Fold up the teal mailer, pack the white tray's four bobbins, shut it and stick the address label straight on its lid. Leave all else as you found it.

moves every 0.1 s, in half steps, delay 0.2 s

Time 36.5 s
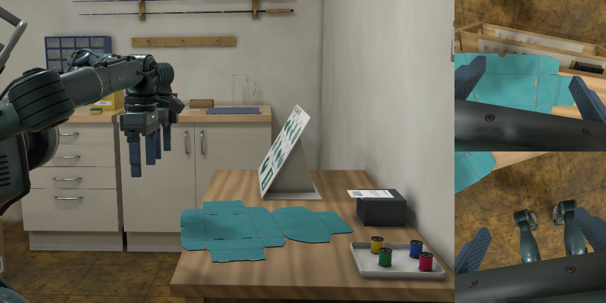C511 R455562531500600500489500401110e426518462 L455570606499600500511500599110e393508649

hold
R500494500 L500494500
R500480500e500482500 L500480500e500482500
R500464500e500464500 L500464500e500464500
R500454500e500456500 L500454500e500456500
R500452500e499456502 L500452500e498456499
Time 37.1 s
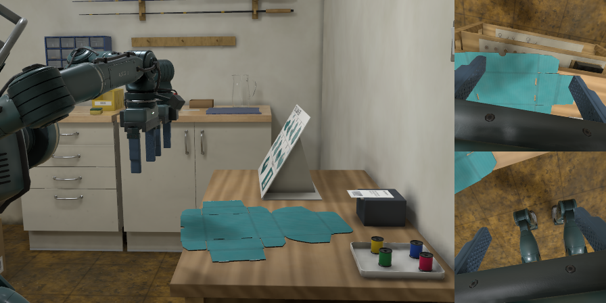C511 R455558531500600500489500401110e426514462 L455565606499600500511500599110e393504649

R500456500e499458502 L500456500e498458499
R500464500e500462500 L500464500e500462500
R500476500e502468497 L500476500e503466502
hold
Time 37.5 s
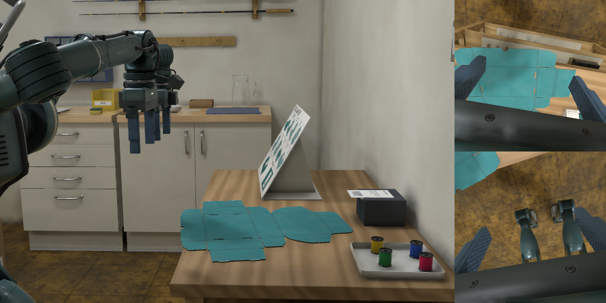C511 R455547531500600500490500401110e426505463 L455555606499600500511500599110e393495648

hold
hold
hold
hold
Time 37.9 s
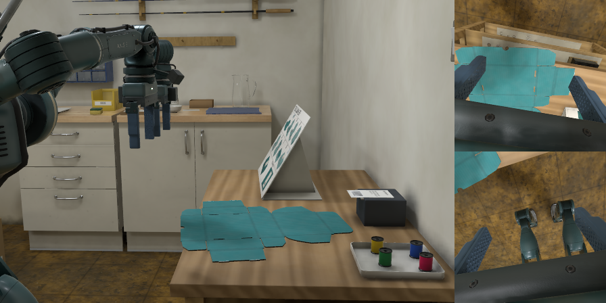C511 R455547531500600500489500401110e427503462 L455554606499600500511500599110e394493649

hold
B500503500
B501508501
B502512502
B502516502
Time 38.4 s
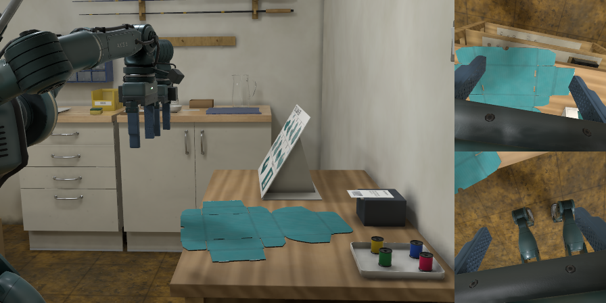C511 R455547531500600500489500401110e427503464 L455554607499600500511500599110e394493650

B503520502
B503523502
B504527503
B504530504
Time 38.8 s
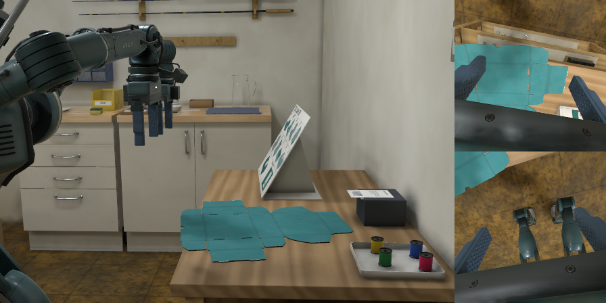C511 R457547539500600500490500400110e429503472 L456554615499600500510500600110e395493659

B504532504
B504533504
B505536504
B505537504
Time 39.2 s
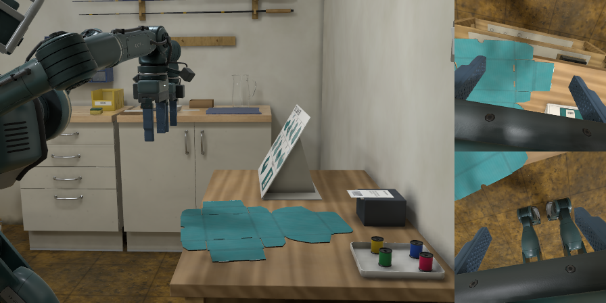C511 R460547554500600500491500400110e433503487 L458554629499600500509500600110e397493673

B505537504
B505537504
B505537504
B505536504
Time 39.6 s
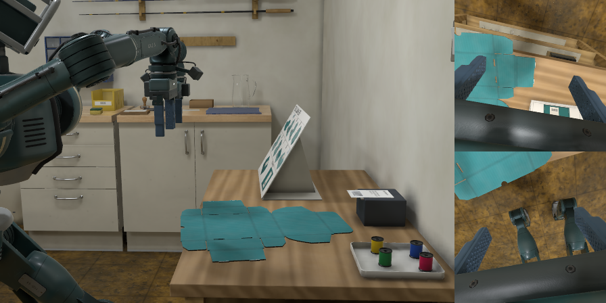C511 R463547571500600500492500400110e438503504 L461554647499600500508500600110e399493690

B505534504
B504533504
B504531504
B504528503
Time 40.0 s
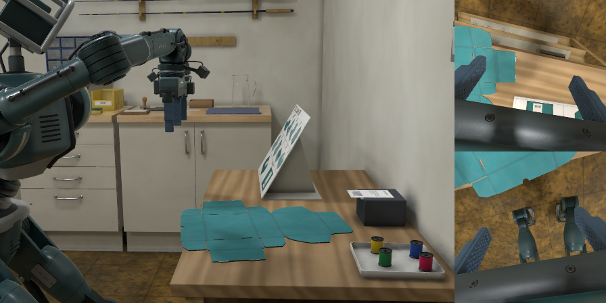C511 R467547590500600500494500400110e442503520 L463554665499600500506500600110e400493705

B504525503
B503521502
B502517502
B501513502
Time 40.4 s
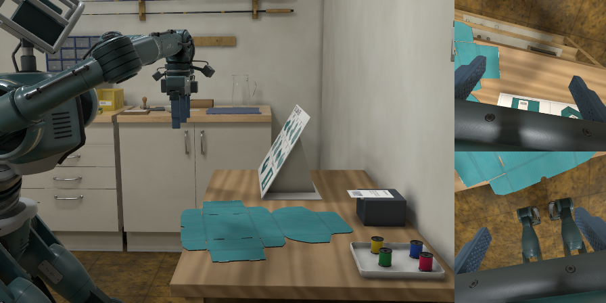C511 R469547601500600500495500400110e445503532 L465554677499600500505500600110e402493717

B501510501
hold
hold
hold
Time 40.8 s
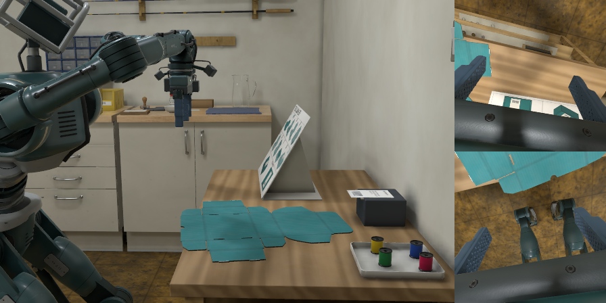C511 R470547607500600500495500400110e445503537 L465554683499600499505501600110e402493721

hold
hold
hold
hold
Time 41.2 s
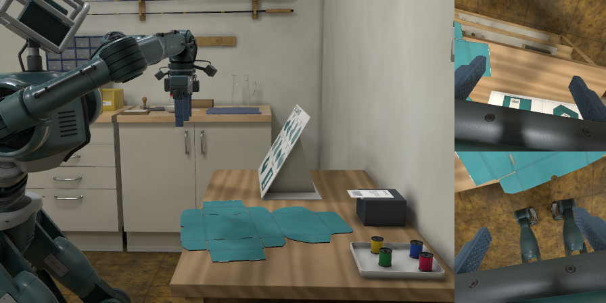C511 R470547607500600500495500400110e445503537 L465554682499600500505500600110e402493721

Le499490495
Le492472482
Le488456468
Le489452463
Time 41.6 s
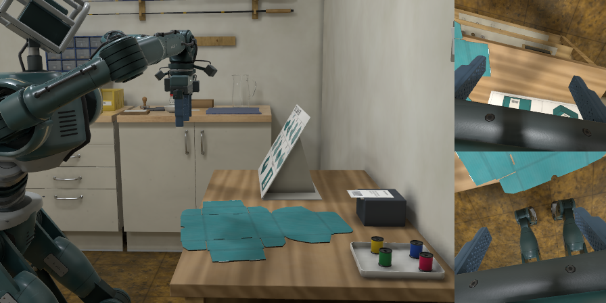C511 R470547607500600500495500400110e445503537 L465554682499600500505500600110e401490719

Le491452460
R502500501501500498460 L502500501501502498460e490454457
R542506492508488479460 L529502521512512479460e486488492
R599512481515472451460 L567502552526526450460e476530537
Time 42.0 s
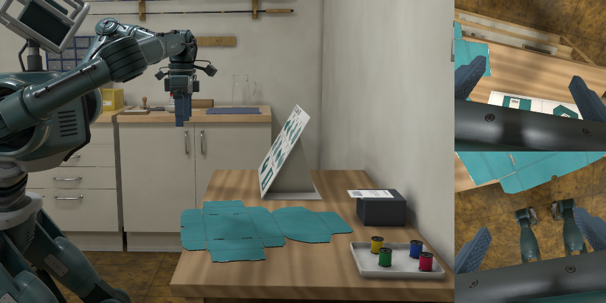C511 R471547607503600501496501400101e445503537 L466554683502600501507499600103e399480711

R623506474516460433460 L586492559534538434460e468536544
R622494473511456428460 L585476549536546433460
R606478473504454429460 L575458530539552437460
R591468479500452428460 L567450511539556440460
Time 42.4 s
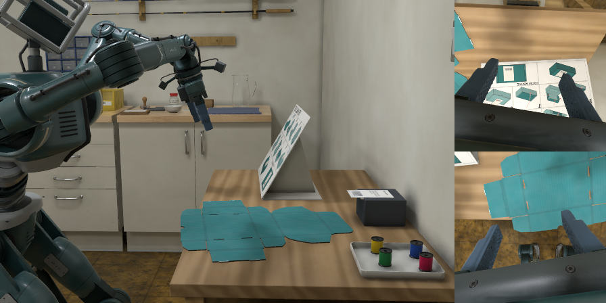C511 R496547601546587518528505404065e444506524 L484551694549586516528467590067e393485718

R573458485493452429460e480512442 L555444493538558441460
R559454486487454430460 L544440477539560444460
R543448490482456432460 L530440464539560449460
R531450495477456431466 L518444453541560450464
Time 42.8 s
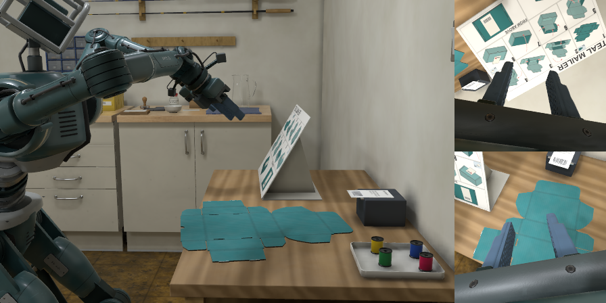C511 R510539598573560533554480418034e440510511 L494541692582557508540433563035e386493725

R519450499474458432500 L505448443542560451500
R507454504472460433500e482514467 L494454434544560452500
R496458507467462433500 L485462429546560453500
R491464508465462433500 L475474428546558453500
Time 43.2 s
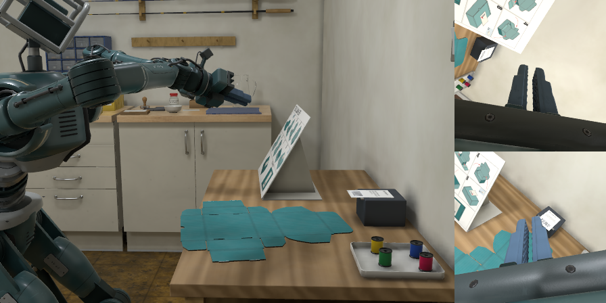C511 R514527598582523553553432449000e436514503 L495529677594521474526404515000e381507732

R484474512462464434500 L469490429549558452500
R479484513459466435500 L467504430552556454500
R475494516456466436500 L466524434554554455500
R476504514455468437500 L469540438555552458500
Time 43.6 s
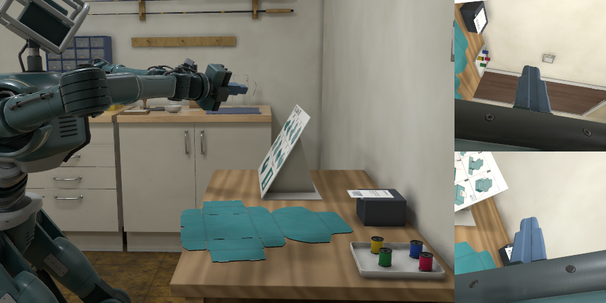C511 R510523600571504570519403486000e434519497 L488527662579506440487404474000e381519736

R481512512463476448500 L479544453546542464500
R487514506474484464500 L487540470532530477500e526536503
R490514506480488475500 L494534478525522484500e524546502
R493514505481488477500e499504502 L496534484524518486500e522568501
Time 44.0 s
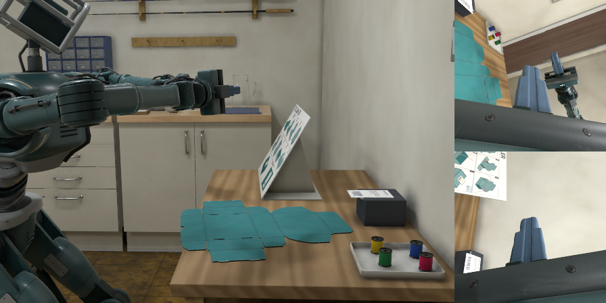C511 R507525602560500580487401510000e433523495 L484535653562509422458421457000e387528737

R493514505482488478500e501506498 L496536486523516483500e524582498
R490526506473484471500 L501552478534524478500
R488546505459478455500 L508592470553534473500
R491564499449472448500e505516503 L519618467566540469500
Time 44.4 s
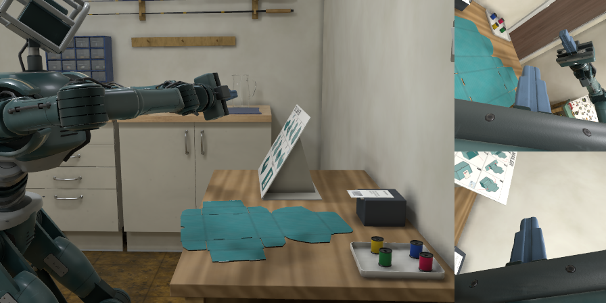C511 R504530604550505586462412527000e434525495 L483547648549522415437442449000e393545736

R494576494445470447500e506506506 L530630471573540470500
R498582487442470448500e507498508 L540630479575540474500
R505596480438470451500e507500508 L549628487578538476500
R512600468436470454500 L556616495581534480500
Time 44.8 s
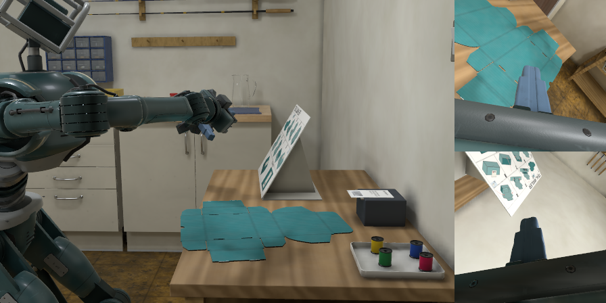C511 R503545603537523590429445543000e435527496 L489571642533553422415481451000e411561727

R518606457434470458500 L561598503581530480500
R525608445432468461500 L566580510583528481500
R530608432432468465500 L568558518584524482500
R532606417429468471500 L555532518565516487500
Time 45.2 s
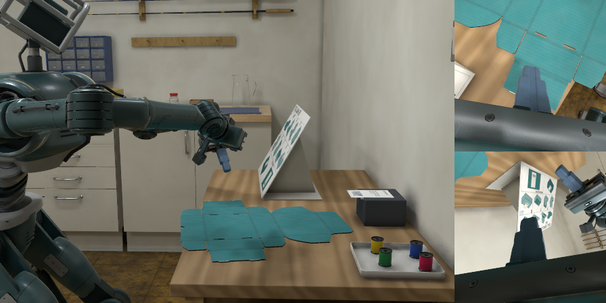C511 R507568593530555578408494539000e437527499 L503594642528586458405519476000e431563712

R534600404426470476500e515476530 L526510511530506492500
R536590394424470479500e518474536
R535580384423470486500
R525558404441478491500
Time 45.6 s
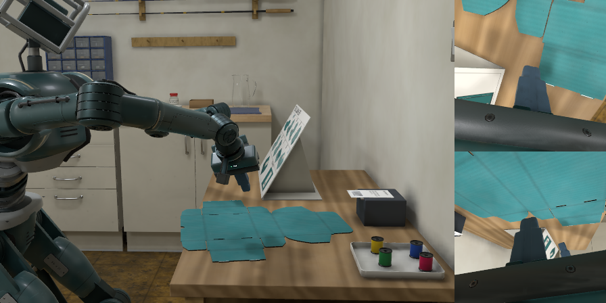C511 R515593569528587540404529503000e441523506 L510598645532593483405531491000e439560705

R514526452471490495500
R503504490
hold
hold
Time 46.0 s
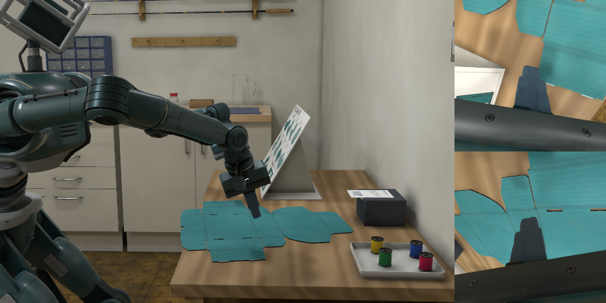C511 R518598560528593524406531490000e443522509 L510598645532593482405531491000e439560705

hold
R513522501492504502500 L514520476508498502500
R527544497483506502500 L527538453516496505500
R533554496478506501500 L533544443518494506500
R532546497478506501500 L532542445518494506500
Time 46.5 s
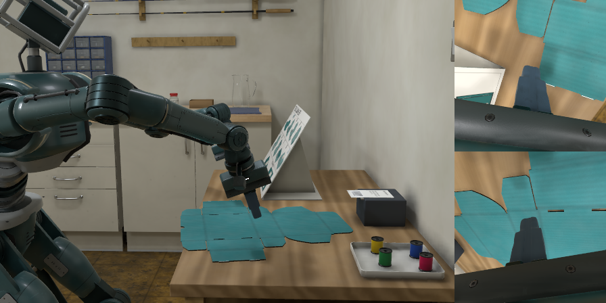C511 R521603560528595517405530490000e446524515 L513602639531594488405530491000e443561699

R523540500483506502500 L528542447516494505500
R517536498488504500500e511534529 L525540452514494504500
R508528498 L514536471511498502500
R503522499 L506528490
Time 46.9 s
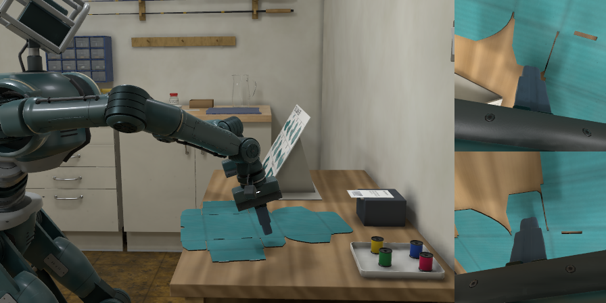C511 R527612559527596504404527490000e450531525 L519612628527596501404527490000e451562680

L503516499
R500508500
hold
hold
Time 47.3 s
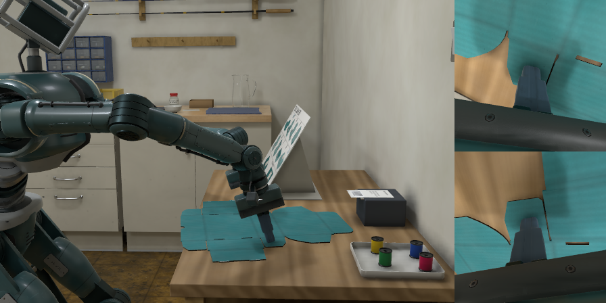C511 R527614559528596503404528491000e450533526 L520615627527596503404528491000e451563678

L500506500
L500510500
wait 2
L500508500
R495506501 L500506500
R474506501500504500500 L486506501499504502500
R451508502499508502500e490480469 L471506502499506502500
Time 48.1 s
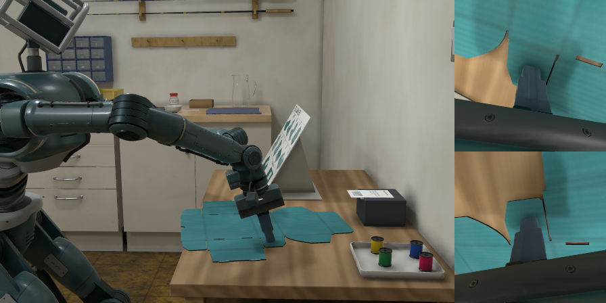C511 R527614559528596503404528491000e450533525 L520615627528596503404528491000e451563678

R439508502501508503500e485482459 L462508501500508500500
R437508501501508503500e484482460 L461508500500510500500
R438508499501510503500e485484466 L461508500501510503500
R436508500501510503500e484496463 L461508500501510503500
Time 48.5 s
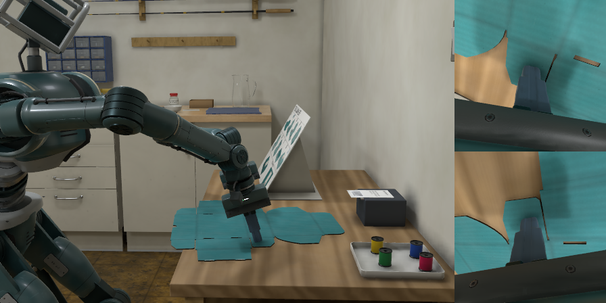C511 R514614559529596501404529497000e448528518 L512615627529596501404529498000e449564684

R437508498501510503500e485498466 L461508500501508503500
R441508498501508503500 L462508501501508503500
R461506500 L477508500
R482500499499502502540 L490502501499502502540
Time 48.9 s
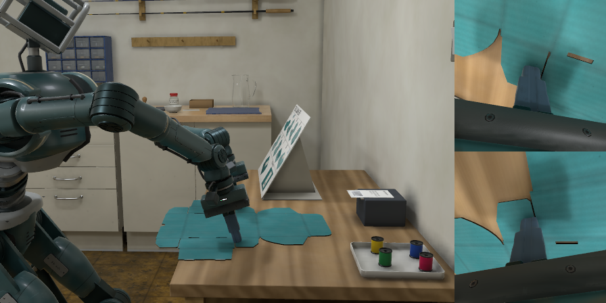C511 R504614559529596500404529503000e444525511 L506615627529596499404529503000e446565689

R489470496501500503540 L490472506496502502540
R482442487505498499540 L483442513494504499540
R461446468520490489540 L465446533481510489540
R437476450532482481500 L443476555468518484534
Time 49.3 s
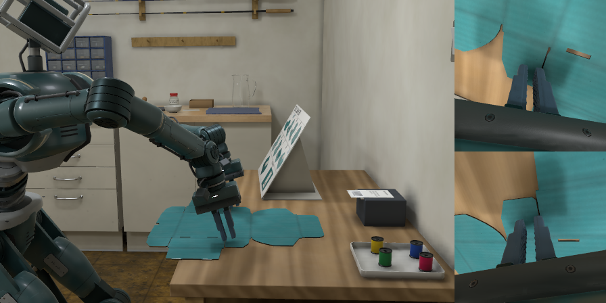C511 R499606557530595503405530503025e441521506 L502607629530595494405530505023e445563693

R423494442537478480500 L430494566462522482500
R419496444538478478500 L427496566461522480500
R421498445537480480500e348564403 L426496564463522481500
R425496445534480481500e347564428 L430494561464522482500
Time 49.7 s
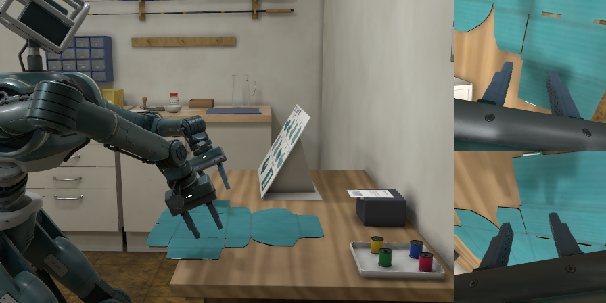C511 R482604545542584534411545499052e416526480 L487605643539584463411545508052e422562720

R437496450531482483500e366546453 L439494553470518485500
R450496459525486484500e396526479 L452494544475514488500
R454500464521488487500 L456500540476514489500
R458502469520486489500 L462502534478512490500
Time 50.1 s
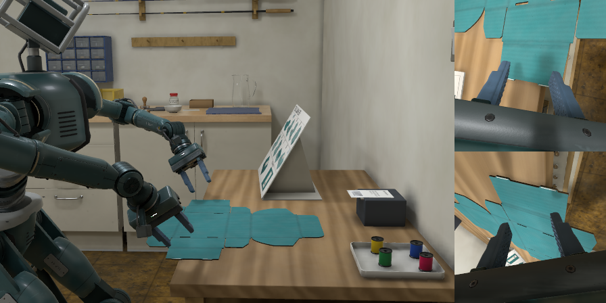C511 R470603536546570554417555499052e387536469 L475604653541571442417555508052e398549734

R472512481520486489500 L476512521478512490500
R484522491521488487500 L487524511480512491500
R487528495519488488500 L491528508481512489500
R487526495519490488500 L489526507481510489500
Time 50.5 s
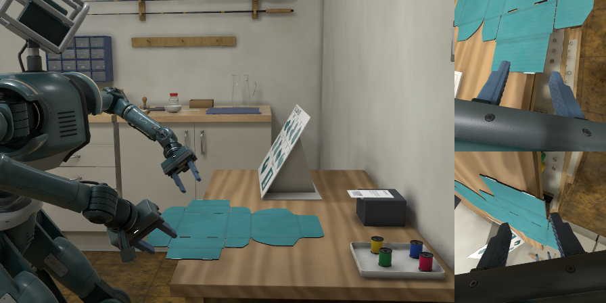C511 R464606531546557568422562501052e378538468 L469607658540557428422562505052e391543737

R495514497512494491500 L493514505488506493500
hold
hold
hold
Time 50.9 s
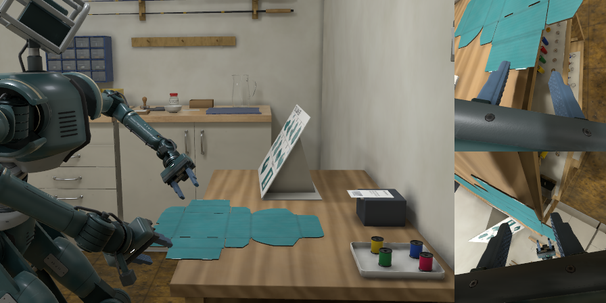C511 R462609530546547575426567503052e380539468 L467610659540548422426567503052e391545736

hold
hold
L499500497
hold
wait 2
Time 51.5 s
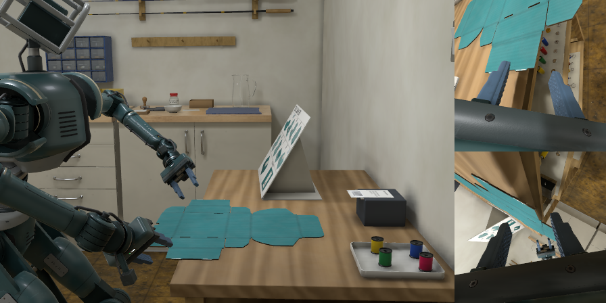C511 R462609530546548575426567503052e380539468 L467610659540548422426567503052e391545736

R515510513 L517508482
R528520528500502500500 L532518465500502500500
R529522533 L531522462
R521518531 L522520466
R518518529e530520508 L516520468
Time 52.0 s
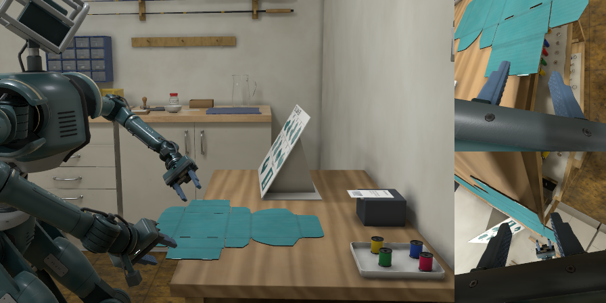C511 R467612535547548575426567504052e387541469 L472613653539548421426567504052e395553734

R518518529e522524506 L515518470e518534485
R511512518 L509512480e509522492
hold
hold
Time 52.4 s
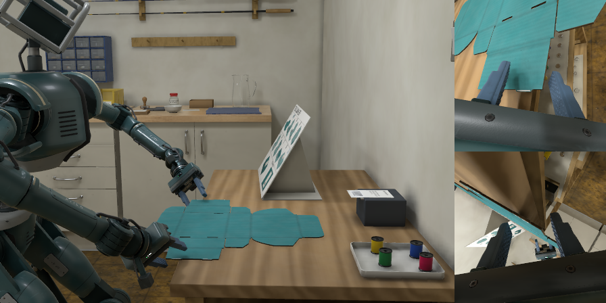C511 R470616540547548575426567504052e392545470 L475617647539548421426567504052e399559732

R498500499500500500491 L500498500500500500491
hold
R500500500500500500491 L500500500500500500491
R500500500500500500491
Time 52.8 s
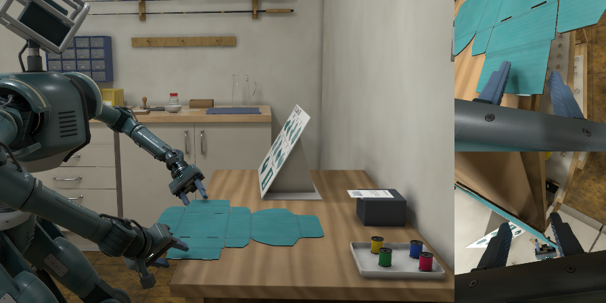C511 R470616540547548574426567504043e392545470 L475617647539548421426567504043e399559732

R500500500500500500491 L500500500500500500491
R500500500500500500491
R500502500500500500491 L500500500500500500491
hold
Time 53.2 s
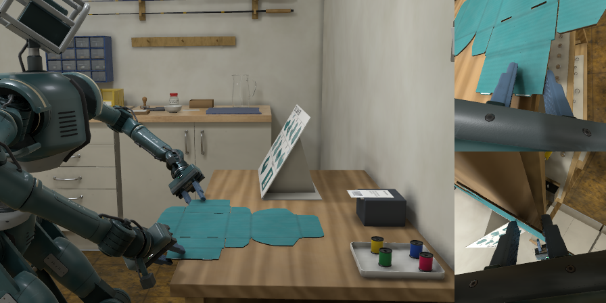C511 R470615540547547575426567504029e392545470 L475616647539548421426567504031e399559732

R500504500 L500502500
R503484499 L502484501
R505464499500500504491 L504462500500500504491
R510454499 L509452501
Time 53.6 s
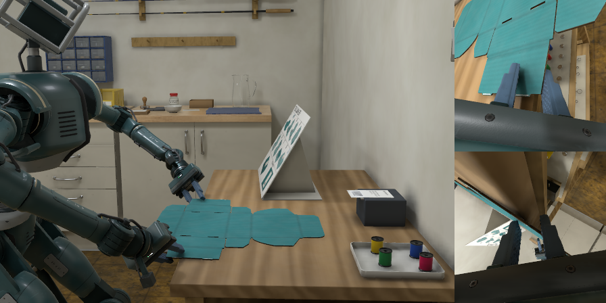C511 R470613540547547575427568504024e391544470 L476614647540547421427568504026e399558732

R514454499500500504491 L513452501501500503491
R522452499499500502500 L521452500
R524454498499500502493 L523454500499500502493
R529458498 L529456498
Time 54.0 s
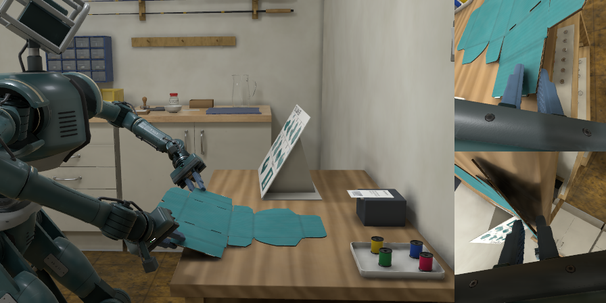C511 R473604540547547575426567504014e390540469 L478605647539548421426567504015e400553733

R530464496501500503496 L531462499502500501495
R520478498 L521478500
R507494500500500500497 L506494501499500502497
hold
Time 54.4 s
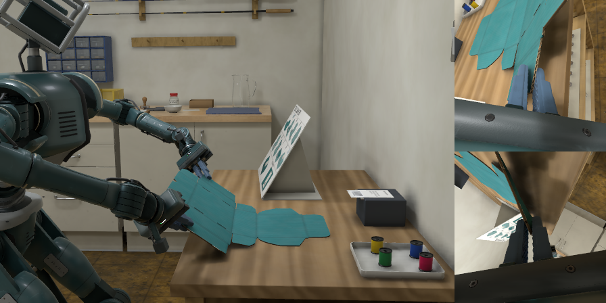C511 R479595540547548575426567504006e392538470 L484596646539548421426567504006e403553732

hold
hold
R487476499501500526497 L486476501500500523497
R472452500503500548500 L472452500503500548500
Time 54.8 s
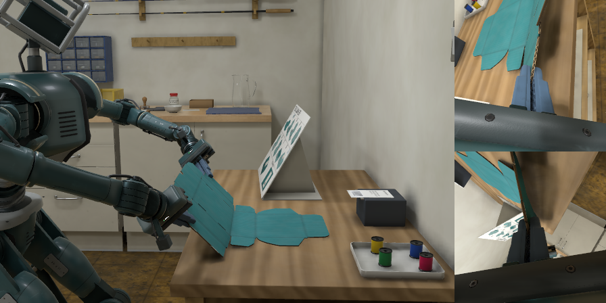C511 R479595540547547575426568504003e392538470 L484596646539547421426567504003e403553732

R473448503501500558500e514464504 L470448504503500559500e511484502
R483462509501498565500 L481460510501500565500e534492489
R500474516503498571500 L496472514501500570500e552494482
R512488519503500571500 L509484517501500570500e562504473
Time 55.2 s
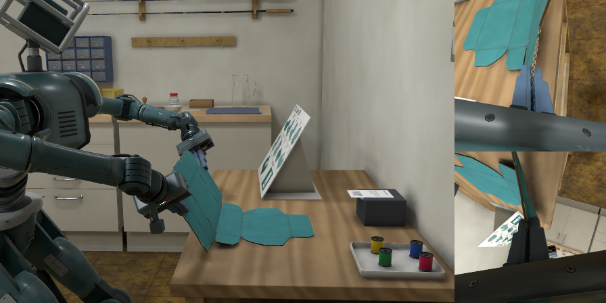C511 R474586540529559576408539505002e395531470 L479587647521560423408538504002e407549732

R516498516501500570500 L513496514500498567500
R515508511499500569500 L511506509500500567500
R511516504499500569500 L510516503499500569500
R509526501500500567500 L508522498500500567500
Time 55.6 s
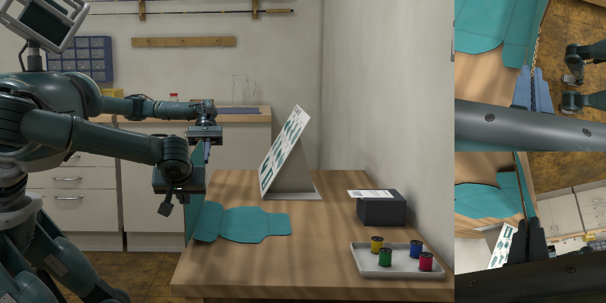C511 R477584544491562578402481504002e414527479 L481585651484564425402480504002e422551724

R504534500500498567500e583528564 L505532499500498567500
R501540503500498567500 L501538498500498567500
R498534503500498553500 L500534500500498553500
R496520502501498526500e521536524 L499518497499498525500e517514475
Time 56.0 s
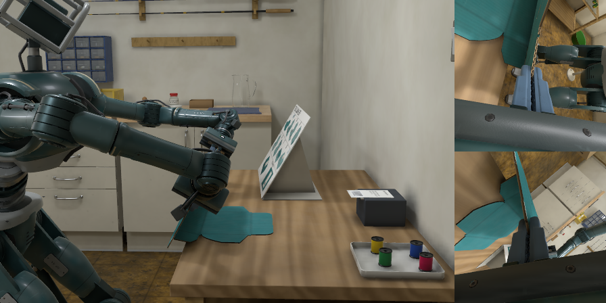C511 R479589544465551579420440503002e432533492 L482590651458552426420440503002e435556712

R499502502506490494500 L502498497492506493500e507502492
R505488503516476468500 L508486498477520468500
R509484505524466454500 L511484497469534454500
R509484505525460449500 L510482494470540448500
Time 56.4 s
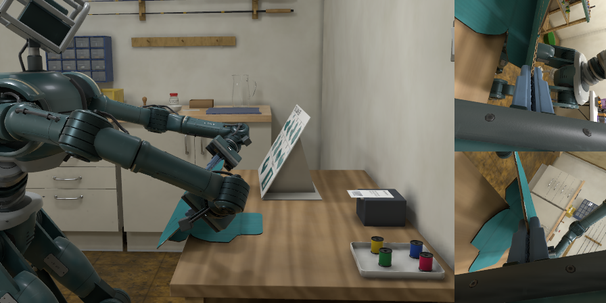C511 R479591544456543579427432497002e435538496 L483592651449544426428431509002e439557707

R509482505521456447500 L509482492474542448500
R507482508517454447500 L509484492479544449500
R508486509513452450500e518476524 L508486491482548451500
R509490512513448454500e526476538 L507490488485552454500e527472469
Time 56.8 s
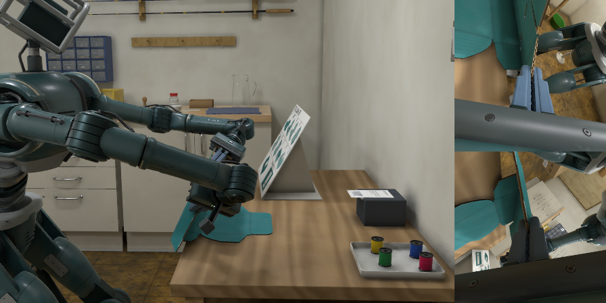C511 R481587544450548572414465463002e438538499 L485588650444548433417465544002e443556702

R511494513509442461500 L509494484489556459500e535460460
R510494515505438464500 L510496483494560462500e536450454
R508494518501440466500 L510496483498560464500e531450453
R507494520497438468500 L506496482502562464500e523454460
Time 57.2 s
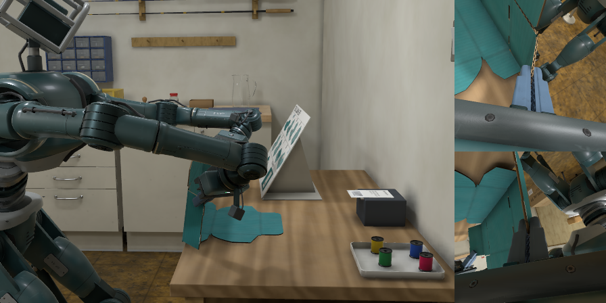C511 R483585546441560554430495429002e444534509 L487586648436560451436495577002e450547693

R505498519493438468500 L504498481505562464500e518452469
R502498517490440469500e504482516 L504502481507560465500e512442475
R499500518487440470500e504462521 L500502479511560465500e507442481
R497502517482440471500 L497502482516558465500
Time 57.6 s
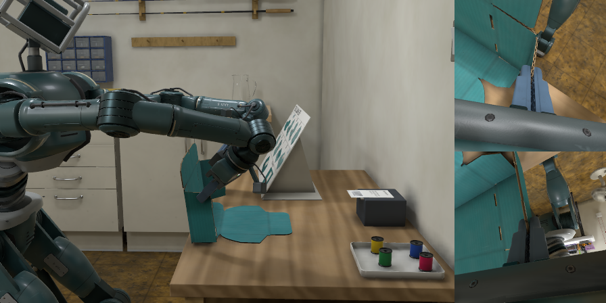C511 R485584551442579518475504403002e447528517 L488585643439578486483504599002e454536685

R497500510489470475500 L498502492509530468500
R496504491508520482500 L501502510491480476500
R495506476525554484500 L500504521475446483500
R493506475531564486500 L497506526468438484500
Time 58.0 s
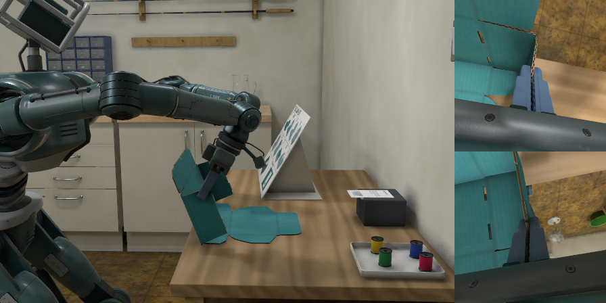C511 R484585553457590505492502400002e444520513 L487586642455589499500501600002e453531689

R491508479531564486500 L495508525465436484500
R489512480533562487500 L496510523464436486500
R493510484528548488538 L494508518472452488538
R498506492515524495500 L498502508488476493500
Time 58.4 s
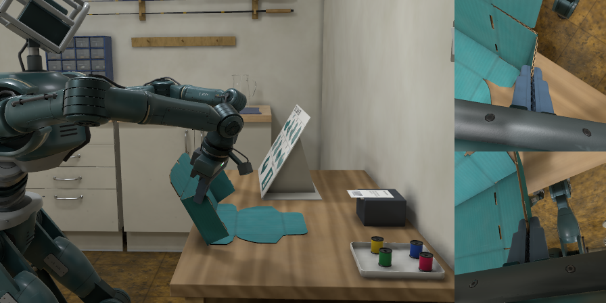C511 R482586549476589538454524414002e429524490 L486587646472589463461525589002e438536713

R501502498
L502500501500500500500
hold
hold
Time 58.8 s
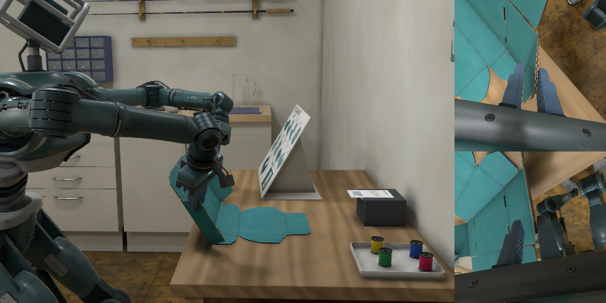C511 R482587547487586550442534426028e424526486 L486588648483586451448534579026e433537717

hold
hold
R502484489 L504484509
R508452470 L510452527
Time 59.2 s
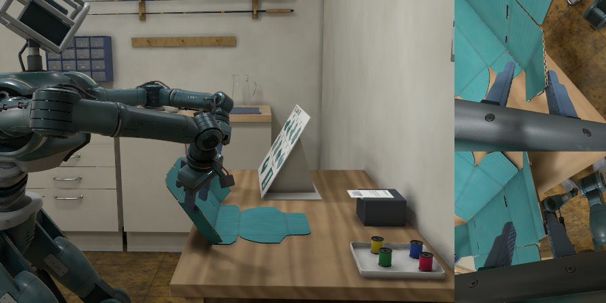C511 R482587547486586550442534426040e424526486 L485588648482586451449534579040e433537717

R506436466498508496500 L505436531502494497500
R494446483492520491500 L493446519506480490500
R482462499487530486500 L482462503511468485500
R474474513485538482500 L473474491513460482500
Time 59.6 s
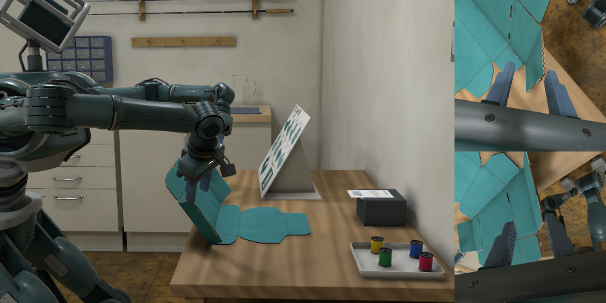C511 R482576542493587548438534429040e419522483 L486577653489587452445534576040e429533720

R471480518484544479500 L470480485515458478500
R468482519484544479500e453474482 L468482484513456477500
R468480519484544479500 L466482483513456477500
R467480518484544479500 L465482484512456479500
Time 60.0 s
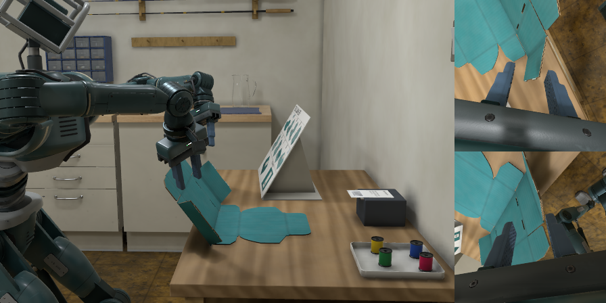C511 R476571545520591536424537446040e408517477 L480572650517591463429537560040e420530726

R468482516484544479500 L465480484514456480500
R468480516486544480500 L465480484514456480500e517472487
R467482520488544481500 L467482481511456481500e532464472
R466484527489546482500 L466486476508454482500
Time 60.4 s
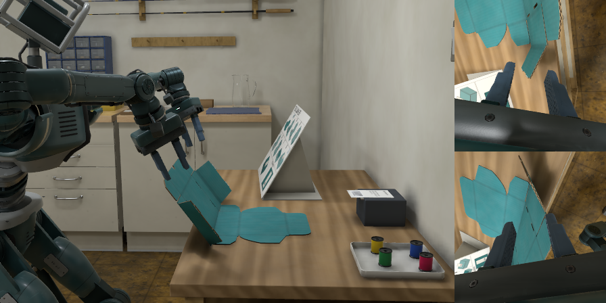C511 R469567549543589515417545468040e405511478 L472568647541589482420545539040e421525726

R470494545499544486500 L467494458500456488500
R473506570513542494500 L466506432486458496500
R481512565517532498500e556462563 L473512434482468499500
R490508533e527480534 L488508468
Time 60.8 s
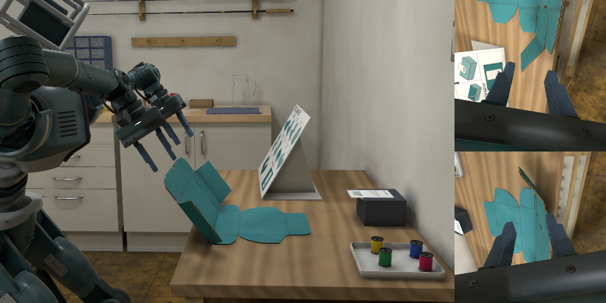C511 R462565559553585498415553495040e416500490 L465566637553585498416553511040e434518714

Re505496507 L497502494
L500500500499500502500
L500500500
hold
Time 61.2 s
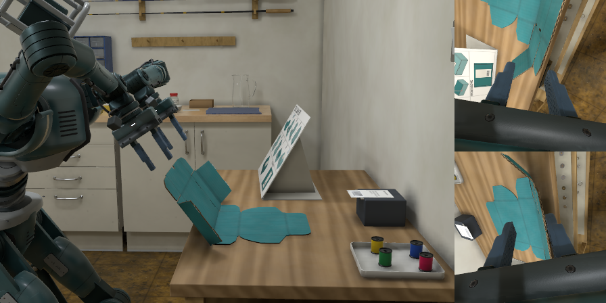C511 R460566564553585498415553503040e420498494 L463567633553585498416553504040e438518709

R499512502501502498500 L501514503499500497500
R500536504501502491500 L502538504501500491500
R504552505500500488500 L507552504500502488500
R511552502500500493500 L514552504501502491500
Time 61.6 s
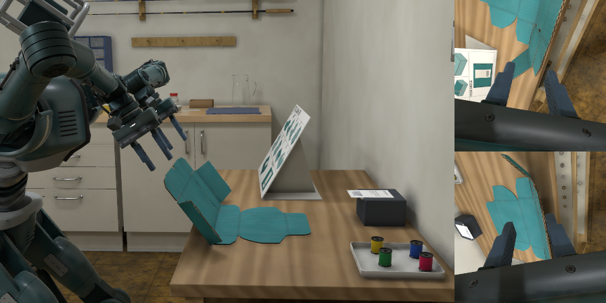C511 R460568564554584498416554504040e422499495 L463569633554584498416555503040e438520710

R518546501500500496500 L520546502500500496500
R523540500 L525540501
R519530499 L521530500
R510512499 L510512499
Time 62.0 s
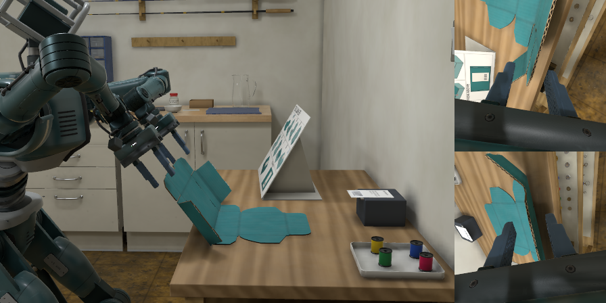C511 R464580564559581498419559504040e428505497 L467581634559581497419559504040e440527710

hold
L500500500
R500500500500500500491 L500500500500500500491
hold
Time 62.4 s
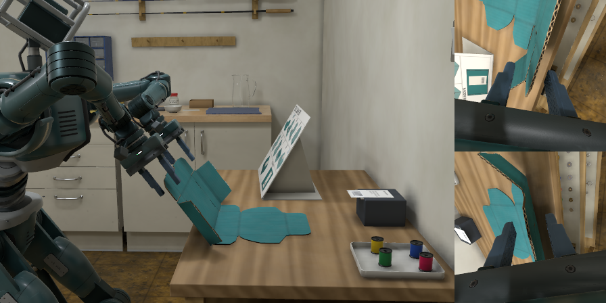C511 R465582564559581498419559504040e429506497 L469583634559581497419559504040e440528710

L500498500500500500491
R500500500500500500491 L500500500500500500491
L500500500500500500491
R500500500500500500491 L500500500500500500491
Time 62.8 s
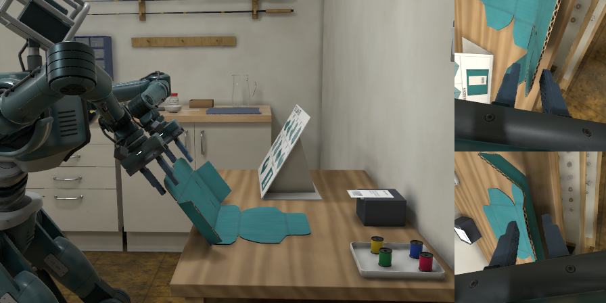C511 R465582564559581498419559504023e429506497 L468583634559581497419559504022e440528710

L500500500500500500492
R500500500500500500494 L500500500500500500494
L500500500500500500497
R500500500500500500497 L500500500500500500497
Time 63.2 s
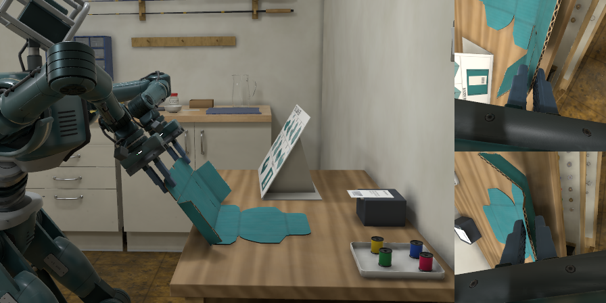C511 R465582564559581498419559504006e429506497 L468583634559581497419559504004e440528710

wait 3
R500500500500500500497
hold
hold
R491510499500502532500 L492510502501500531500
R482522499501502563500e495490501 L483520502503500562500
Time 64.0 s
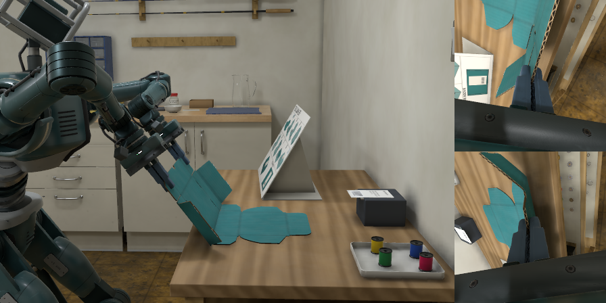C511 R465582564559581498419559504002e429506497 L468583634559581497419559504002e440528710

R482530499501500574500e508502507 L483528502504500574500e510492487
R485538498503500575500 L486534501504500574500
R489546498502502577500 L491544499503500575500
R494556499502500577500 L496554500503500575500
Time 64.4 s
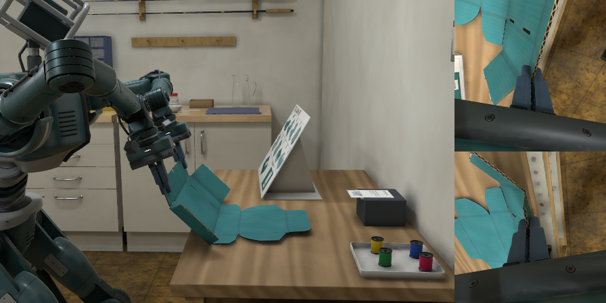C511 R462586564520598500402520504002e430507498 L465587634520598499402520505002e442527707

R498564499500500576500 L500562500501500574500
R503566499501500574500 L504566500502500573500
R505566499501498570500 L509564501502498568500
R508564498501498563500 L511562502503498562500
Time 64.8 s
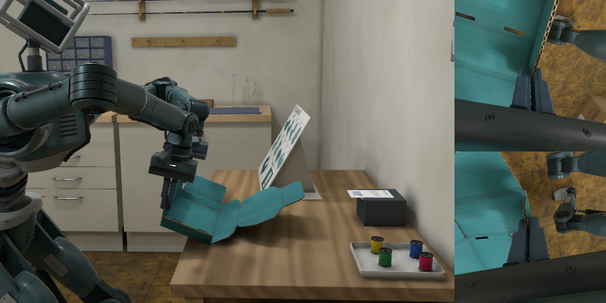C511 R462600564458591503410458505002e442523508 L465601634457590503410457505002e450538696

R505546499500498544500 L509546501501498542500
R501522498498498520500 L506520501501498519500
R494502499496498486500 L499500502500498484500
R488496497495498456500e478436450 L492494502499498453500
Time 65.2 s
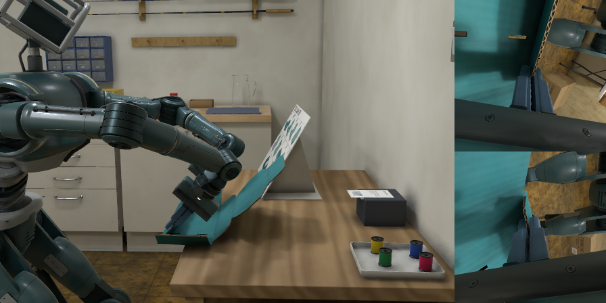C511 R463609564431572505428431503002e448538519 L466610634430572504429430504002e454548683

R485492498495498437500e467422437 L487490502498498436500
R483490497493498432500e461428440 L485490503497500429500
R483492497495494433500e461434452 L486492504494504430500
R488496497498486439500 L489494503494514439500
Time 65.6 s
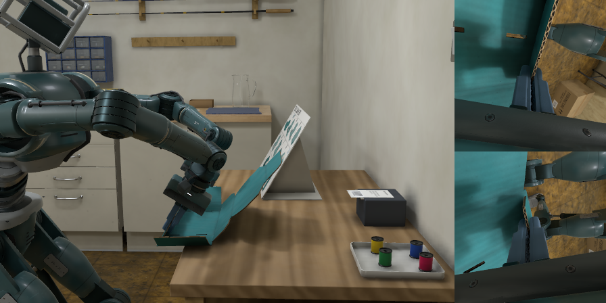C511 R460608564466594502406466504002e442524507 L463609634466594502406466505002e448540698

R496496500500470452500 L497496501496530451500
R507498500499448469500 L507498500497552468500
R514498504498432480500 L514498496501566478500e498488503
R516498505496428484500e500486507 L516496493505570480500e504484493
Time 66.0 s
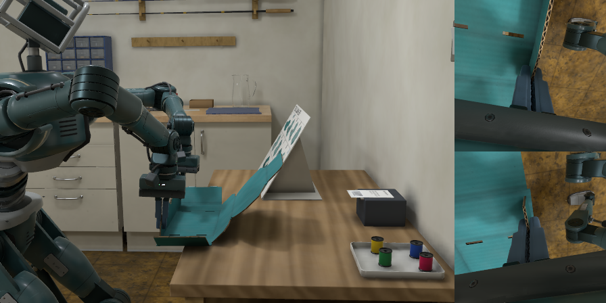C511 R459607565502600500402502481002e437516502 L462608633501600500404501528002e444536705

R514496508493430484500 L513496489508572482500e507482492
R512496511490430485500 L511496488511572481500
R513496514489428487500 L510496487512570484500
R511496518487428490500 L509496484514570487500
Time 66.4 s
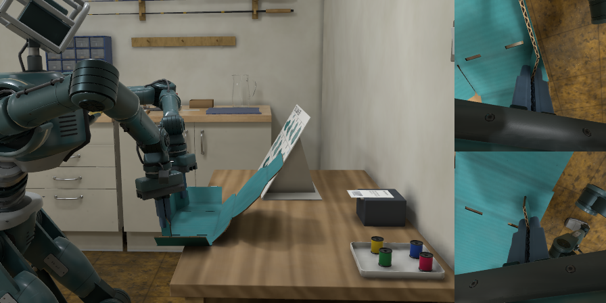C511 R462606566513599499421510439002e438514505 L465607631512599499428510569002e445533704

R508496518487430495500 L508496482515570490500
R505498519486430496500 L505496480515570490500
R502498520484430495500 L500498479518570489500
R500498521484430495500e508484530 L499498478518570489500
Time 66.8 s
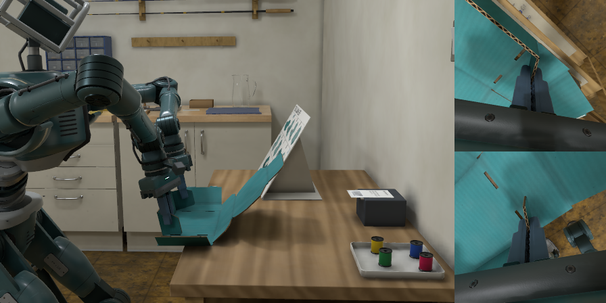C511 R464605570521598499465506406002e440512509 L466606628520598499475506596002e447531700

R497500521481430496500 L497498477518570489500e512480475
R494500522481430496500 L494500478519570490500e512478475
R490500522481432496500 L490500481519570490500e511482474
R488502521480432495500e511506518 L488502481519568490500e511482474
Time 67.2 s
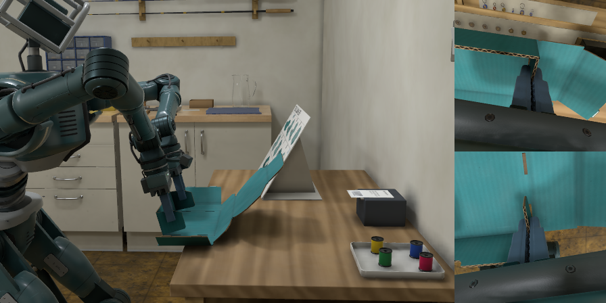C511 R464605575527596499518493402002e442508516 L466606623526597499528494596002e450527694

R491502511487458495500e506518501 L491502488512540491500e508490482
R499500497505512496500 L499500502495486493500
R505496487519554495500 L506496513481446493500
R504494481525568493500 L508496518473434494500
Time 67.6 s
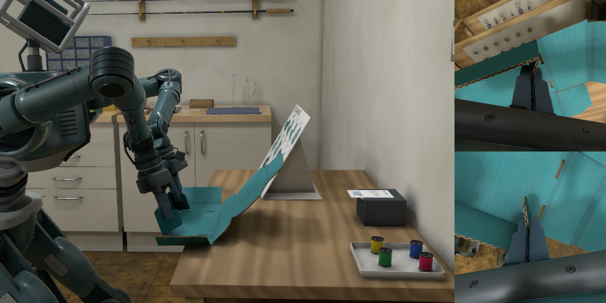C511 R462605577532595499551481416002e443510517 L464606620531595499559481578002e451526691

R500496479525568493500 L504496521473432494500
R499498481526566494500 L501498522473432494500
R496500479527568493500 L499500522473434494500
R493500480527568493500 L497502521472434493500
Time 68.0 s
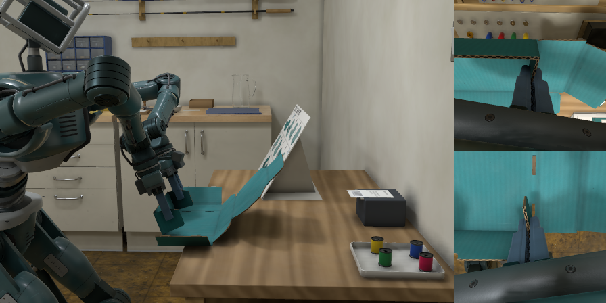C511 R463604573537593498497499400002e441515509 L465605625536593498507499600002e448531698

R494502483524554495528 L496502519478446494528
R496502491513526498500 L499502509488472497500
hold
L500500500
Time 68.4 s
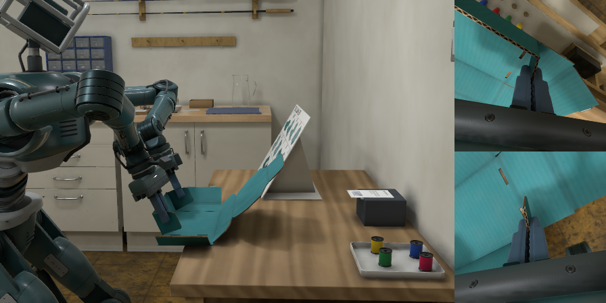C511 R462604569541591498461516409013e439520504 L464605629540591498470515594013e446535703

hold
hold
R493482500500500500506e496482502 L493482500502500501506
R478446501 L477448500
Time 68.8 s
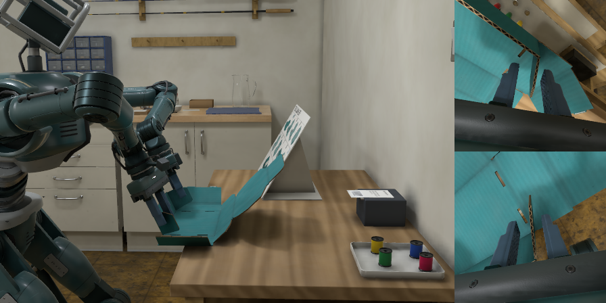C511 R462604569541591498461516409030e439520504 L464605629540591498470516594030e446535703

R482434494505508507500 L483434506494492506500
R514454480517526523500 L515452518485476522500
R548480470526540536500 L550478529476460537500
R565498464532548541500 L570496531472452544500
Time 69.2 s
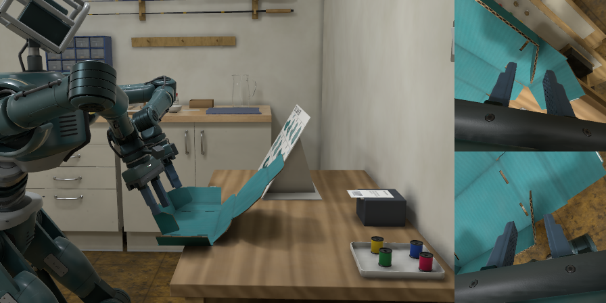C511 R459594568536593499456517412036e433514499 L462595630537593497465517592036e442530707

R572504463533550542500 L576504532470450548500e485510519
R578504462535552543500 L579504532469450547500
R574504464534552545500 L578504529470450545500
R573506466534552545500 L577506526470448548500
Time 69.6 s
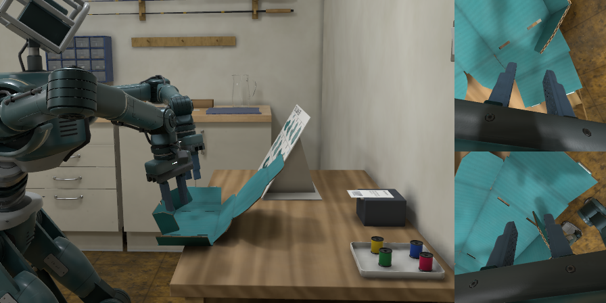C511 R476593560505598518419514443036e430520492 L479594637503598482425514565036e439532711

R571508474533550542500 L574508520470448548500
R567514483533552542500 L566514513469448547500
R561522494533552542500 L560522504470450545500
R555528501533552542500 L555528497471450546500
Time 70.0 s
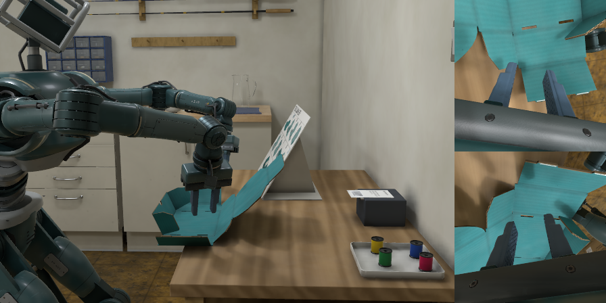C511 R489595554486590541403497475036e435531495 L493596641482590461406496534036e443539706

R542524503527542534500 L541524493476458537500
R522512501513522517500 L521514496487478518500
R504502500
R498500499500500500500
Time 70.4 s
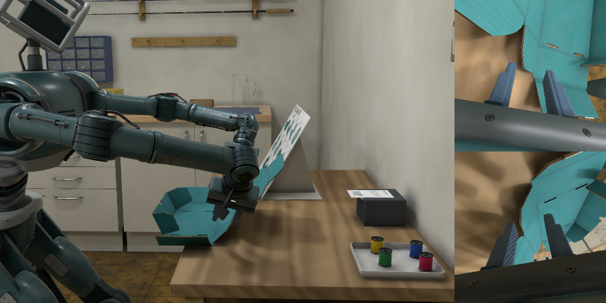C511 R500600554481573565404471504036e440541502 L504601640474573437405470505036e447547698

hold
hold
hold
R501520514 L498518483
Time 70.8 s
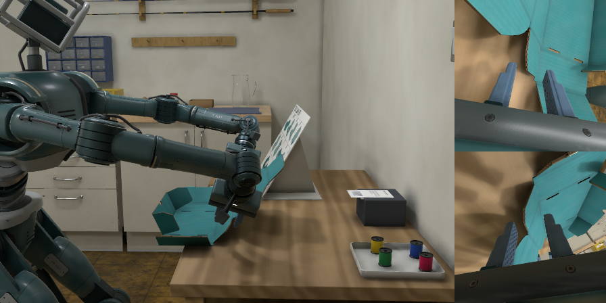C511 R500600554480573565405471504036e440541502 L504601640474573437405471505036e447547698

R498540527 L495538465
R494546534 L491544460
R492536530 L488538468
R493522519 L492520482
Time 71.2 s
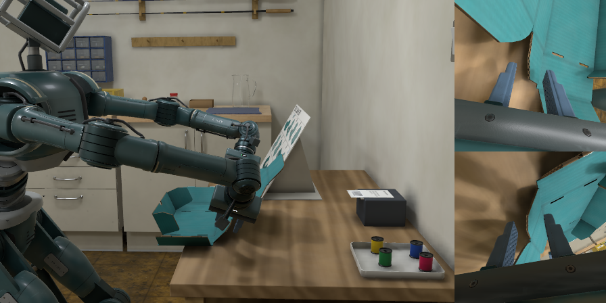C511 R499607559480573565405470504036e441545505 L503607634474573437405471505036e448550695

L497506494
hold
R500498500500500500491 L500500500500500500491
hold
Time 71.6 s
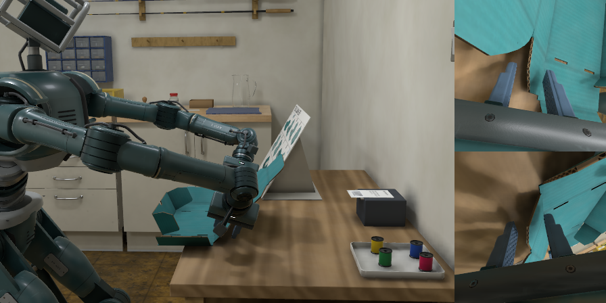C511 R498609561481573565405471504036e441546505 L501610632474573437404471505035e448552695

R500500500500500500491 L500500500500500500491
R500500500500500500491 L500500500500500500491
R500500500500500500491 L500500500500500500491
R500500500500500500492 L500500500500500500492
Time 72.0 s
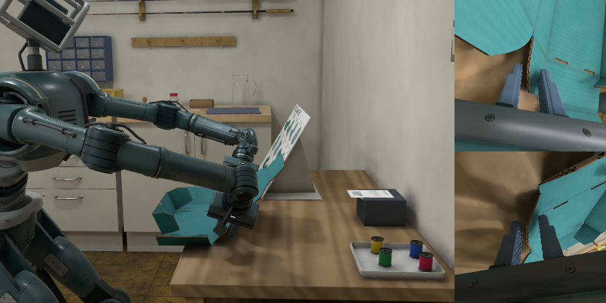C511 R498609561481573565405471504015e441546505 L501610632474573437404471505015e448552695

R501502498500500500494 L502500501500500500494
R503504499500502500495
R503506499498502499496 L502506501502500501496
hold
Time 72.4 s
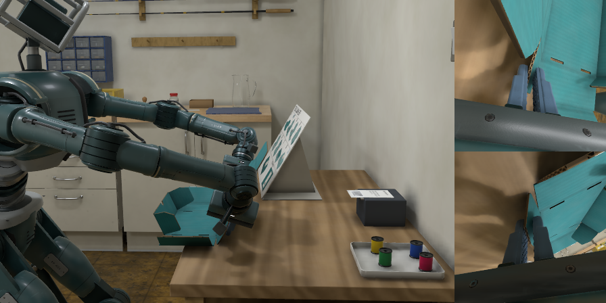C511 R498608562480573566405470505008e441546505 L501609632474573437405470506008e448552695

L502508501501498498500
R496502500499500497497 L497502501
R487494499 L487494502501498498497
R484492500e486480476 L483492502
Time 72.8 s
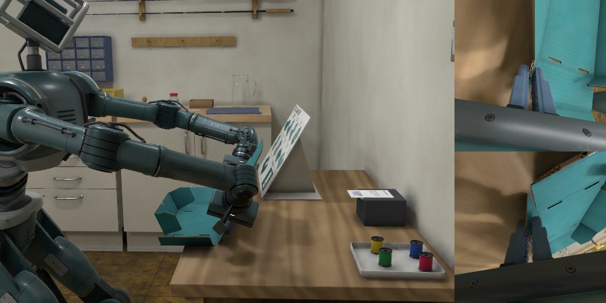C511 R497608561479573565405470504005e441545505 L500608632473573437405470506005e448551695

R482492499498502499497 L481494501
R487492499500502500500 L486494501501500498497
hold
hold
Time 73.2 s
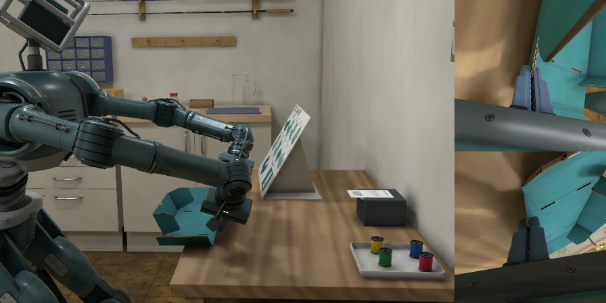C511 R494606562481573565405471505002e438542500 L497606632474573437405471505002e446550700

hold
R493498500490528497500 L493500500509472496500
R483498502482556494500 L484498500517444491500
R475494507481566493500 L476494498519434490500e452454571
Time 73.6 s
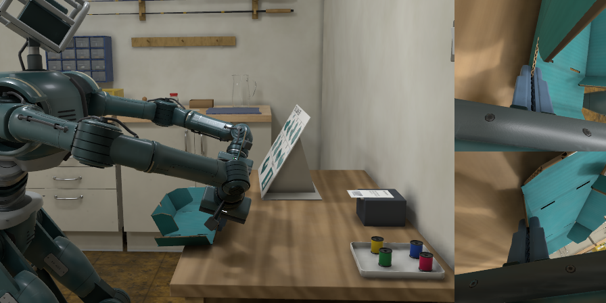C511 R494606562487575565405472514002e436541497 L497607632480575437404471496002e443549703

R478496506482566494500 L480496495517434491500e464448551
R484498507485556494500 L483498493513444494500e479450529
R488498509489546496500e503422515 L485498494510454494500e492458509
R491500508490540497500e518406541 L487500495509460496500
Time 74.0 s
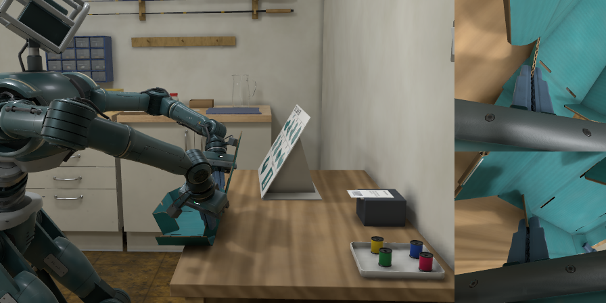C511 R488605564522583552423482562002e428528489 L491606631516583447418482446002e436539715

R492500507491538499500e524408555 L490500494508464498500
R493500505493534500500e520430553 L492500493507468500500e506500494
R493502505493530500500e515462539 L493502492506470501500e505518496
R494502506493530500500e508496514 L495502493506470501500e507520492
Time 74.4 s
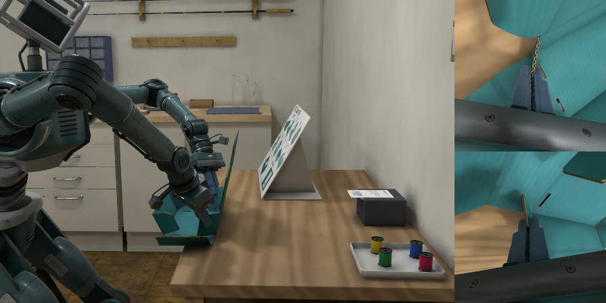C511 R486605565535585539442487581002e432510499 L489606629531585458434487426002e436535715

R496500507493532500500e506526494 L495500493505468499500
R496502511489546498500e514550492 L493502489508454498500
R493502517487562499500e529560510 L491502483513438498500
R496500519487568499500e543544541 L493502480513432498500
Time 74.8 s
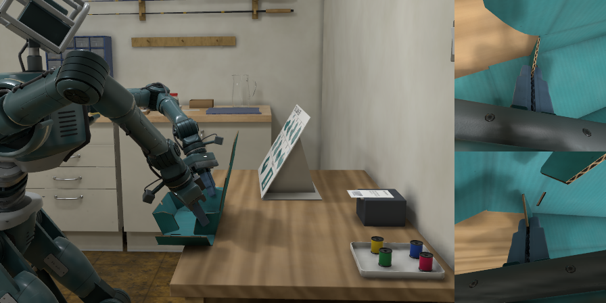C511 R485605568545587521469493595002e434514499 L488605627543587475460494409002e439538711

R500502521488568497500e551520571 L496502479510432499500
R502502520488568497500e550510589 L499504481510432499500
R502504517488564497500e542510587 L499504481510436499500
R501502510492540498500 L500504488504458500500
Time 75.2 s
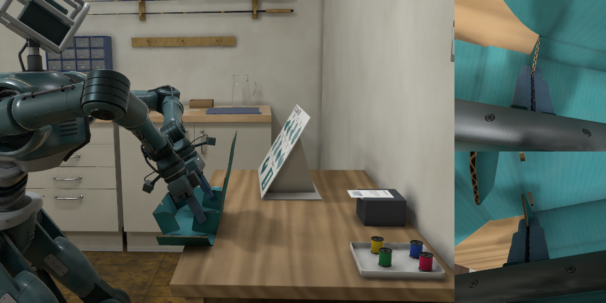C511 R485605572549587491514502599002e444520513 L487605623550586504504502400002e451540694

R500502500499510502500 L501504498501490503500
R503500490506478510500 L504500509495522513500
R506498482510454519500 L506498517490546522500
R508498479515446522500 L510498519485554526500
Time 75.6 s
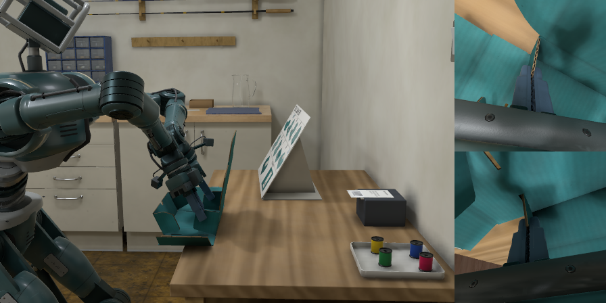C511 R485605573545588485525504597002e446520517 L487605622547587511515505401002e453540689

R509500477518446524500 L512500519483554525500
R516500479518450524500 L520502518482550527500
R530502480519456523500 L530502515483544525500
R549502482518466522500 L551502511486534524500
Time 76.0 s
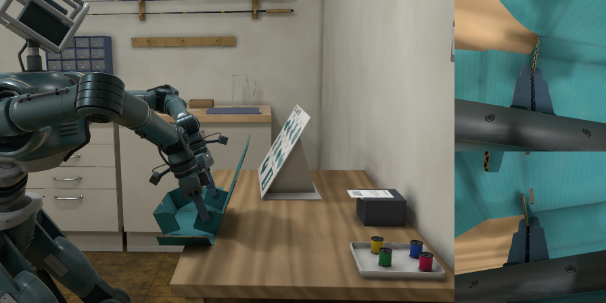C511 R487603569529595513485491598002e438521502 L490604625528595485474492404002e446539702

R565500484513474521500 L568500507488524525500
R572500486512478523500 L575500506488520525500
R571500488513480521500 L572500507487518523500
R561502491512484519500 L560502507489514519500
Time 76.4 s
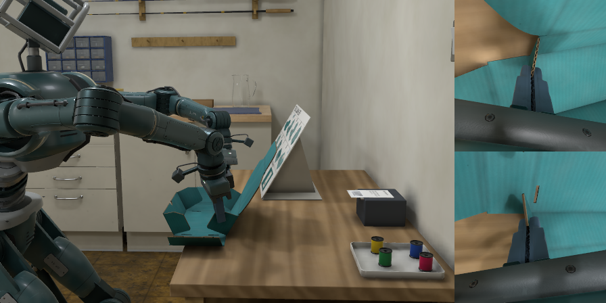C511 R500603566507596529467475591002e441530504 L502604627504596471457476413002e449542697

R552504493509486517500 L550504506492510518500
R548504493509488517528 L544504504493506517528
R533504496506492510500 L531504502494504510500
hold
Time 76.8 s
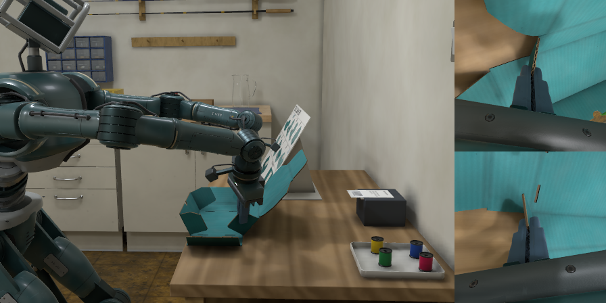C511 R512603565489592537462462585002e449538520 L514604628487593465455463419005e455545682

L503498499500500500500
R501498498501500498500
hold
R501500498
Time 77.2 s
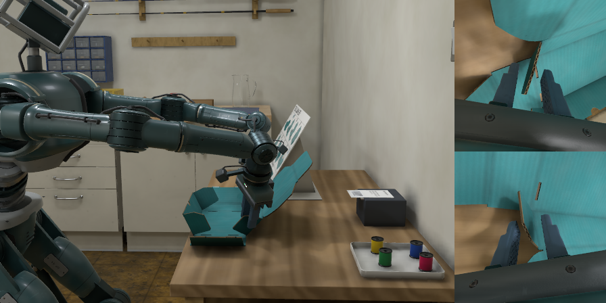C511 R513604565488592538462461584030e449540523 L515604628484592464455461420030e456545678

R504474489 L503474511
R508442474 L508442526
R500440463502490492500 L501438538498510492500
R488460456505474484500 L490460545494526483500
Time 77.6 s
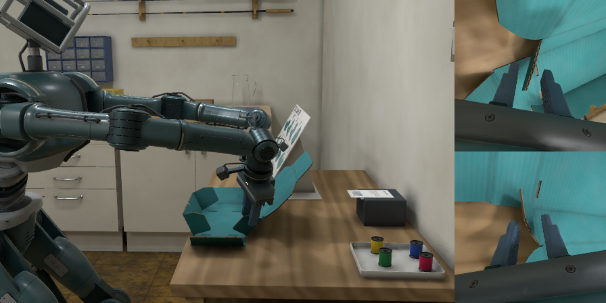C511 R514596561488592538460461583030e449537522 L516596631485592464454461420030e456542679

R479482453507464476500 L482482547490536478500
R471494453509460473500 L477494547489540475500
R468500451511458474500 L474500550490542473500
R469500454511458474540e460502438 L474500550488542472540
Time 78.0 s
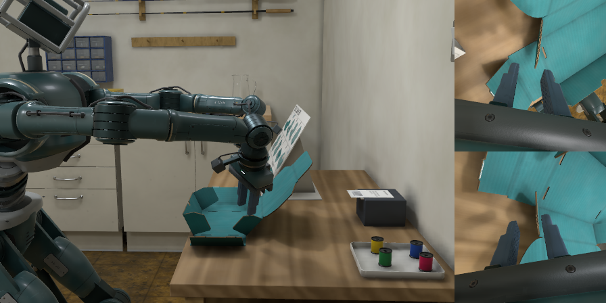C511 R510592552494592540436466569030e443534507 L513593640490592461431465436030e450541694

R469500454509458473540e458502441 L473500551488542472540
R469498454510458471540e454506443 L472498549488542472540
R468500451512456472537e454512448 L472500549490544473538
R468500451511456474500e455510453 L472500549490544473500
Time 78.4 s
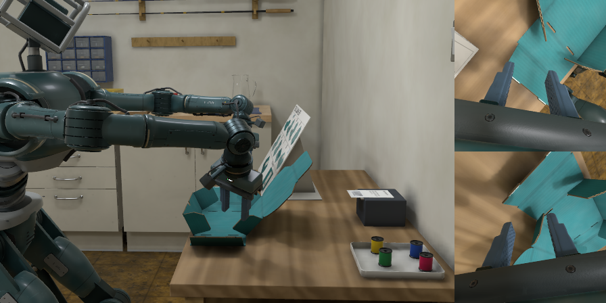C511 R502592541500589546410480538056e433534493 L506593653496589454407480469056e441543708

R471502458509458473500 L474502545490542473500
R474508464509458473500 L477506540490542473500
R481532473507470481500 L483532529492530482500
R486560480503486490500 L488560521495514493500
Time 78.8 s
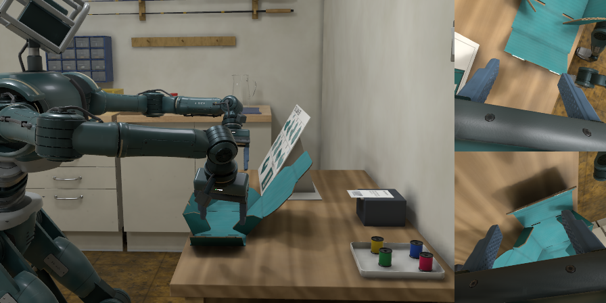C511 R496593532502586552401496510080e424537485 L501593661498586449400496498080e432545717

R493554489501496498500 L493554512498504499500
R498522496 L497524505
L499504502
hold
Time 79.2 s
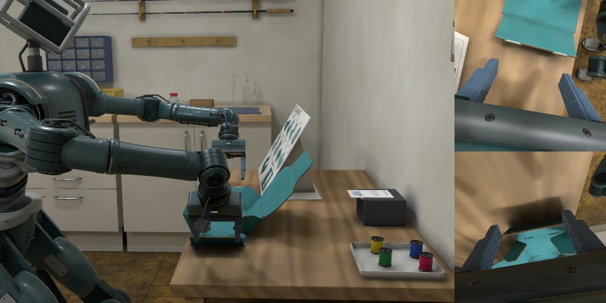C511 R494602530502585553400500504080e422541483 L499602664498585447400500504080e430549719

R500500500 L501500498
R498512511 L500512488
R496528523 L495528476e506506494
R495540532 L495538469e507508492
R494542534 L494540466
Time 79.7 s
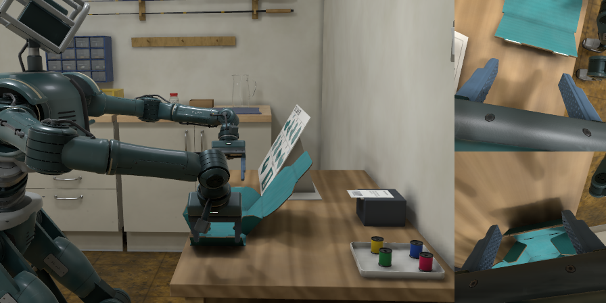C511 R494603531502585553400500504080e422542484 L499604662498585447400500504080e430550718

R497528537 L494528462503500499500
R500508544497500501500 L497508457
R503498548496500500500 L500498452504500500500
R502496549494500499500 L498498451504500500500
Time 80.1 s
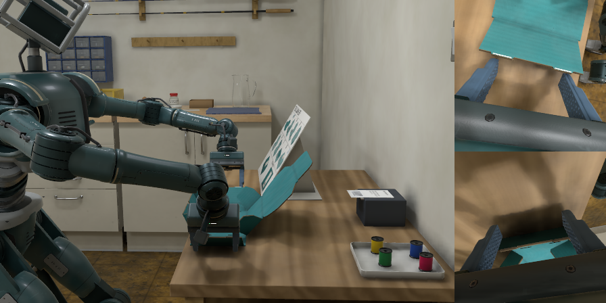C511 R493610541502585552400500504080e425545486 L498611653498585448400500504080e432552716

R499494550486498501500 L498492451514500499500
R503484543473500503500 L500482456526500499500
R501478542468500503500e543456538 L499470453531500499500
R500478539468500503500 L498470455531500499500
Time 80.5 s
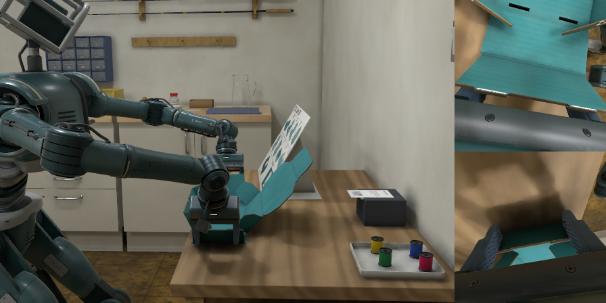C511 R494608549503589545400501504080e430541490 L498609645498590456400500504080e438549711

R500476548477500503500 L498472451522500499500
R500476556486500504500 L497476445513500498500
R503486559497500501500 L499486442503500499500
R503496562507500500500 L498496439493500500500
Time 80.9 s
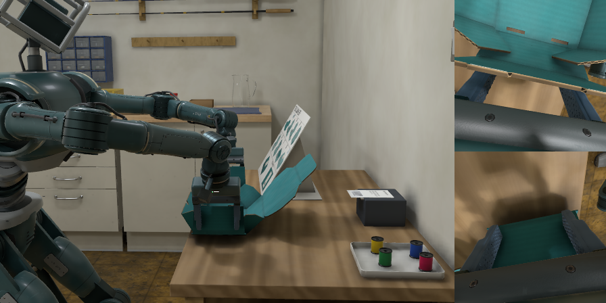C511 R494602560501597525400500504080e438533499 L497603634499597475400500504080e445544702

R503504559516500500500 L497502441485498503500
R501516558518500501500 L500508444480498502500
R500528539512500500500 L501510462486500501500
R499532518 L501504475
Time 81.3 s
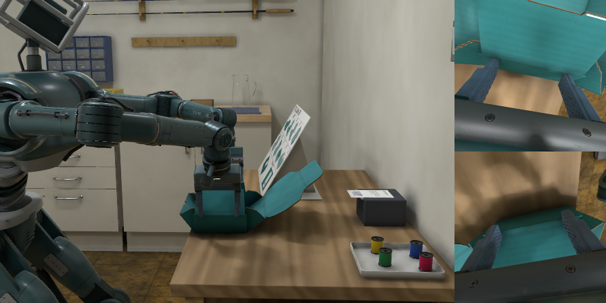C511 R495599572502594534400500504079e440534503 L496603623498595468400500504080e448546697

R497530482495500501500 L501502505500498500500
R496528454489500503500 L503500534504498500500
R495524437486500501500 L504498558510498499500
R495518437486502501500 L505500567513498498500
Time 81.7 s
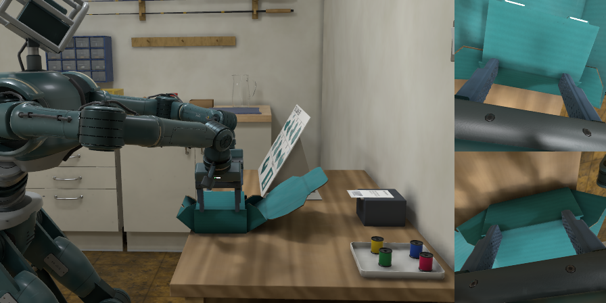C511 R495599570502594535400500504080e440535502 L496602623498594466400500505080e448546698

R498502439490502501500 L505498567509500501500
R499490430 L504496574
R500482433497500501500 L503488571
R498468439498500499491e475480472 L502470561501500498497e475480536
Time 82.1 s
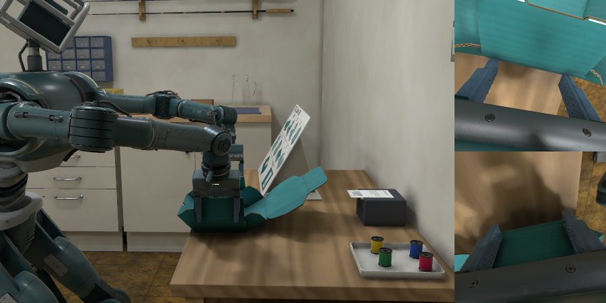C511 R494601556501596528400500504080e435534496 L497601638498596472400499504080e444544705

R498448460500500500500e479472481 L502444540e482468524
R500428484 L500420516
R510426506500494500491 L492422486
R522434522498486499500 L479440460502502501500
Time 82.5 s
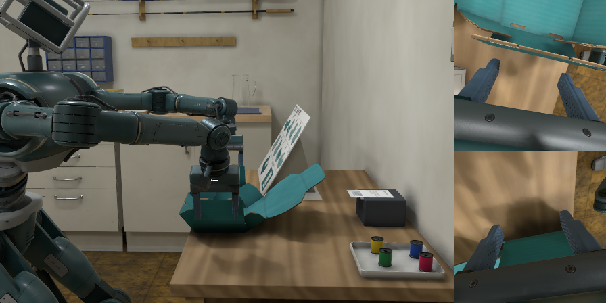C511 R494590547501596528400500504071e431529491 L497589646499596472400500504077e440538710

R539460536497478501491 L467466437503506499500
R555486548497470501500 L460488421503506499500
R561500554497466501491 L459506419504506500500
R560502556498466499500 L462518422503506502500
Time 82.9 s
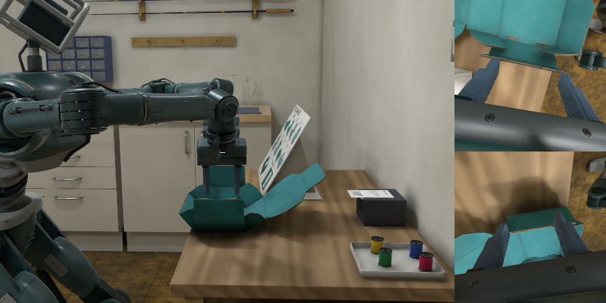C511 R502580554497596526401500488054e439526502 L491580634499597474400500507077e443534706

R559506555497466498491 L472542445502504501500
R558518552497468498500 L486568476500502500500
R542538536498478499491 L496558495
R519562515 L500526500
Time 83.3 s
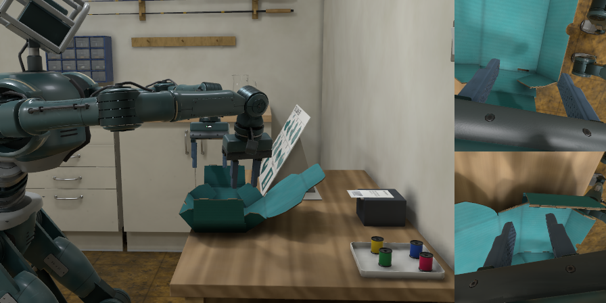C511 R515581566490597523407499463036e450529526 L485589622497597476401500510077e447538700

R506552501499498497492
R503522499
hold
R500500500500502500500
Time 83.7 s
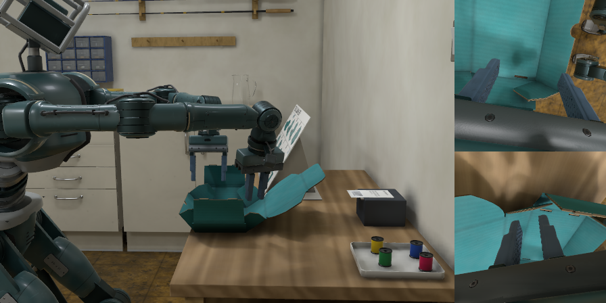C511 R517591568490597522409500459020e452534532 L485593622497597476401500510077e447540700

hold
hold
hold
hold
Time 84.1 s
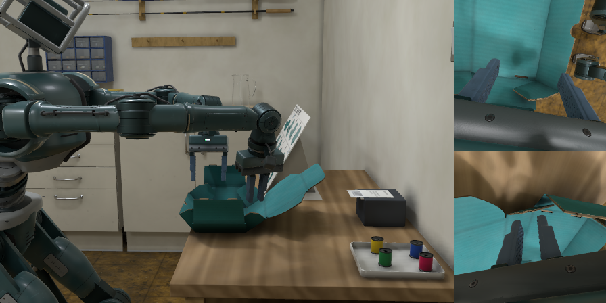C511 R517591568490597522409500460020e452534532 L485592622497597476401500510077e447540700

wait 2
R500504500500496500500 L500504507
R503516506500484500500 L501512526500498500500
R505528515500474500500 L501520542500496500500
R504532516500470500500 L501524547500494500500
R503532511500476500500 L499528538
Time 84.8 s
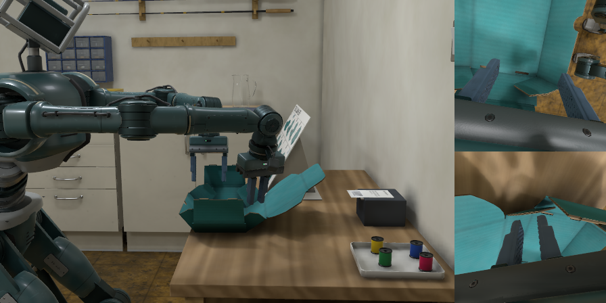C511 R518594570488597521413500450020e453536538 L485595627498597476400500509077e445541704

R501528505500488500500 L500530521500498500500
R502518501 L501526505
L501518498
L501514498
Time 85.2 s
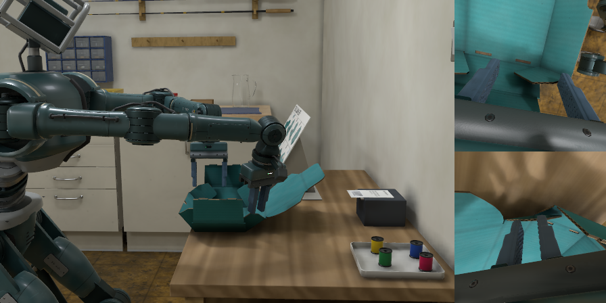C511 R518599571485597520420500440020e453540547 L485600632498597476400500507078e442543707

R502506501 L503510499
R501504503500504500500 L504506500
R495502509500516500500
R490498513500528500500 L504506500
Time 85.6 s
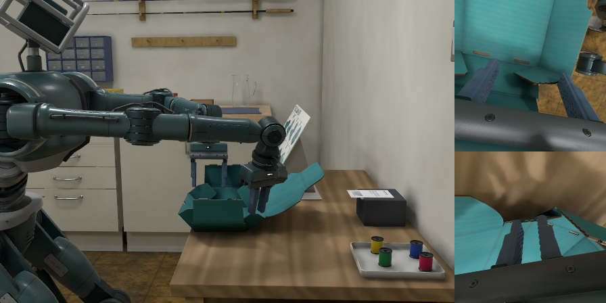C511 R518599571486597519418500442020e453540546 L485600632497597476400499507077e442543707

R489498515502532501500 L505504499
R488500516502534501500 L505504499499498497500
R488502516500534500500 L505506499
R488504516500534500500 L505506499501498498500
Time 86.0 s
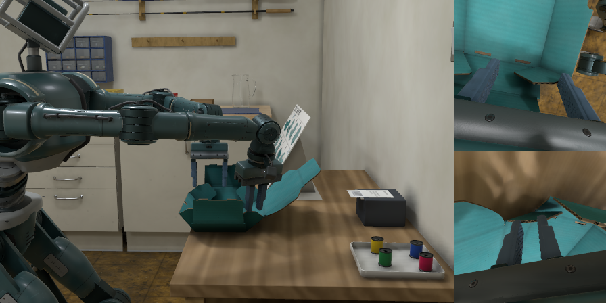C511 R516597574491597522407500463020e452538534 L485599632498597476400499506077e442543707

R490506517502536501500
R489508515502536501500 L506504497
R481510512500532500500 L509504496499498497500
R476510509501528498500 L512504495499496497500
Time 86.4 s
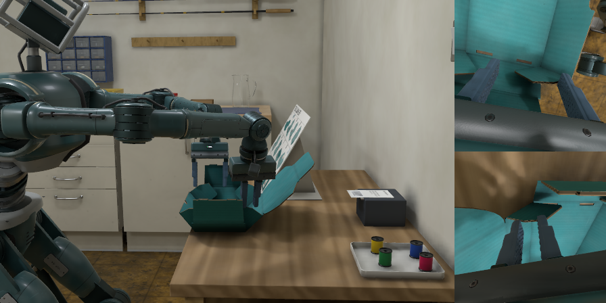C511 R513596577496597524401499488020e451536527 L486599632498597476400499505077e443543706

R474510508501528498500 L514506496500494500500
R476510509501526498500 L514506496
R479508509499520495500 L514506496501496498500
R481506505499516490500 L514506496
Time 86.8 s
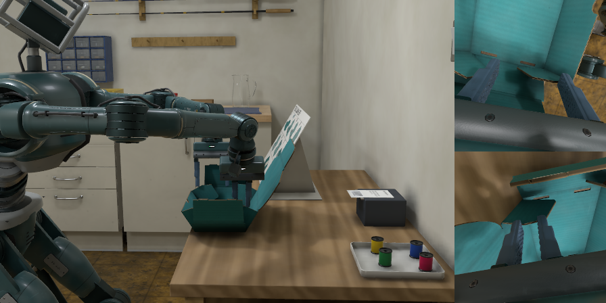C511 R508597579502597524400501505020e449534520 L488599632498597476400499502077e443543705

R482508503500514488500 L513506498499496497500
R484508504500512488500 L513506498499496497500
R484510504497508489500 L514506499501496498500
R483512502497504489500 L515508497500496500500
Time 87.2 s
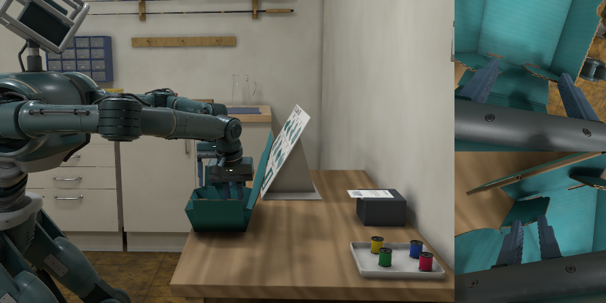C511 R504599580514596522402510516020e446532514 L491599631500597476400500499077e444543704

R486512501498500487500 L513508498
R489510498499500490500 L513508498501498498500
R494508499499500495500 L514508499
L514510499
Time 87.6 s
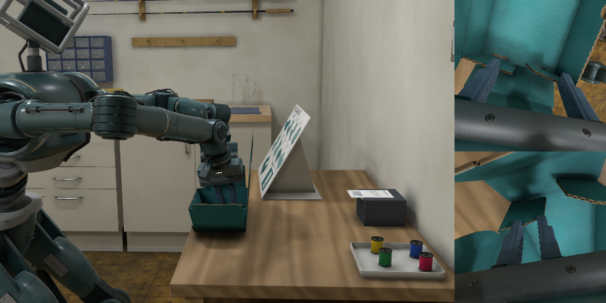C511 R501600580522595521403518517020e445531511 L493599631500597476400499497077e445543702

L513510501
L513508501500498500500
L509508501
hold
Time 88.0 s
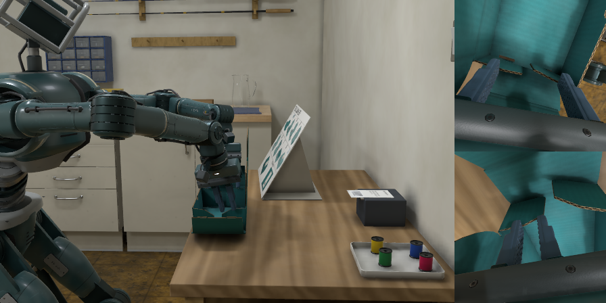C511 R501600580523595521403520516020e445531511 L496600631500597476400499497077e446543701

hold
L502508501
R500502500500500500520 L502510501499500497497
R500488500 L500512500
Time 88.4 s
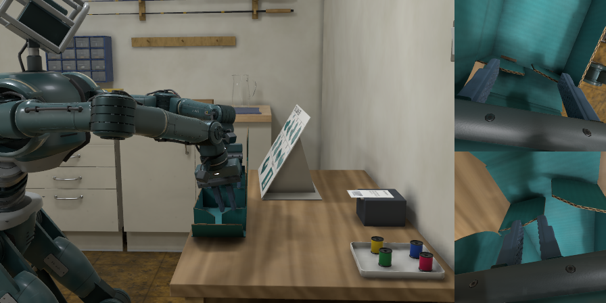C511 R501600580523595521403520516020e445531511 L496600631500597476400499496077e446543701

R498472496501500503500 L500514500
R488474472501492514500
R474490448502482524500
R470510444504482525500 L500514500503502499500
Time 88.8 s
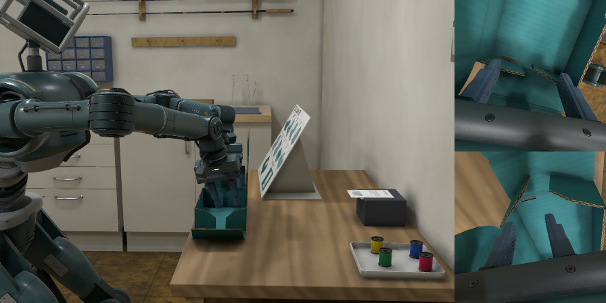C511 R498596576515596522402513512040e443529508 L496601631501597475400499496074e446544701

R476524454503486523500
R487542474502492513500
R496554495500496504500
R499540513
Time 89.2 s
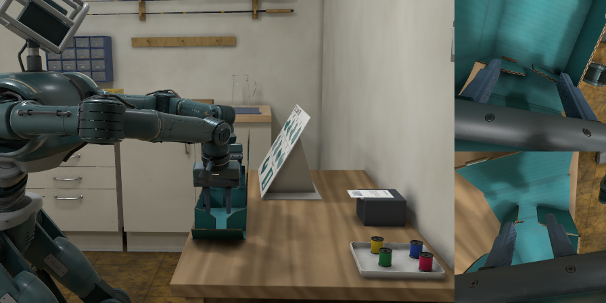C511 R494601568501597525400500504040e441534503 L496601631500597475400499496074e446544701

R503516527
R502512533
R502512536
R503512534
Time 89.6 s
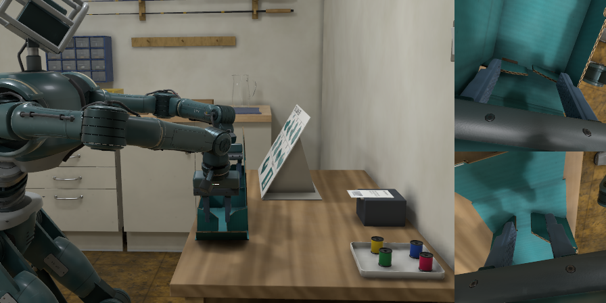C511 R494604573501597525400500503039e442535506 L497601631501597476400500496074e446544701

R503512532
R503512523
R503504511
hold
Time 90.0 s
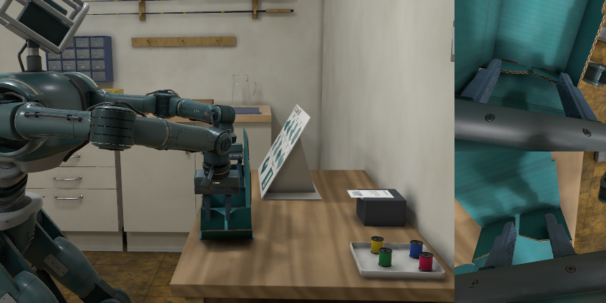C511 R494606578500597524400500503039e445536510 L497601631501597476400500496074e446544701

hold
hold
R503478499
R504450493499498497494
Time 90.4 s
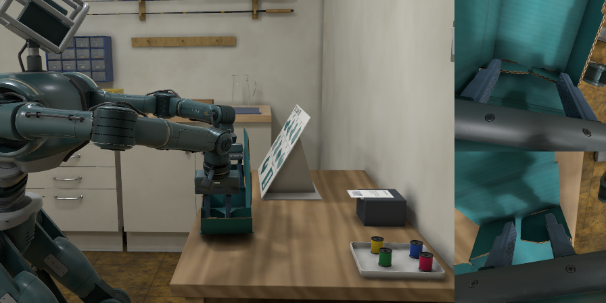C511 R494605578500597524400499503040e445536511 L497601631501597476400500496074e446544701

R506428478499476486500e484456475 L497512498
R507424465498452476500
R508444449496442470500
R508472438496440470500
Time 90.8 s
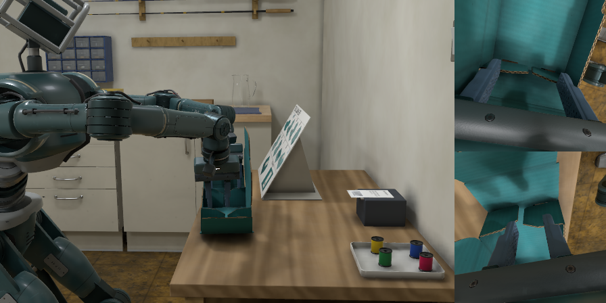C511 R495592573506597524402510484033e442529506 L497601631501597476400500496074e446544701

R509490432497440468500
R509498429497440468500
R509500424495438469500
R509500424495438469500
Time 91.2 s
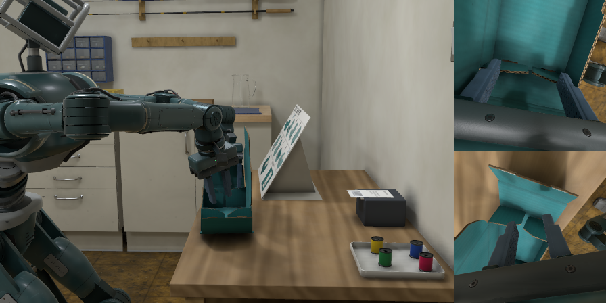C511 R497588559518595527424531443033e432530493 L497601631501597476400500496074e446544701

R509502429497440468500
R508504433497440468500
R513520454496442470500
R517536478496448475500e489516491
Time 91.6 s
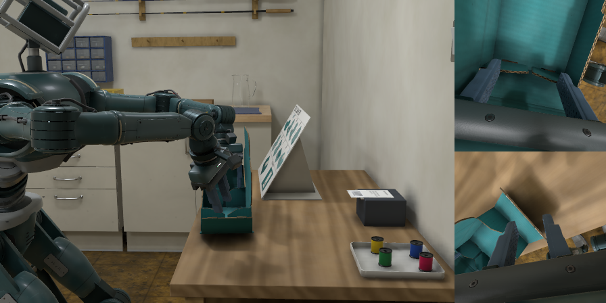C511 R498588543526590535466542416033e421534483 L497601631501597476400500496074e446544701

R513528494497470485500e500508500
R505510499499490495500e500502500
Re500500500
hold
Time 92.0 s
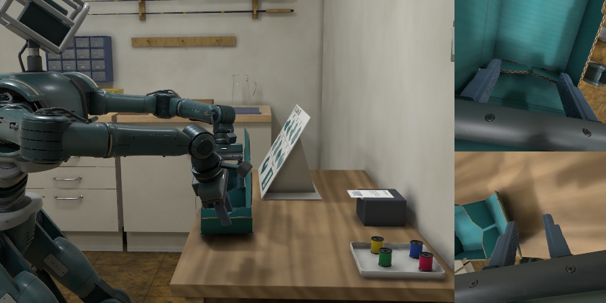C511 R500593540528587540493543410033e420537482 L497601631501597476400500496074e446544701

R502506504500498500500
R511532518500486493500
R520558530498474487500
R524570535497470485500
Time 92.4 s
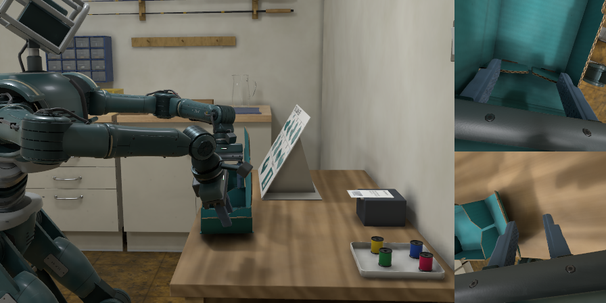C511 R502598542528586541501543410033e421538483 L497601631501597476400500496074e446544701

R524564539499472486516
R514522547499484490500
R505478556500496496525
R501468558498500499500
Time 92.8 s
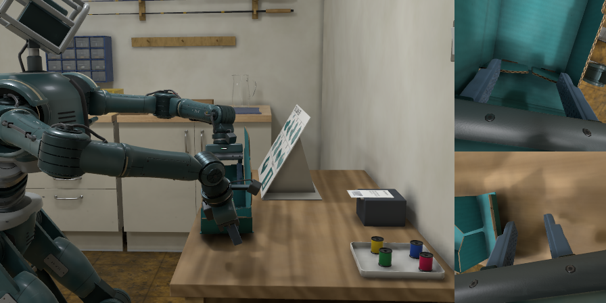C511 R506606552529584545519541411049e427544488 L497601631501597476400500496075e446544701

R500478553496500500518
R499486555496502500500
R497490554
R498494552501500503500
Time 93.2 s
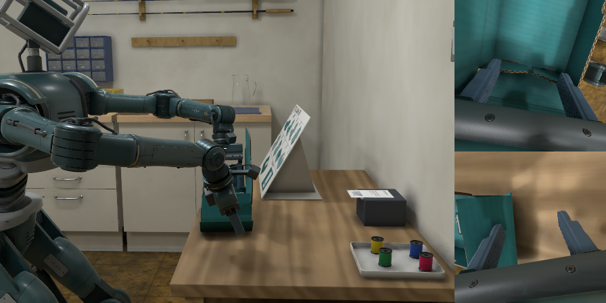C511 R506600564530585543518539410072e432541493 L497601631501597476400500497075e446544701

R498500547503496502500
R499502546507496500500
R499502546509496501489e513498517
R497502542e518494522
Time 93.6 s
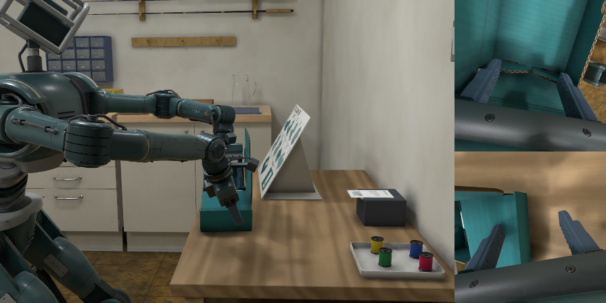C511 R506599573529584546519542411072e436542497 L497601631501597476400500497074e446544701

R496500539499500502479e514498520
R496502539497500501500e517500523
R497504537496500500496
R498508524487504499500
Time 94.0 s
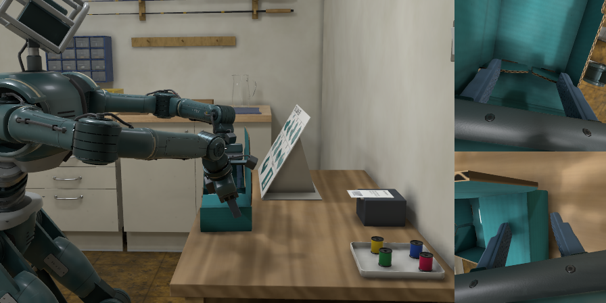C511 R505599582528583547520543412048e439541501 L497601631501597476400500497074e446543701

R497512510475508499500
R498514503470510499500
R499518502471512497495
R502524501471512490500
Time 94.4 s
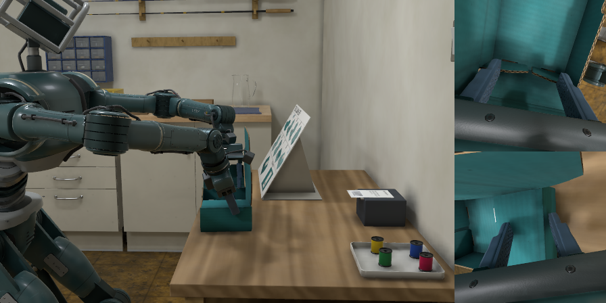C511 R504600585531589534516530406048e443536508 L497601631501597476400500497074e446543701

R504524498472512481495
R505526496472514477500
R506528497473514475490
R513530494484510472490
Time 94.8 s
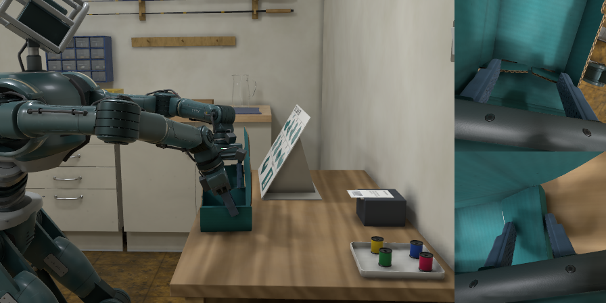C511 R504604584545589511508508401039e447533515 L496601631501597476400500497075e446543701

R514534496496502470490 L498512499500500500505
R509528496502498480494
R502520497501498494490 L499508497
R501516494500500500490 L499508497
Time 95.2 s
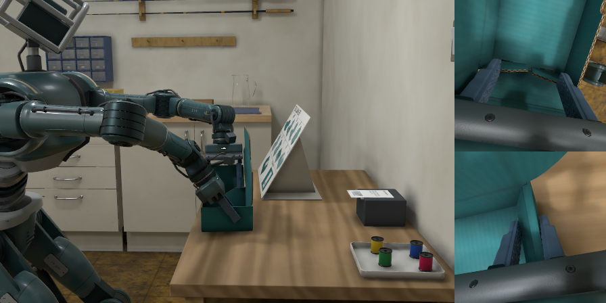C511 R507608583562578503505500400025e448536517 L497600631501597476400500496079e446543701

R502510492499500502490 L499506497
R502508492498500503490
R502506489498500503490 L498506499
R502504489496500502490
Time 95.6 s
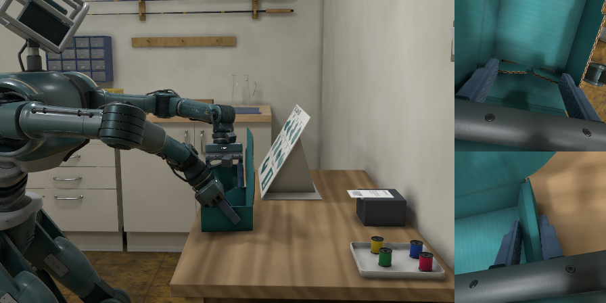C511 R507608583562578504505501400022e447536517 L497600631501597476400500496079e446543701

R502504489495500501490 L498506499
R502504489495500501490
R502504489495502501490
R502506492495502501491
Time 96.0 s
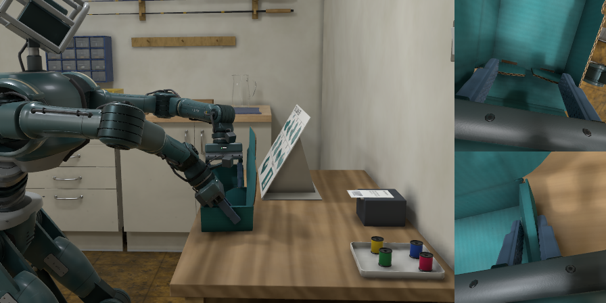C511 R507608582562579505505502400017e447536515 L496600631501597476400500496079e446543701

R501506494496500500492
R501506494496500500492
R503506495495500501493
R502506497496500502494
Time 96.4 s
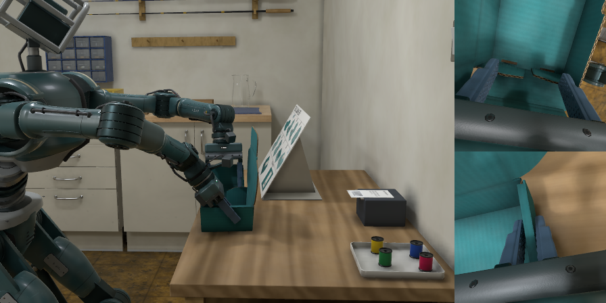C511 R507608582562578504505502400012e447536515 L496600631501597476400500497079e446543701

R501506498497500501495
R500506500499500502495
hold
R502508501499500502509
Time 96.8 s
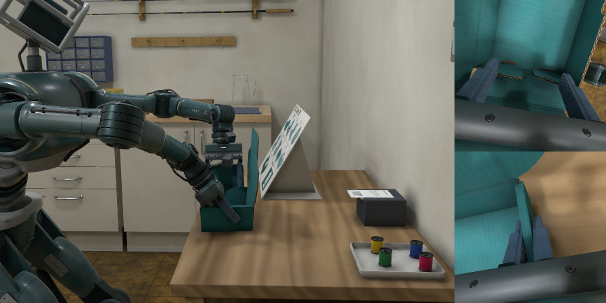C511 R507608581562578503504500400009e447536516 L496600631501597476400500497079e446543701

R500522500
R500536500
R500538500
R500532500
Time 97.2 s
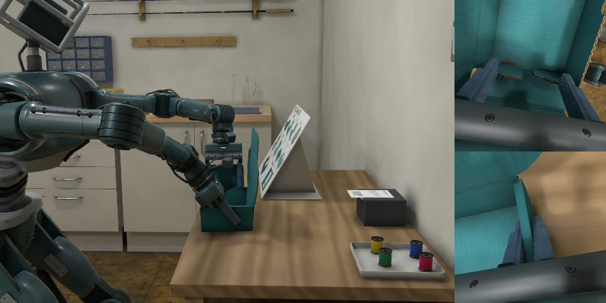C511 R507611581562579502504500400010e447537516 L496600631501597476400500497079e446543701

R500530500
R500534500
hold
hold
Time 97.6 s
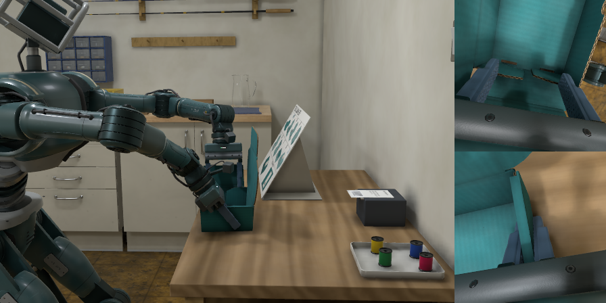C511 R506612581560580502504499400010e448538517 L496600631501597476400500496079e446543701

hold
hold
R500522500502500497512 L501488498
R500514500 L501464498501504498471
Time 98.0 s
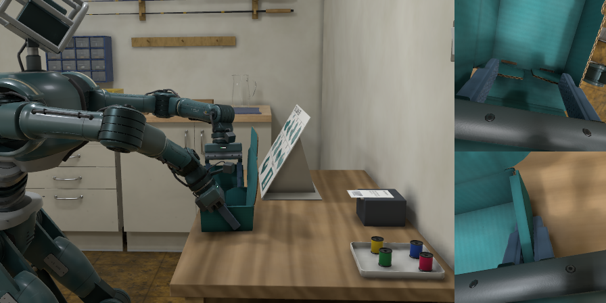C511 R506612581560580502504500400010e448538517 L496600631501597476400500496079e446543701

R500512500 L502428501505520491500
L501408510509540484500
L499426530511554476500
L494460554513562473500
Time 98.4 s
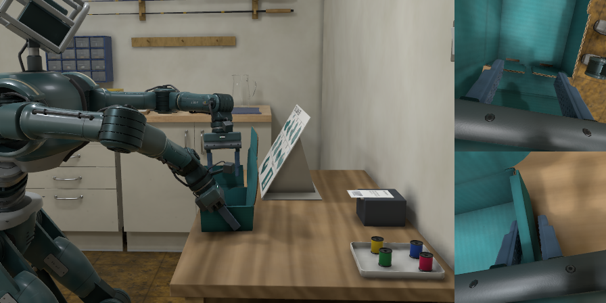C511 R506612581560580503505501400022e447538517 L496584633505598479402509518054e446537702

L492484569513566473500
L492494578513566473500
L491500580513566473500
L492502578514566471500
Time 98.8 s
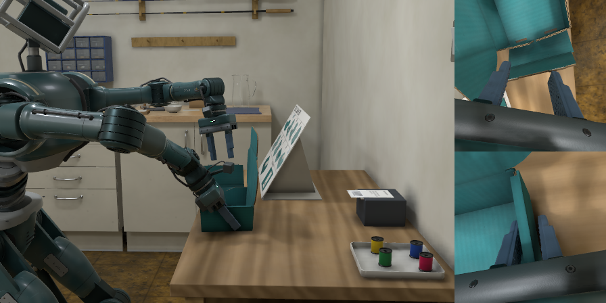C511 R506612581560580503505501400022e447538516 L495580646515597483422522558050e438535713

L493506572514566471500
L497514561515564474500
L511542534513556477500
L526568508512550479500e489518507
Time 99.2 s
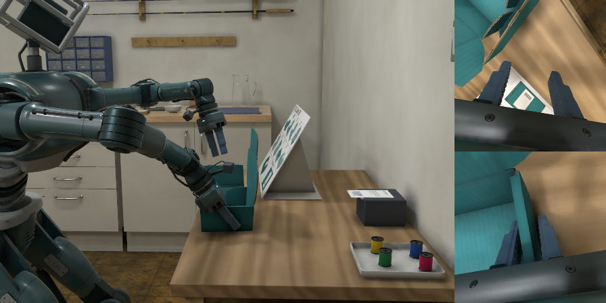C511 R506612581560580503505501400022e447538516 L493582662527594482465527590050e424536724

L534582489510544483500e508522493
L532576481508536486500e517526487
L519548488505520491500e513518489
L506516497500506496500e500504500
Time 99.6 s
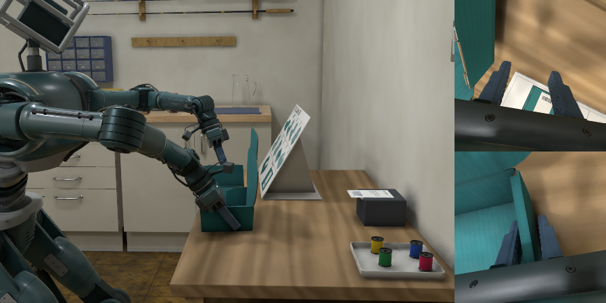C511 R506612581560580503505501400022e447538516 L499597661533592478500523597050e425541723

L503500499
L502500501500500500500
hold
L500502500
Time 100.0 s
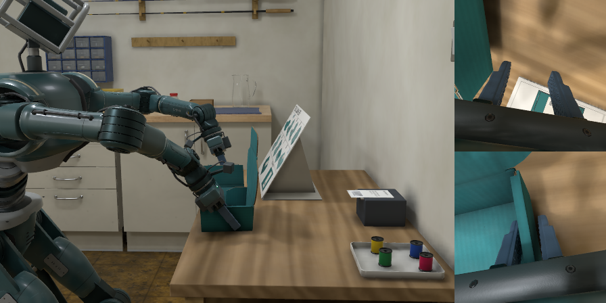C511 R506612581560580503505501400022e447538516 L500599660534591477504523597050e425542723

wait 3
L501502498
hold
L502502501
L502502501
hold
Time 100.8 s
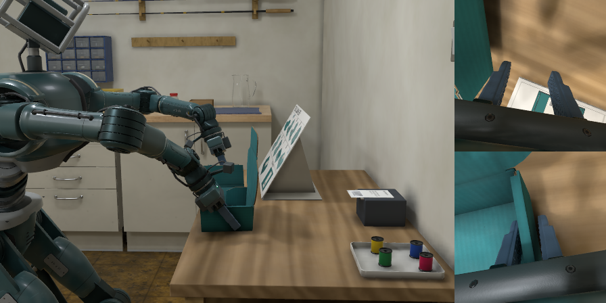C511 R506612581560580503505501400022e447538516 L500599660534591477504523597050e425542723

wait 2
L503502488496502500511
L506504466487506499500
L507506451479508500517
L508508447478508499500
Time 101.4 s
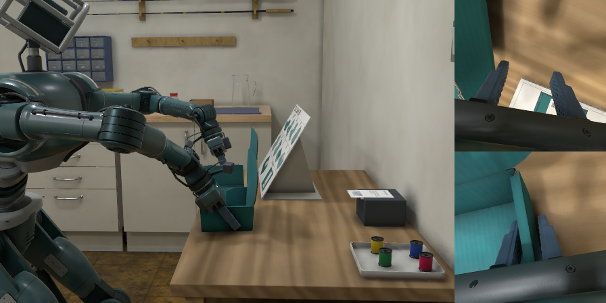C511 R506612581560580503505501400022e447538516 L500600656534589470507529595065e426543723

L505506447482506499500
L503504451488504500500
L505502452491504499500
L505500455491504499500
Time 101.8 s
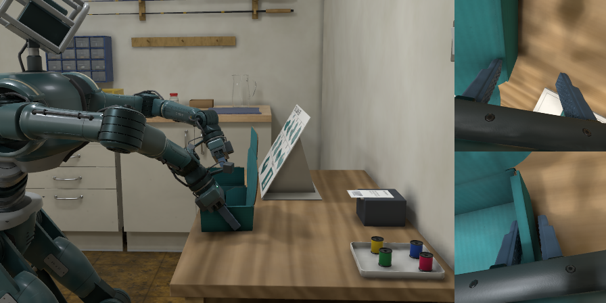C511 R506612581560580503505501400022e447538516 L501601646533585459510540591072e429546720

L504498456494502499489
L502498457
L501500459502500501478
L500502461
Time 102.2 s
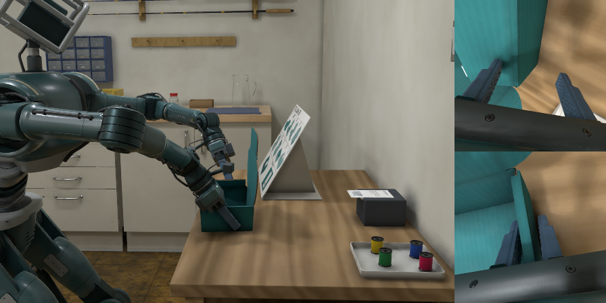C511 R506612581560580503505501400022e447538516 L502600636533583455512544589062e433547716

L500506468509498501495
L498512483520494502500
L499514495526490503500
L498514499529488503500e531480467
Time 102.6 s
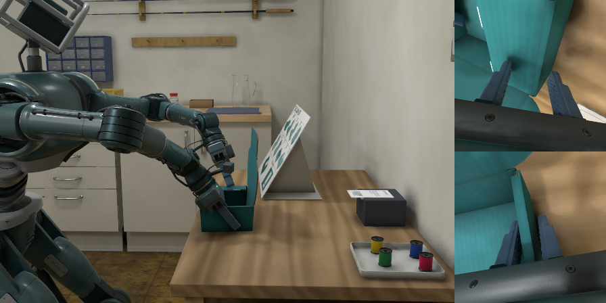C511 R506612581560580503505501400022e447538516 L501601630533586462510537592048e438547711

L500516500530488496495
L503520502530488487500
R499496497 L506522506530488480495
R499468497 L507520504530486480500
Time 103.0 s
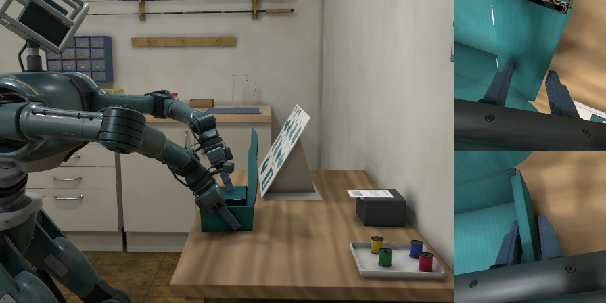C511 R506612581560580503505501400022e447538516 L501604630539591485502516599043e444544704

R504438498e496460491 L508526507525488477493
R503426499499500497500 L511532509514494469500
R502428501 L508532509504498472490
R502430501 L502518508501500487492
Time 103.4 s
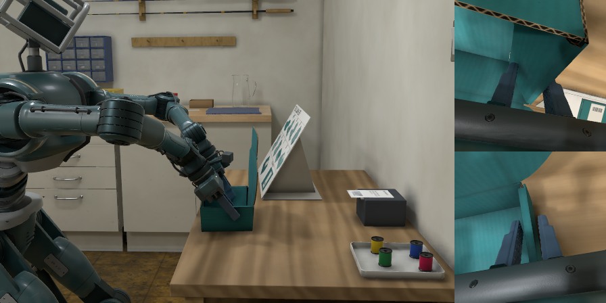C511 R506599581561579503505500400022e447531515 L503609631559581503495500600028e447546699

R501444498 L500508507501500498474
R501476498 L499508509
R502496501 L499506509
L498504511
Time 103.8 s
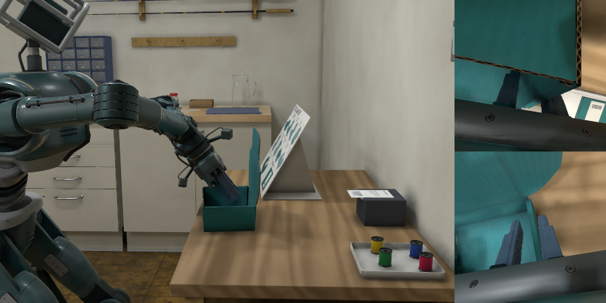C511 R506590581561579503505500400022e445525513 L504610632562578502496501600023e446548700

L498502511
L501502510
L500502507
R500502500
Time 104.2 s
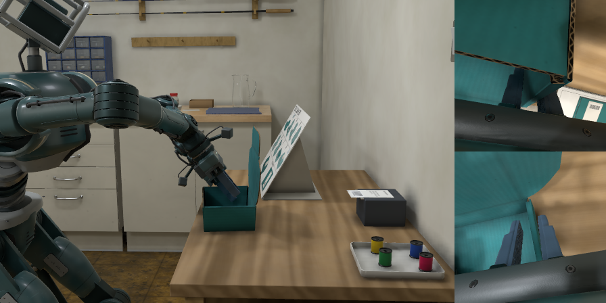C511 R506590581561579503504500400022e445525513 L504609633562578502495501600009e445547701

hold
hold
L499518502499500502497
L499534502
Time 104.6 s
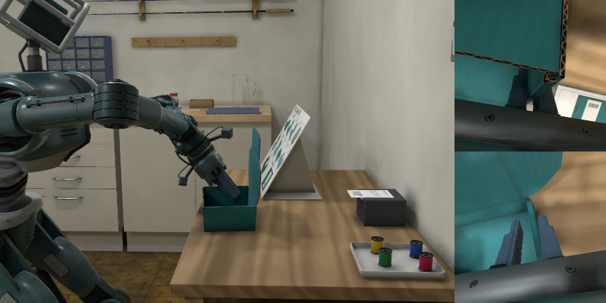C511 R506590581561579503504500400022e445525513 L504609633562578503495500600009e446547701

L499542502
L499546502501500503509
L499548502
L503532502
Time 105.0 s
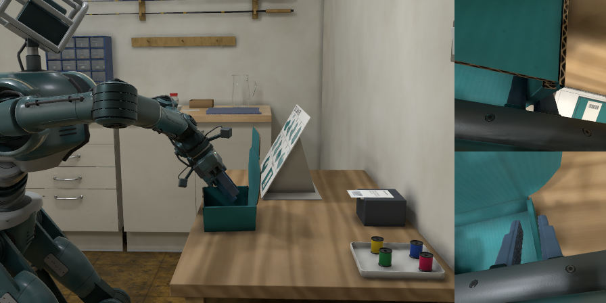C511 R506590581561579503504500400022e445525513 L503613633561579503496500600010e446549700

L503532502
hold
hold
R497480489507510511528 L502516501500500496490
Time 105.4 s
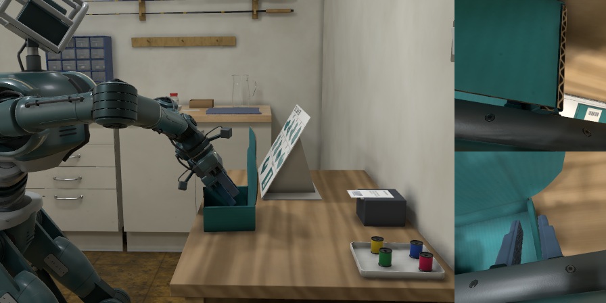C511 R506590581562579503504500400022e445525514 L503613633560580503495500600010e446549700

R490456478516522521500 L500504500500500496522
R486442471520530525500 L500502500
R482440471522534529500 L500494500500500496526
R480438470523534532500 L500462500499500497500
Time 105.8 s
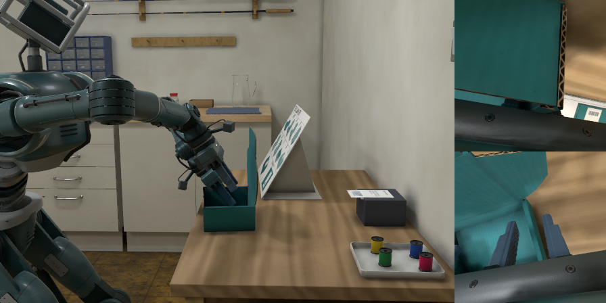C511 R503580576549587503486512402046e443522510 L503613633560580503495499600027e446549700

R480438470523534532500 L500422500
R480436470523534532500 L499402502
R480436470523536532500 L497404505497498501500
R479436472523534532500 L493416512490488510500
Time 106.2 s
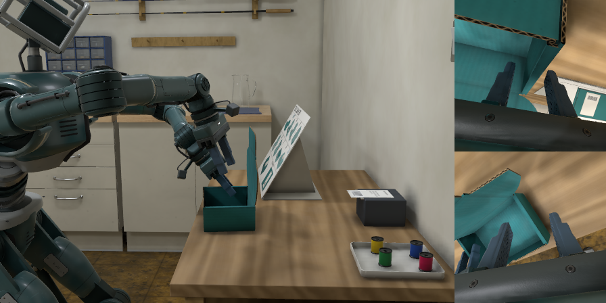C511 R499566570529595510457522412050e439518505 L503596634561579503495500600039e445542702

R479436472523534532500 L486428520482476520500
R481436473523534532500e485482489 L482434524476468525500
R481436473523534532500 L481438526472466528500
R481434473523536532500 L480440527472466528500
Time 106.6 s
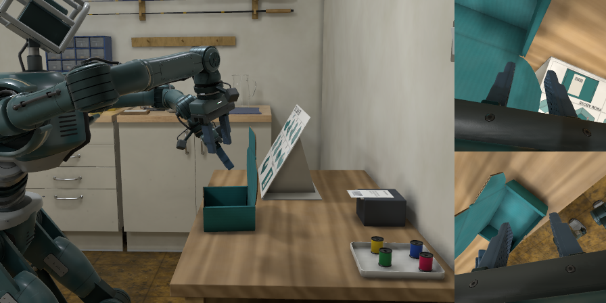C511 R495553564511597521434523429050e436514502 L500582637550586502479510597039e443535706

R484438475522532529500 L479438529474466529500
R490462485513520517500 L477438528474466529500
L478438526474468529500
R500500500 L480440527474468529500
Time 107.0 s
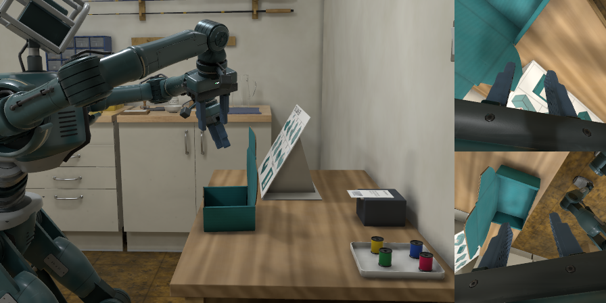C511 R491541559499594534416517449050e434512500 L495566644528596492448522582039e440530710

L481438526475466527500
L479436525474466529500
L479434525472466528500
L481436526472466528500e482482515
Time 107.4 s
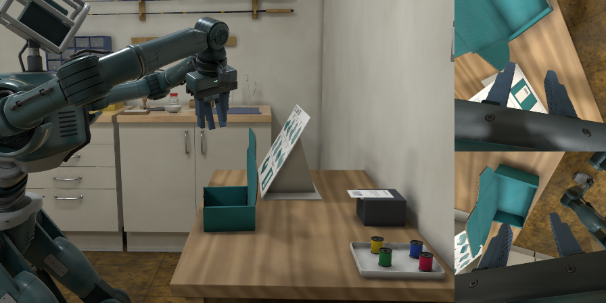C511 R492541559499594534416517449050e434512500 L490552650511597478424522561039e437527713

L482440524476470525500
L489462515486482517500
hold
hold
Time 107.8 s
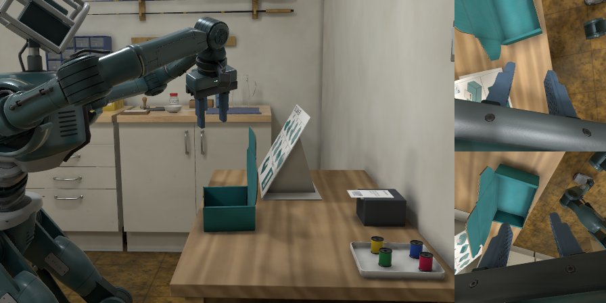C511 R491541559499594534416517449050e434512500 L487542654501594466411517543039e434524715

L500502500
hold
B499498505
B499494513
B498490522
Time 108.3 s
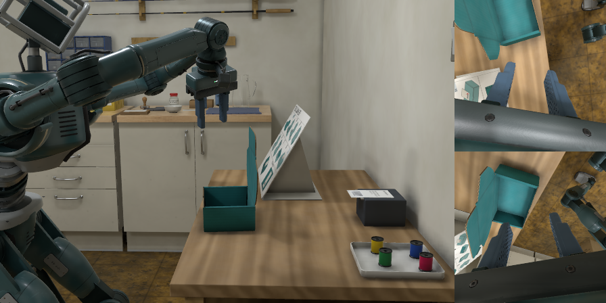C511 R492541560499594534416517448050e434512500 L487542655501594466411517543039e433524715

B497487530
B495483539
B495480547
B495476554
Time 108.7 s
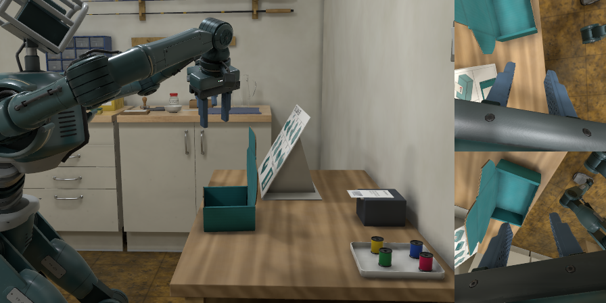C511 R494541566495594534421517441050e442512501 L480542660505594466408517535039e421524715

B494473561
B494471566
B493470571
B493468575
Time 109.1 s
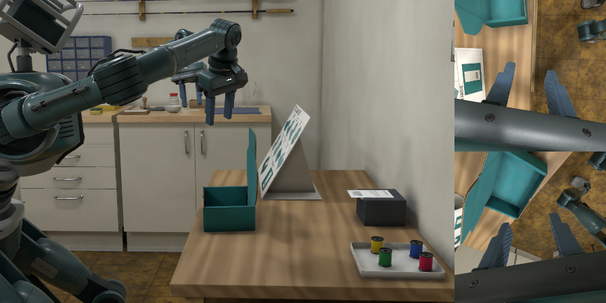C511 R496541578489594532433517428050e456512505 L465542668511594467403517517039e397524712

B493466578
B493465579
B493465580
B493465580
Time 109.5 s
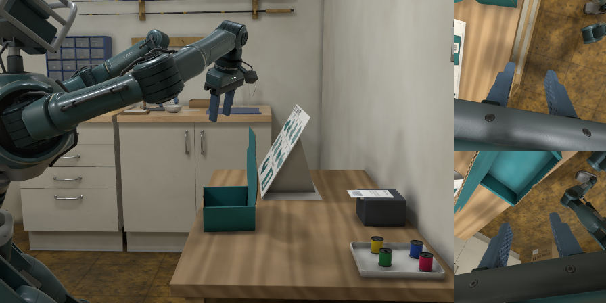C511 R495541595482594529452517414050e474512515 L444542675518594471402517494039e368524702

B493466578
B494467576
B494468573
B494470569
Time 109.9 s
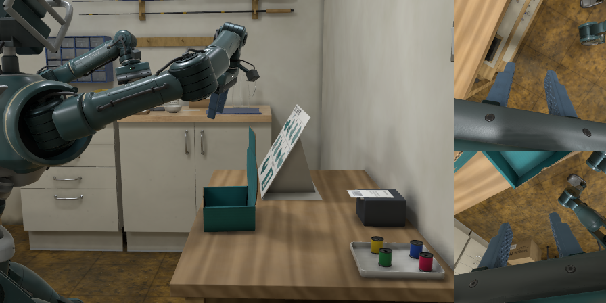C511 R491541609476594524471517406050e489512528 L424542677524594475405517473039e341524684

B494473564
B494475559
B495478551
B495481543
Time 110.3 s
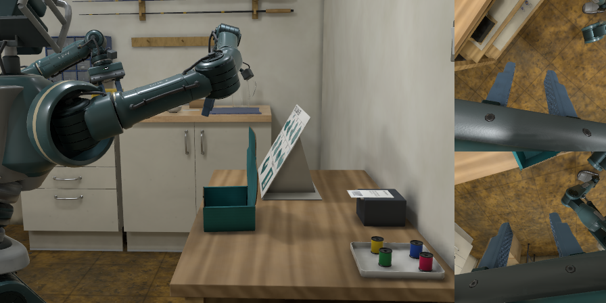C511 R484541622472594519492517402050e499512542 L405542675529594481413517454039e322524665

B496485535
B497489527
B498492519
B499496509
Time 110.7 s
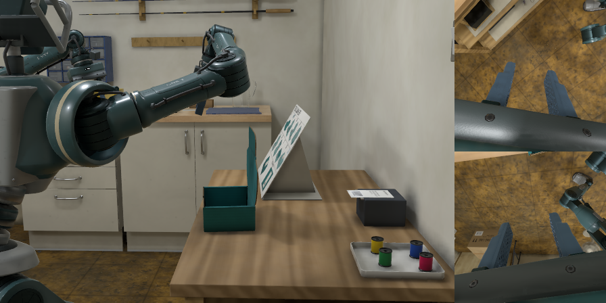C511 R479541629470594515504517402050e503512550 L394542671531594485419517444039e314524653

hold
hold
hold
hold
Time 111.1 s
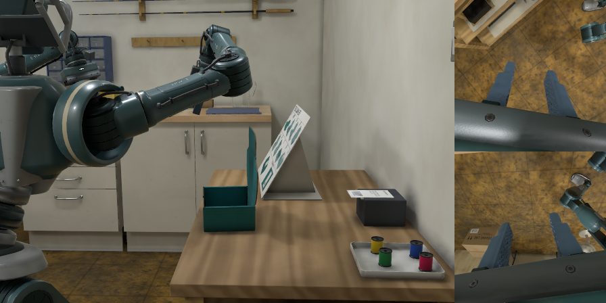C511 R478541630469594515506517402050e503512551 L391542670531594485421517442039e313524652

R525506461498502492500
R551510423498502483500
R560510408498502480500
R559512409497502482500
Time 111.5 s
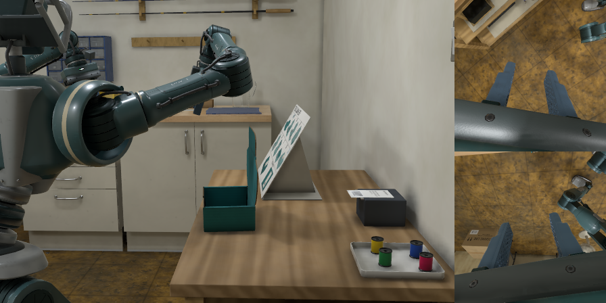C511 R483542622476596514506516402050e507513543 L391542670531594485420517442039e313524652

R558512411495502481500
R559512409495502481500
R559510409496502479500e508512419
R559510409496502479500e502512416
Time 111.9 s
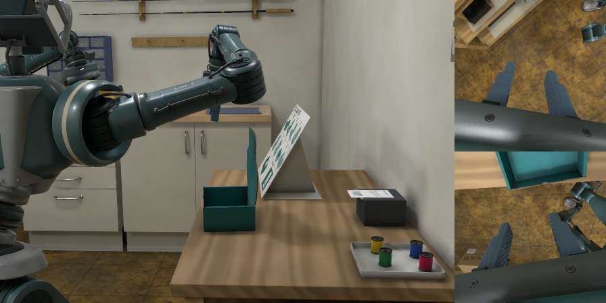C511 R496545602490599512507513401050e511516526 L391542670531594485421517442039e313524652

R560512412497502482500
R563516414497504482500
R569522417497504482500
R570528423497502482500
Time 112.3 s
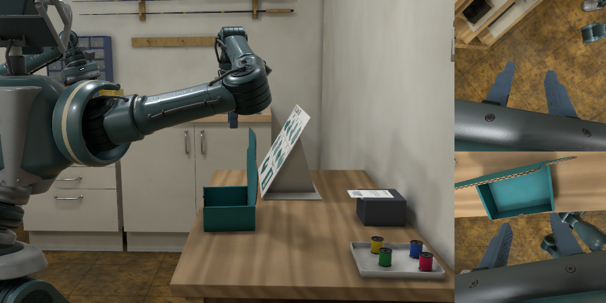C511 R508547585503599511507511401050e511521507 L391542670531594485421517442039e313524652

R571536430496502484500
R575540435496502486500
R576544440496502486500
R577546443496502486500
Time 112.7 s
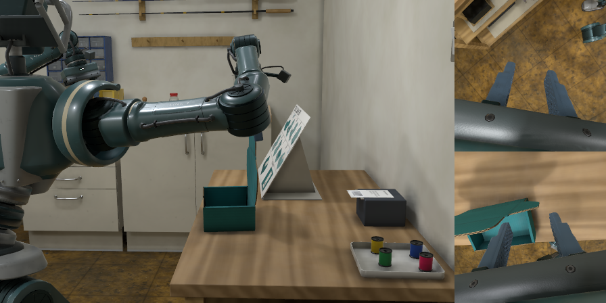C511 R523554568516598508506507400050e508529493 L391542670531594485421517442039e313524651

R576548445498502487500
R577548443499502486500
R577548443497502485500
R578546446497502485500
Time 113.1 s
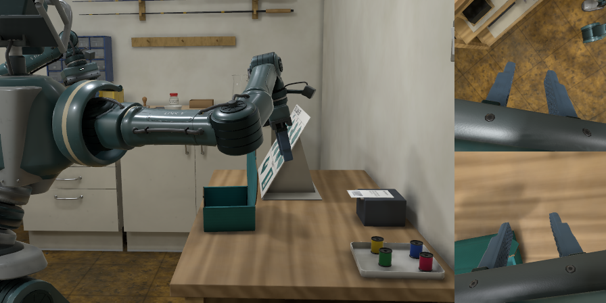C511 R540564555525597506505505400050e504535483 L391542670531594485421517442039e313524651

R578546446498502487500
R577548443498502487500e482516478
R574548444499502486500e484516479
R576546445499502486500e487512483
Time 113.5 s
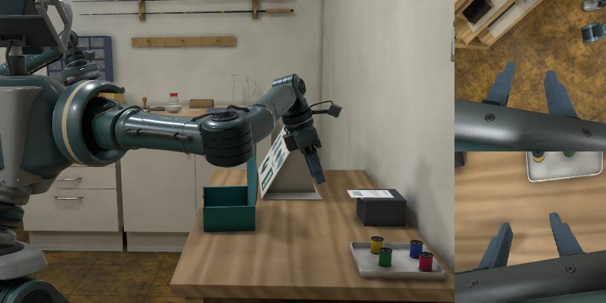C511 R557575543535594504504503400050e500538477 L391542670531594485421517442039e313524652

R578546446497502485500e493504492
R575548446497502485500e496504495
R564554454498502487500
R548554465501500491500
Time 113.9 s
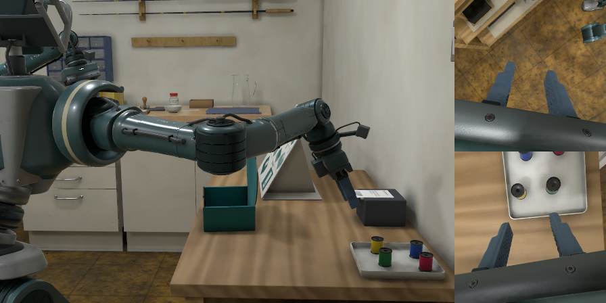C511 R574586530545589502503501400050e498540475 L391542670531594485421517442039e313524651

R526534483500500496500
R507510495
hold
hold
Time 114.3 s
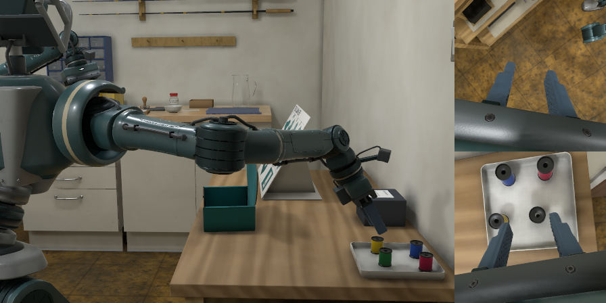C511 R583595524550587501502500400050e499540475 L392542670531594485421517442039e313524651

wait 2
R499526495
R498552487
R504556486
R510544494
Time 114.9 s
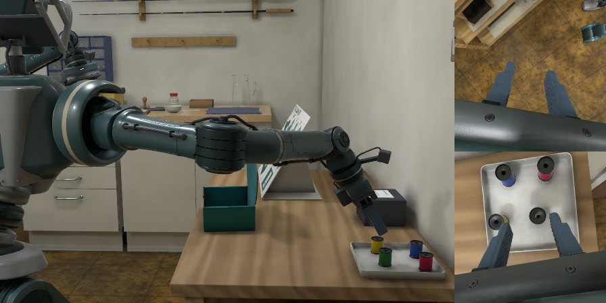C511 R583598523550587501502500400050e498540475 L391542670531594485421517442039e313524651

R516536500
R518532501
R512520500
hold
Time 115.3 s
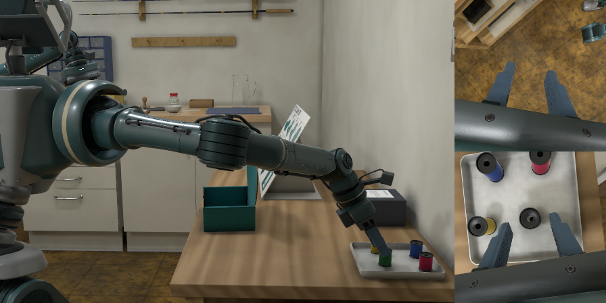C511 R586609522550587501502500400050e501539479 L391542670531594485421517442039e313524651

hold
R500498500500500500495
hold
R501500498500500500495
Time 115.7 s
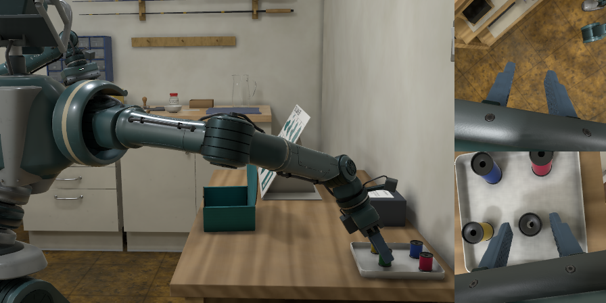C511 R586610522550587501502500400048e501538479 L391542670531594485421517442039e313524651

hold
R500500500500500500495
hold
R500500500500500500495
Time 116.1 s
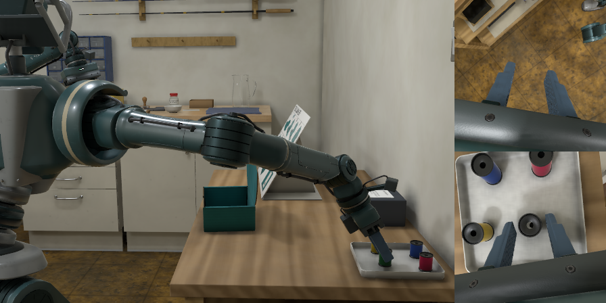C511 R586609521550587501502500400036e501538479 L391542670531594485421517442039e313524651

hold
R500500500500500500495
hold
R500500500500500500495
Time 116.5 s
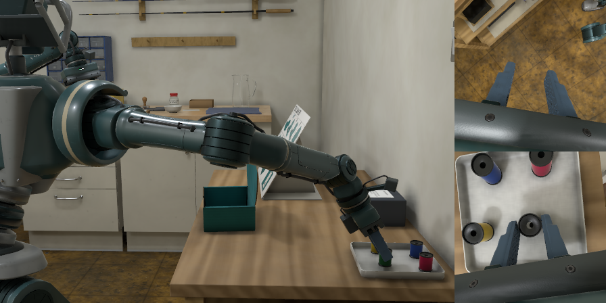C511 R586609522550587501502500400027e501538479 L391542670531594485421517442039e313524651

hold
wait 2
R493456500
R484412504e479512472
R468402519500498500500
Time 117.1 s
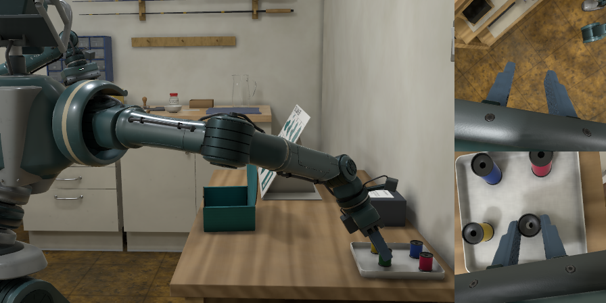C511 R585603522550587501502500400027e500539478 L392542670531594485420517442039e313524651

R457414538
R447428552500496500500
R438442563500494500500
R436448567499494502500
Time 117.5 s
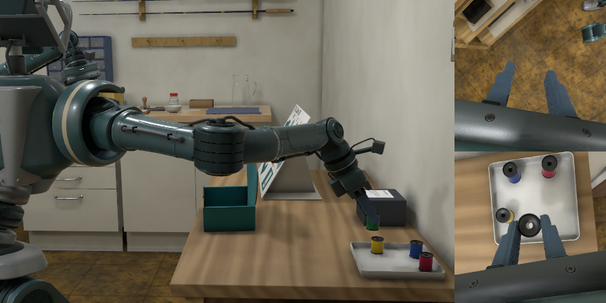C511 R575585531550586503505500400027e497540474 L391542670531594485421517442039e313524652

R436450571499494502500
R436450571500494500500
R435450569500494500500
R435450569502494501500
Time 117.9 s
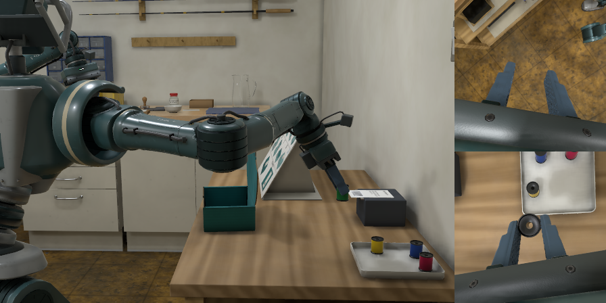C511 R561574546550586504509500400027e500538477 L391542670531594485420517442039e313524652

R435450569502494501500
R431452567499494502500
R426456564499494502500
R419466557500494500500
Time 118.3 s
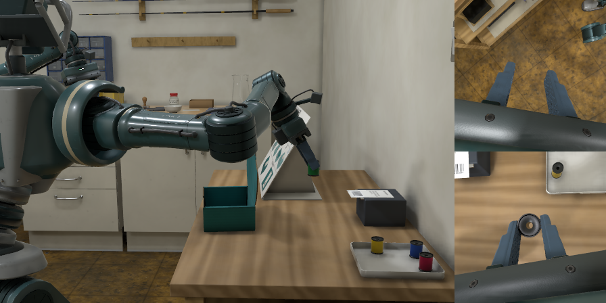C511 R548564559550587507513500401027e505535484 L391542670531594485420517442039e313524652

R410474547
R403486536e512478535
R400498530e511472534
R400508530e512474546
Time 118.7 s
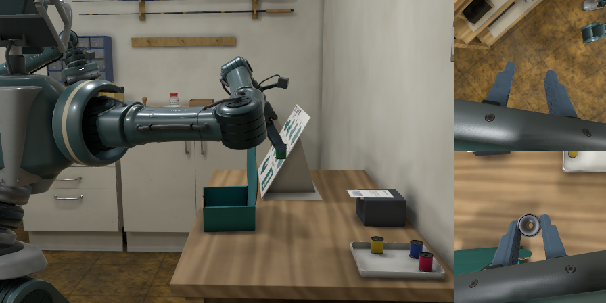C511 R528558569550586508516500401027e508530493 L391542670531594485420517442039e313524651

R403516536e515476557
R418528554499496502500e516476576
R434536570499492502500e513476590
R452542583501490503500e507480592
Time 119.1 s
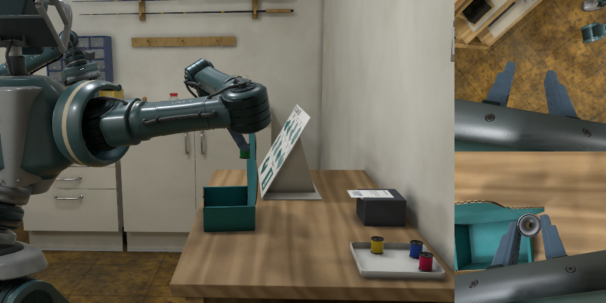C511 R508561578550586508517500401027e511524506 L391542670531594485421517442039e313524652

R468544592502488501500
R476546594502488501500
R479546596502488501500
R482546596502488501500
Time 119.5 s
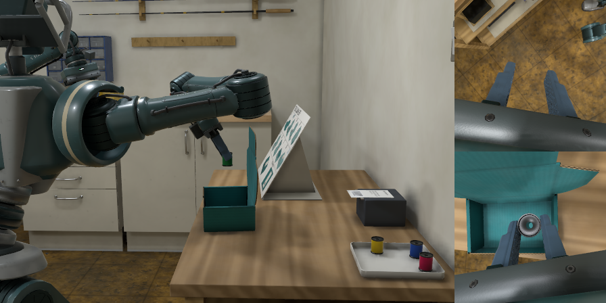C511 R499572600548587512526500403027e512522528 L391542670531594485421517442039e313524652

R485544590500490500500
R490526557501494498500
R498508520
hold
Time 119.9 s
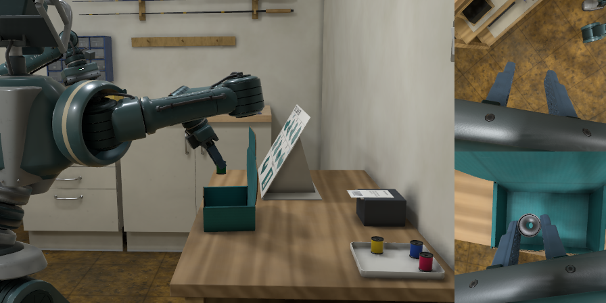C511 R495579615548587515531499405027e509524544 L391542670531594485421517442039e313524652

R503500499
R504506500
R524534502
R545564503
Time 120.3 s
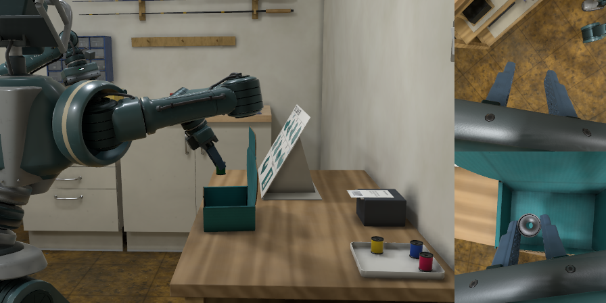C511 R496581615548586516531500405027e509524544 L391542670531594485421517442039e313524652

R547582502
R538584501
R526578503
R516570505
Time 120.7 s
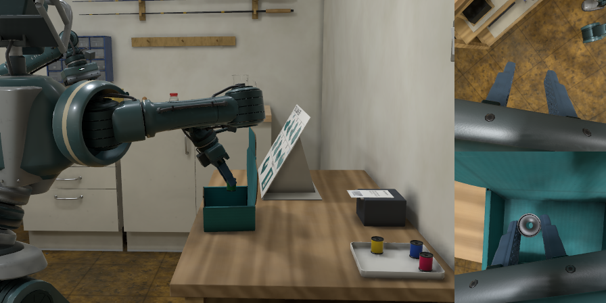C511 R505596616548587515531500405027e510532542 L391542670531594485421517442039e313524652

R505556503
R502542501e498512508
R500522500
hold
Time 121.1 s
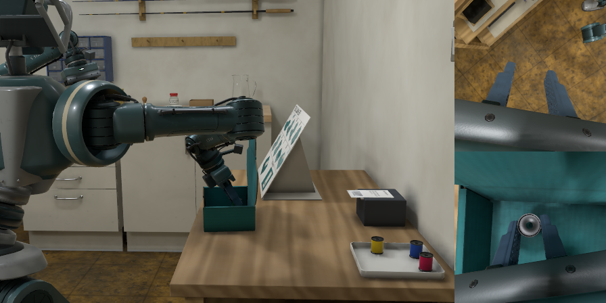C511 R507610617548586515531500405027e510537544 L391542670531594485421517442039e313524652

hold
R498502499499500502516
hold
hold
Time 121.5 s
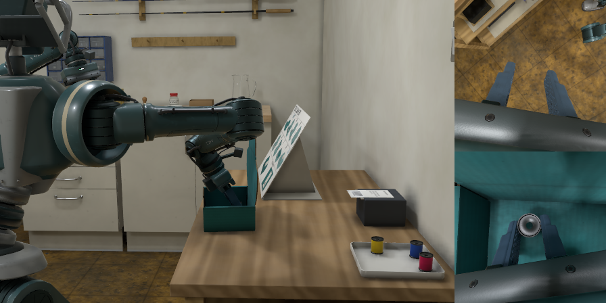C511 R507610616548587515531500405037e510537544 L391542670531594485421517442039e313524652

R500500500
R502488501
R502464501
R495436497500500500507
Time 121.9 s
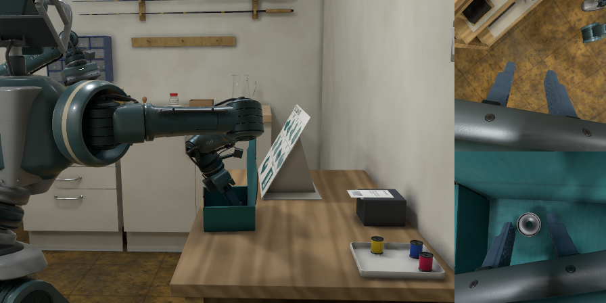C511 R507609617547587515531500405043e510537544 L391542670531594485421517442039e313524652

R486414492
R482408478500502500500
R486412457
R492424438500504500500
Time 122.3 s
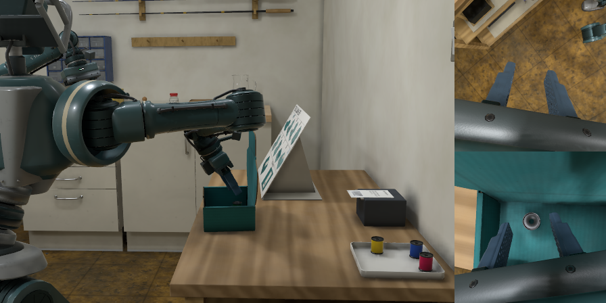C511 R505592614547587515531500405050e511530540 L391542670531594485421517442039e313524652

R496434426500506500500
R499440418500506500500
R501444415500506500500
R503444414498506499500
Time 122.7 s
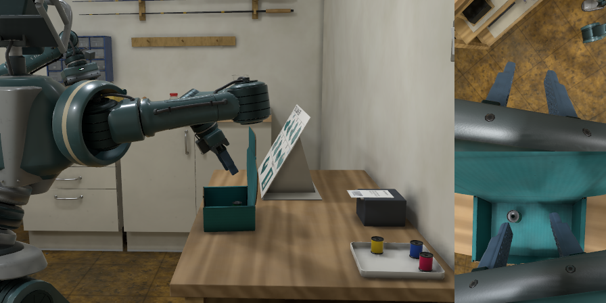C511 R503576599548587514528501404050e513525525 L391542670531594485420517442039e313524652

R508442414497508501500
R521446420
R544454428500506500500
R567464440
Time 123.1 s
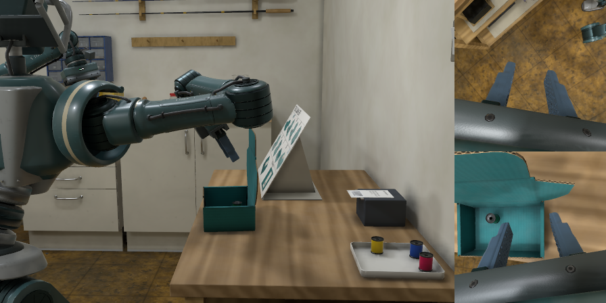C511 R507563578548587512524500403050e512525507 L391542670531594485421517442039e313524652

R585476457
R596488470
R599498476
R596510474498502499500
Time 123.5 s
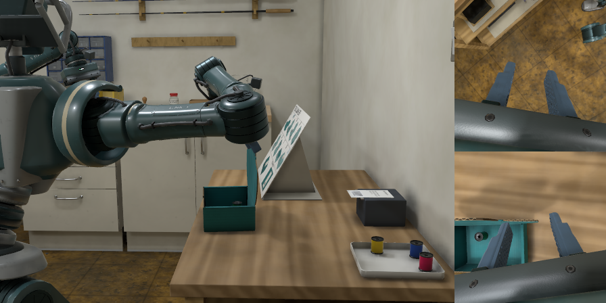C511 R526558569548587512522501402050e508531493 L391542670531594485421517442039e313524652

R594522469
R588532463501502498500
R581544456501504498500
R574552452500506500500
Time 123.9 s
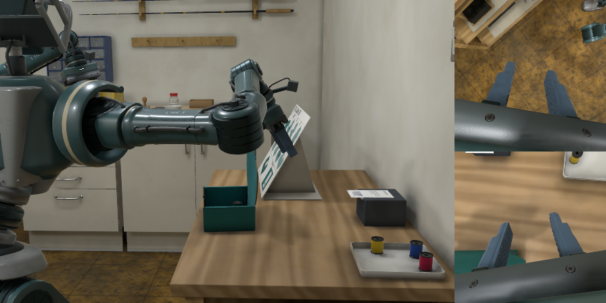C511 R546564562549587510520500402050e505534486 L391542670531594485421517442039e313524652

R570556450500506500500
R568558449500504500500
R567558451499504497500e489514482 Le499500502
R567556451501506498500e493514489
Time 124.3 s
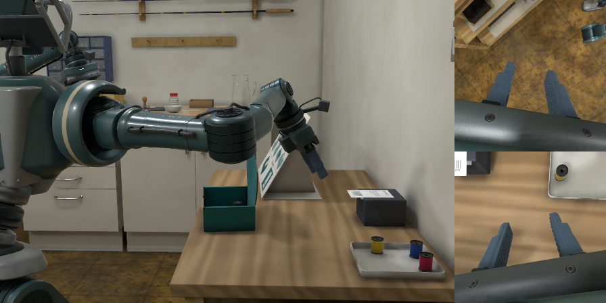C511 R559575552548587509517500401050e502537480 L391542670531594485421517442039e313524652

R567556451500506500500
R559562453
R551564464501502498500
R535552476501502498500
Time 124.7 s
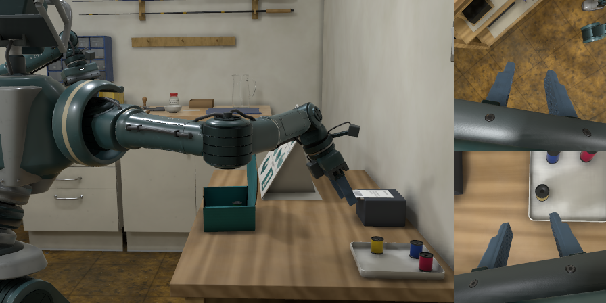C511 R574588542549587506514500401050e501538479 L391542670531594485421517442039e313524652

R513524489
hold
hold
hold
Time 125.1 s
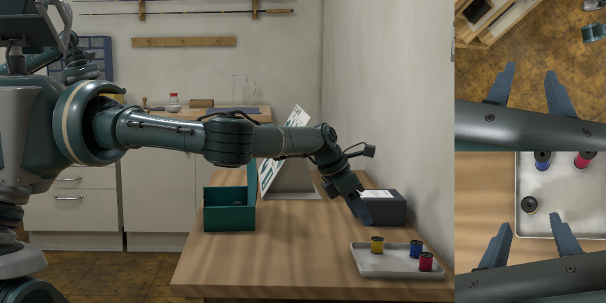C511 R578594538550587506513500401050e502538479 L391542670531594485421517442039e313524652

hold
R514526504
R529550505
R531554506
R525542505
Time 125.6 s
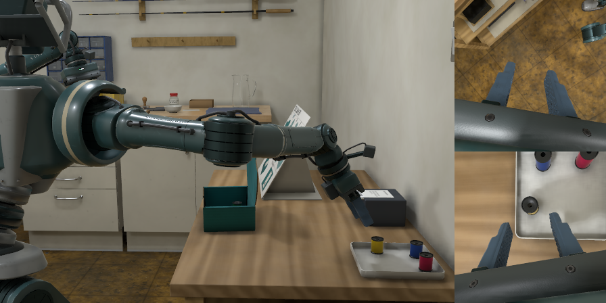C511 R581600539550587506513500401050e503537483 L391542670531594485421517442039e313524652

R521536503
R520534502
R512522500
hold
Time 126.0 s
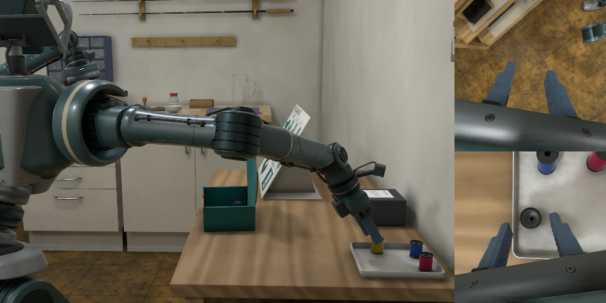C511 R586609540549587506513500401050e507537489 L391542670531594485421517442039e313524652

hold
R499500502500500500495
hold
R500500500
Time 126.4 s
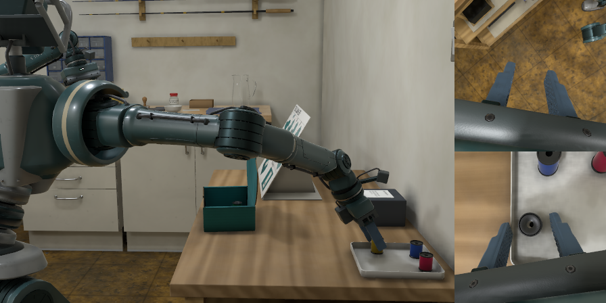C511 R587609540550587506513500401050e507537489 L391542670531594485421517442039e313524652

R500500500500500500495
hold
R500500500500500500495
hold
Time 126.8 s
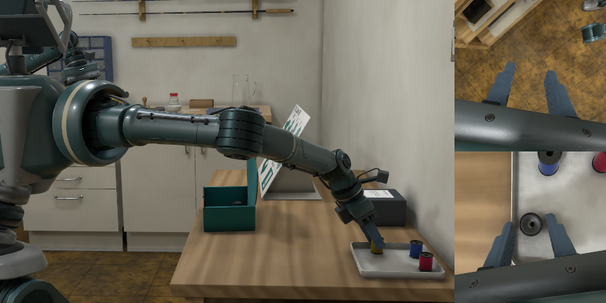C511 R587610540550587506513500401040e507537490 L391542670531594485421517442039e313524652

R500500500500500500495
hold
R500500500500500500495
hold
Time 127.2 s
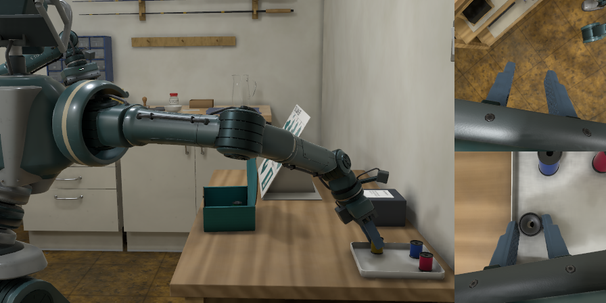C511 R587610540550587506513500401030e507537490 L391542670531594485421517442039e313524652

R500500500500500500495
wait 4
R494456499
R484414500
R470402508
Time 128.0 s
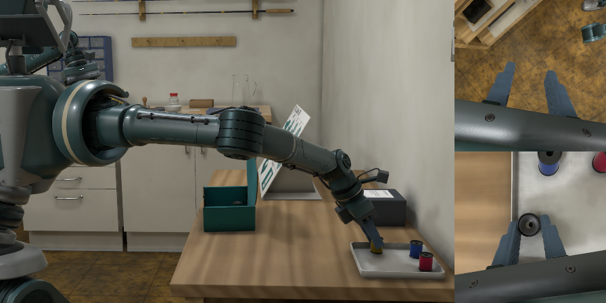C511 R586606540550587506513500401027e506537488 L392542670531594485420517442039e313524652

R456414521
R442426533500498500500
R433436540500496500500
R428442544499494502500
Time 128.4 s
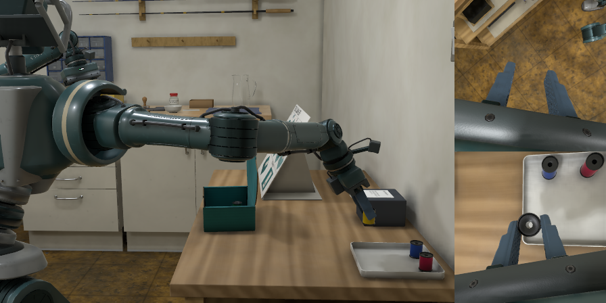C511 R579588543550586507513500401027e503537482 L391542670531594485420517442039e313524652

R427446546
R426446548500496500500
R426446548500494500500
R426446548
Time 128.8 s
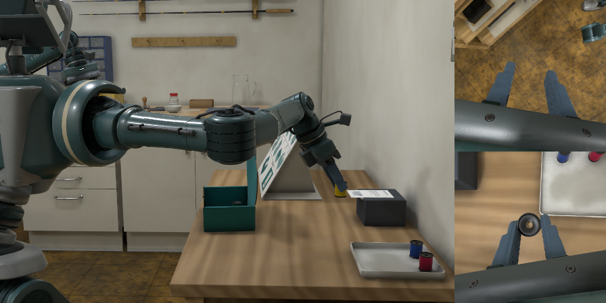C511 R563575552550586508516500401027e503536482 L391542670531594485420517442039e313524652

R425448547501496503500
R419452544499494502500
R415462539
R409472533500498500500
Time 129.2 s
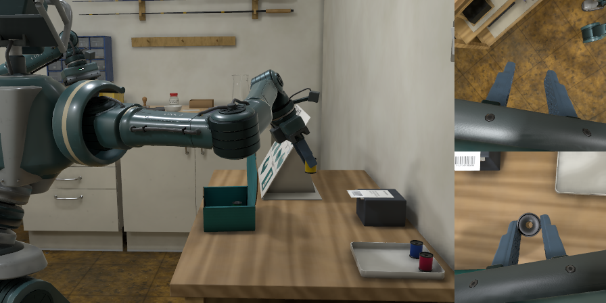C511 R546564562549587510520500402027e506534486 L391542670531594485420517442039e313524652

R404482530e510480527
R403494525e509478528
R401506524e512476532
R409522530
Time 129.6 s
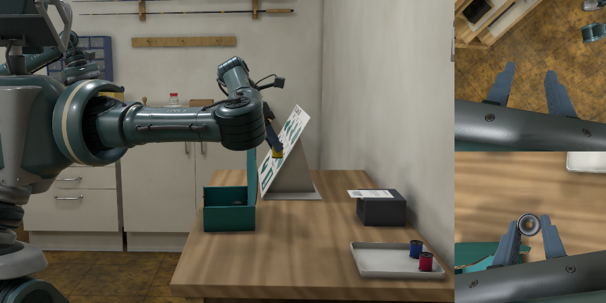C511 R526558569549586511522500402027e508530493 L391542670531594485420517442039e313524652

R418536543499498502500
R438552555501494503500
R462562566502492501500
R482570571502490501500
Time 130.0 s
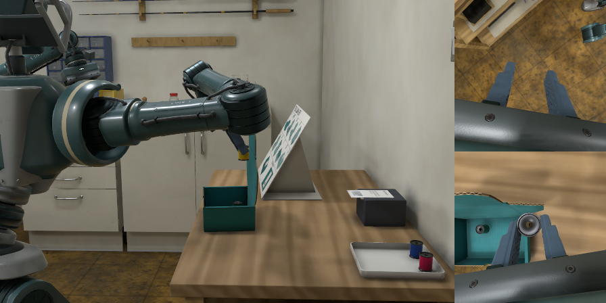C511 R506565579549587511523500403027e511525506 L391542670531594485421517442039e313524652

R495574573500490500500
R502578564500492500500e503510562
R508584553502494501500e502518549
R516588537e502524533
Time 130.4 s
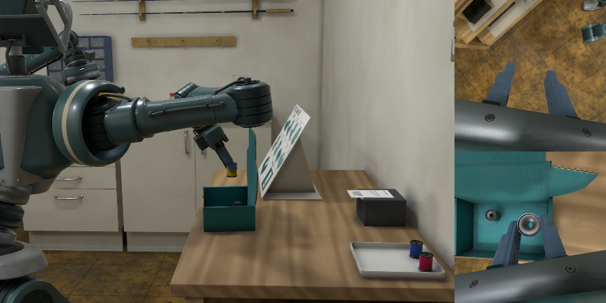C511 R503579592548587514529499404027e513526521 L391542670531594485421517442039e313524652

R519590523
R519580511
R514568504
R509556501
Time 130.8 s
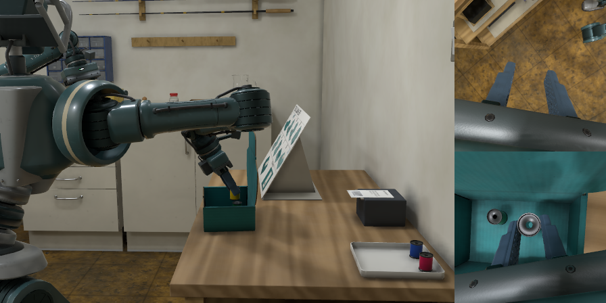C511 R506598600547587515530500405027e513532527 L391542670531594485421517442039e313524652

R504544500
R502524501
hold
R500502500
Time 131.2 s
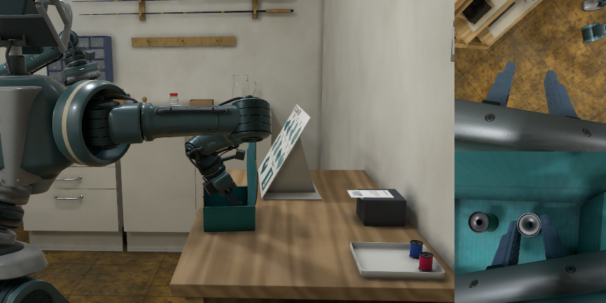C511 R508610600548587515531500405027e513536529 L391542670531594485421517442039e313524652

hold
R500502500500500500516
hold
hold
hold
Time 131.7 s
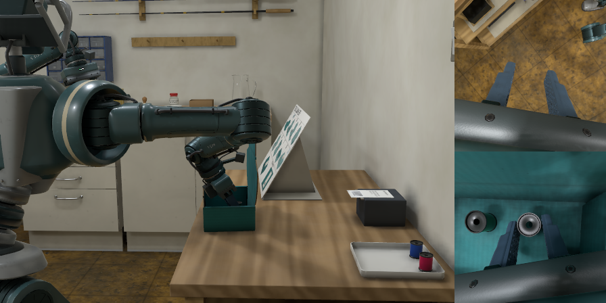C511 R508610600548587515531500405043e513536529 L391542670531594485421517442039e313524652

R501496498
R500474500
R498450499500500500507
R490424497
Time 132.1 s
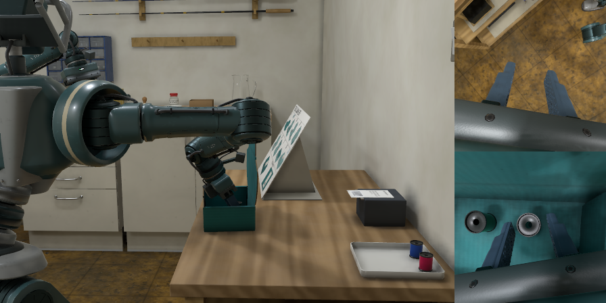C511 R508606600548587515531500405043e513535528 L391542670531594485421517442039e313524652

R483408490
R483406474500502500500
R487410458500508500500e498464460
R494416443498512499500
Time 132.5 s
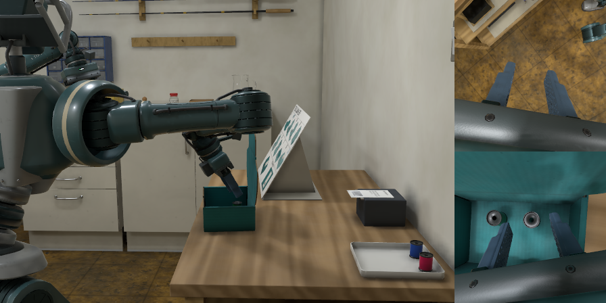C511 R505587596548587515530501404050e513529523 L391542670531594485421517442039e313524652

R498418436497514501500
R504422433499514502500
R515426430500514500500
R535436435498514499500
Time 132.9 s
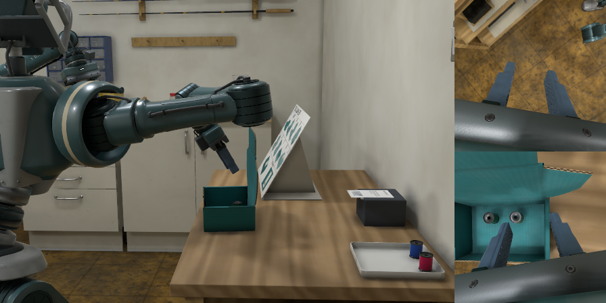C511 R505569582549587510520501402050e512525511 L391542670531594485421517442039e313525652

R560446444498510499500
R581462459500506500500
R593480471
R598494474
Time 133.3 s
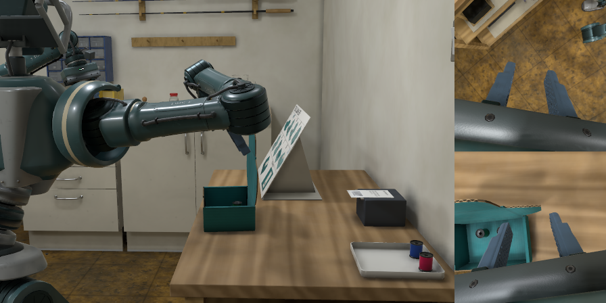C511 R516559572549587508514500401050e509528497 L391542670531594485421517442039e313525652

R599502472
R597512464498502499500
R592520456498504499500
R586528448501506498500
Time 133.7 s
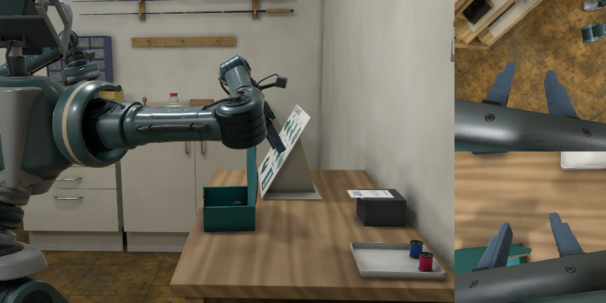C511 R538559565549587507514500401050e507532489 L391542670531594485421517442039e313525652

R578536441501506498500
R573540438500506500500
R570540439500506500500
R571540437499506497500
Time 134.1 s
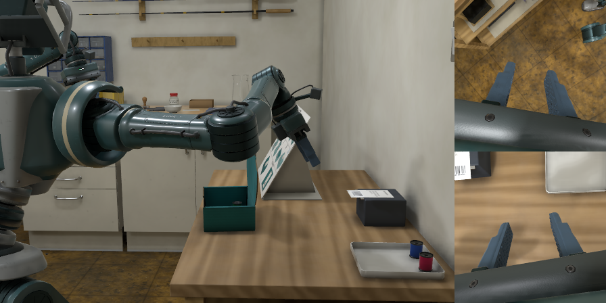C511 R557568551549587504509500400050e503537482 L391542670531594485421517442039e313525652

R572542435501506498500
R571542437500506500500e491512488 Le500498500
R570540439500506500500e496510495
R570538439501506498500e498504499
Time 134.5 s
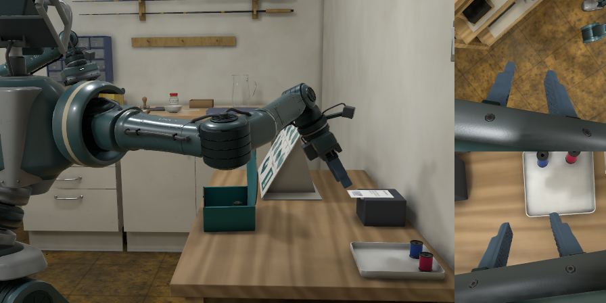C511 R573577537549587502504500400050e500539477 L391542670531594485421517442039e313524652

R569540436500508500500e501500503
R568540438500508500500
R569542441499506497500
R559548451499504497500
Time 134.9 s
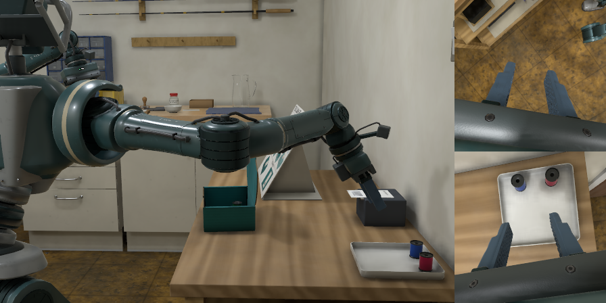C511 R588586522549587499499500400050e501539478 L391542670531594485421517442039e313524651

R546552460500504500500
R526532478
R507510495
hold
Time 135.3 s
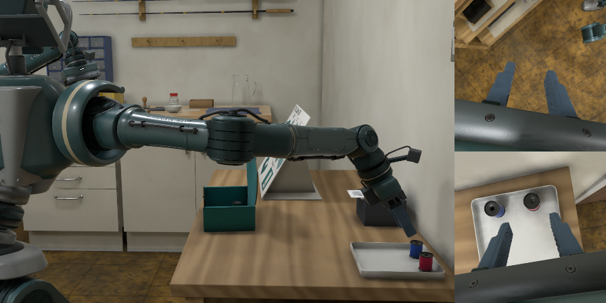C511 R597594515550587498497500400050e503537482 L392542670531594485421517442039e313524652

hold
R516526500
R531550499
R532552500
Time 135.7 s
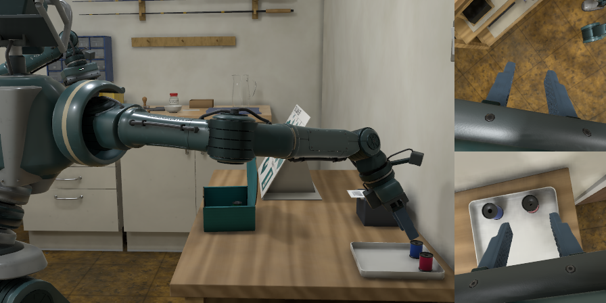C511 R598597515550587498497500400050e504537484 L391542670531594485421517442039e313524652

R528542500
R523538500
R519534499
R512520500
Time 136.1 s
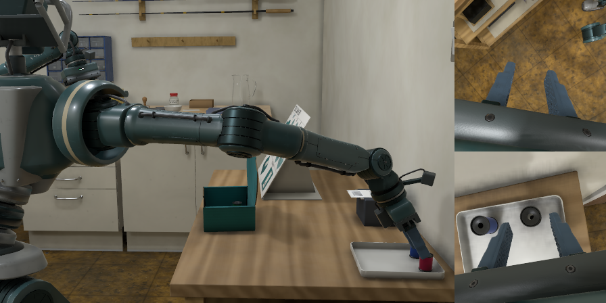C511 R604607515550587498496500400050e509537495 L391542670531594485421517442039e313524652

hold
R500500500
R500500500500500500495
hold
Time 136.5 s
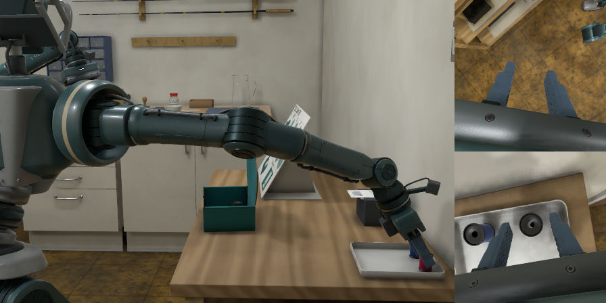C511 R606609515550587498497500400050e510537498 L391542670531594485421517442039e313524652

hold
R498500499500500500495
hold
R500500500500500500495
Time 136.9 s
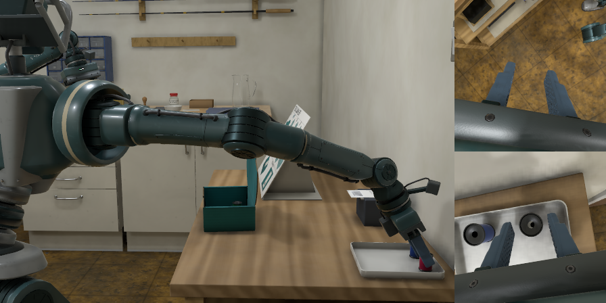C511 R606609515550587498497500400040e510537498 L391542670531594485421517442039e313524652

hold
R500500500500500500495
hold
R500500500500500500495
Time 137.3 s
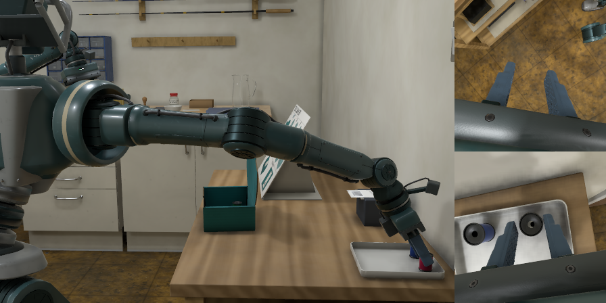C511 R606609515550587498497500400030e510537498 L391542670531594485421517442039e313524652

hold
R500500500500500500495
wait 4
R493456500
R484414504
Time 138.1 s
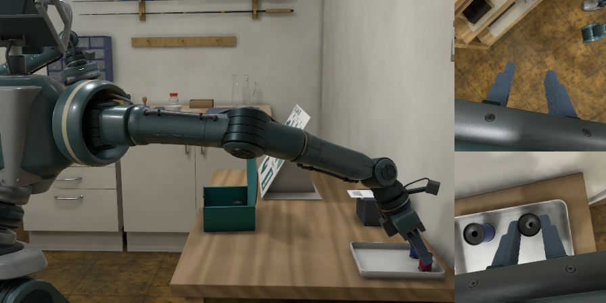C511 R606609515550587498497500400027e510537498 L391542670531594485421517442039e313524652

R467404518500498500500
R450418534500496500500
R438436547500496500500
R430450554500496500500
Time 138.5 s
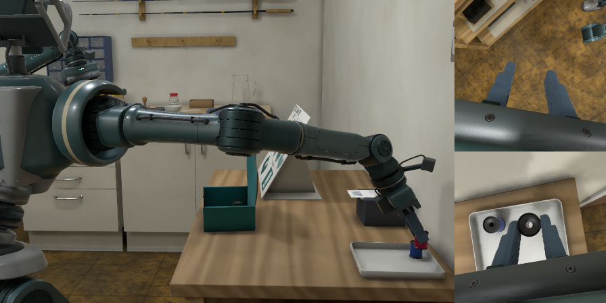C511 R600593518550587499498500400027e505536485 L391542670531594485420517442039e313524652

R426456561500494500500
R425460563499494502500
R422460563499494502500
R422460563501494503500
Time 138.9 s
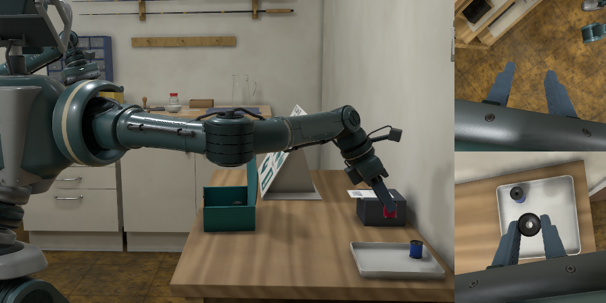C511 R585582530551586501501500400027e501538479 L391542670531594485420517442039e313524652

R425462563501494503500
R423462566500494500500
R421462565500494500500
R422460563501492503500
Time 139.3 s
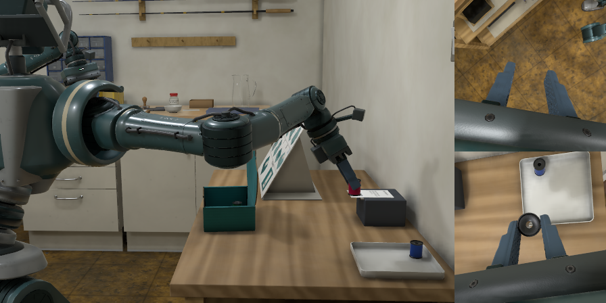C511 R569573543550586503506500400027e502537480 L391542670531594485420517442039e313524652

R423462562501492503500
R421462561499494502500
R418466559499494502500
R412472553500494500500
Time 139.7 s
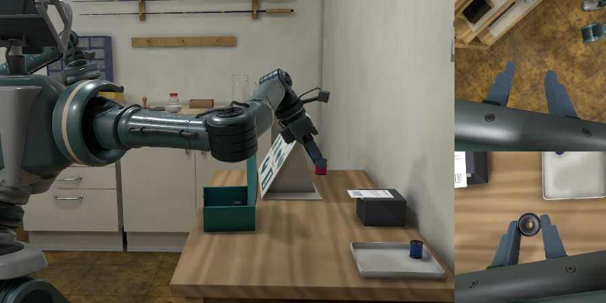C511 R551564557550586506511500401027e505534485 L391542670531594485420517442039e313524652

R406482543500496500500
R403490536e511478534
R400498530e512474532
R400504525
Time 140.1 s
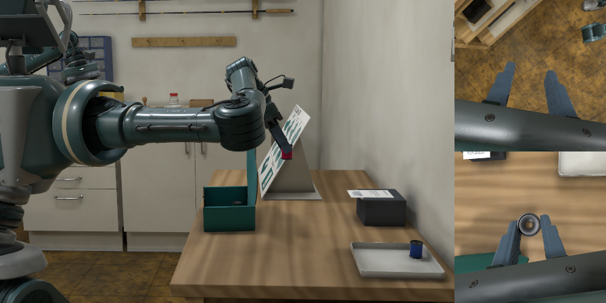C511 R531558567550586507514500401027e508530493 L391542670531594485420517442039e313524652

R403516532
R411528546499498502500
R427538562501494503500
R444546576501490503500e509476588
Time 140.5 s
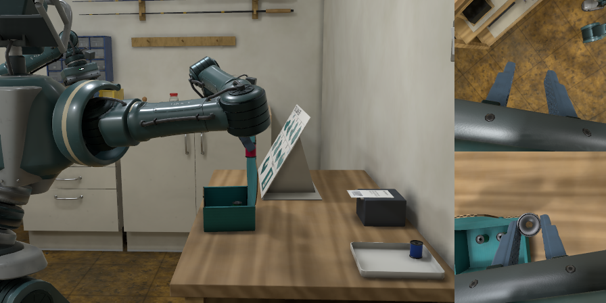C511 R508561576550586507514500401027e511525505 L391542670531594485421517442039e313524652

R461552584500488500500
R472554588500488500500
R479554589502488501500
R481554588502488501500
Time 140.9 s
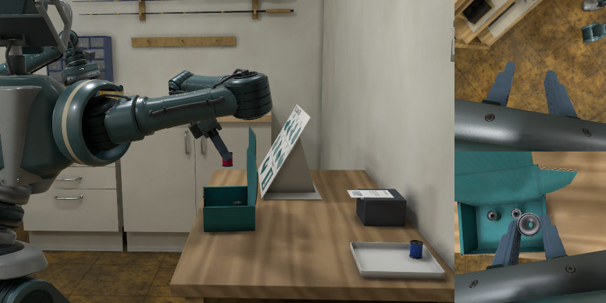C511 R499570591549586510521499402027e512521525 L391542670531594485421517442039e313524652

R484562583502488501500
R490572573502490501500
R503582550
R514586529e494530527
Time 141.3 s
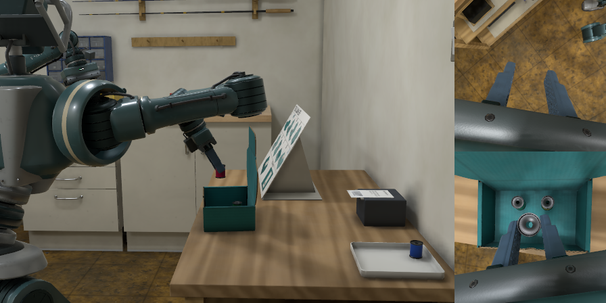C511 R495584610548587514529500404027e510526542 L391542670531594485421517442039e313524652

R517582514501498498500e499530513
R517572507
R511560502
R504548500
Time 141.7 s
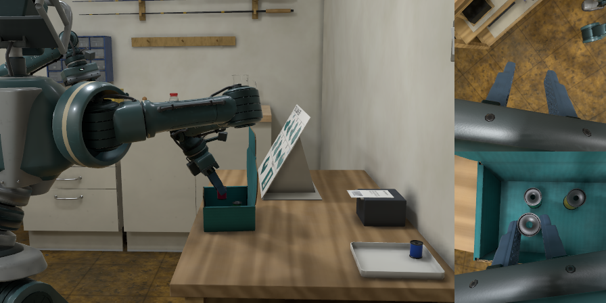C511 R497601616548587515531500405027e509533547 L392541670531594485421517442039e312523651

R502524501
hold
hold
hold
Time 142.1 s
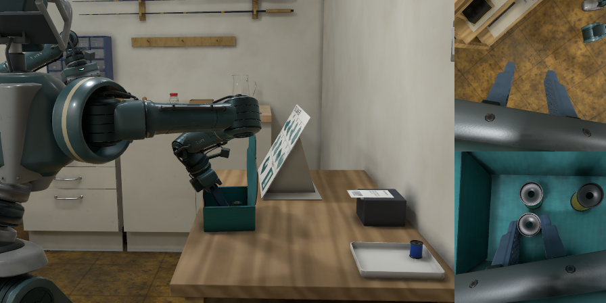C511 R498610616548586516531500405027e509536548 L391542670531594485421517442039e312523651

R501502498499500502516
hold
hold
hold
R502486501
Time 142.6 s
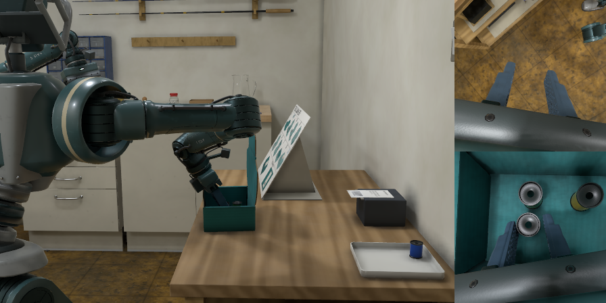C511 R498610616547587515531500405042e509536548 L391542670531594485421517442039e312523651

R502462501
R494434499500500500507
R484412491
R486406476500502500500
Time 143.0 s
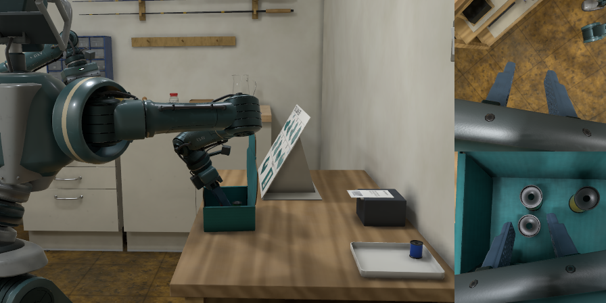C511 R498602616547587515531500405047e509532546 L392542670531594485420517442039e312523651

R496410454500504500500
R506422434500506500500
R514430420500506500500
R518438413500508500500
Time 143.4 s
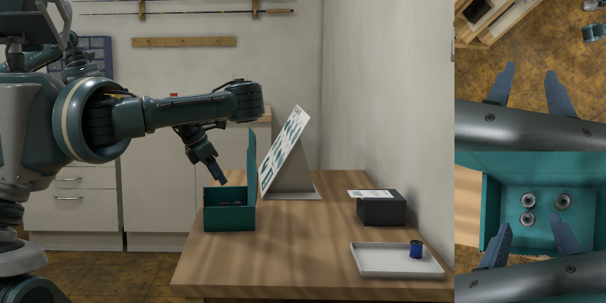C511 R496584608548587515529500404050e511525537 L391542670531594485420517442039e312523651

R519440412500508500500
R522444414498508499500
R530444416498508499500
R547448423497508501500
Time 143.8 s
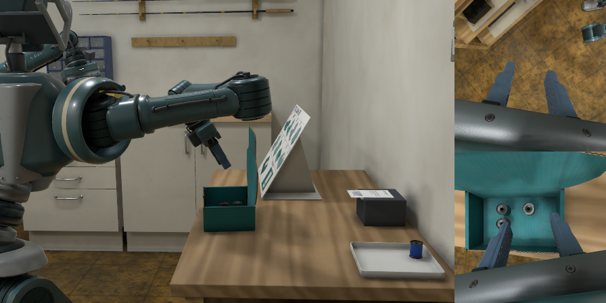C511 R500569587549586512524501403050e513523516 L391542670531594485421517442039e312523651

R567456432497506501500
R584468447500504500500
R595480463
R603492474
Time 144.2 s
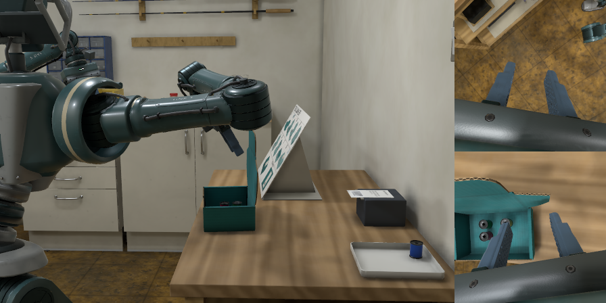C511 R512560574549587510520500402050e509527497 L391542670531594485421517442039e312523651

R605502475
R602510471
R600520467499504497500
R594530462
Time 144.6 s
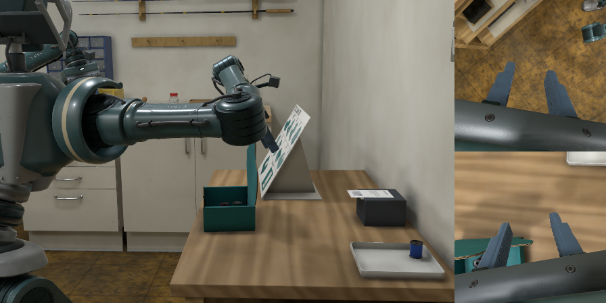C511 R534559567548587510519500402050e507531489 L391542670531594485421517442039e312523651

R589538457500504500500
R587544453500506500500
R584546451501506498500
R581546452501506498500
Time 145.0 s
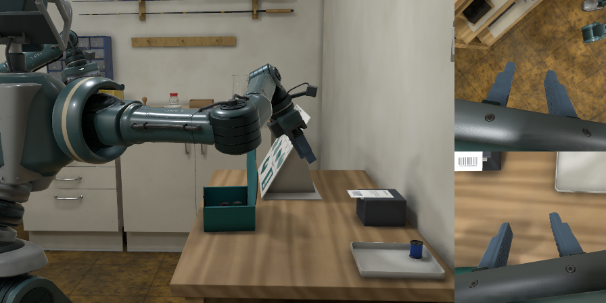C511 R557567557549587508516500401050e504534484 L391542670531594485421517442039e312523651

R583548453
R583548453500504500500
R584548451500506500500
R583548453
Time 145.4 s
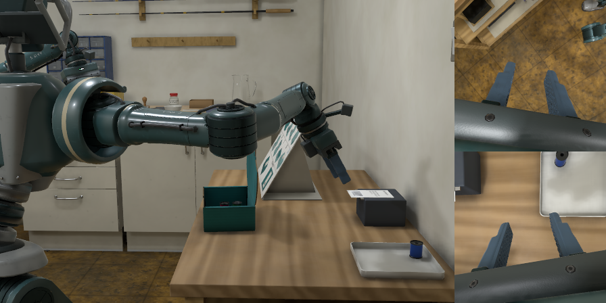C511 R572576547549587506513500401050e503534482 L391542670531594485421517442039e312523651

R583548453499504497500
R575552458501506498500
R564560465
R544548477500502500500e514496531 Le501500498
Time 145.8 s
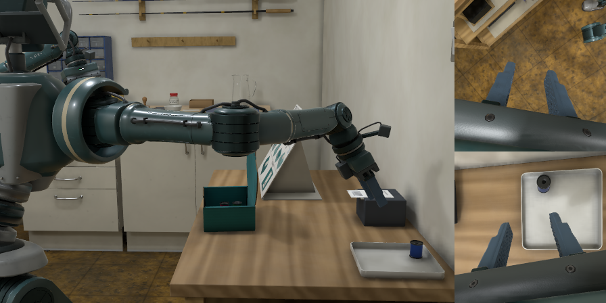C511 R591586536550587504509500400050e506534487 L391542670531594485421517442039e312523651

R518522492e506496517
R503502502e502498504
Re500500500
hold
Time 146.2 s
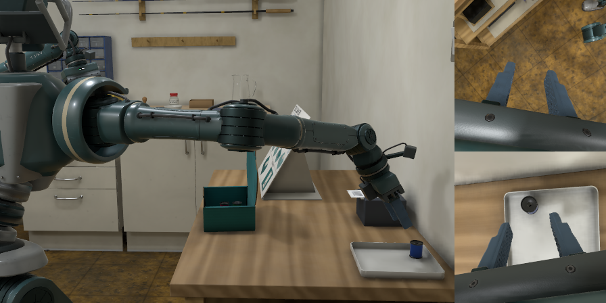C511 R598594532550587504507500400050e508534492 L391542670531594485421517442039e312523651

hold
hold
R498502503
hold
hold
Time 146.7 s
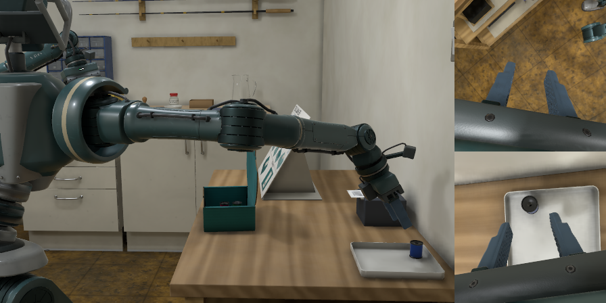C511 R598594532550587504507500400050e508534492 L391542670531594485420517442039e312523651

hold
R515526502e507514520 Le504508500
R531550502
R533552503
R526542503
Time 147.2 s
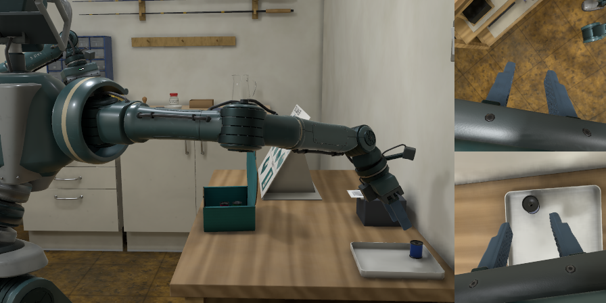C511 R601600532549587504507500400050e510536496 L391542670531594485421517442039e313524652

R522538501
R520536502
R512522503
R504506500
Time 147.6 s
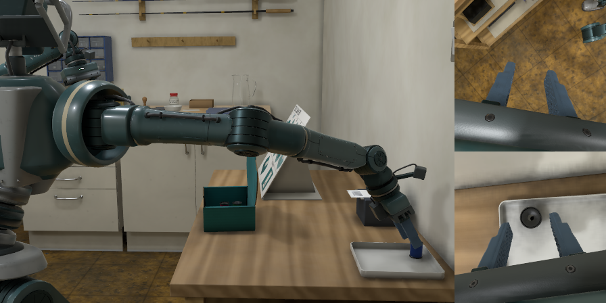C511 R607609533549587504507500400050e512539506 L391542670531594485421517442039e313524652

hold
R498500499500500500495
hold
R500500500500500500495
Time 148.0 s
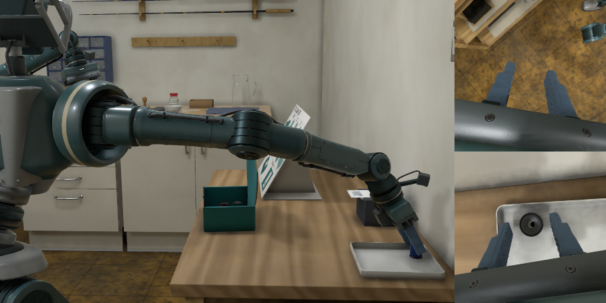C511 R607610533550587504507500400050e512540507 L391542670531594485421517442039e313524652

R500500500500500500495
R500500500500500500495
R500500500500500500495
R500500500500500500495
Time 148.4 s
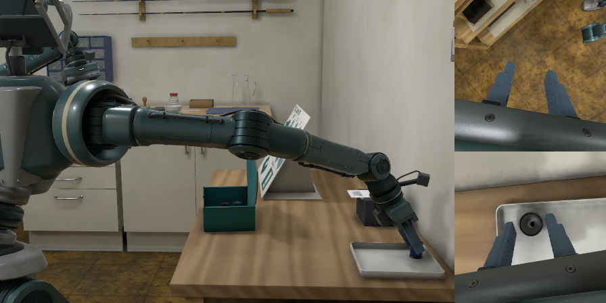C511 R607610533550587504507500400038e512540507 L391542670531594485421517442039e313524652

R500500500500500500495
R500500500500500500495
R500500500500500500495
R500500500500500500495
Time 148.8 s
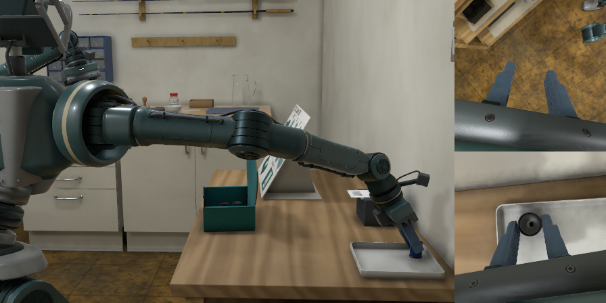C511 R607610533550587504507500400028e512540507 L391542670531594485421517442039e313524652

hold
R500500500500500500495
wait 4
R501500498
hold
hold
hold
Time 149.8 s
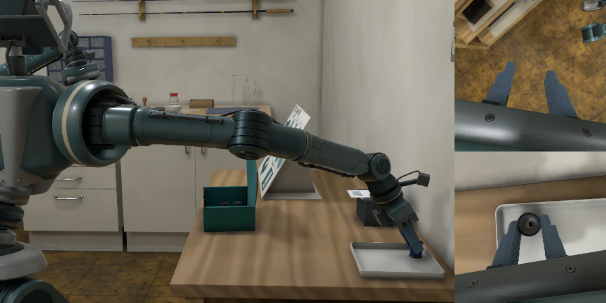C511 R607610533550587504507500400027e512540507 L391542670531594485421517442039e313524652

R493454500
R483410502
R463400511
R445416524500498500500
R430434533500496500500
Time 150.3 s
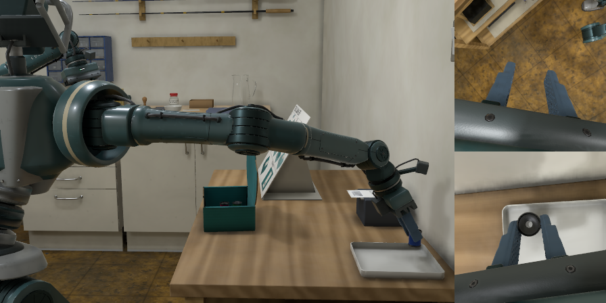C511 R604597533550587504507500400027e510535498 L391542670531594485420517442039e313524652

R419446541500496500500
R416454546500496500500
R413456547499496502500
R413456547499496502500
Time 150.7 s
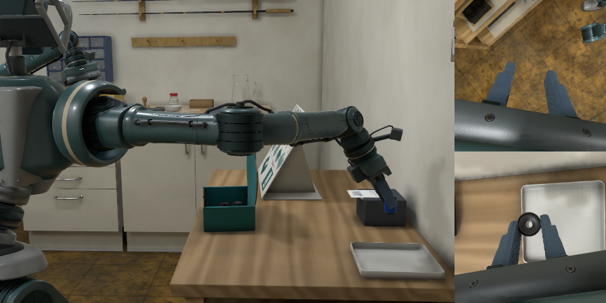C511 R588583541550586505510500400027e506535486 L391542670531594485420517442039e313524652

R413456547499494502500
R410456547499494502500
R410458547499494502500
R413458547
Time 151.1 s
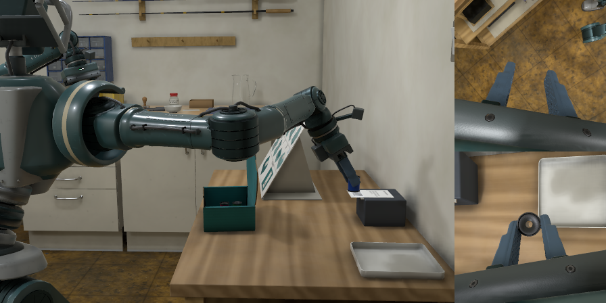C511 R567571552550586507514500401027e504536484 L391542670531594485420517442039e313524652

R412458548501496503500
R409462546501494503500
R406468543499494502500
R400476537499496502500
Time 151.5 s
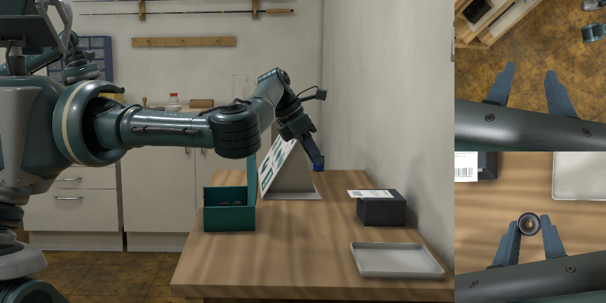C511 R550563561550586509516500401027e506534487 L391542670531594485420517442039e313524652

R398486533
R396496528e509478528
R393506526e512476535
R398516529e513472545
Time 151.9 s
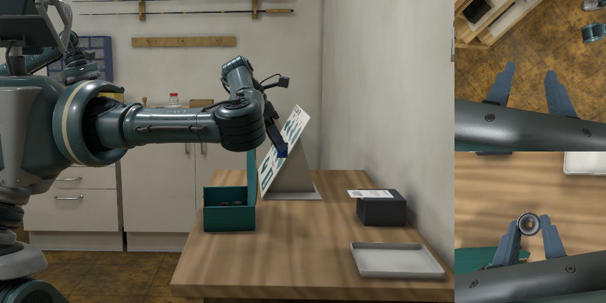C511 R528558569550586510519500402027e508530493 L391542670531594485420517442039e313524652

R403530536499498502500e516474560
R416544549499494502500
R434560559499490502500
R451570569501488503500
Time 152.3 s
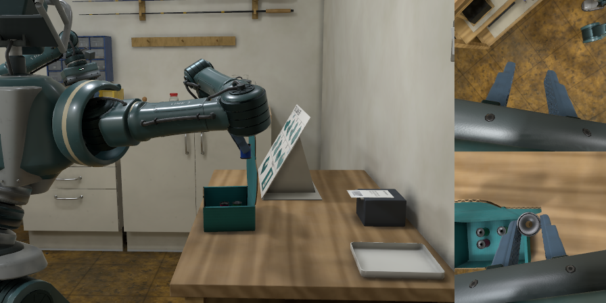C511 R507562576550586510520500402027e511525505 L391542670531594485420517442039e313524652

R465574572501488503500
R477580568500490500500
R487586559500490500500e500516564
R498590543
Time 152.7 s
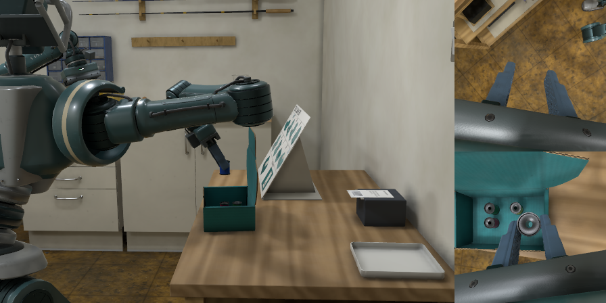C511 R497580592548587513528499404027e513526524 L391542670531594485421517442039e313524652

R510592527
R515586513502498501500
R515578506
R511562502
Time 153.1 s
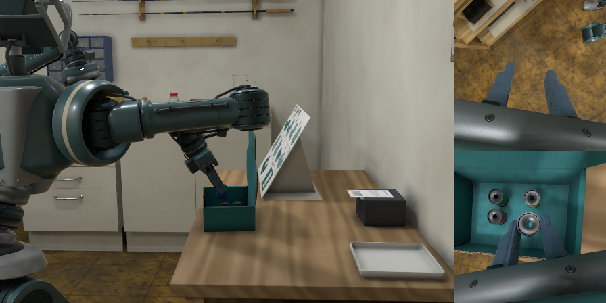C511 R497597599548587515531499405027e513533531 L391542670531594485421517442039e313524652

R506548501
R502526501
hold
hold
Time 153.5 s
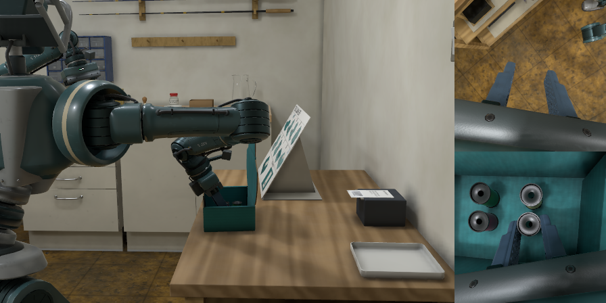C511 R499610600547587516531500405027e513537533 L391542670531594485421517442039e313524652

R501500498500500500516 L520504502487486495500
R501496498 L539506504472472488500
R500476500 L547506506467468485500
R499450502 L546506508469468486500
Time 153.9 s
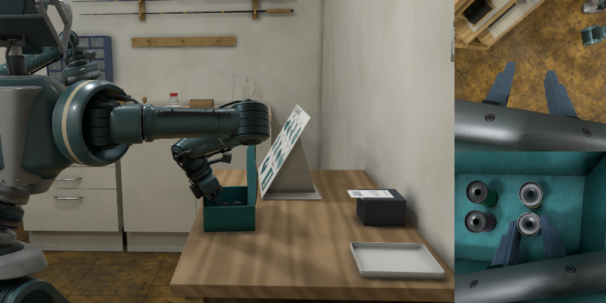C511 R499610599547587516531500405037e513537532 L396542671537591479428514432039e315525652

R492426498 L544506507469468486500
R486410496e499456495 L543506506470470487500
R483406502501502503500e497454498 L526502503482482492500
R479410509499506509500 L508500502
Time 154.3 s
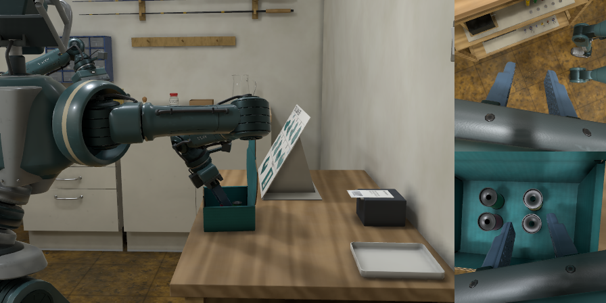C511 R498597599547587516531500405043e513531530 L404544672549582470445503417039e318529654

R474418517500514523500
R472422525504524537500
R470426531506528542500
R469428538505526544500
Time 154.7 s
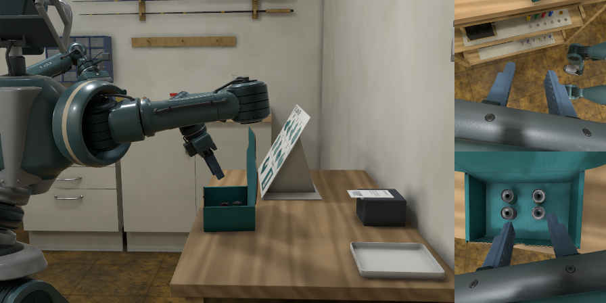C511 R492576602534593513521506402043e512524531 L407544672553579469449500414039e318530654

R466432543505526544500
R466440547505528544500
R469450547505526544500
R470458545505526544500
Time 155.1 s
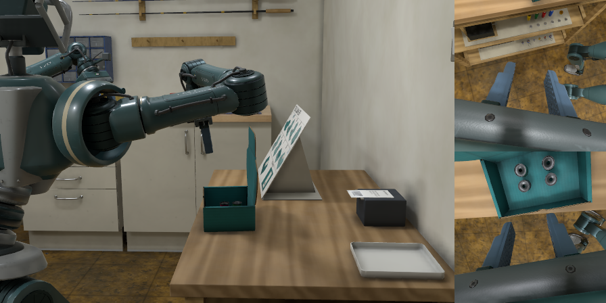C511 R485561612504599513496513401043e510520536 L407544672553579469449500414039e318530654

R471464546505528544500
R469464549505528544500e494500522
R471464550506526542500
R471462550506526542500
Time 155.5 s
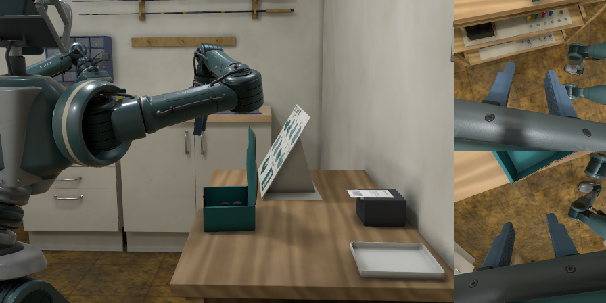C511 R479553621477596517475511404043e509520542 L407544672553579469449500414039e318530654

R473464551505528544500
R474464550506526542500
R485478530504516525500
hold
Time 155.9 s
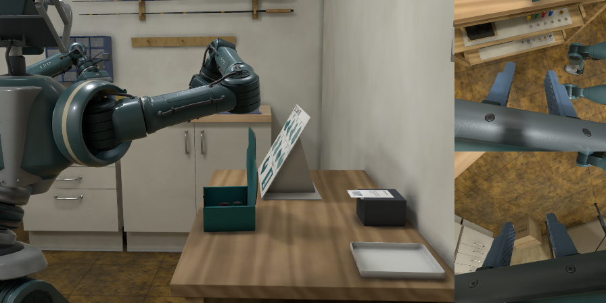C511 R472544633449581529451501413043e508523546 L407544672553579469449500414039e318530654

hold
R500500500
R500500500500500500500
B501502495
B503505486
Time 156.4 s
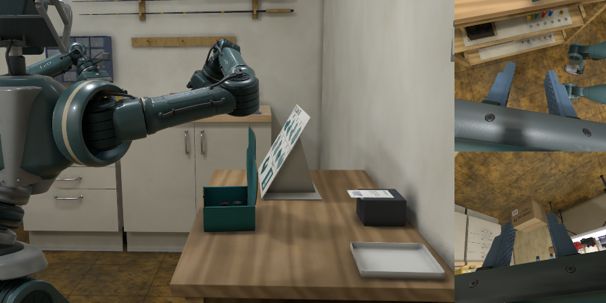C511 R471543634447579531449500414043e508523547 L407544672553579469449500414039e318530654

B505508476
B507511467
B509515458
B511518450
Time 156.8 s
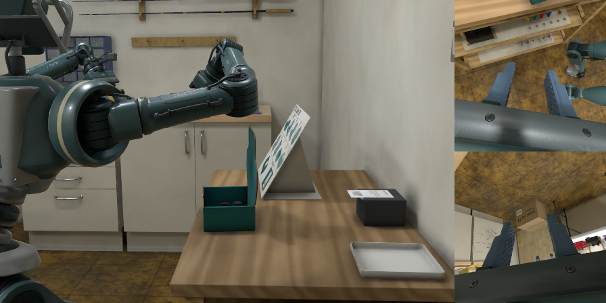C511 R476543631449579535444500417043e507523541 L414544674551579465443500418039e324530661

B512519443
B513521437
B515523431
B516525427
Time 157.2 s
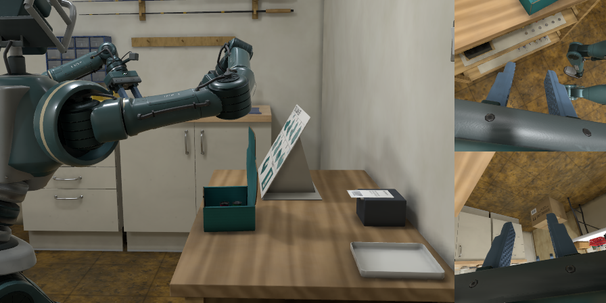C511 R487543621457579544428500430043e501523529 L435544675543579456428500430039e342530678

B517526424
B518526422
B518526420
B517526422
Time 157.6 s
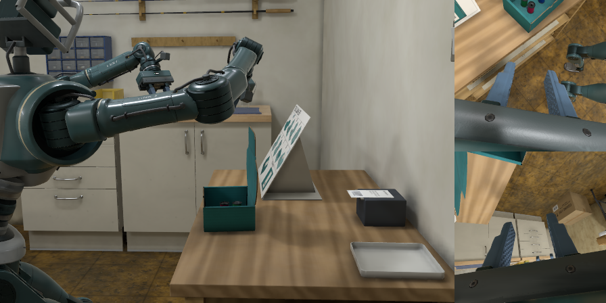C511 R498543606469579553414500449043e490523513 L460544671531579447414500449039e370530695

B517526423
B517525425
B516524429
B514522434
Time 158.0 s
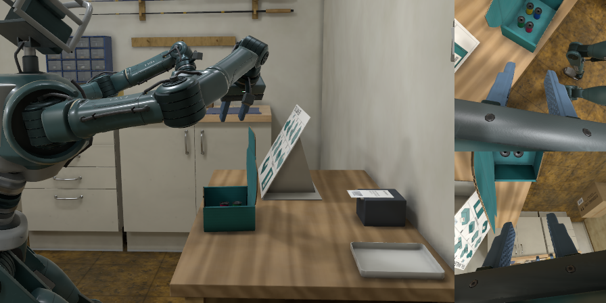C511 R505543589482579559404500471043e475523501 L483544661518579441404500471039e401530706

B513520441
B511518447
B509516455
B508513464
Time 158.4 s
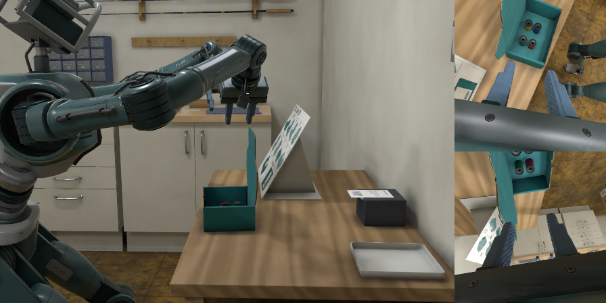C511 R508543577491579561401500486043e462523494 L497544651508579439401500486039e427530709

B506509473
B503505483
B501502492
hold
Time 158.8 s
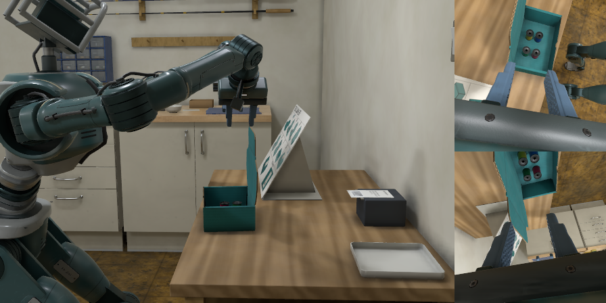C511 R508543570497579561400500495043e455523491 L504544645503579439400500495039e440530709

hold
R512530507478500499497 L512528495522500501500
R524558511455500497500 L526556492545500503500
R531566514446500497500 L531566490554500503500
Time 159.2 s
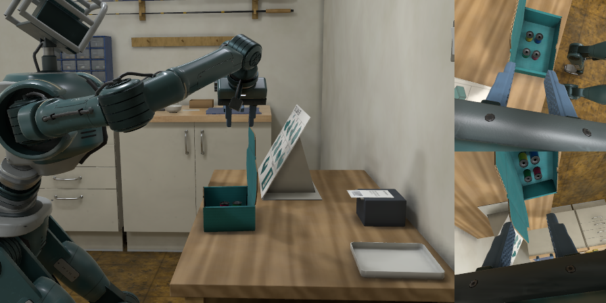C511 R509545570497583556400500495040e456522493 L505546644503583444400500495039e442529707

R531564511446500497500 L529564494554498503500
R526562511446500497500 L526562494554498503500
R525562510448500498500 L525562496552500502500
R519562507463500497500 L518562497537500500500
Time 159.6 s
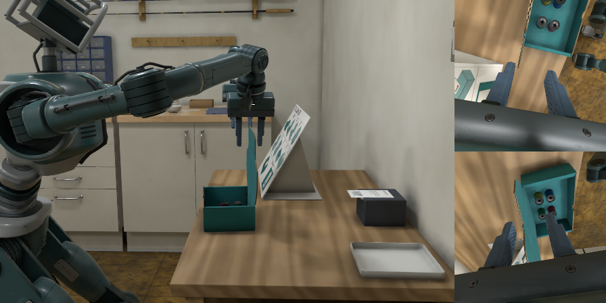C511 R515559573499598519400500495040e464518510 L512560643500598481400499495039e451525695

R511560504480500498500 L511560497519500499500
R505562503492500498500 L506562497509500501500
R502558501498500499493 L503558499502500501493
R500538500 L500536500
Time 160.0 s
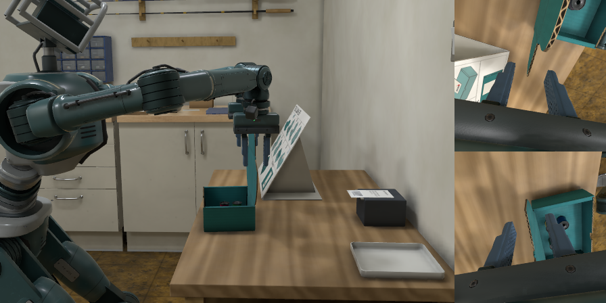C511 R518573574500600500400500495040e468520519 L515574642500600500400500495039e456527688

R500512500501500498493
L500500500500500500493
R500498500500500500493
L500500500500500500493
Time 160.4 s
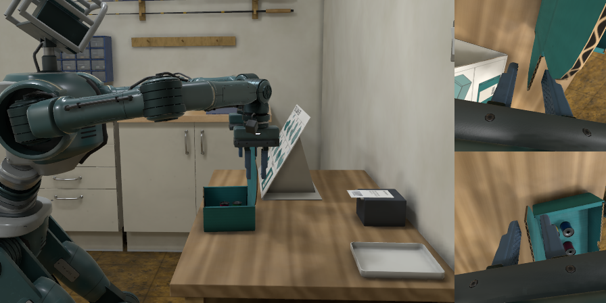C511 R518578574501600500400500495027e468523518 L515579642500600500400500495025e456530689

R500500500500500500493
L500498500500500500493
R500500500500500500495
L500500500500500500496
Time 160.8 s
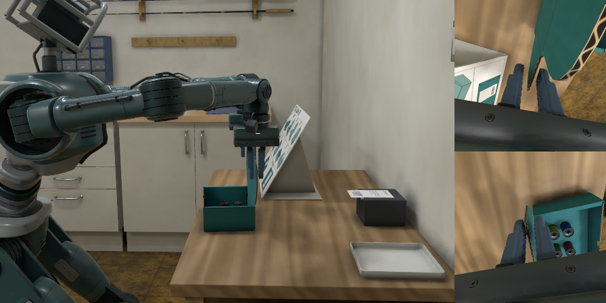C511 R518578574500600500400500495013e468523519 L515579642499600500400499495011e456530689

R500498500500500500497
L500500500500500500497
R500500500
hold
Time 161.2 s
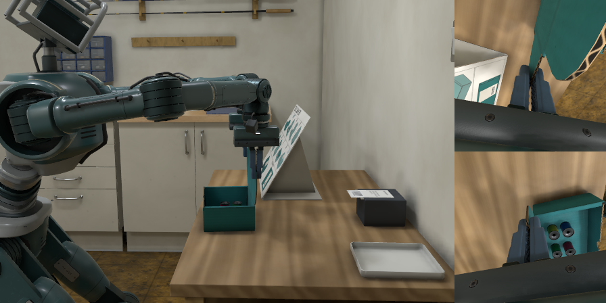C511 R518578574500600500400500495002e468523519 L515579642499600500400499495003e456530689

hold
R500500500500500500504
L500500500500500500504
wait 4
R492500502500524500500 L492500498500476500500
R483500502500548500500e496490491 L483500497500452500500
R479500504500556500500e494486490 L481500493500442500500
R481500505500558500500 L483500493500442500500
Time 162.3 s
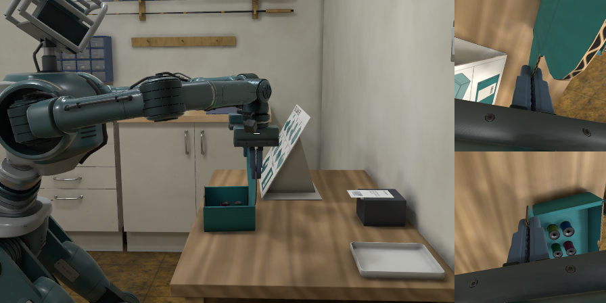C511 R517578574500600500401500513002e468522518 L513579642500600500402500478002e455530690

R482498508500558500500 L484500491500442500500
R483498509500556500500 L484500488499444502500
R484500512500556500500 L485500487499444502500
R486500513500558500500 L486500485500442500500e496492502
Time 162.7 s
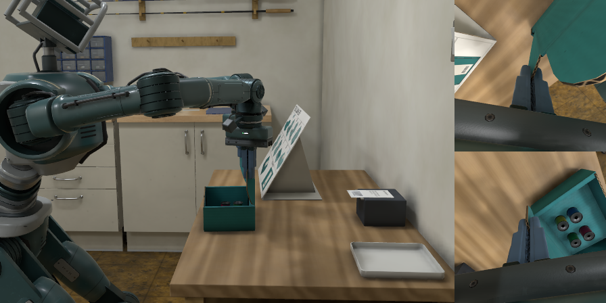C511 R513578575500600500415500553002e467520516 L509579640500600500421500439002e454529692

R487500515500558500500 L488500484498442499500e501492498
R488500516501556498500 L488500484498444499500e500496500
R488502516500556496500 L488502484498444496500
R486504517502556492500 L488504481497444494500
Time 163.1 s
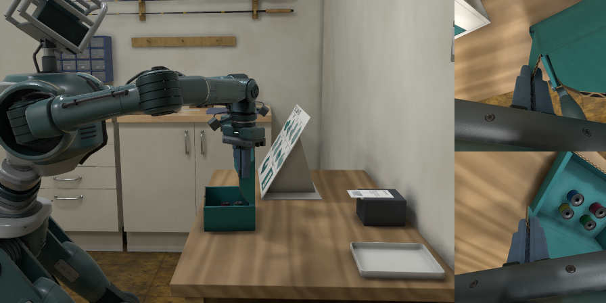C511 R510578578500600500441500581002e467518517 L507579637500600500449500414002e454528691

R487504515502556492500 L489504482498444492500
R490504517503556490500 L490502481498444492500
R491504516504554489500 L492504482494446490500
R488506514505546484500 L490506485496454484500
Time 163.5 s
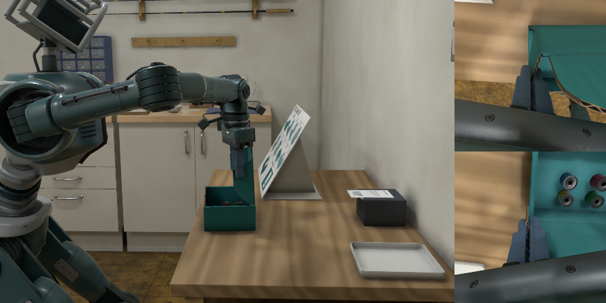C511 R507579582507600500485501599002e466516517 L504579633507600501494501400002e454528692

R481516505505526468500e488478481 L479516492497474468500
R471524497502506453500 L470526499502494453500
R467530493501496445500 L468532503506504446500
R471532495499496449500 L471532502506504450500
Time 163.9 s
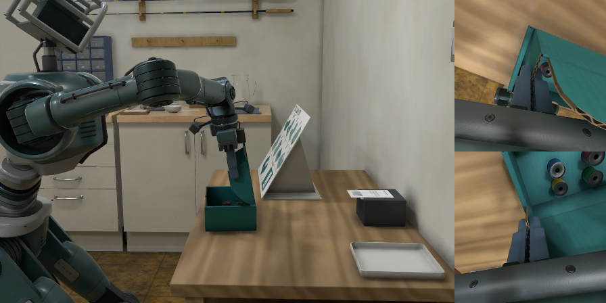C511 R504581584526597501505498600002e464512514 L501582631525597502515498401002e450529698

R481522496502498469500 L483522502502502469500
R494508499502500489500
L501502503
hold
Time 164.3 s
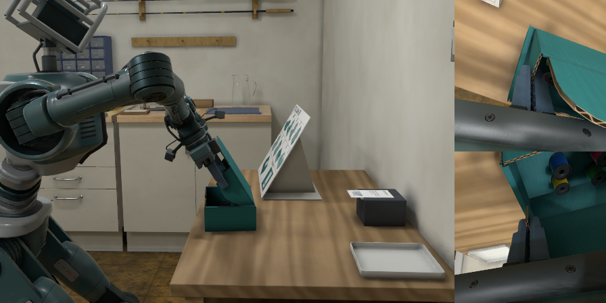C511 R498586583553585502501496600002e463511513 L495587631553585502510496401002e447532702

R500500500500500500522
hold
R500500500 L500500500
hold
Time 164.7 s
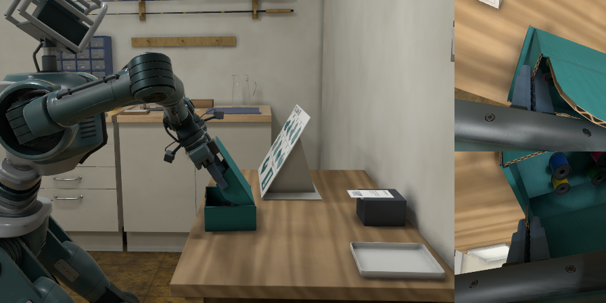C511 R498586583553585502501497600016e464512513 L496587631552585502511496401002e447532702

R497496501
R481468501
R466442499498498499500
R466444499488482500500
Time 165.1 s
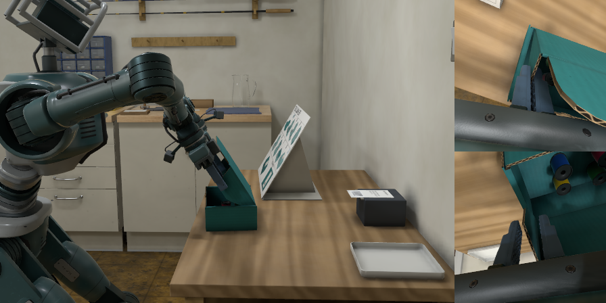C511 R498585583553585502501497600024e463510512 L496587631552585503511496401002e447532702

R476458502477462500508e482460499
R482466503472454500500
R482468503470454499500
R482468503470452499500
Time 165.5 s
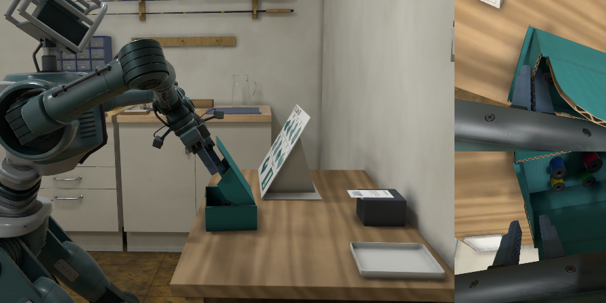C511 R491573584553585503478510597032e459502511 L495587631552585503511496401002e447532702

R484468504470452499500
R484468504470452499500
R485470505472454500500
R491472511472454500500e488476509
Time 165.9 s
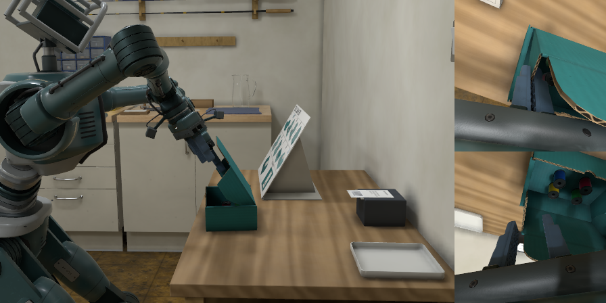C511 R487567584553585503449529581032e456497512 L495587631552585503511496401002e447532702

R498474515470452499500
R506476522470452499500
R512478528470452499500
R516480532470454499500
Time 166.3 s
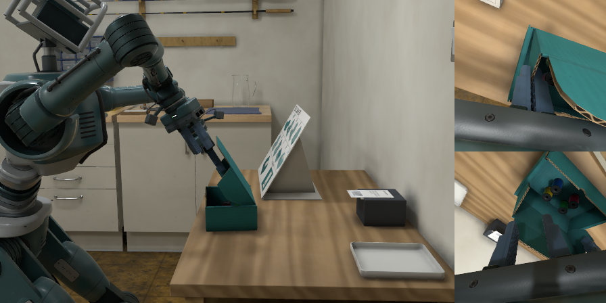C511 R486561587552585503425544550032e454493514 L495587631552585503511496401002e447532702

R520484533472454500500
R522494529475458499500
R526506527479464500500
R528526516488478500500
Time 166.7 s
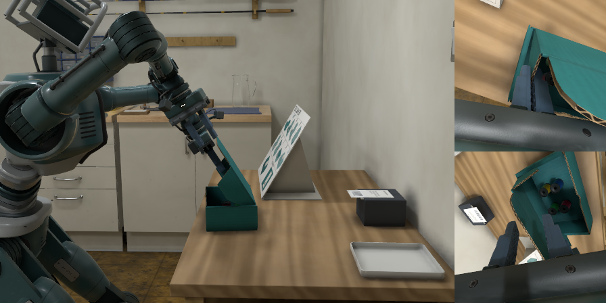C511 R490557595551586502414551507032e456492521 L495587631552585503511496401002e447532702

R529540505497492498493
R518530501
R506510501500500500493
R500500500500500500493e496494502
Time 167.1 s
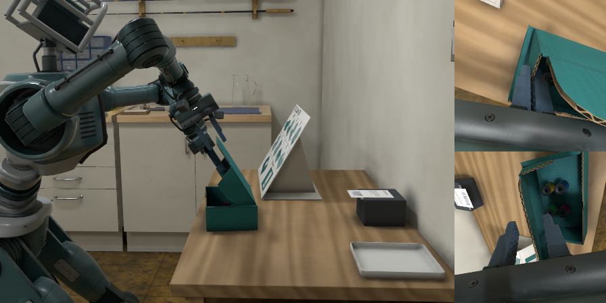C511 R495563597551586502414552496026e459496524 L495587631552585503511496401002e447532702

R498500499500500500493
R500500500500500500493
R500500500500500500494
R500500500500500500496
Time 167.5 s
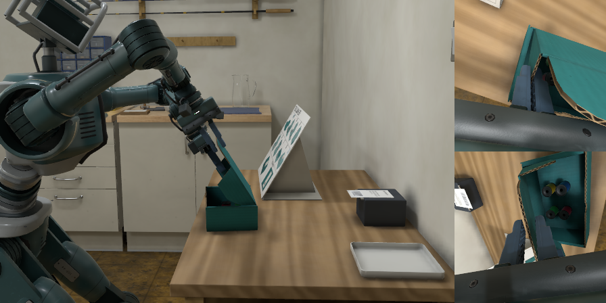C511 R495563597551586502414552495012e459495524 L495587631552585503511496401002e447532702

R500498500500500500497
hold
R498502499500500500497
hold
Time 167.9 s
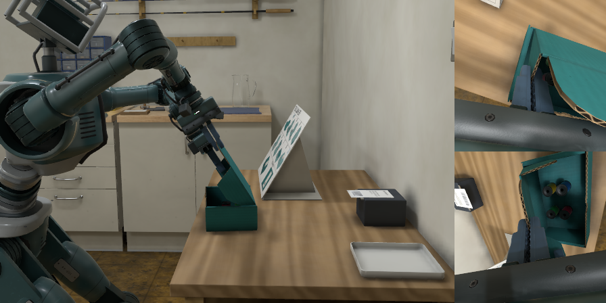C511 R496563597552586502415552496003e459495524 L495587631552585502511496401002e447532702

hold
R500502500499500502504
hold
hold
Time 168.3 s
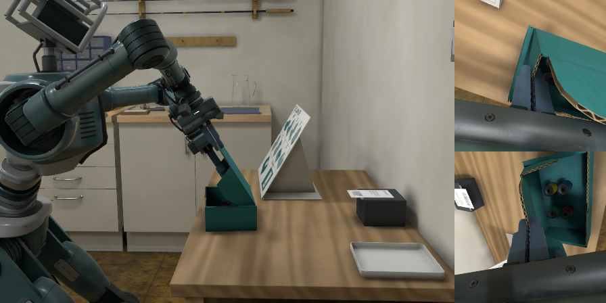C511 R496563597552585502415552496002e459495524 L495587631552585503511496401002e447532702

hold
hold
hold
L502500501501500498522
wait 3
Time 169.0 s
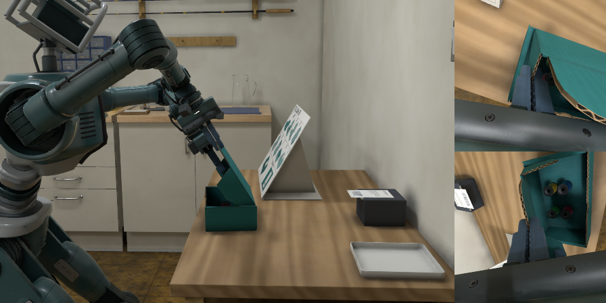C511 R496563597552585502415552496002e459495524 L496587631553585503511497401010e447532702

hold
hold
L490484501e496482502
L473454503
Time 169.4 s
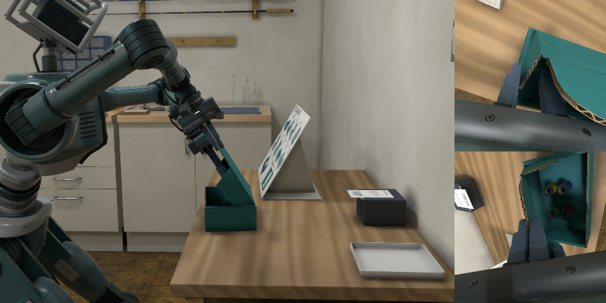C511 R496563597552585502415552496002e459495524 L496587631553585503511497401024e447532702

L475448527499500506500
L498470563499502513500
L525492584500502521500
L545504579499502525500
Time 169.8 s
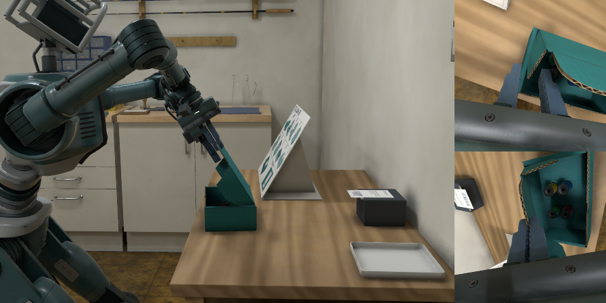C511 R496563597552585502415552496002e459495524 L492579638549587502510497401024e441528708

L563510550499504525500
L581516516499504525500
L588520488500504528540
L586524471500504528540
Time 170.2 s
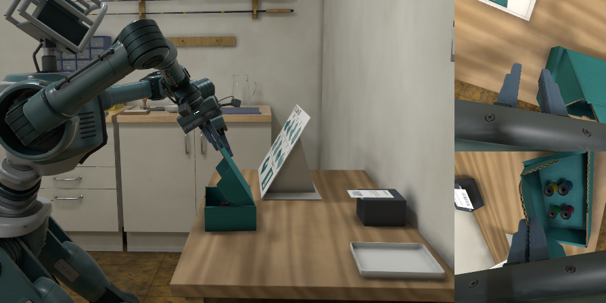C511 R496563597552585502415552496002e459495524 L506581649531595501508498400024e441529707

R500502500 L570526450499502525540
L549530427501502519540
L530530411501502514540
L520530405499502513540
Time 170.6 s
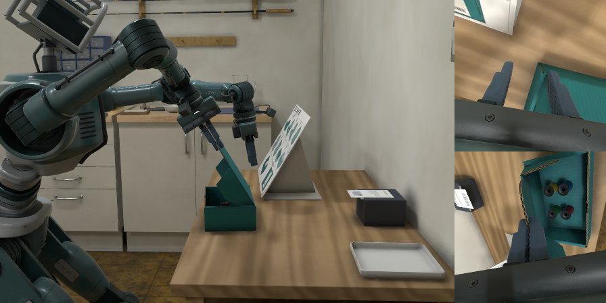C511 R496563597552585502415552496002e459495524 L521586638512599500506499400054e457531687

L515534407500502512540
L511538409500502512538
L501548422501500510500
L492560442500500504500
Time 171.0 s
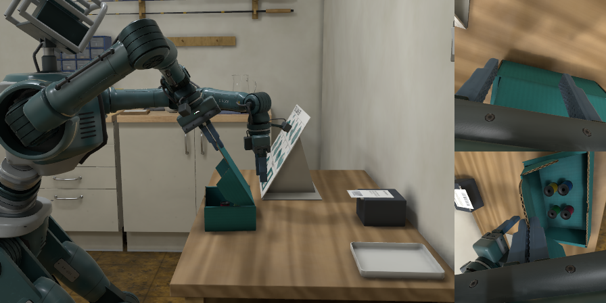C511 R496563597552585502415552496002e459495524 L524595616501600500505500400094e464535665

L482556464
L474538481
L477518491
L488506497
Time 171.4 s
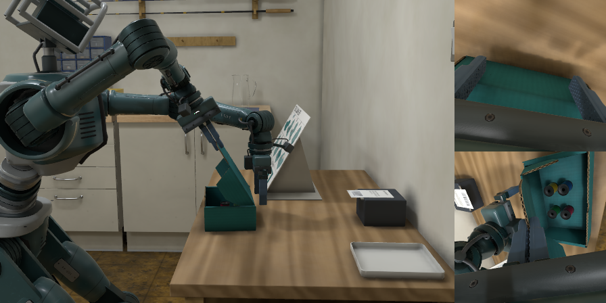C511 R496563597552585502415552496002e459495524 L520604609500600500505500400110e465541659

hold
hold
hold
R498504499500500479492
R497508498502500460500
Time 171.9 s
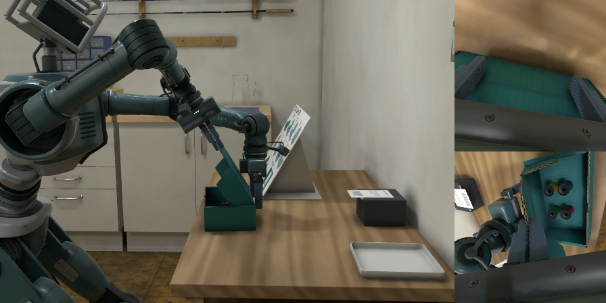C511 R496563597552585502415552496002e459495524 L519605609500600500505500400110e465541660

R494510499502500453500
R496512500500500452500
R498514499501500450500
R498516499500500447500
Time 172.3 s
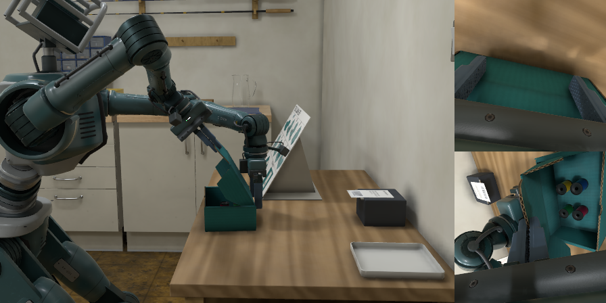C511 R494564597577564504436577497002e458493530 L519605608500600500505500400110e465541660

R497518501501502445500
R497518501502502448500
R499512502500500468500
hold
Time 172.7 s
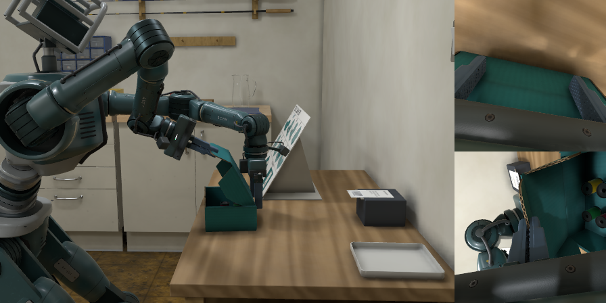C511 R493567597596529505471596499002e461498546 L519605608500600500505500400110e465541660

hold
hold
R496514500500500500508e501506514
R491526499
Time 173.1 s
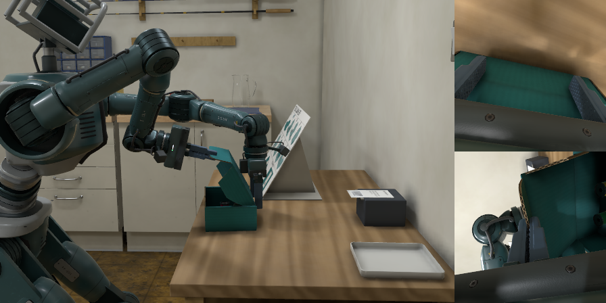C511 R493568597597524505476597499002e461499548 L519605609500600500505500400110e465541660

R488534500
R488536500500500504508
R493540500498500511500
R496542500500500516508
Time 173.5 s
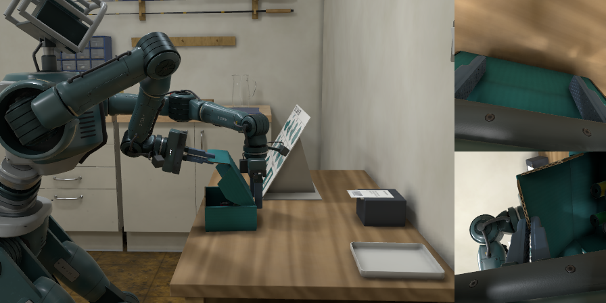C511 R491571597597522505478598499006e462503553 L519605608500600500505500400110e465541660

R496544500500500521508
R496540500498500520508
R498538499499500522508
R502534501498500524508
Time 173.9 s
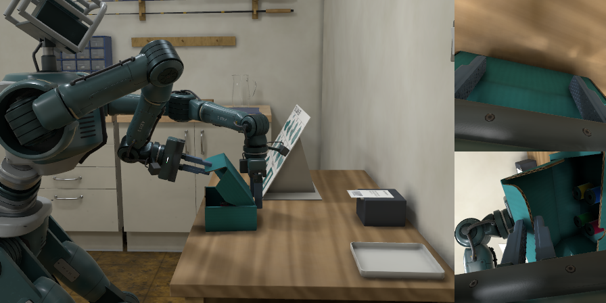C511 R489578596595530505470596499014e464506553 L519605608500600500505500400110e465541660

R502532501498500524508
R502530501499500525511
R500526500499502530500
R498518499498502536500
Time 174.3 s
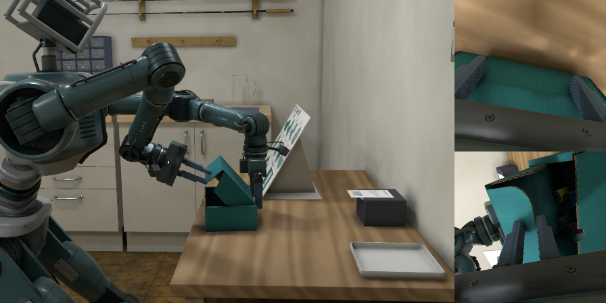C511 R488584596590543505457590498023e465507548 L519605608500600500505500400110e465541660

R496514500499500538500e496482454
R496510500498500536500
R498506499498500524500
hold
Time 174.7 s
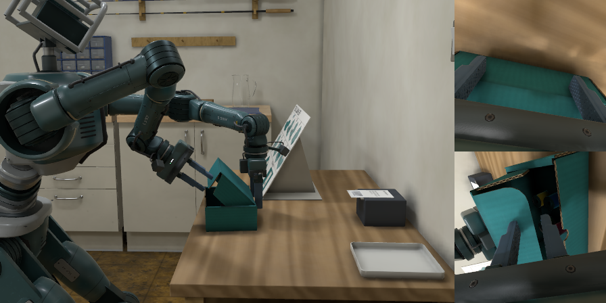C511 R487587596577564504436577497028e465504540 L519605608500600500505500400110e465541660

R504504500501500503500
hold
hold
R512496500501500503479
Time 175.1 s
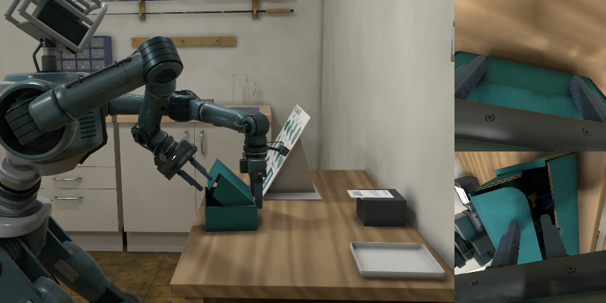C511 R486587596572569503431572496028e465504538 L519605608500600500505500400110e465541660

R516490500501500503472
R513492501
hold
R504502500
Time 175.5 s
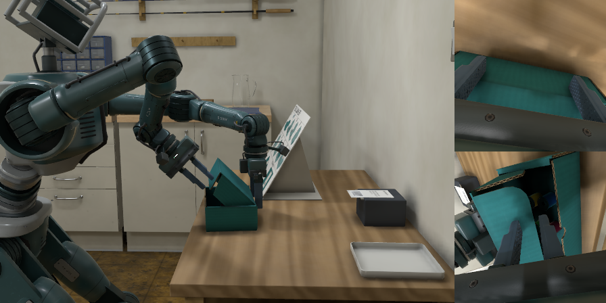C511 R488586596572569504431572496015e464503537 L519605608500600500505500400110e465541660

hold
hold
R504502500500500496500
R508502498501502470500
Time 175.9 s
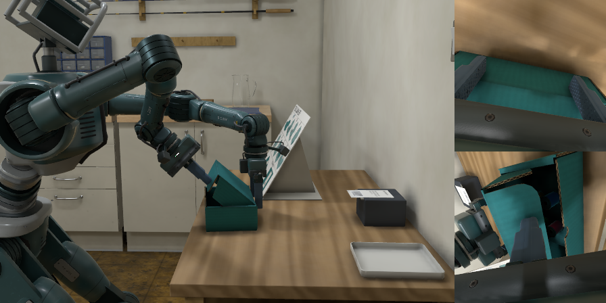C511 R488586596572570504431572496000e464503537 L519605608500600500505500400110e465541660

R512502500501502445500
R509502501504500433500
R503500502505498436540
R501492503502498460540
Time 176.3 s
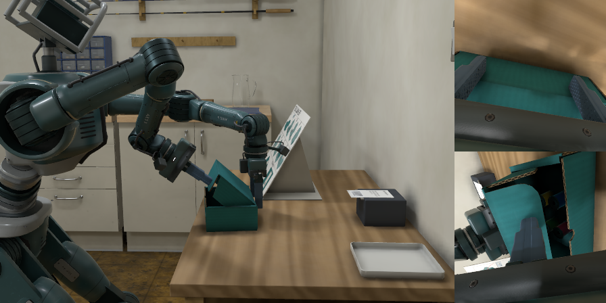C511 R489586596591541504459591498000e465509550 L519605609500600500505500400110e465541660

R503484502502500485540
R507480500500500496539
R507480500
R507480500e494476494
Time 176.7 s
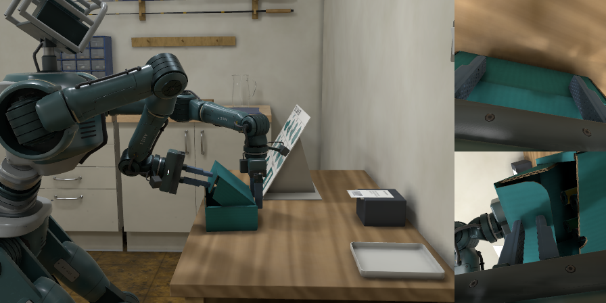C511 R490583597597524505476597499031e465511556 L519605608500600500505500400110e465541660

R507480500500502500516
R504488500
R504498500500500504500
R509508501500500521500
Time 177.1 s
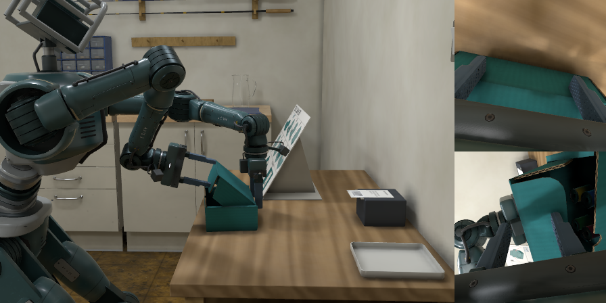C511 R491579597597524504476597499055e464508555 L519605608500600500505500400110e465541660

R514516499498500540500
R514518499497500549500
R510520499498500547487
R502528501499500534500
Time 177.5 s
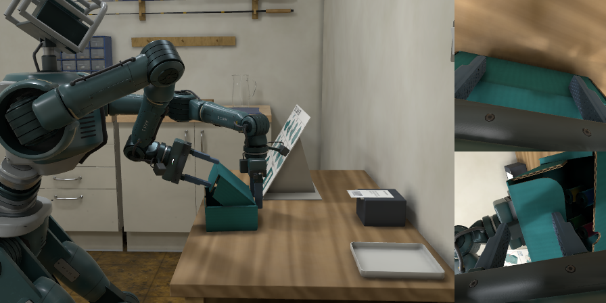C511 R492581597590544504457590498055e464503544 L519605608500600500505500400110e465541660

R493536500500500521483
R488534500500500512500
R491528499e503512511
R491524499
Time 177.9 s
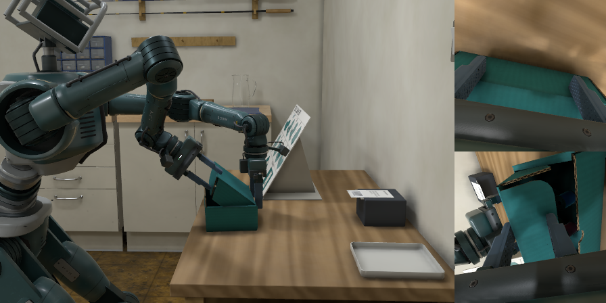C511 R491587597578563504437578497038e465505540 L519605609500600500505500400110e465541660

R493520500499500502500
R494518499500500504500
R496518500499500509500
R494518499499500525500
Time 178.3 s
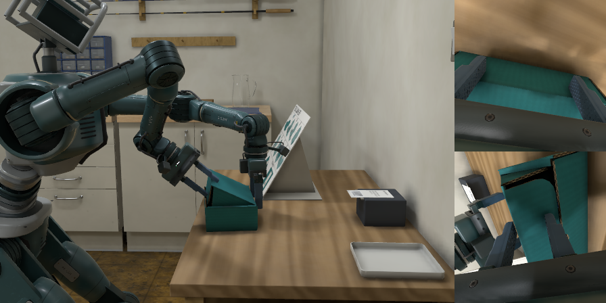C511 R490591596577564504436577497038e465506541 L519605608500600500505500400110e465541660

R491514499499500538500
R493508500499500530500
hold
hold
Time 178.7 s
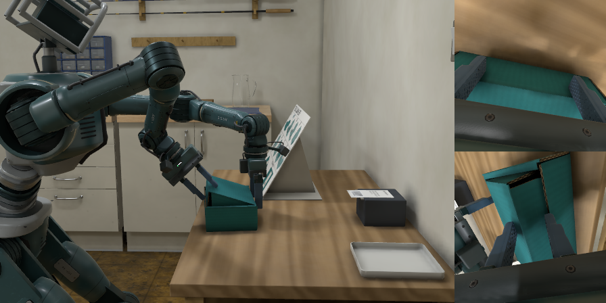C511 R488593596562578503422563497038e465506536 L519605608500600500505500400110e465541660

R494510499498500527500
R489516498496500551500
R491516499498500559500
R493516500498500559504 L504498500
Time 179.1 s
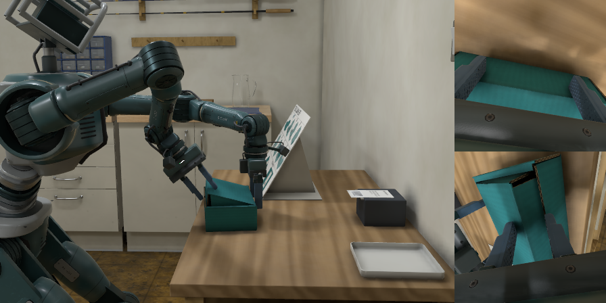C511 R487595596546589502411546496038e466507532 L519605608500600500505500400110e465541660

R493516500498500552500 L523480504
R493518500498500540500 L539458509
R494518499498498524500 L526434515
R497514498498498511500 L501416522500500500460
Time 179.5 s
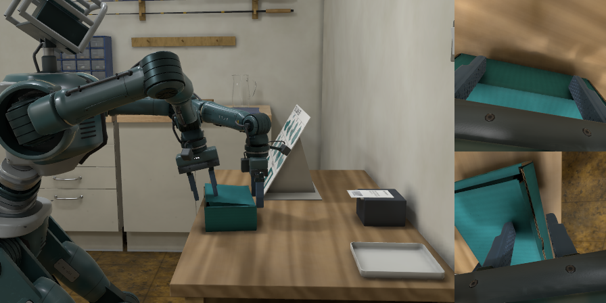C511 R486597596513599501401513496042e468514528 L522602609500600500505500400110e465539657

R498508499 L482414531500502500460
R498502499500500500483 L473424540500504500460e489452558
R498478499 L462450554500506500460
R498452499 L453470565500508500460
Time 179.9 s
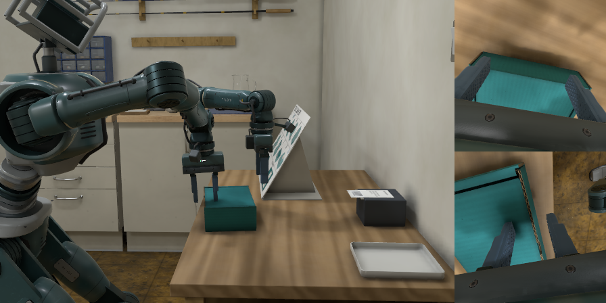C511 R485599596505600501400505495042e468516528 L522585615500600500504500400090e464529665

R500438500 L448482569500510500463
R500442500 L447484568502512501500
R500464500 L447486568501512503500
L448486569499510502500
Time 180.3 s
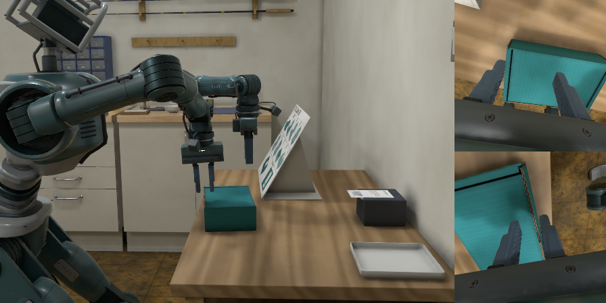C511 R485589596506600501400506495025e466510526 L512578629501600500497500400054e457526685

L447486571500510500500
L450484566502510501500
L470490540
R504500498500504500500 L491498511
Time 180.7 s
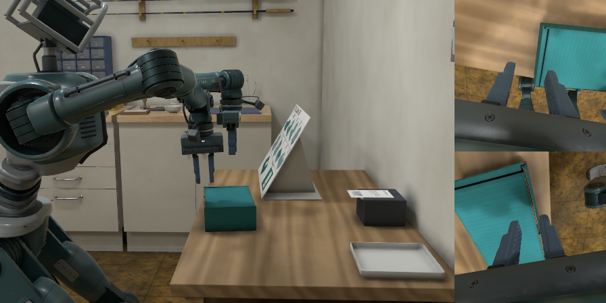C511 R485586596505600501400505495025e466510526 L500575644501600500489500401040e447526701

R524494482509522501500e493494475
R545486466519540499500
R554482459524550498500
R555484460524550498500
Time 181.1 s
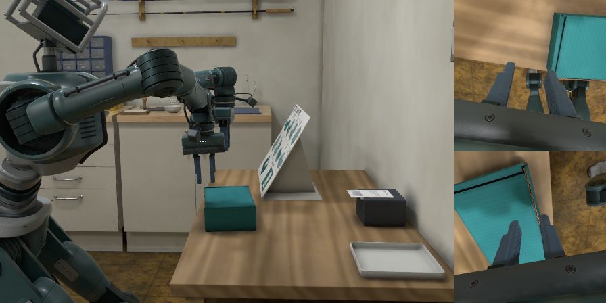C511 R489585594506600505400506506025e465509520 L498574648500600500488500401040e446526702

R555484460524550498500
R556484459524550498500
R556482459524550498500
R556482459524550498500
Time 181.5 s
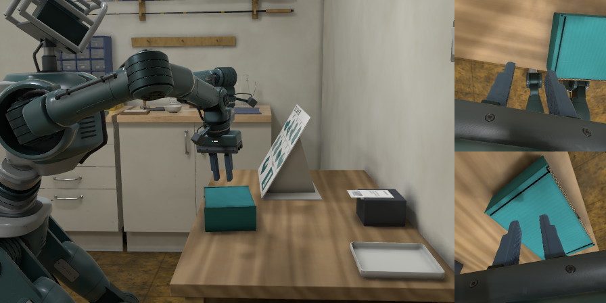C511 R501581585512597520410502544025e461511507 L498574647500600500488500401040e446526702

R556482459524550498500
R557482457524550498500
R559484458524550498500e482500471
R560486461524550498500
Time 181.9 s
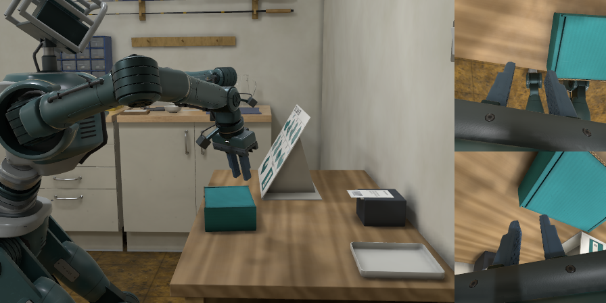C511 R513577576523592531433492574025e457514498 L498574647500600500488500401040e446526702

R557486466524548498500
R557490468529548498500
R554494474532546497500
R550496478533542498500
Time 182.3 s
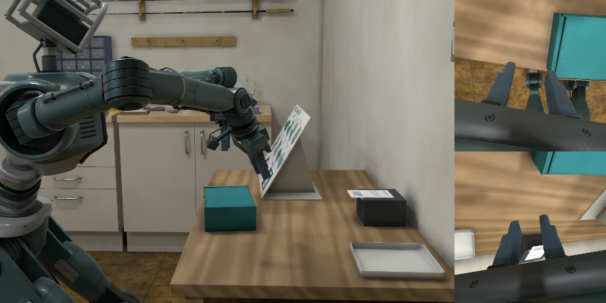C511 R528574566539584538469473591025e454515493 L498574647500600500488500401040e446526702

R548496481536542498500
R549498482536542498500
R549500482536542498500
R551498483536542498500
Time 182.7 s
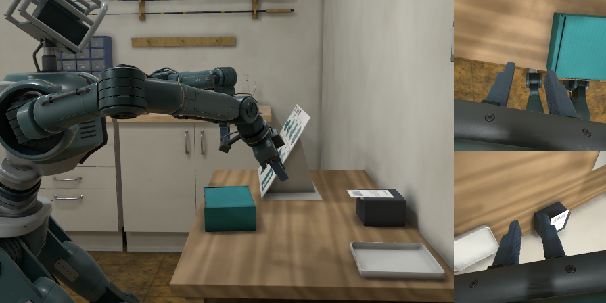C511 R539573562554572544498449586025e453519490 L498574647500600500488500401040e446526702

R549500482536542498500
R550500481536542498500
R550498481536544498500
R550500481538544499500
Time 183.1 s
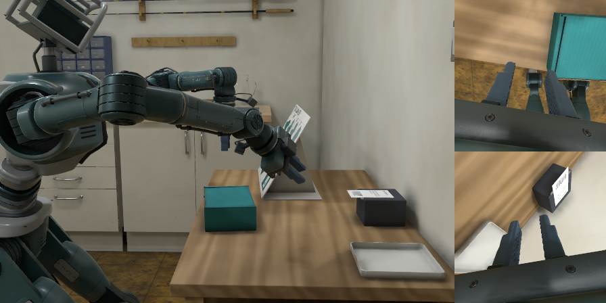C511 R550573558569559542522428565025e454521491 L498574647500600500488500401040e446526702

R551500479538544499500
R551500476538544499500
R549498475536542498500
R545500478533540498500
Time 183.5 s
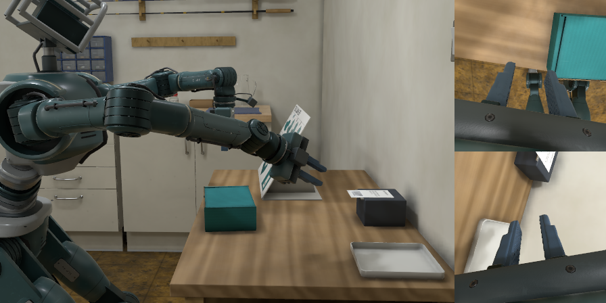C511 R559573554580549534536415538025e457531492 L498574647500600500488500401040e446526702

R529500486522526499500
hold
hold
hold
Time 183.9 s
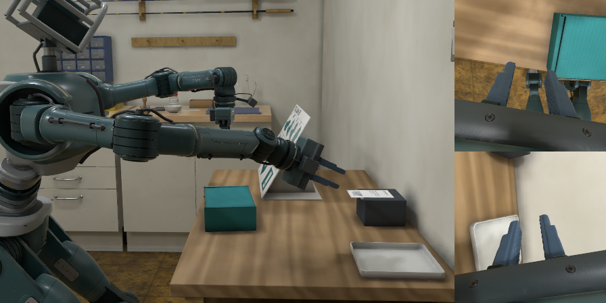C511 R567573550588542523541409511025e459539495 L498574647500600500488500401040e446526702

hold
B501499510
B503497528
B504496545
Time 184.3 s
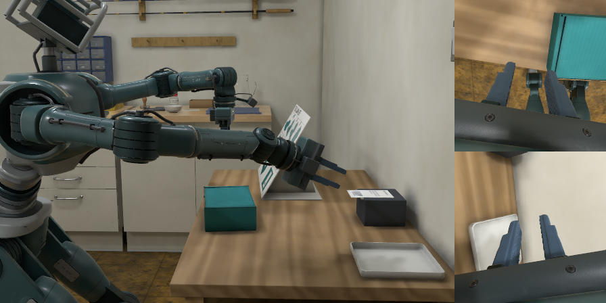C511 R568573554587542525540409512025e460539495 L497574649500600500490500401040e445526702

B505495554
B505495554
B504496545
B502497528
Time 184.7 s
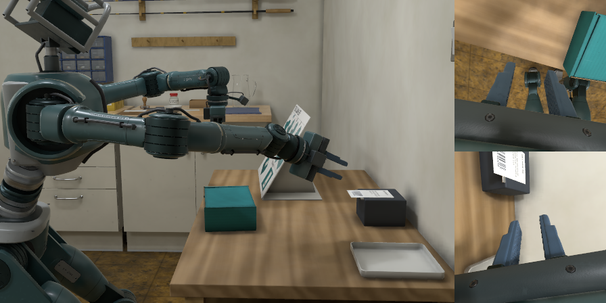C511 R574573579583542537538409517025e476539507 L490574664500600500504500400040e430526709

B501499510
hold
hold
hold
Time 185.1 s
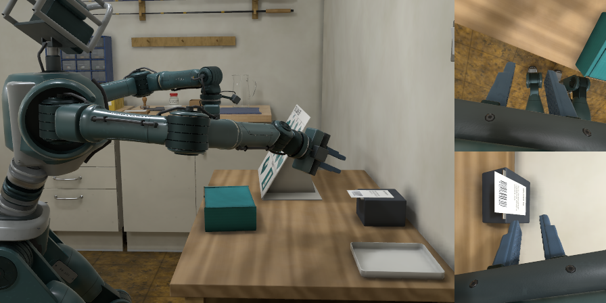C511 R575573588581542541538409519025e481539511 L487574669500600500509500400040e425526711

hold
hold
R506532510512490491500e497548501
R510562522523480483500e488604505
R512582523527476481500e478624515
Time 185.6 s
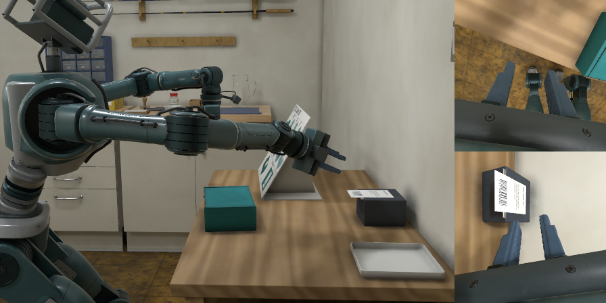C511 R576577590580536548533407516025e480543511 L487574669500600500509500400040e425526711

R511576520527478481500
R513568521523482483500
R518556524520486486500e500546564
R523534527512492491500
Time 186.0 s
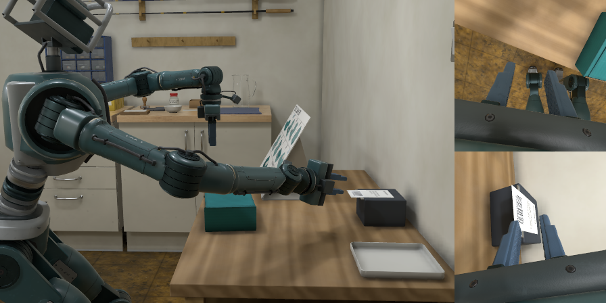C511 R579593595575516565519402502025e477565518 L487574669500600500509500400040e425526711

R529512526
R530504529
R529502526498500499491
R519500515
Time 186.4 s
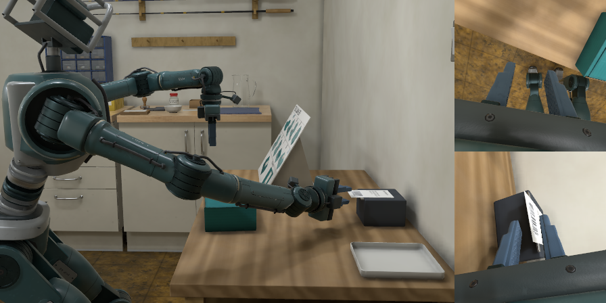C511 R584596600573511567516401498025e480565534 L487574669500600500509500400040e425526711

hold
R501500498500500500492
hold
R502500501499500502497
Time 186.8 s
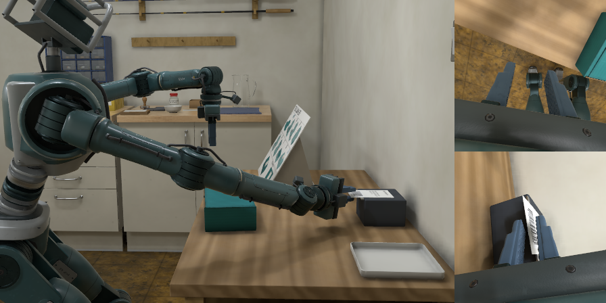C511 R587596602573511567515401499008e481564541 L487574669500600500509500400040e425526711

hold
R500500500500502500497
hold
hold
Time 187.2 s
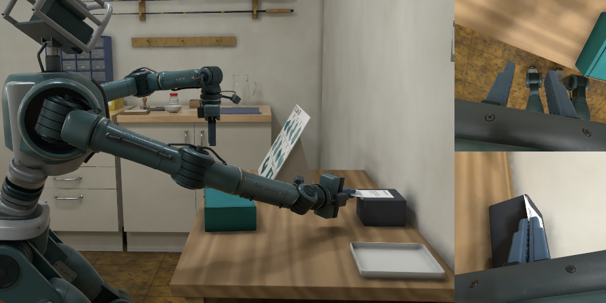C511 R587595603573511567515401499000e481564540 L487574669500600500509500400040e425526711

hold
hold
R500478500e509476477
R500448500e514456455
R491432499e509458441
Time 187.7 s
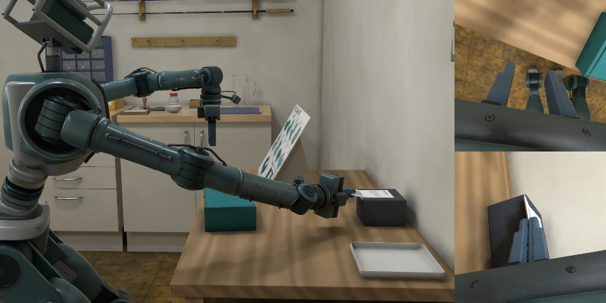C511 R587594603574511567515401499000e481562538 L487574669500600500509500400040e425526711

R478442499
R454462499501498498500
R435482501501496498500
R426488501500496496500
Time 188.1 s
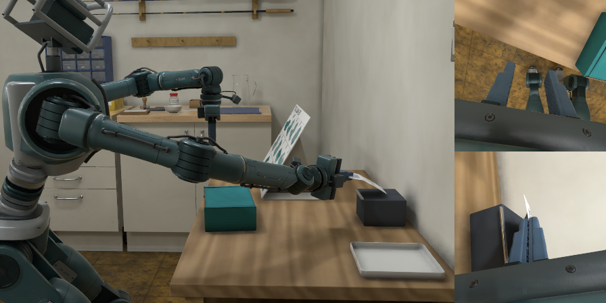C511 R581582603573511567515401499000e481559524 L487574669500600500509500400040e425526711

R421488501500496496500e442592460
R419490500500496496500e437592473
R413490498501498494500e434582478
R404490498501498494500e431572479 L501500498
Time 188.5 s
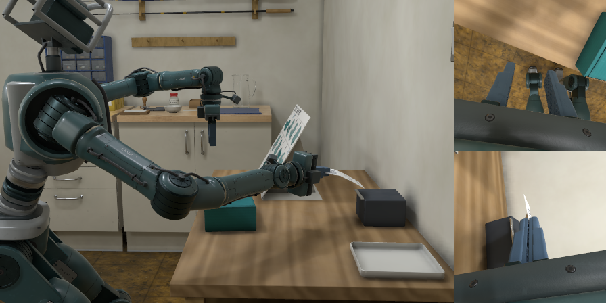C511 R564580603572510569513401500000e469577515 L487574669500600500509500400040e425526711

R400492498501496494500e425570487 L513498470
R401494500e418572501 L527498433500502500500
R401496500502498497500e412570512 L537496413
R398496501501496494500e410562513 L537496408
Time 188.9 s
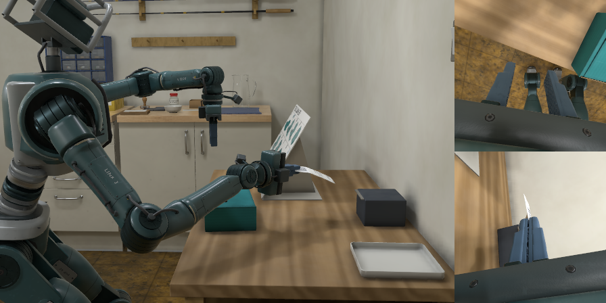C511 R540578602571507570509400500000e453593512 L491574659499600500508500400040e430525707

R397498503501496494500e406556519 L536496410
R400498502503496495500e404548523 L538496411498502499500
R399498504502496497500e398540524 L538496411
R399498504500496496500e392534530 L536496410501502498500
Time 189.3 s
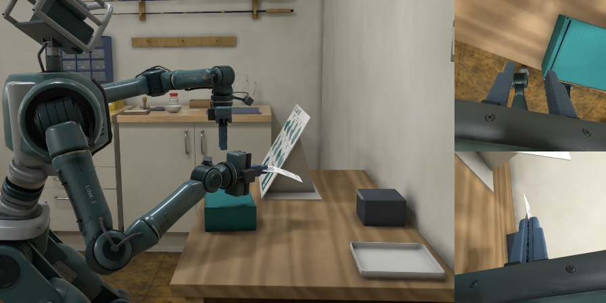C511 R518578601569504572505400500000e432606515 L499573639499600500507500400040e442524692

R399498504501496494500e385526535 L535496412501502498500
R399500504e384514525 L537496413
R413508503502498497500e394502515 L533502415498502499500
R430522501502496497500e407492509 L527514414
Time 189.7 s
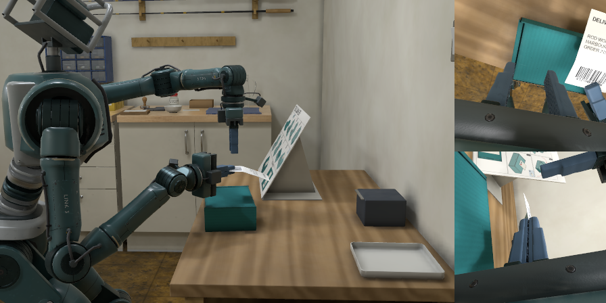C511 R498578601568502573502400501000e407611521 L506572622500600500506500400040e451523674

R462536501 L519530423
R492546502 L511540433
R505536503500500500500 L503530458
R503516502 L500512484
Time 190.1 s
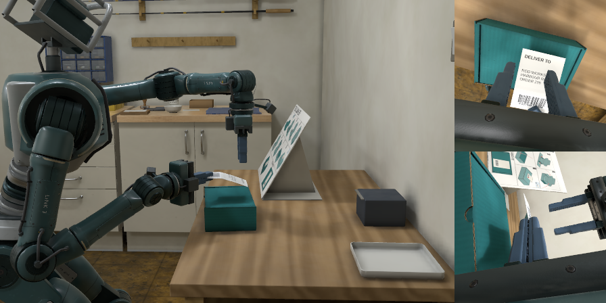C511 R489586602567500574501400500000e394609520 L510578604500600500505500400040e455526657

hold
hold
hold
hold
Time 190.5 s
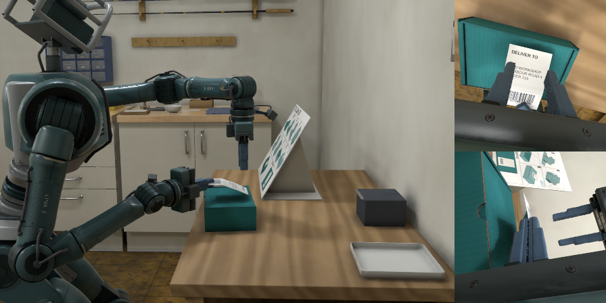C511 R489587602567500574500400500000e394609519 L510579603500600500506500400040e456527656

hold
L499498502
hold
L500498500
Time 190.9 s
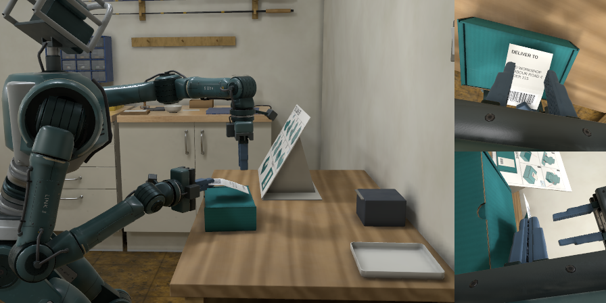C511 R489587602567500574500400500000e394609519 L510579603500600500506500400040e456526656

hold
hold
R503514499 L500518500
R503530499 L498538499
R501534498499498509500 L498544499
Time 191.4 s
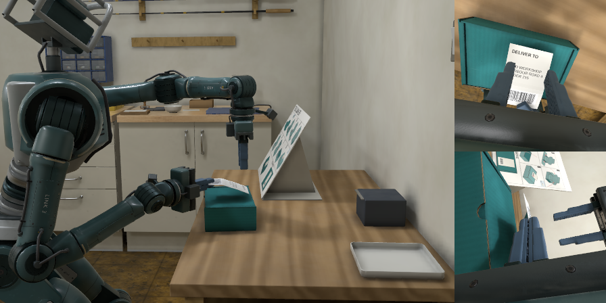C511 R490589602567500574500400500000e394609519 L510581603500600500505500400040e456527656

R498532499499498518500 L497544501
R497526501498500524500 L497542501
R497520501498502527500e485506533 L497542501
R497510501500500516500e494504518 L500544500
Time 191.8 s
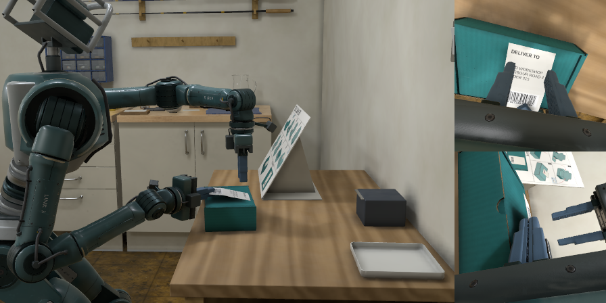C511 R489595602566509575512401501000e392609520 L509590603500600499505499400040e456532657

R498502499500500504500e499502506 L500546500
R500502500e499500502 L500536500
R500502500 L500524500
L500512500
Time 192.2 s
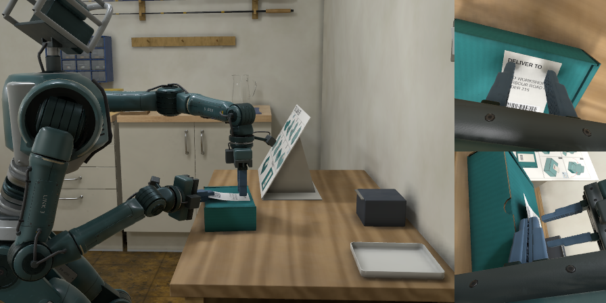C511 R489596602566513574519402501000e392610523 L509599603500600499505499400040e456537657

hold
hold
R500496500
R500494500500500500514
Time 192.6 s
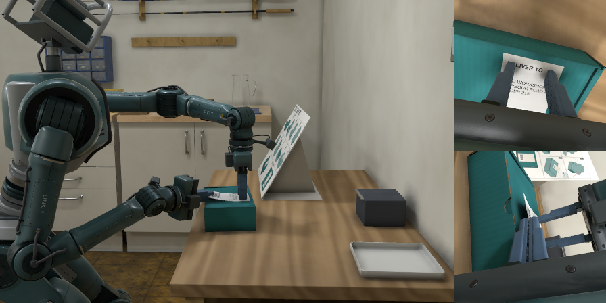C511 R489596602566513574519402501000e392610523 L509599603500600500505500400040e456537656

R500494500 L500506500500500500500
hold
hold
R495504497
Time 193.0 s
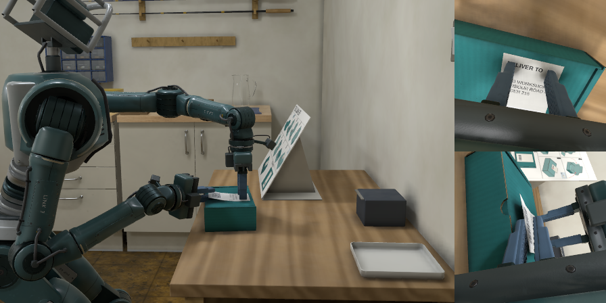C511 R489594602566513574518402501013e392610523 L509600603500600500506500400040e456537656

R484498479
R472492456 L498504499
R473486427 L493490500
R480476410e484452392 L482478499
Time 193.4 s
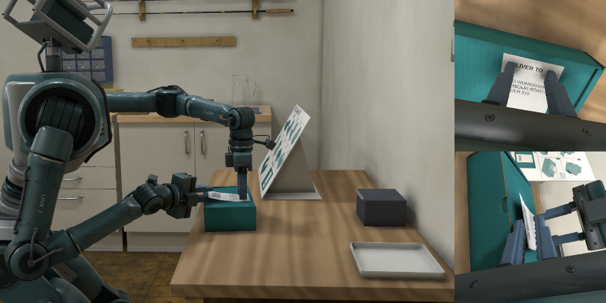C511 R486594597566514574519402501014e388608518 L509600603501600500506500400040e456537656

R484472403e489434378 L464480498
R486472409e492420382 L452494495
R493482445 L464510498
L484520500
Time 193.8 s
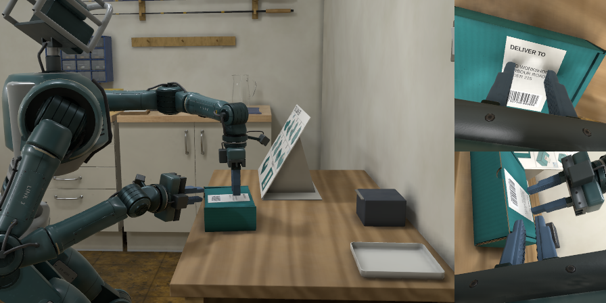C511 R482588577565514575519402501014e385594493 L502597603501600500505500400040e455535662

L496520500
L500514500
hold
L498502499
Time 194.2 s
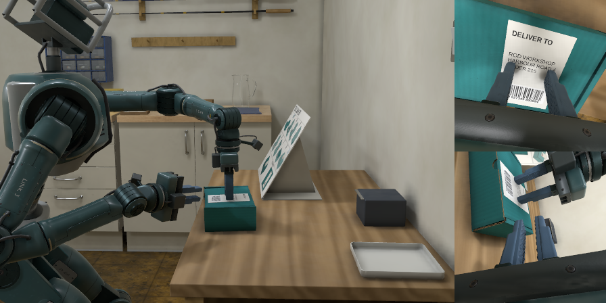C511 R482587575565513574519402501014e385592490 L500600603500600500506500400040e455536663

L492490498
L482476499
L464478498
L451494497
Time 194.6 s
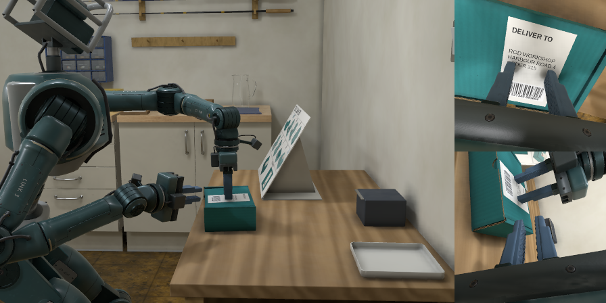C511 R482587575565513574519402501014e385592491 L498597603500600500505500400040e455535664

L463510497
L484520500
L496520500
L500514500
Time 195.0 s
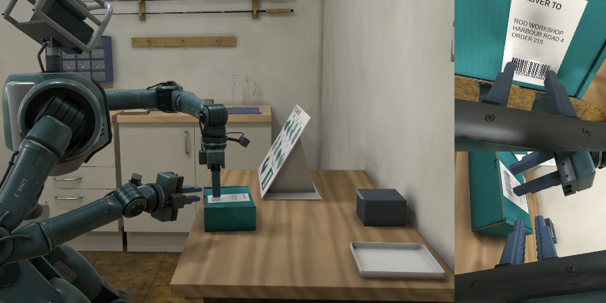C511 R482587575565513574519402501014e385592491 L490599602500600500506500400040e454535668

hold
L500498500
L500478500
L502454504
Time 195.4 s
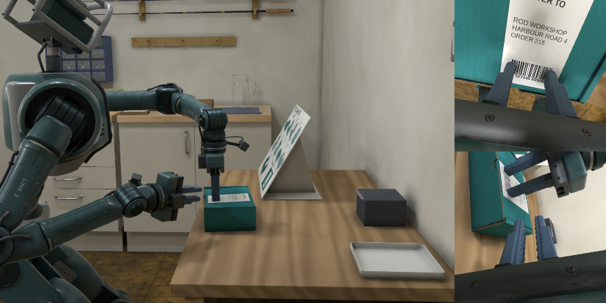C511 R482587575565513574519402501014e385592491 L490600602500600500506500400040e454536668

L514438515
L525432528
L532428537
L533428540
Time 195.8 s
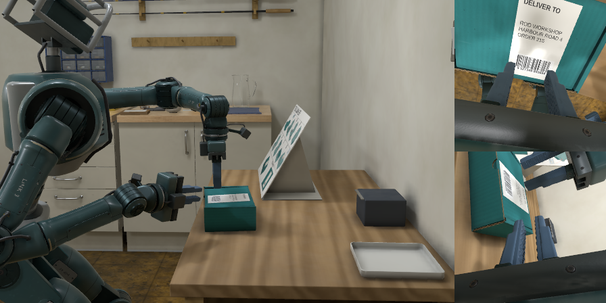C511 R482587575565513574519402501014e385592491 L493588605500600500506500400040e454530670

L533428542
L533434540
L520460525
L507488508
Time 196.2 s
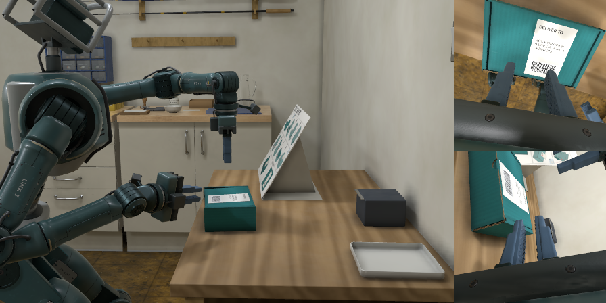C511 R482587575565513574519402501014e385592491 L501571615500600500506500400040e452523672

hold
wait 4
L501502498
hold
hold
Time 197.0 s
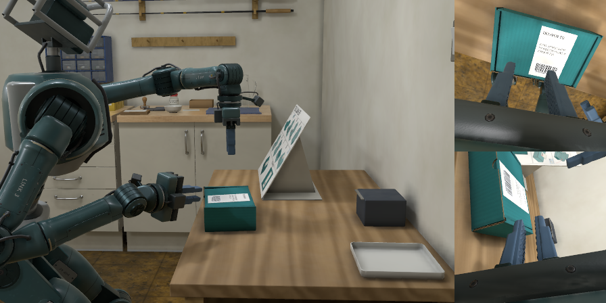C511 R482587575565513574519402501014e385592491 L502571615500600500506500400040e452522672

hold
R508484470500500500540 L493490519500500500540
R516468440500500500540 L490480538
R518462432500500500540 L490476545
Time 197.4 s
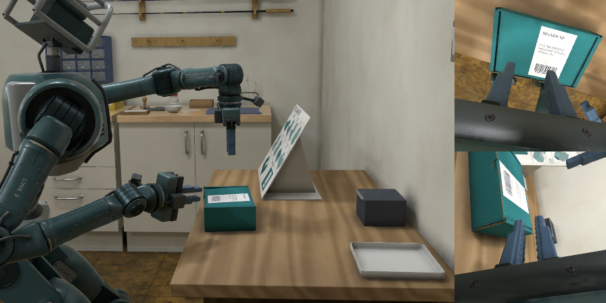C511 R483585570565513574519402501025e386589488 L501569618500600500506500400048e451522673

R520464433500500500540e514418436 L490478545
R520464433500500500540e492452470 L490478545
R517464438500502500533e478490501 L489478542
R510476462e483504509 L494486527
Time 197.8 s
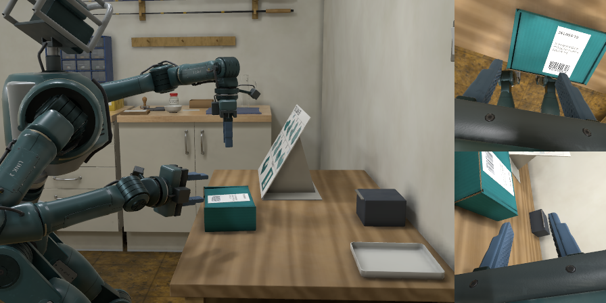C511 R487577556565514575519402502054e388574475 L499565628500600500506500400080e448519681

R503492488e494502503
Re499502502
hold
hold
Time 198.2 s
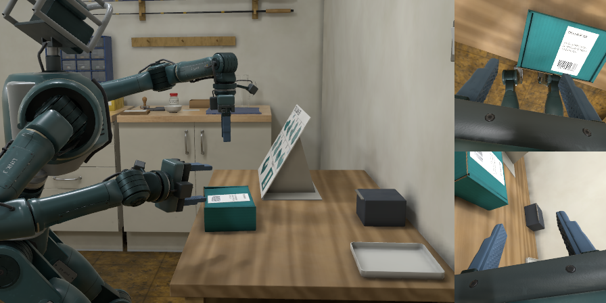C511 R488575552566514574519402501075e386574475 L498563630500600500506500400080e446519684

hold
hold
hold
hold
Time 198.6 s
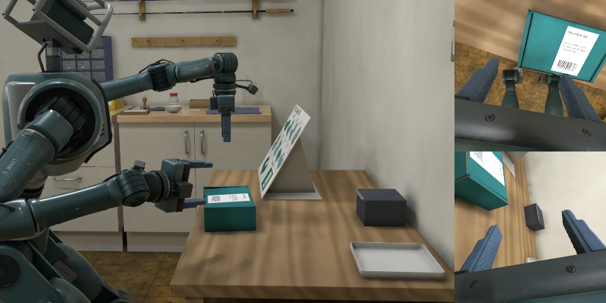C511 R488575553566514574519402501080e386574476 L498563630500600500506500400080e446519684

hold
hold
hold
hold
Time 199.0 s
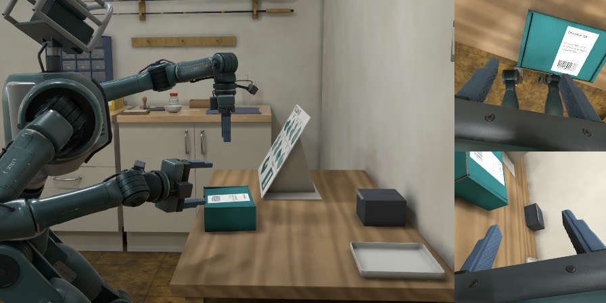C511 R488575553566514574519402501080e386574476 L498563630500600500506500400080e446519684

done
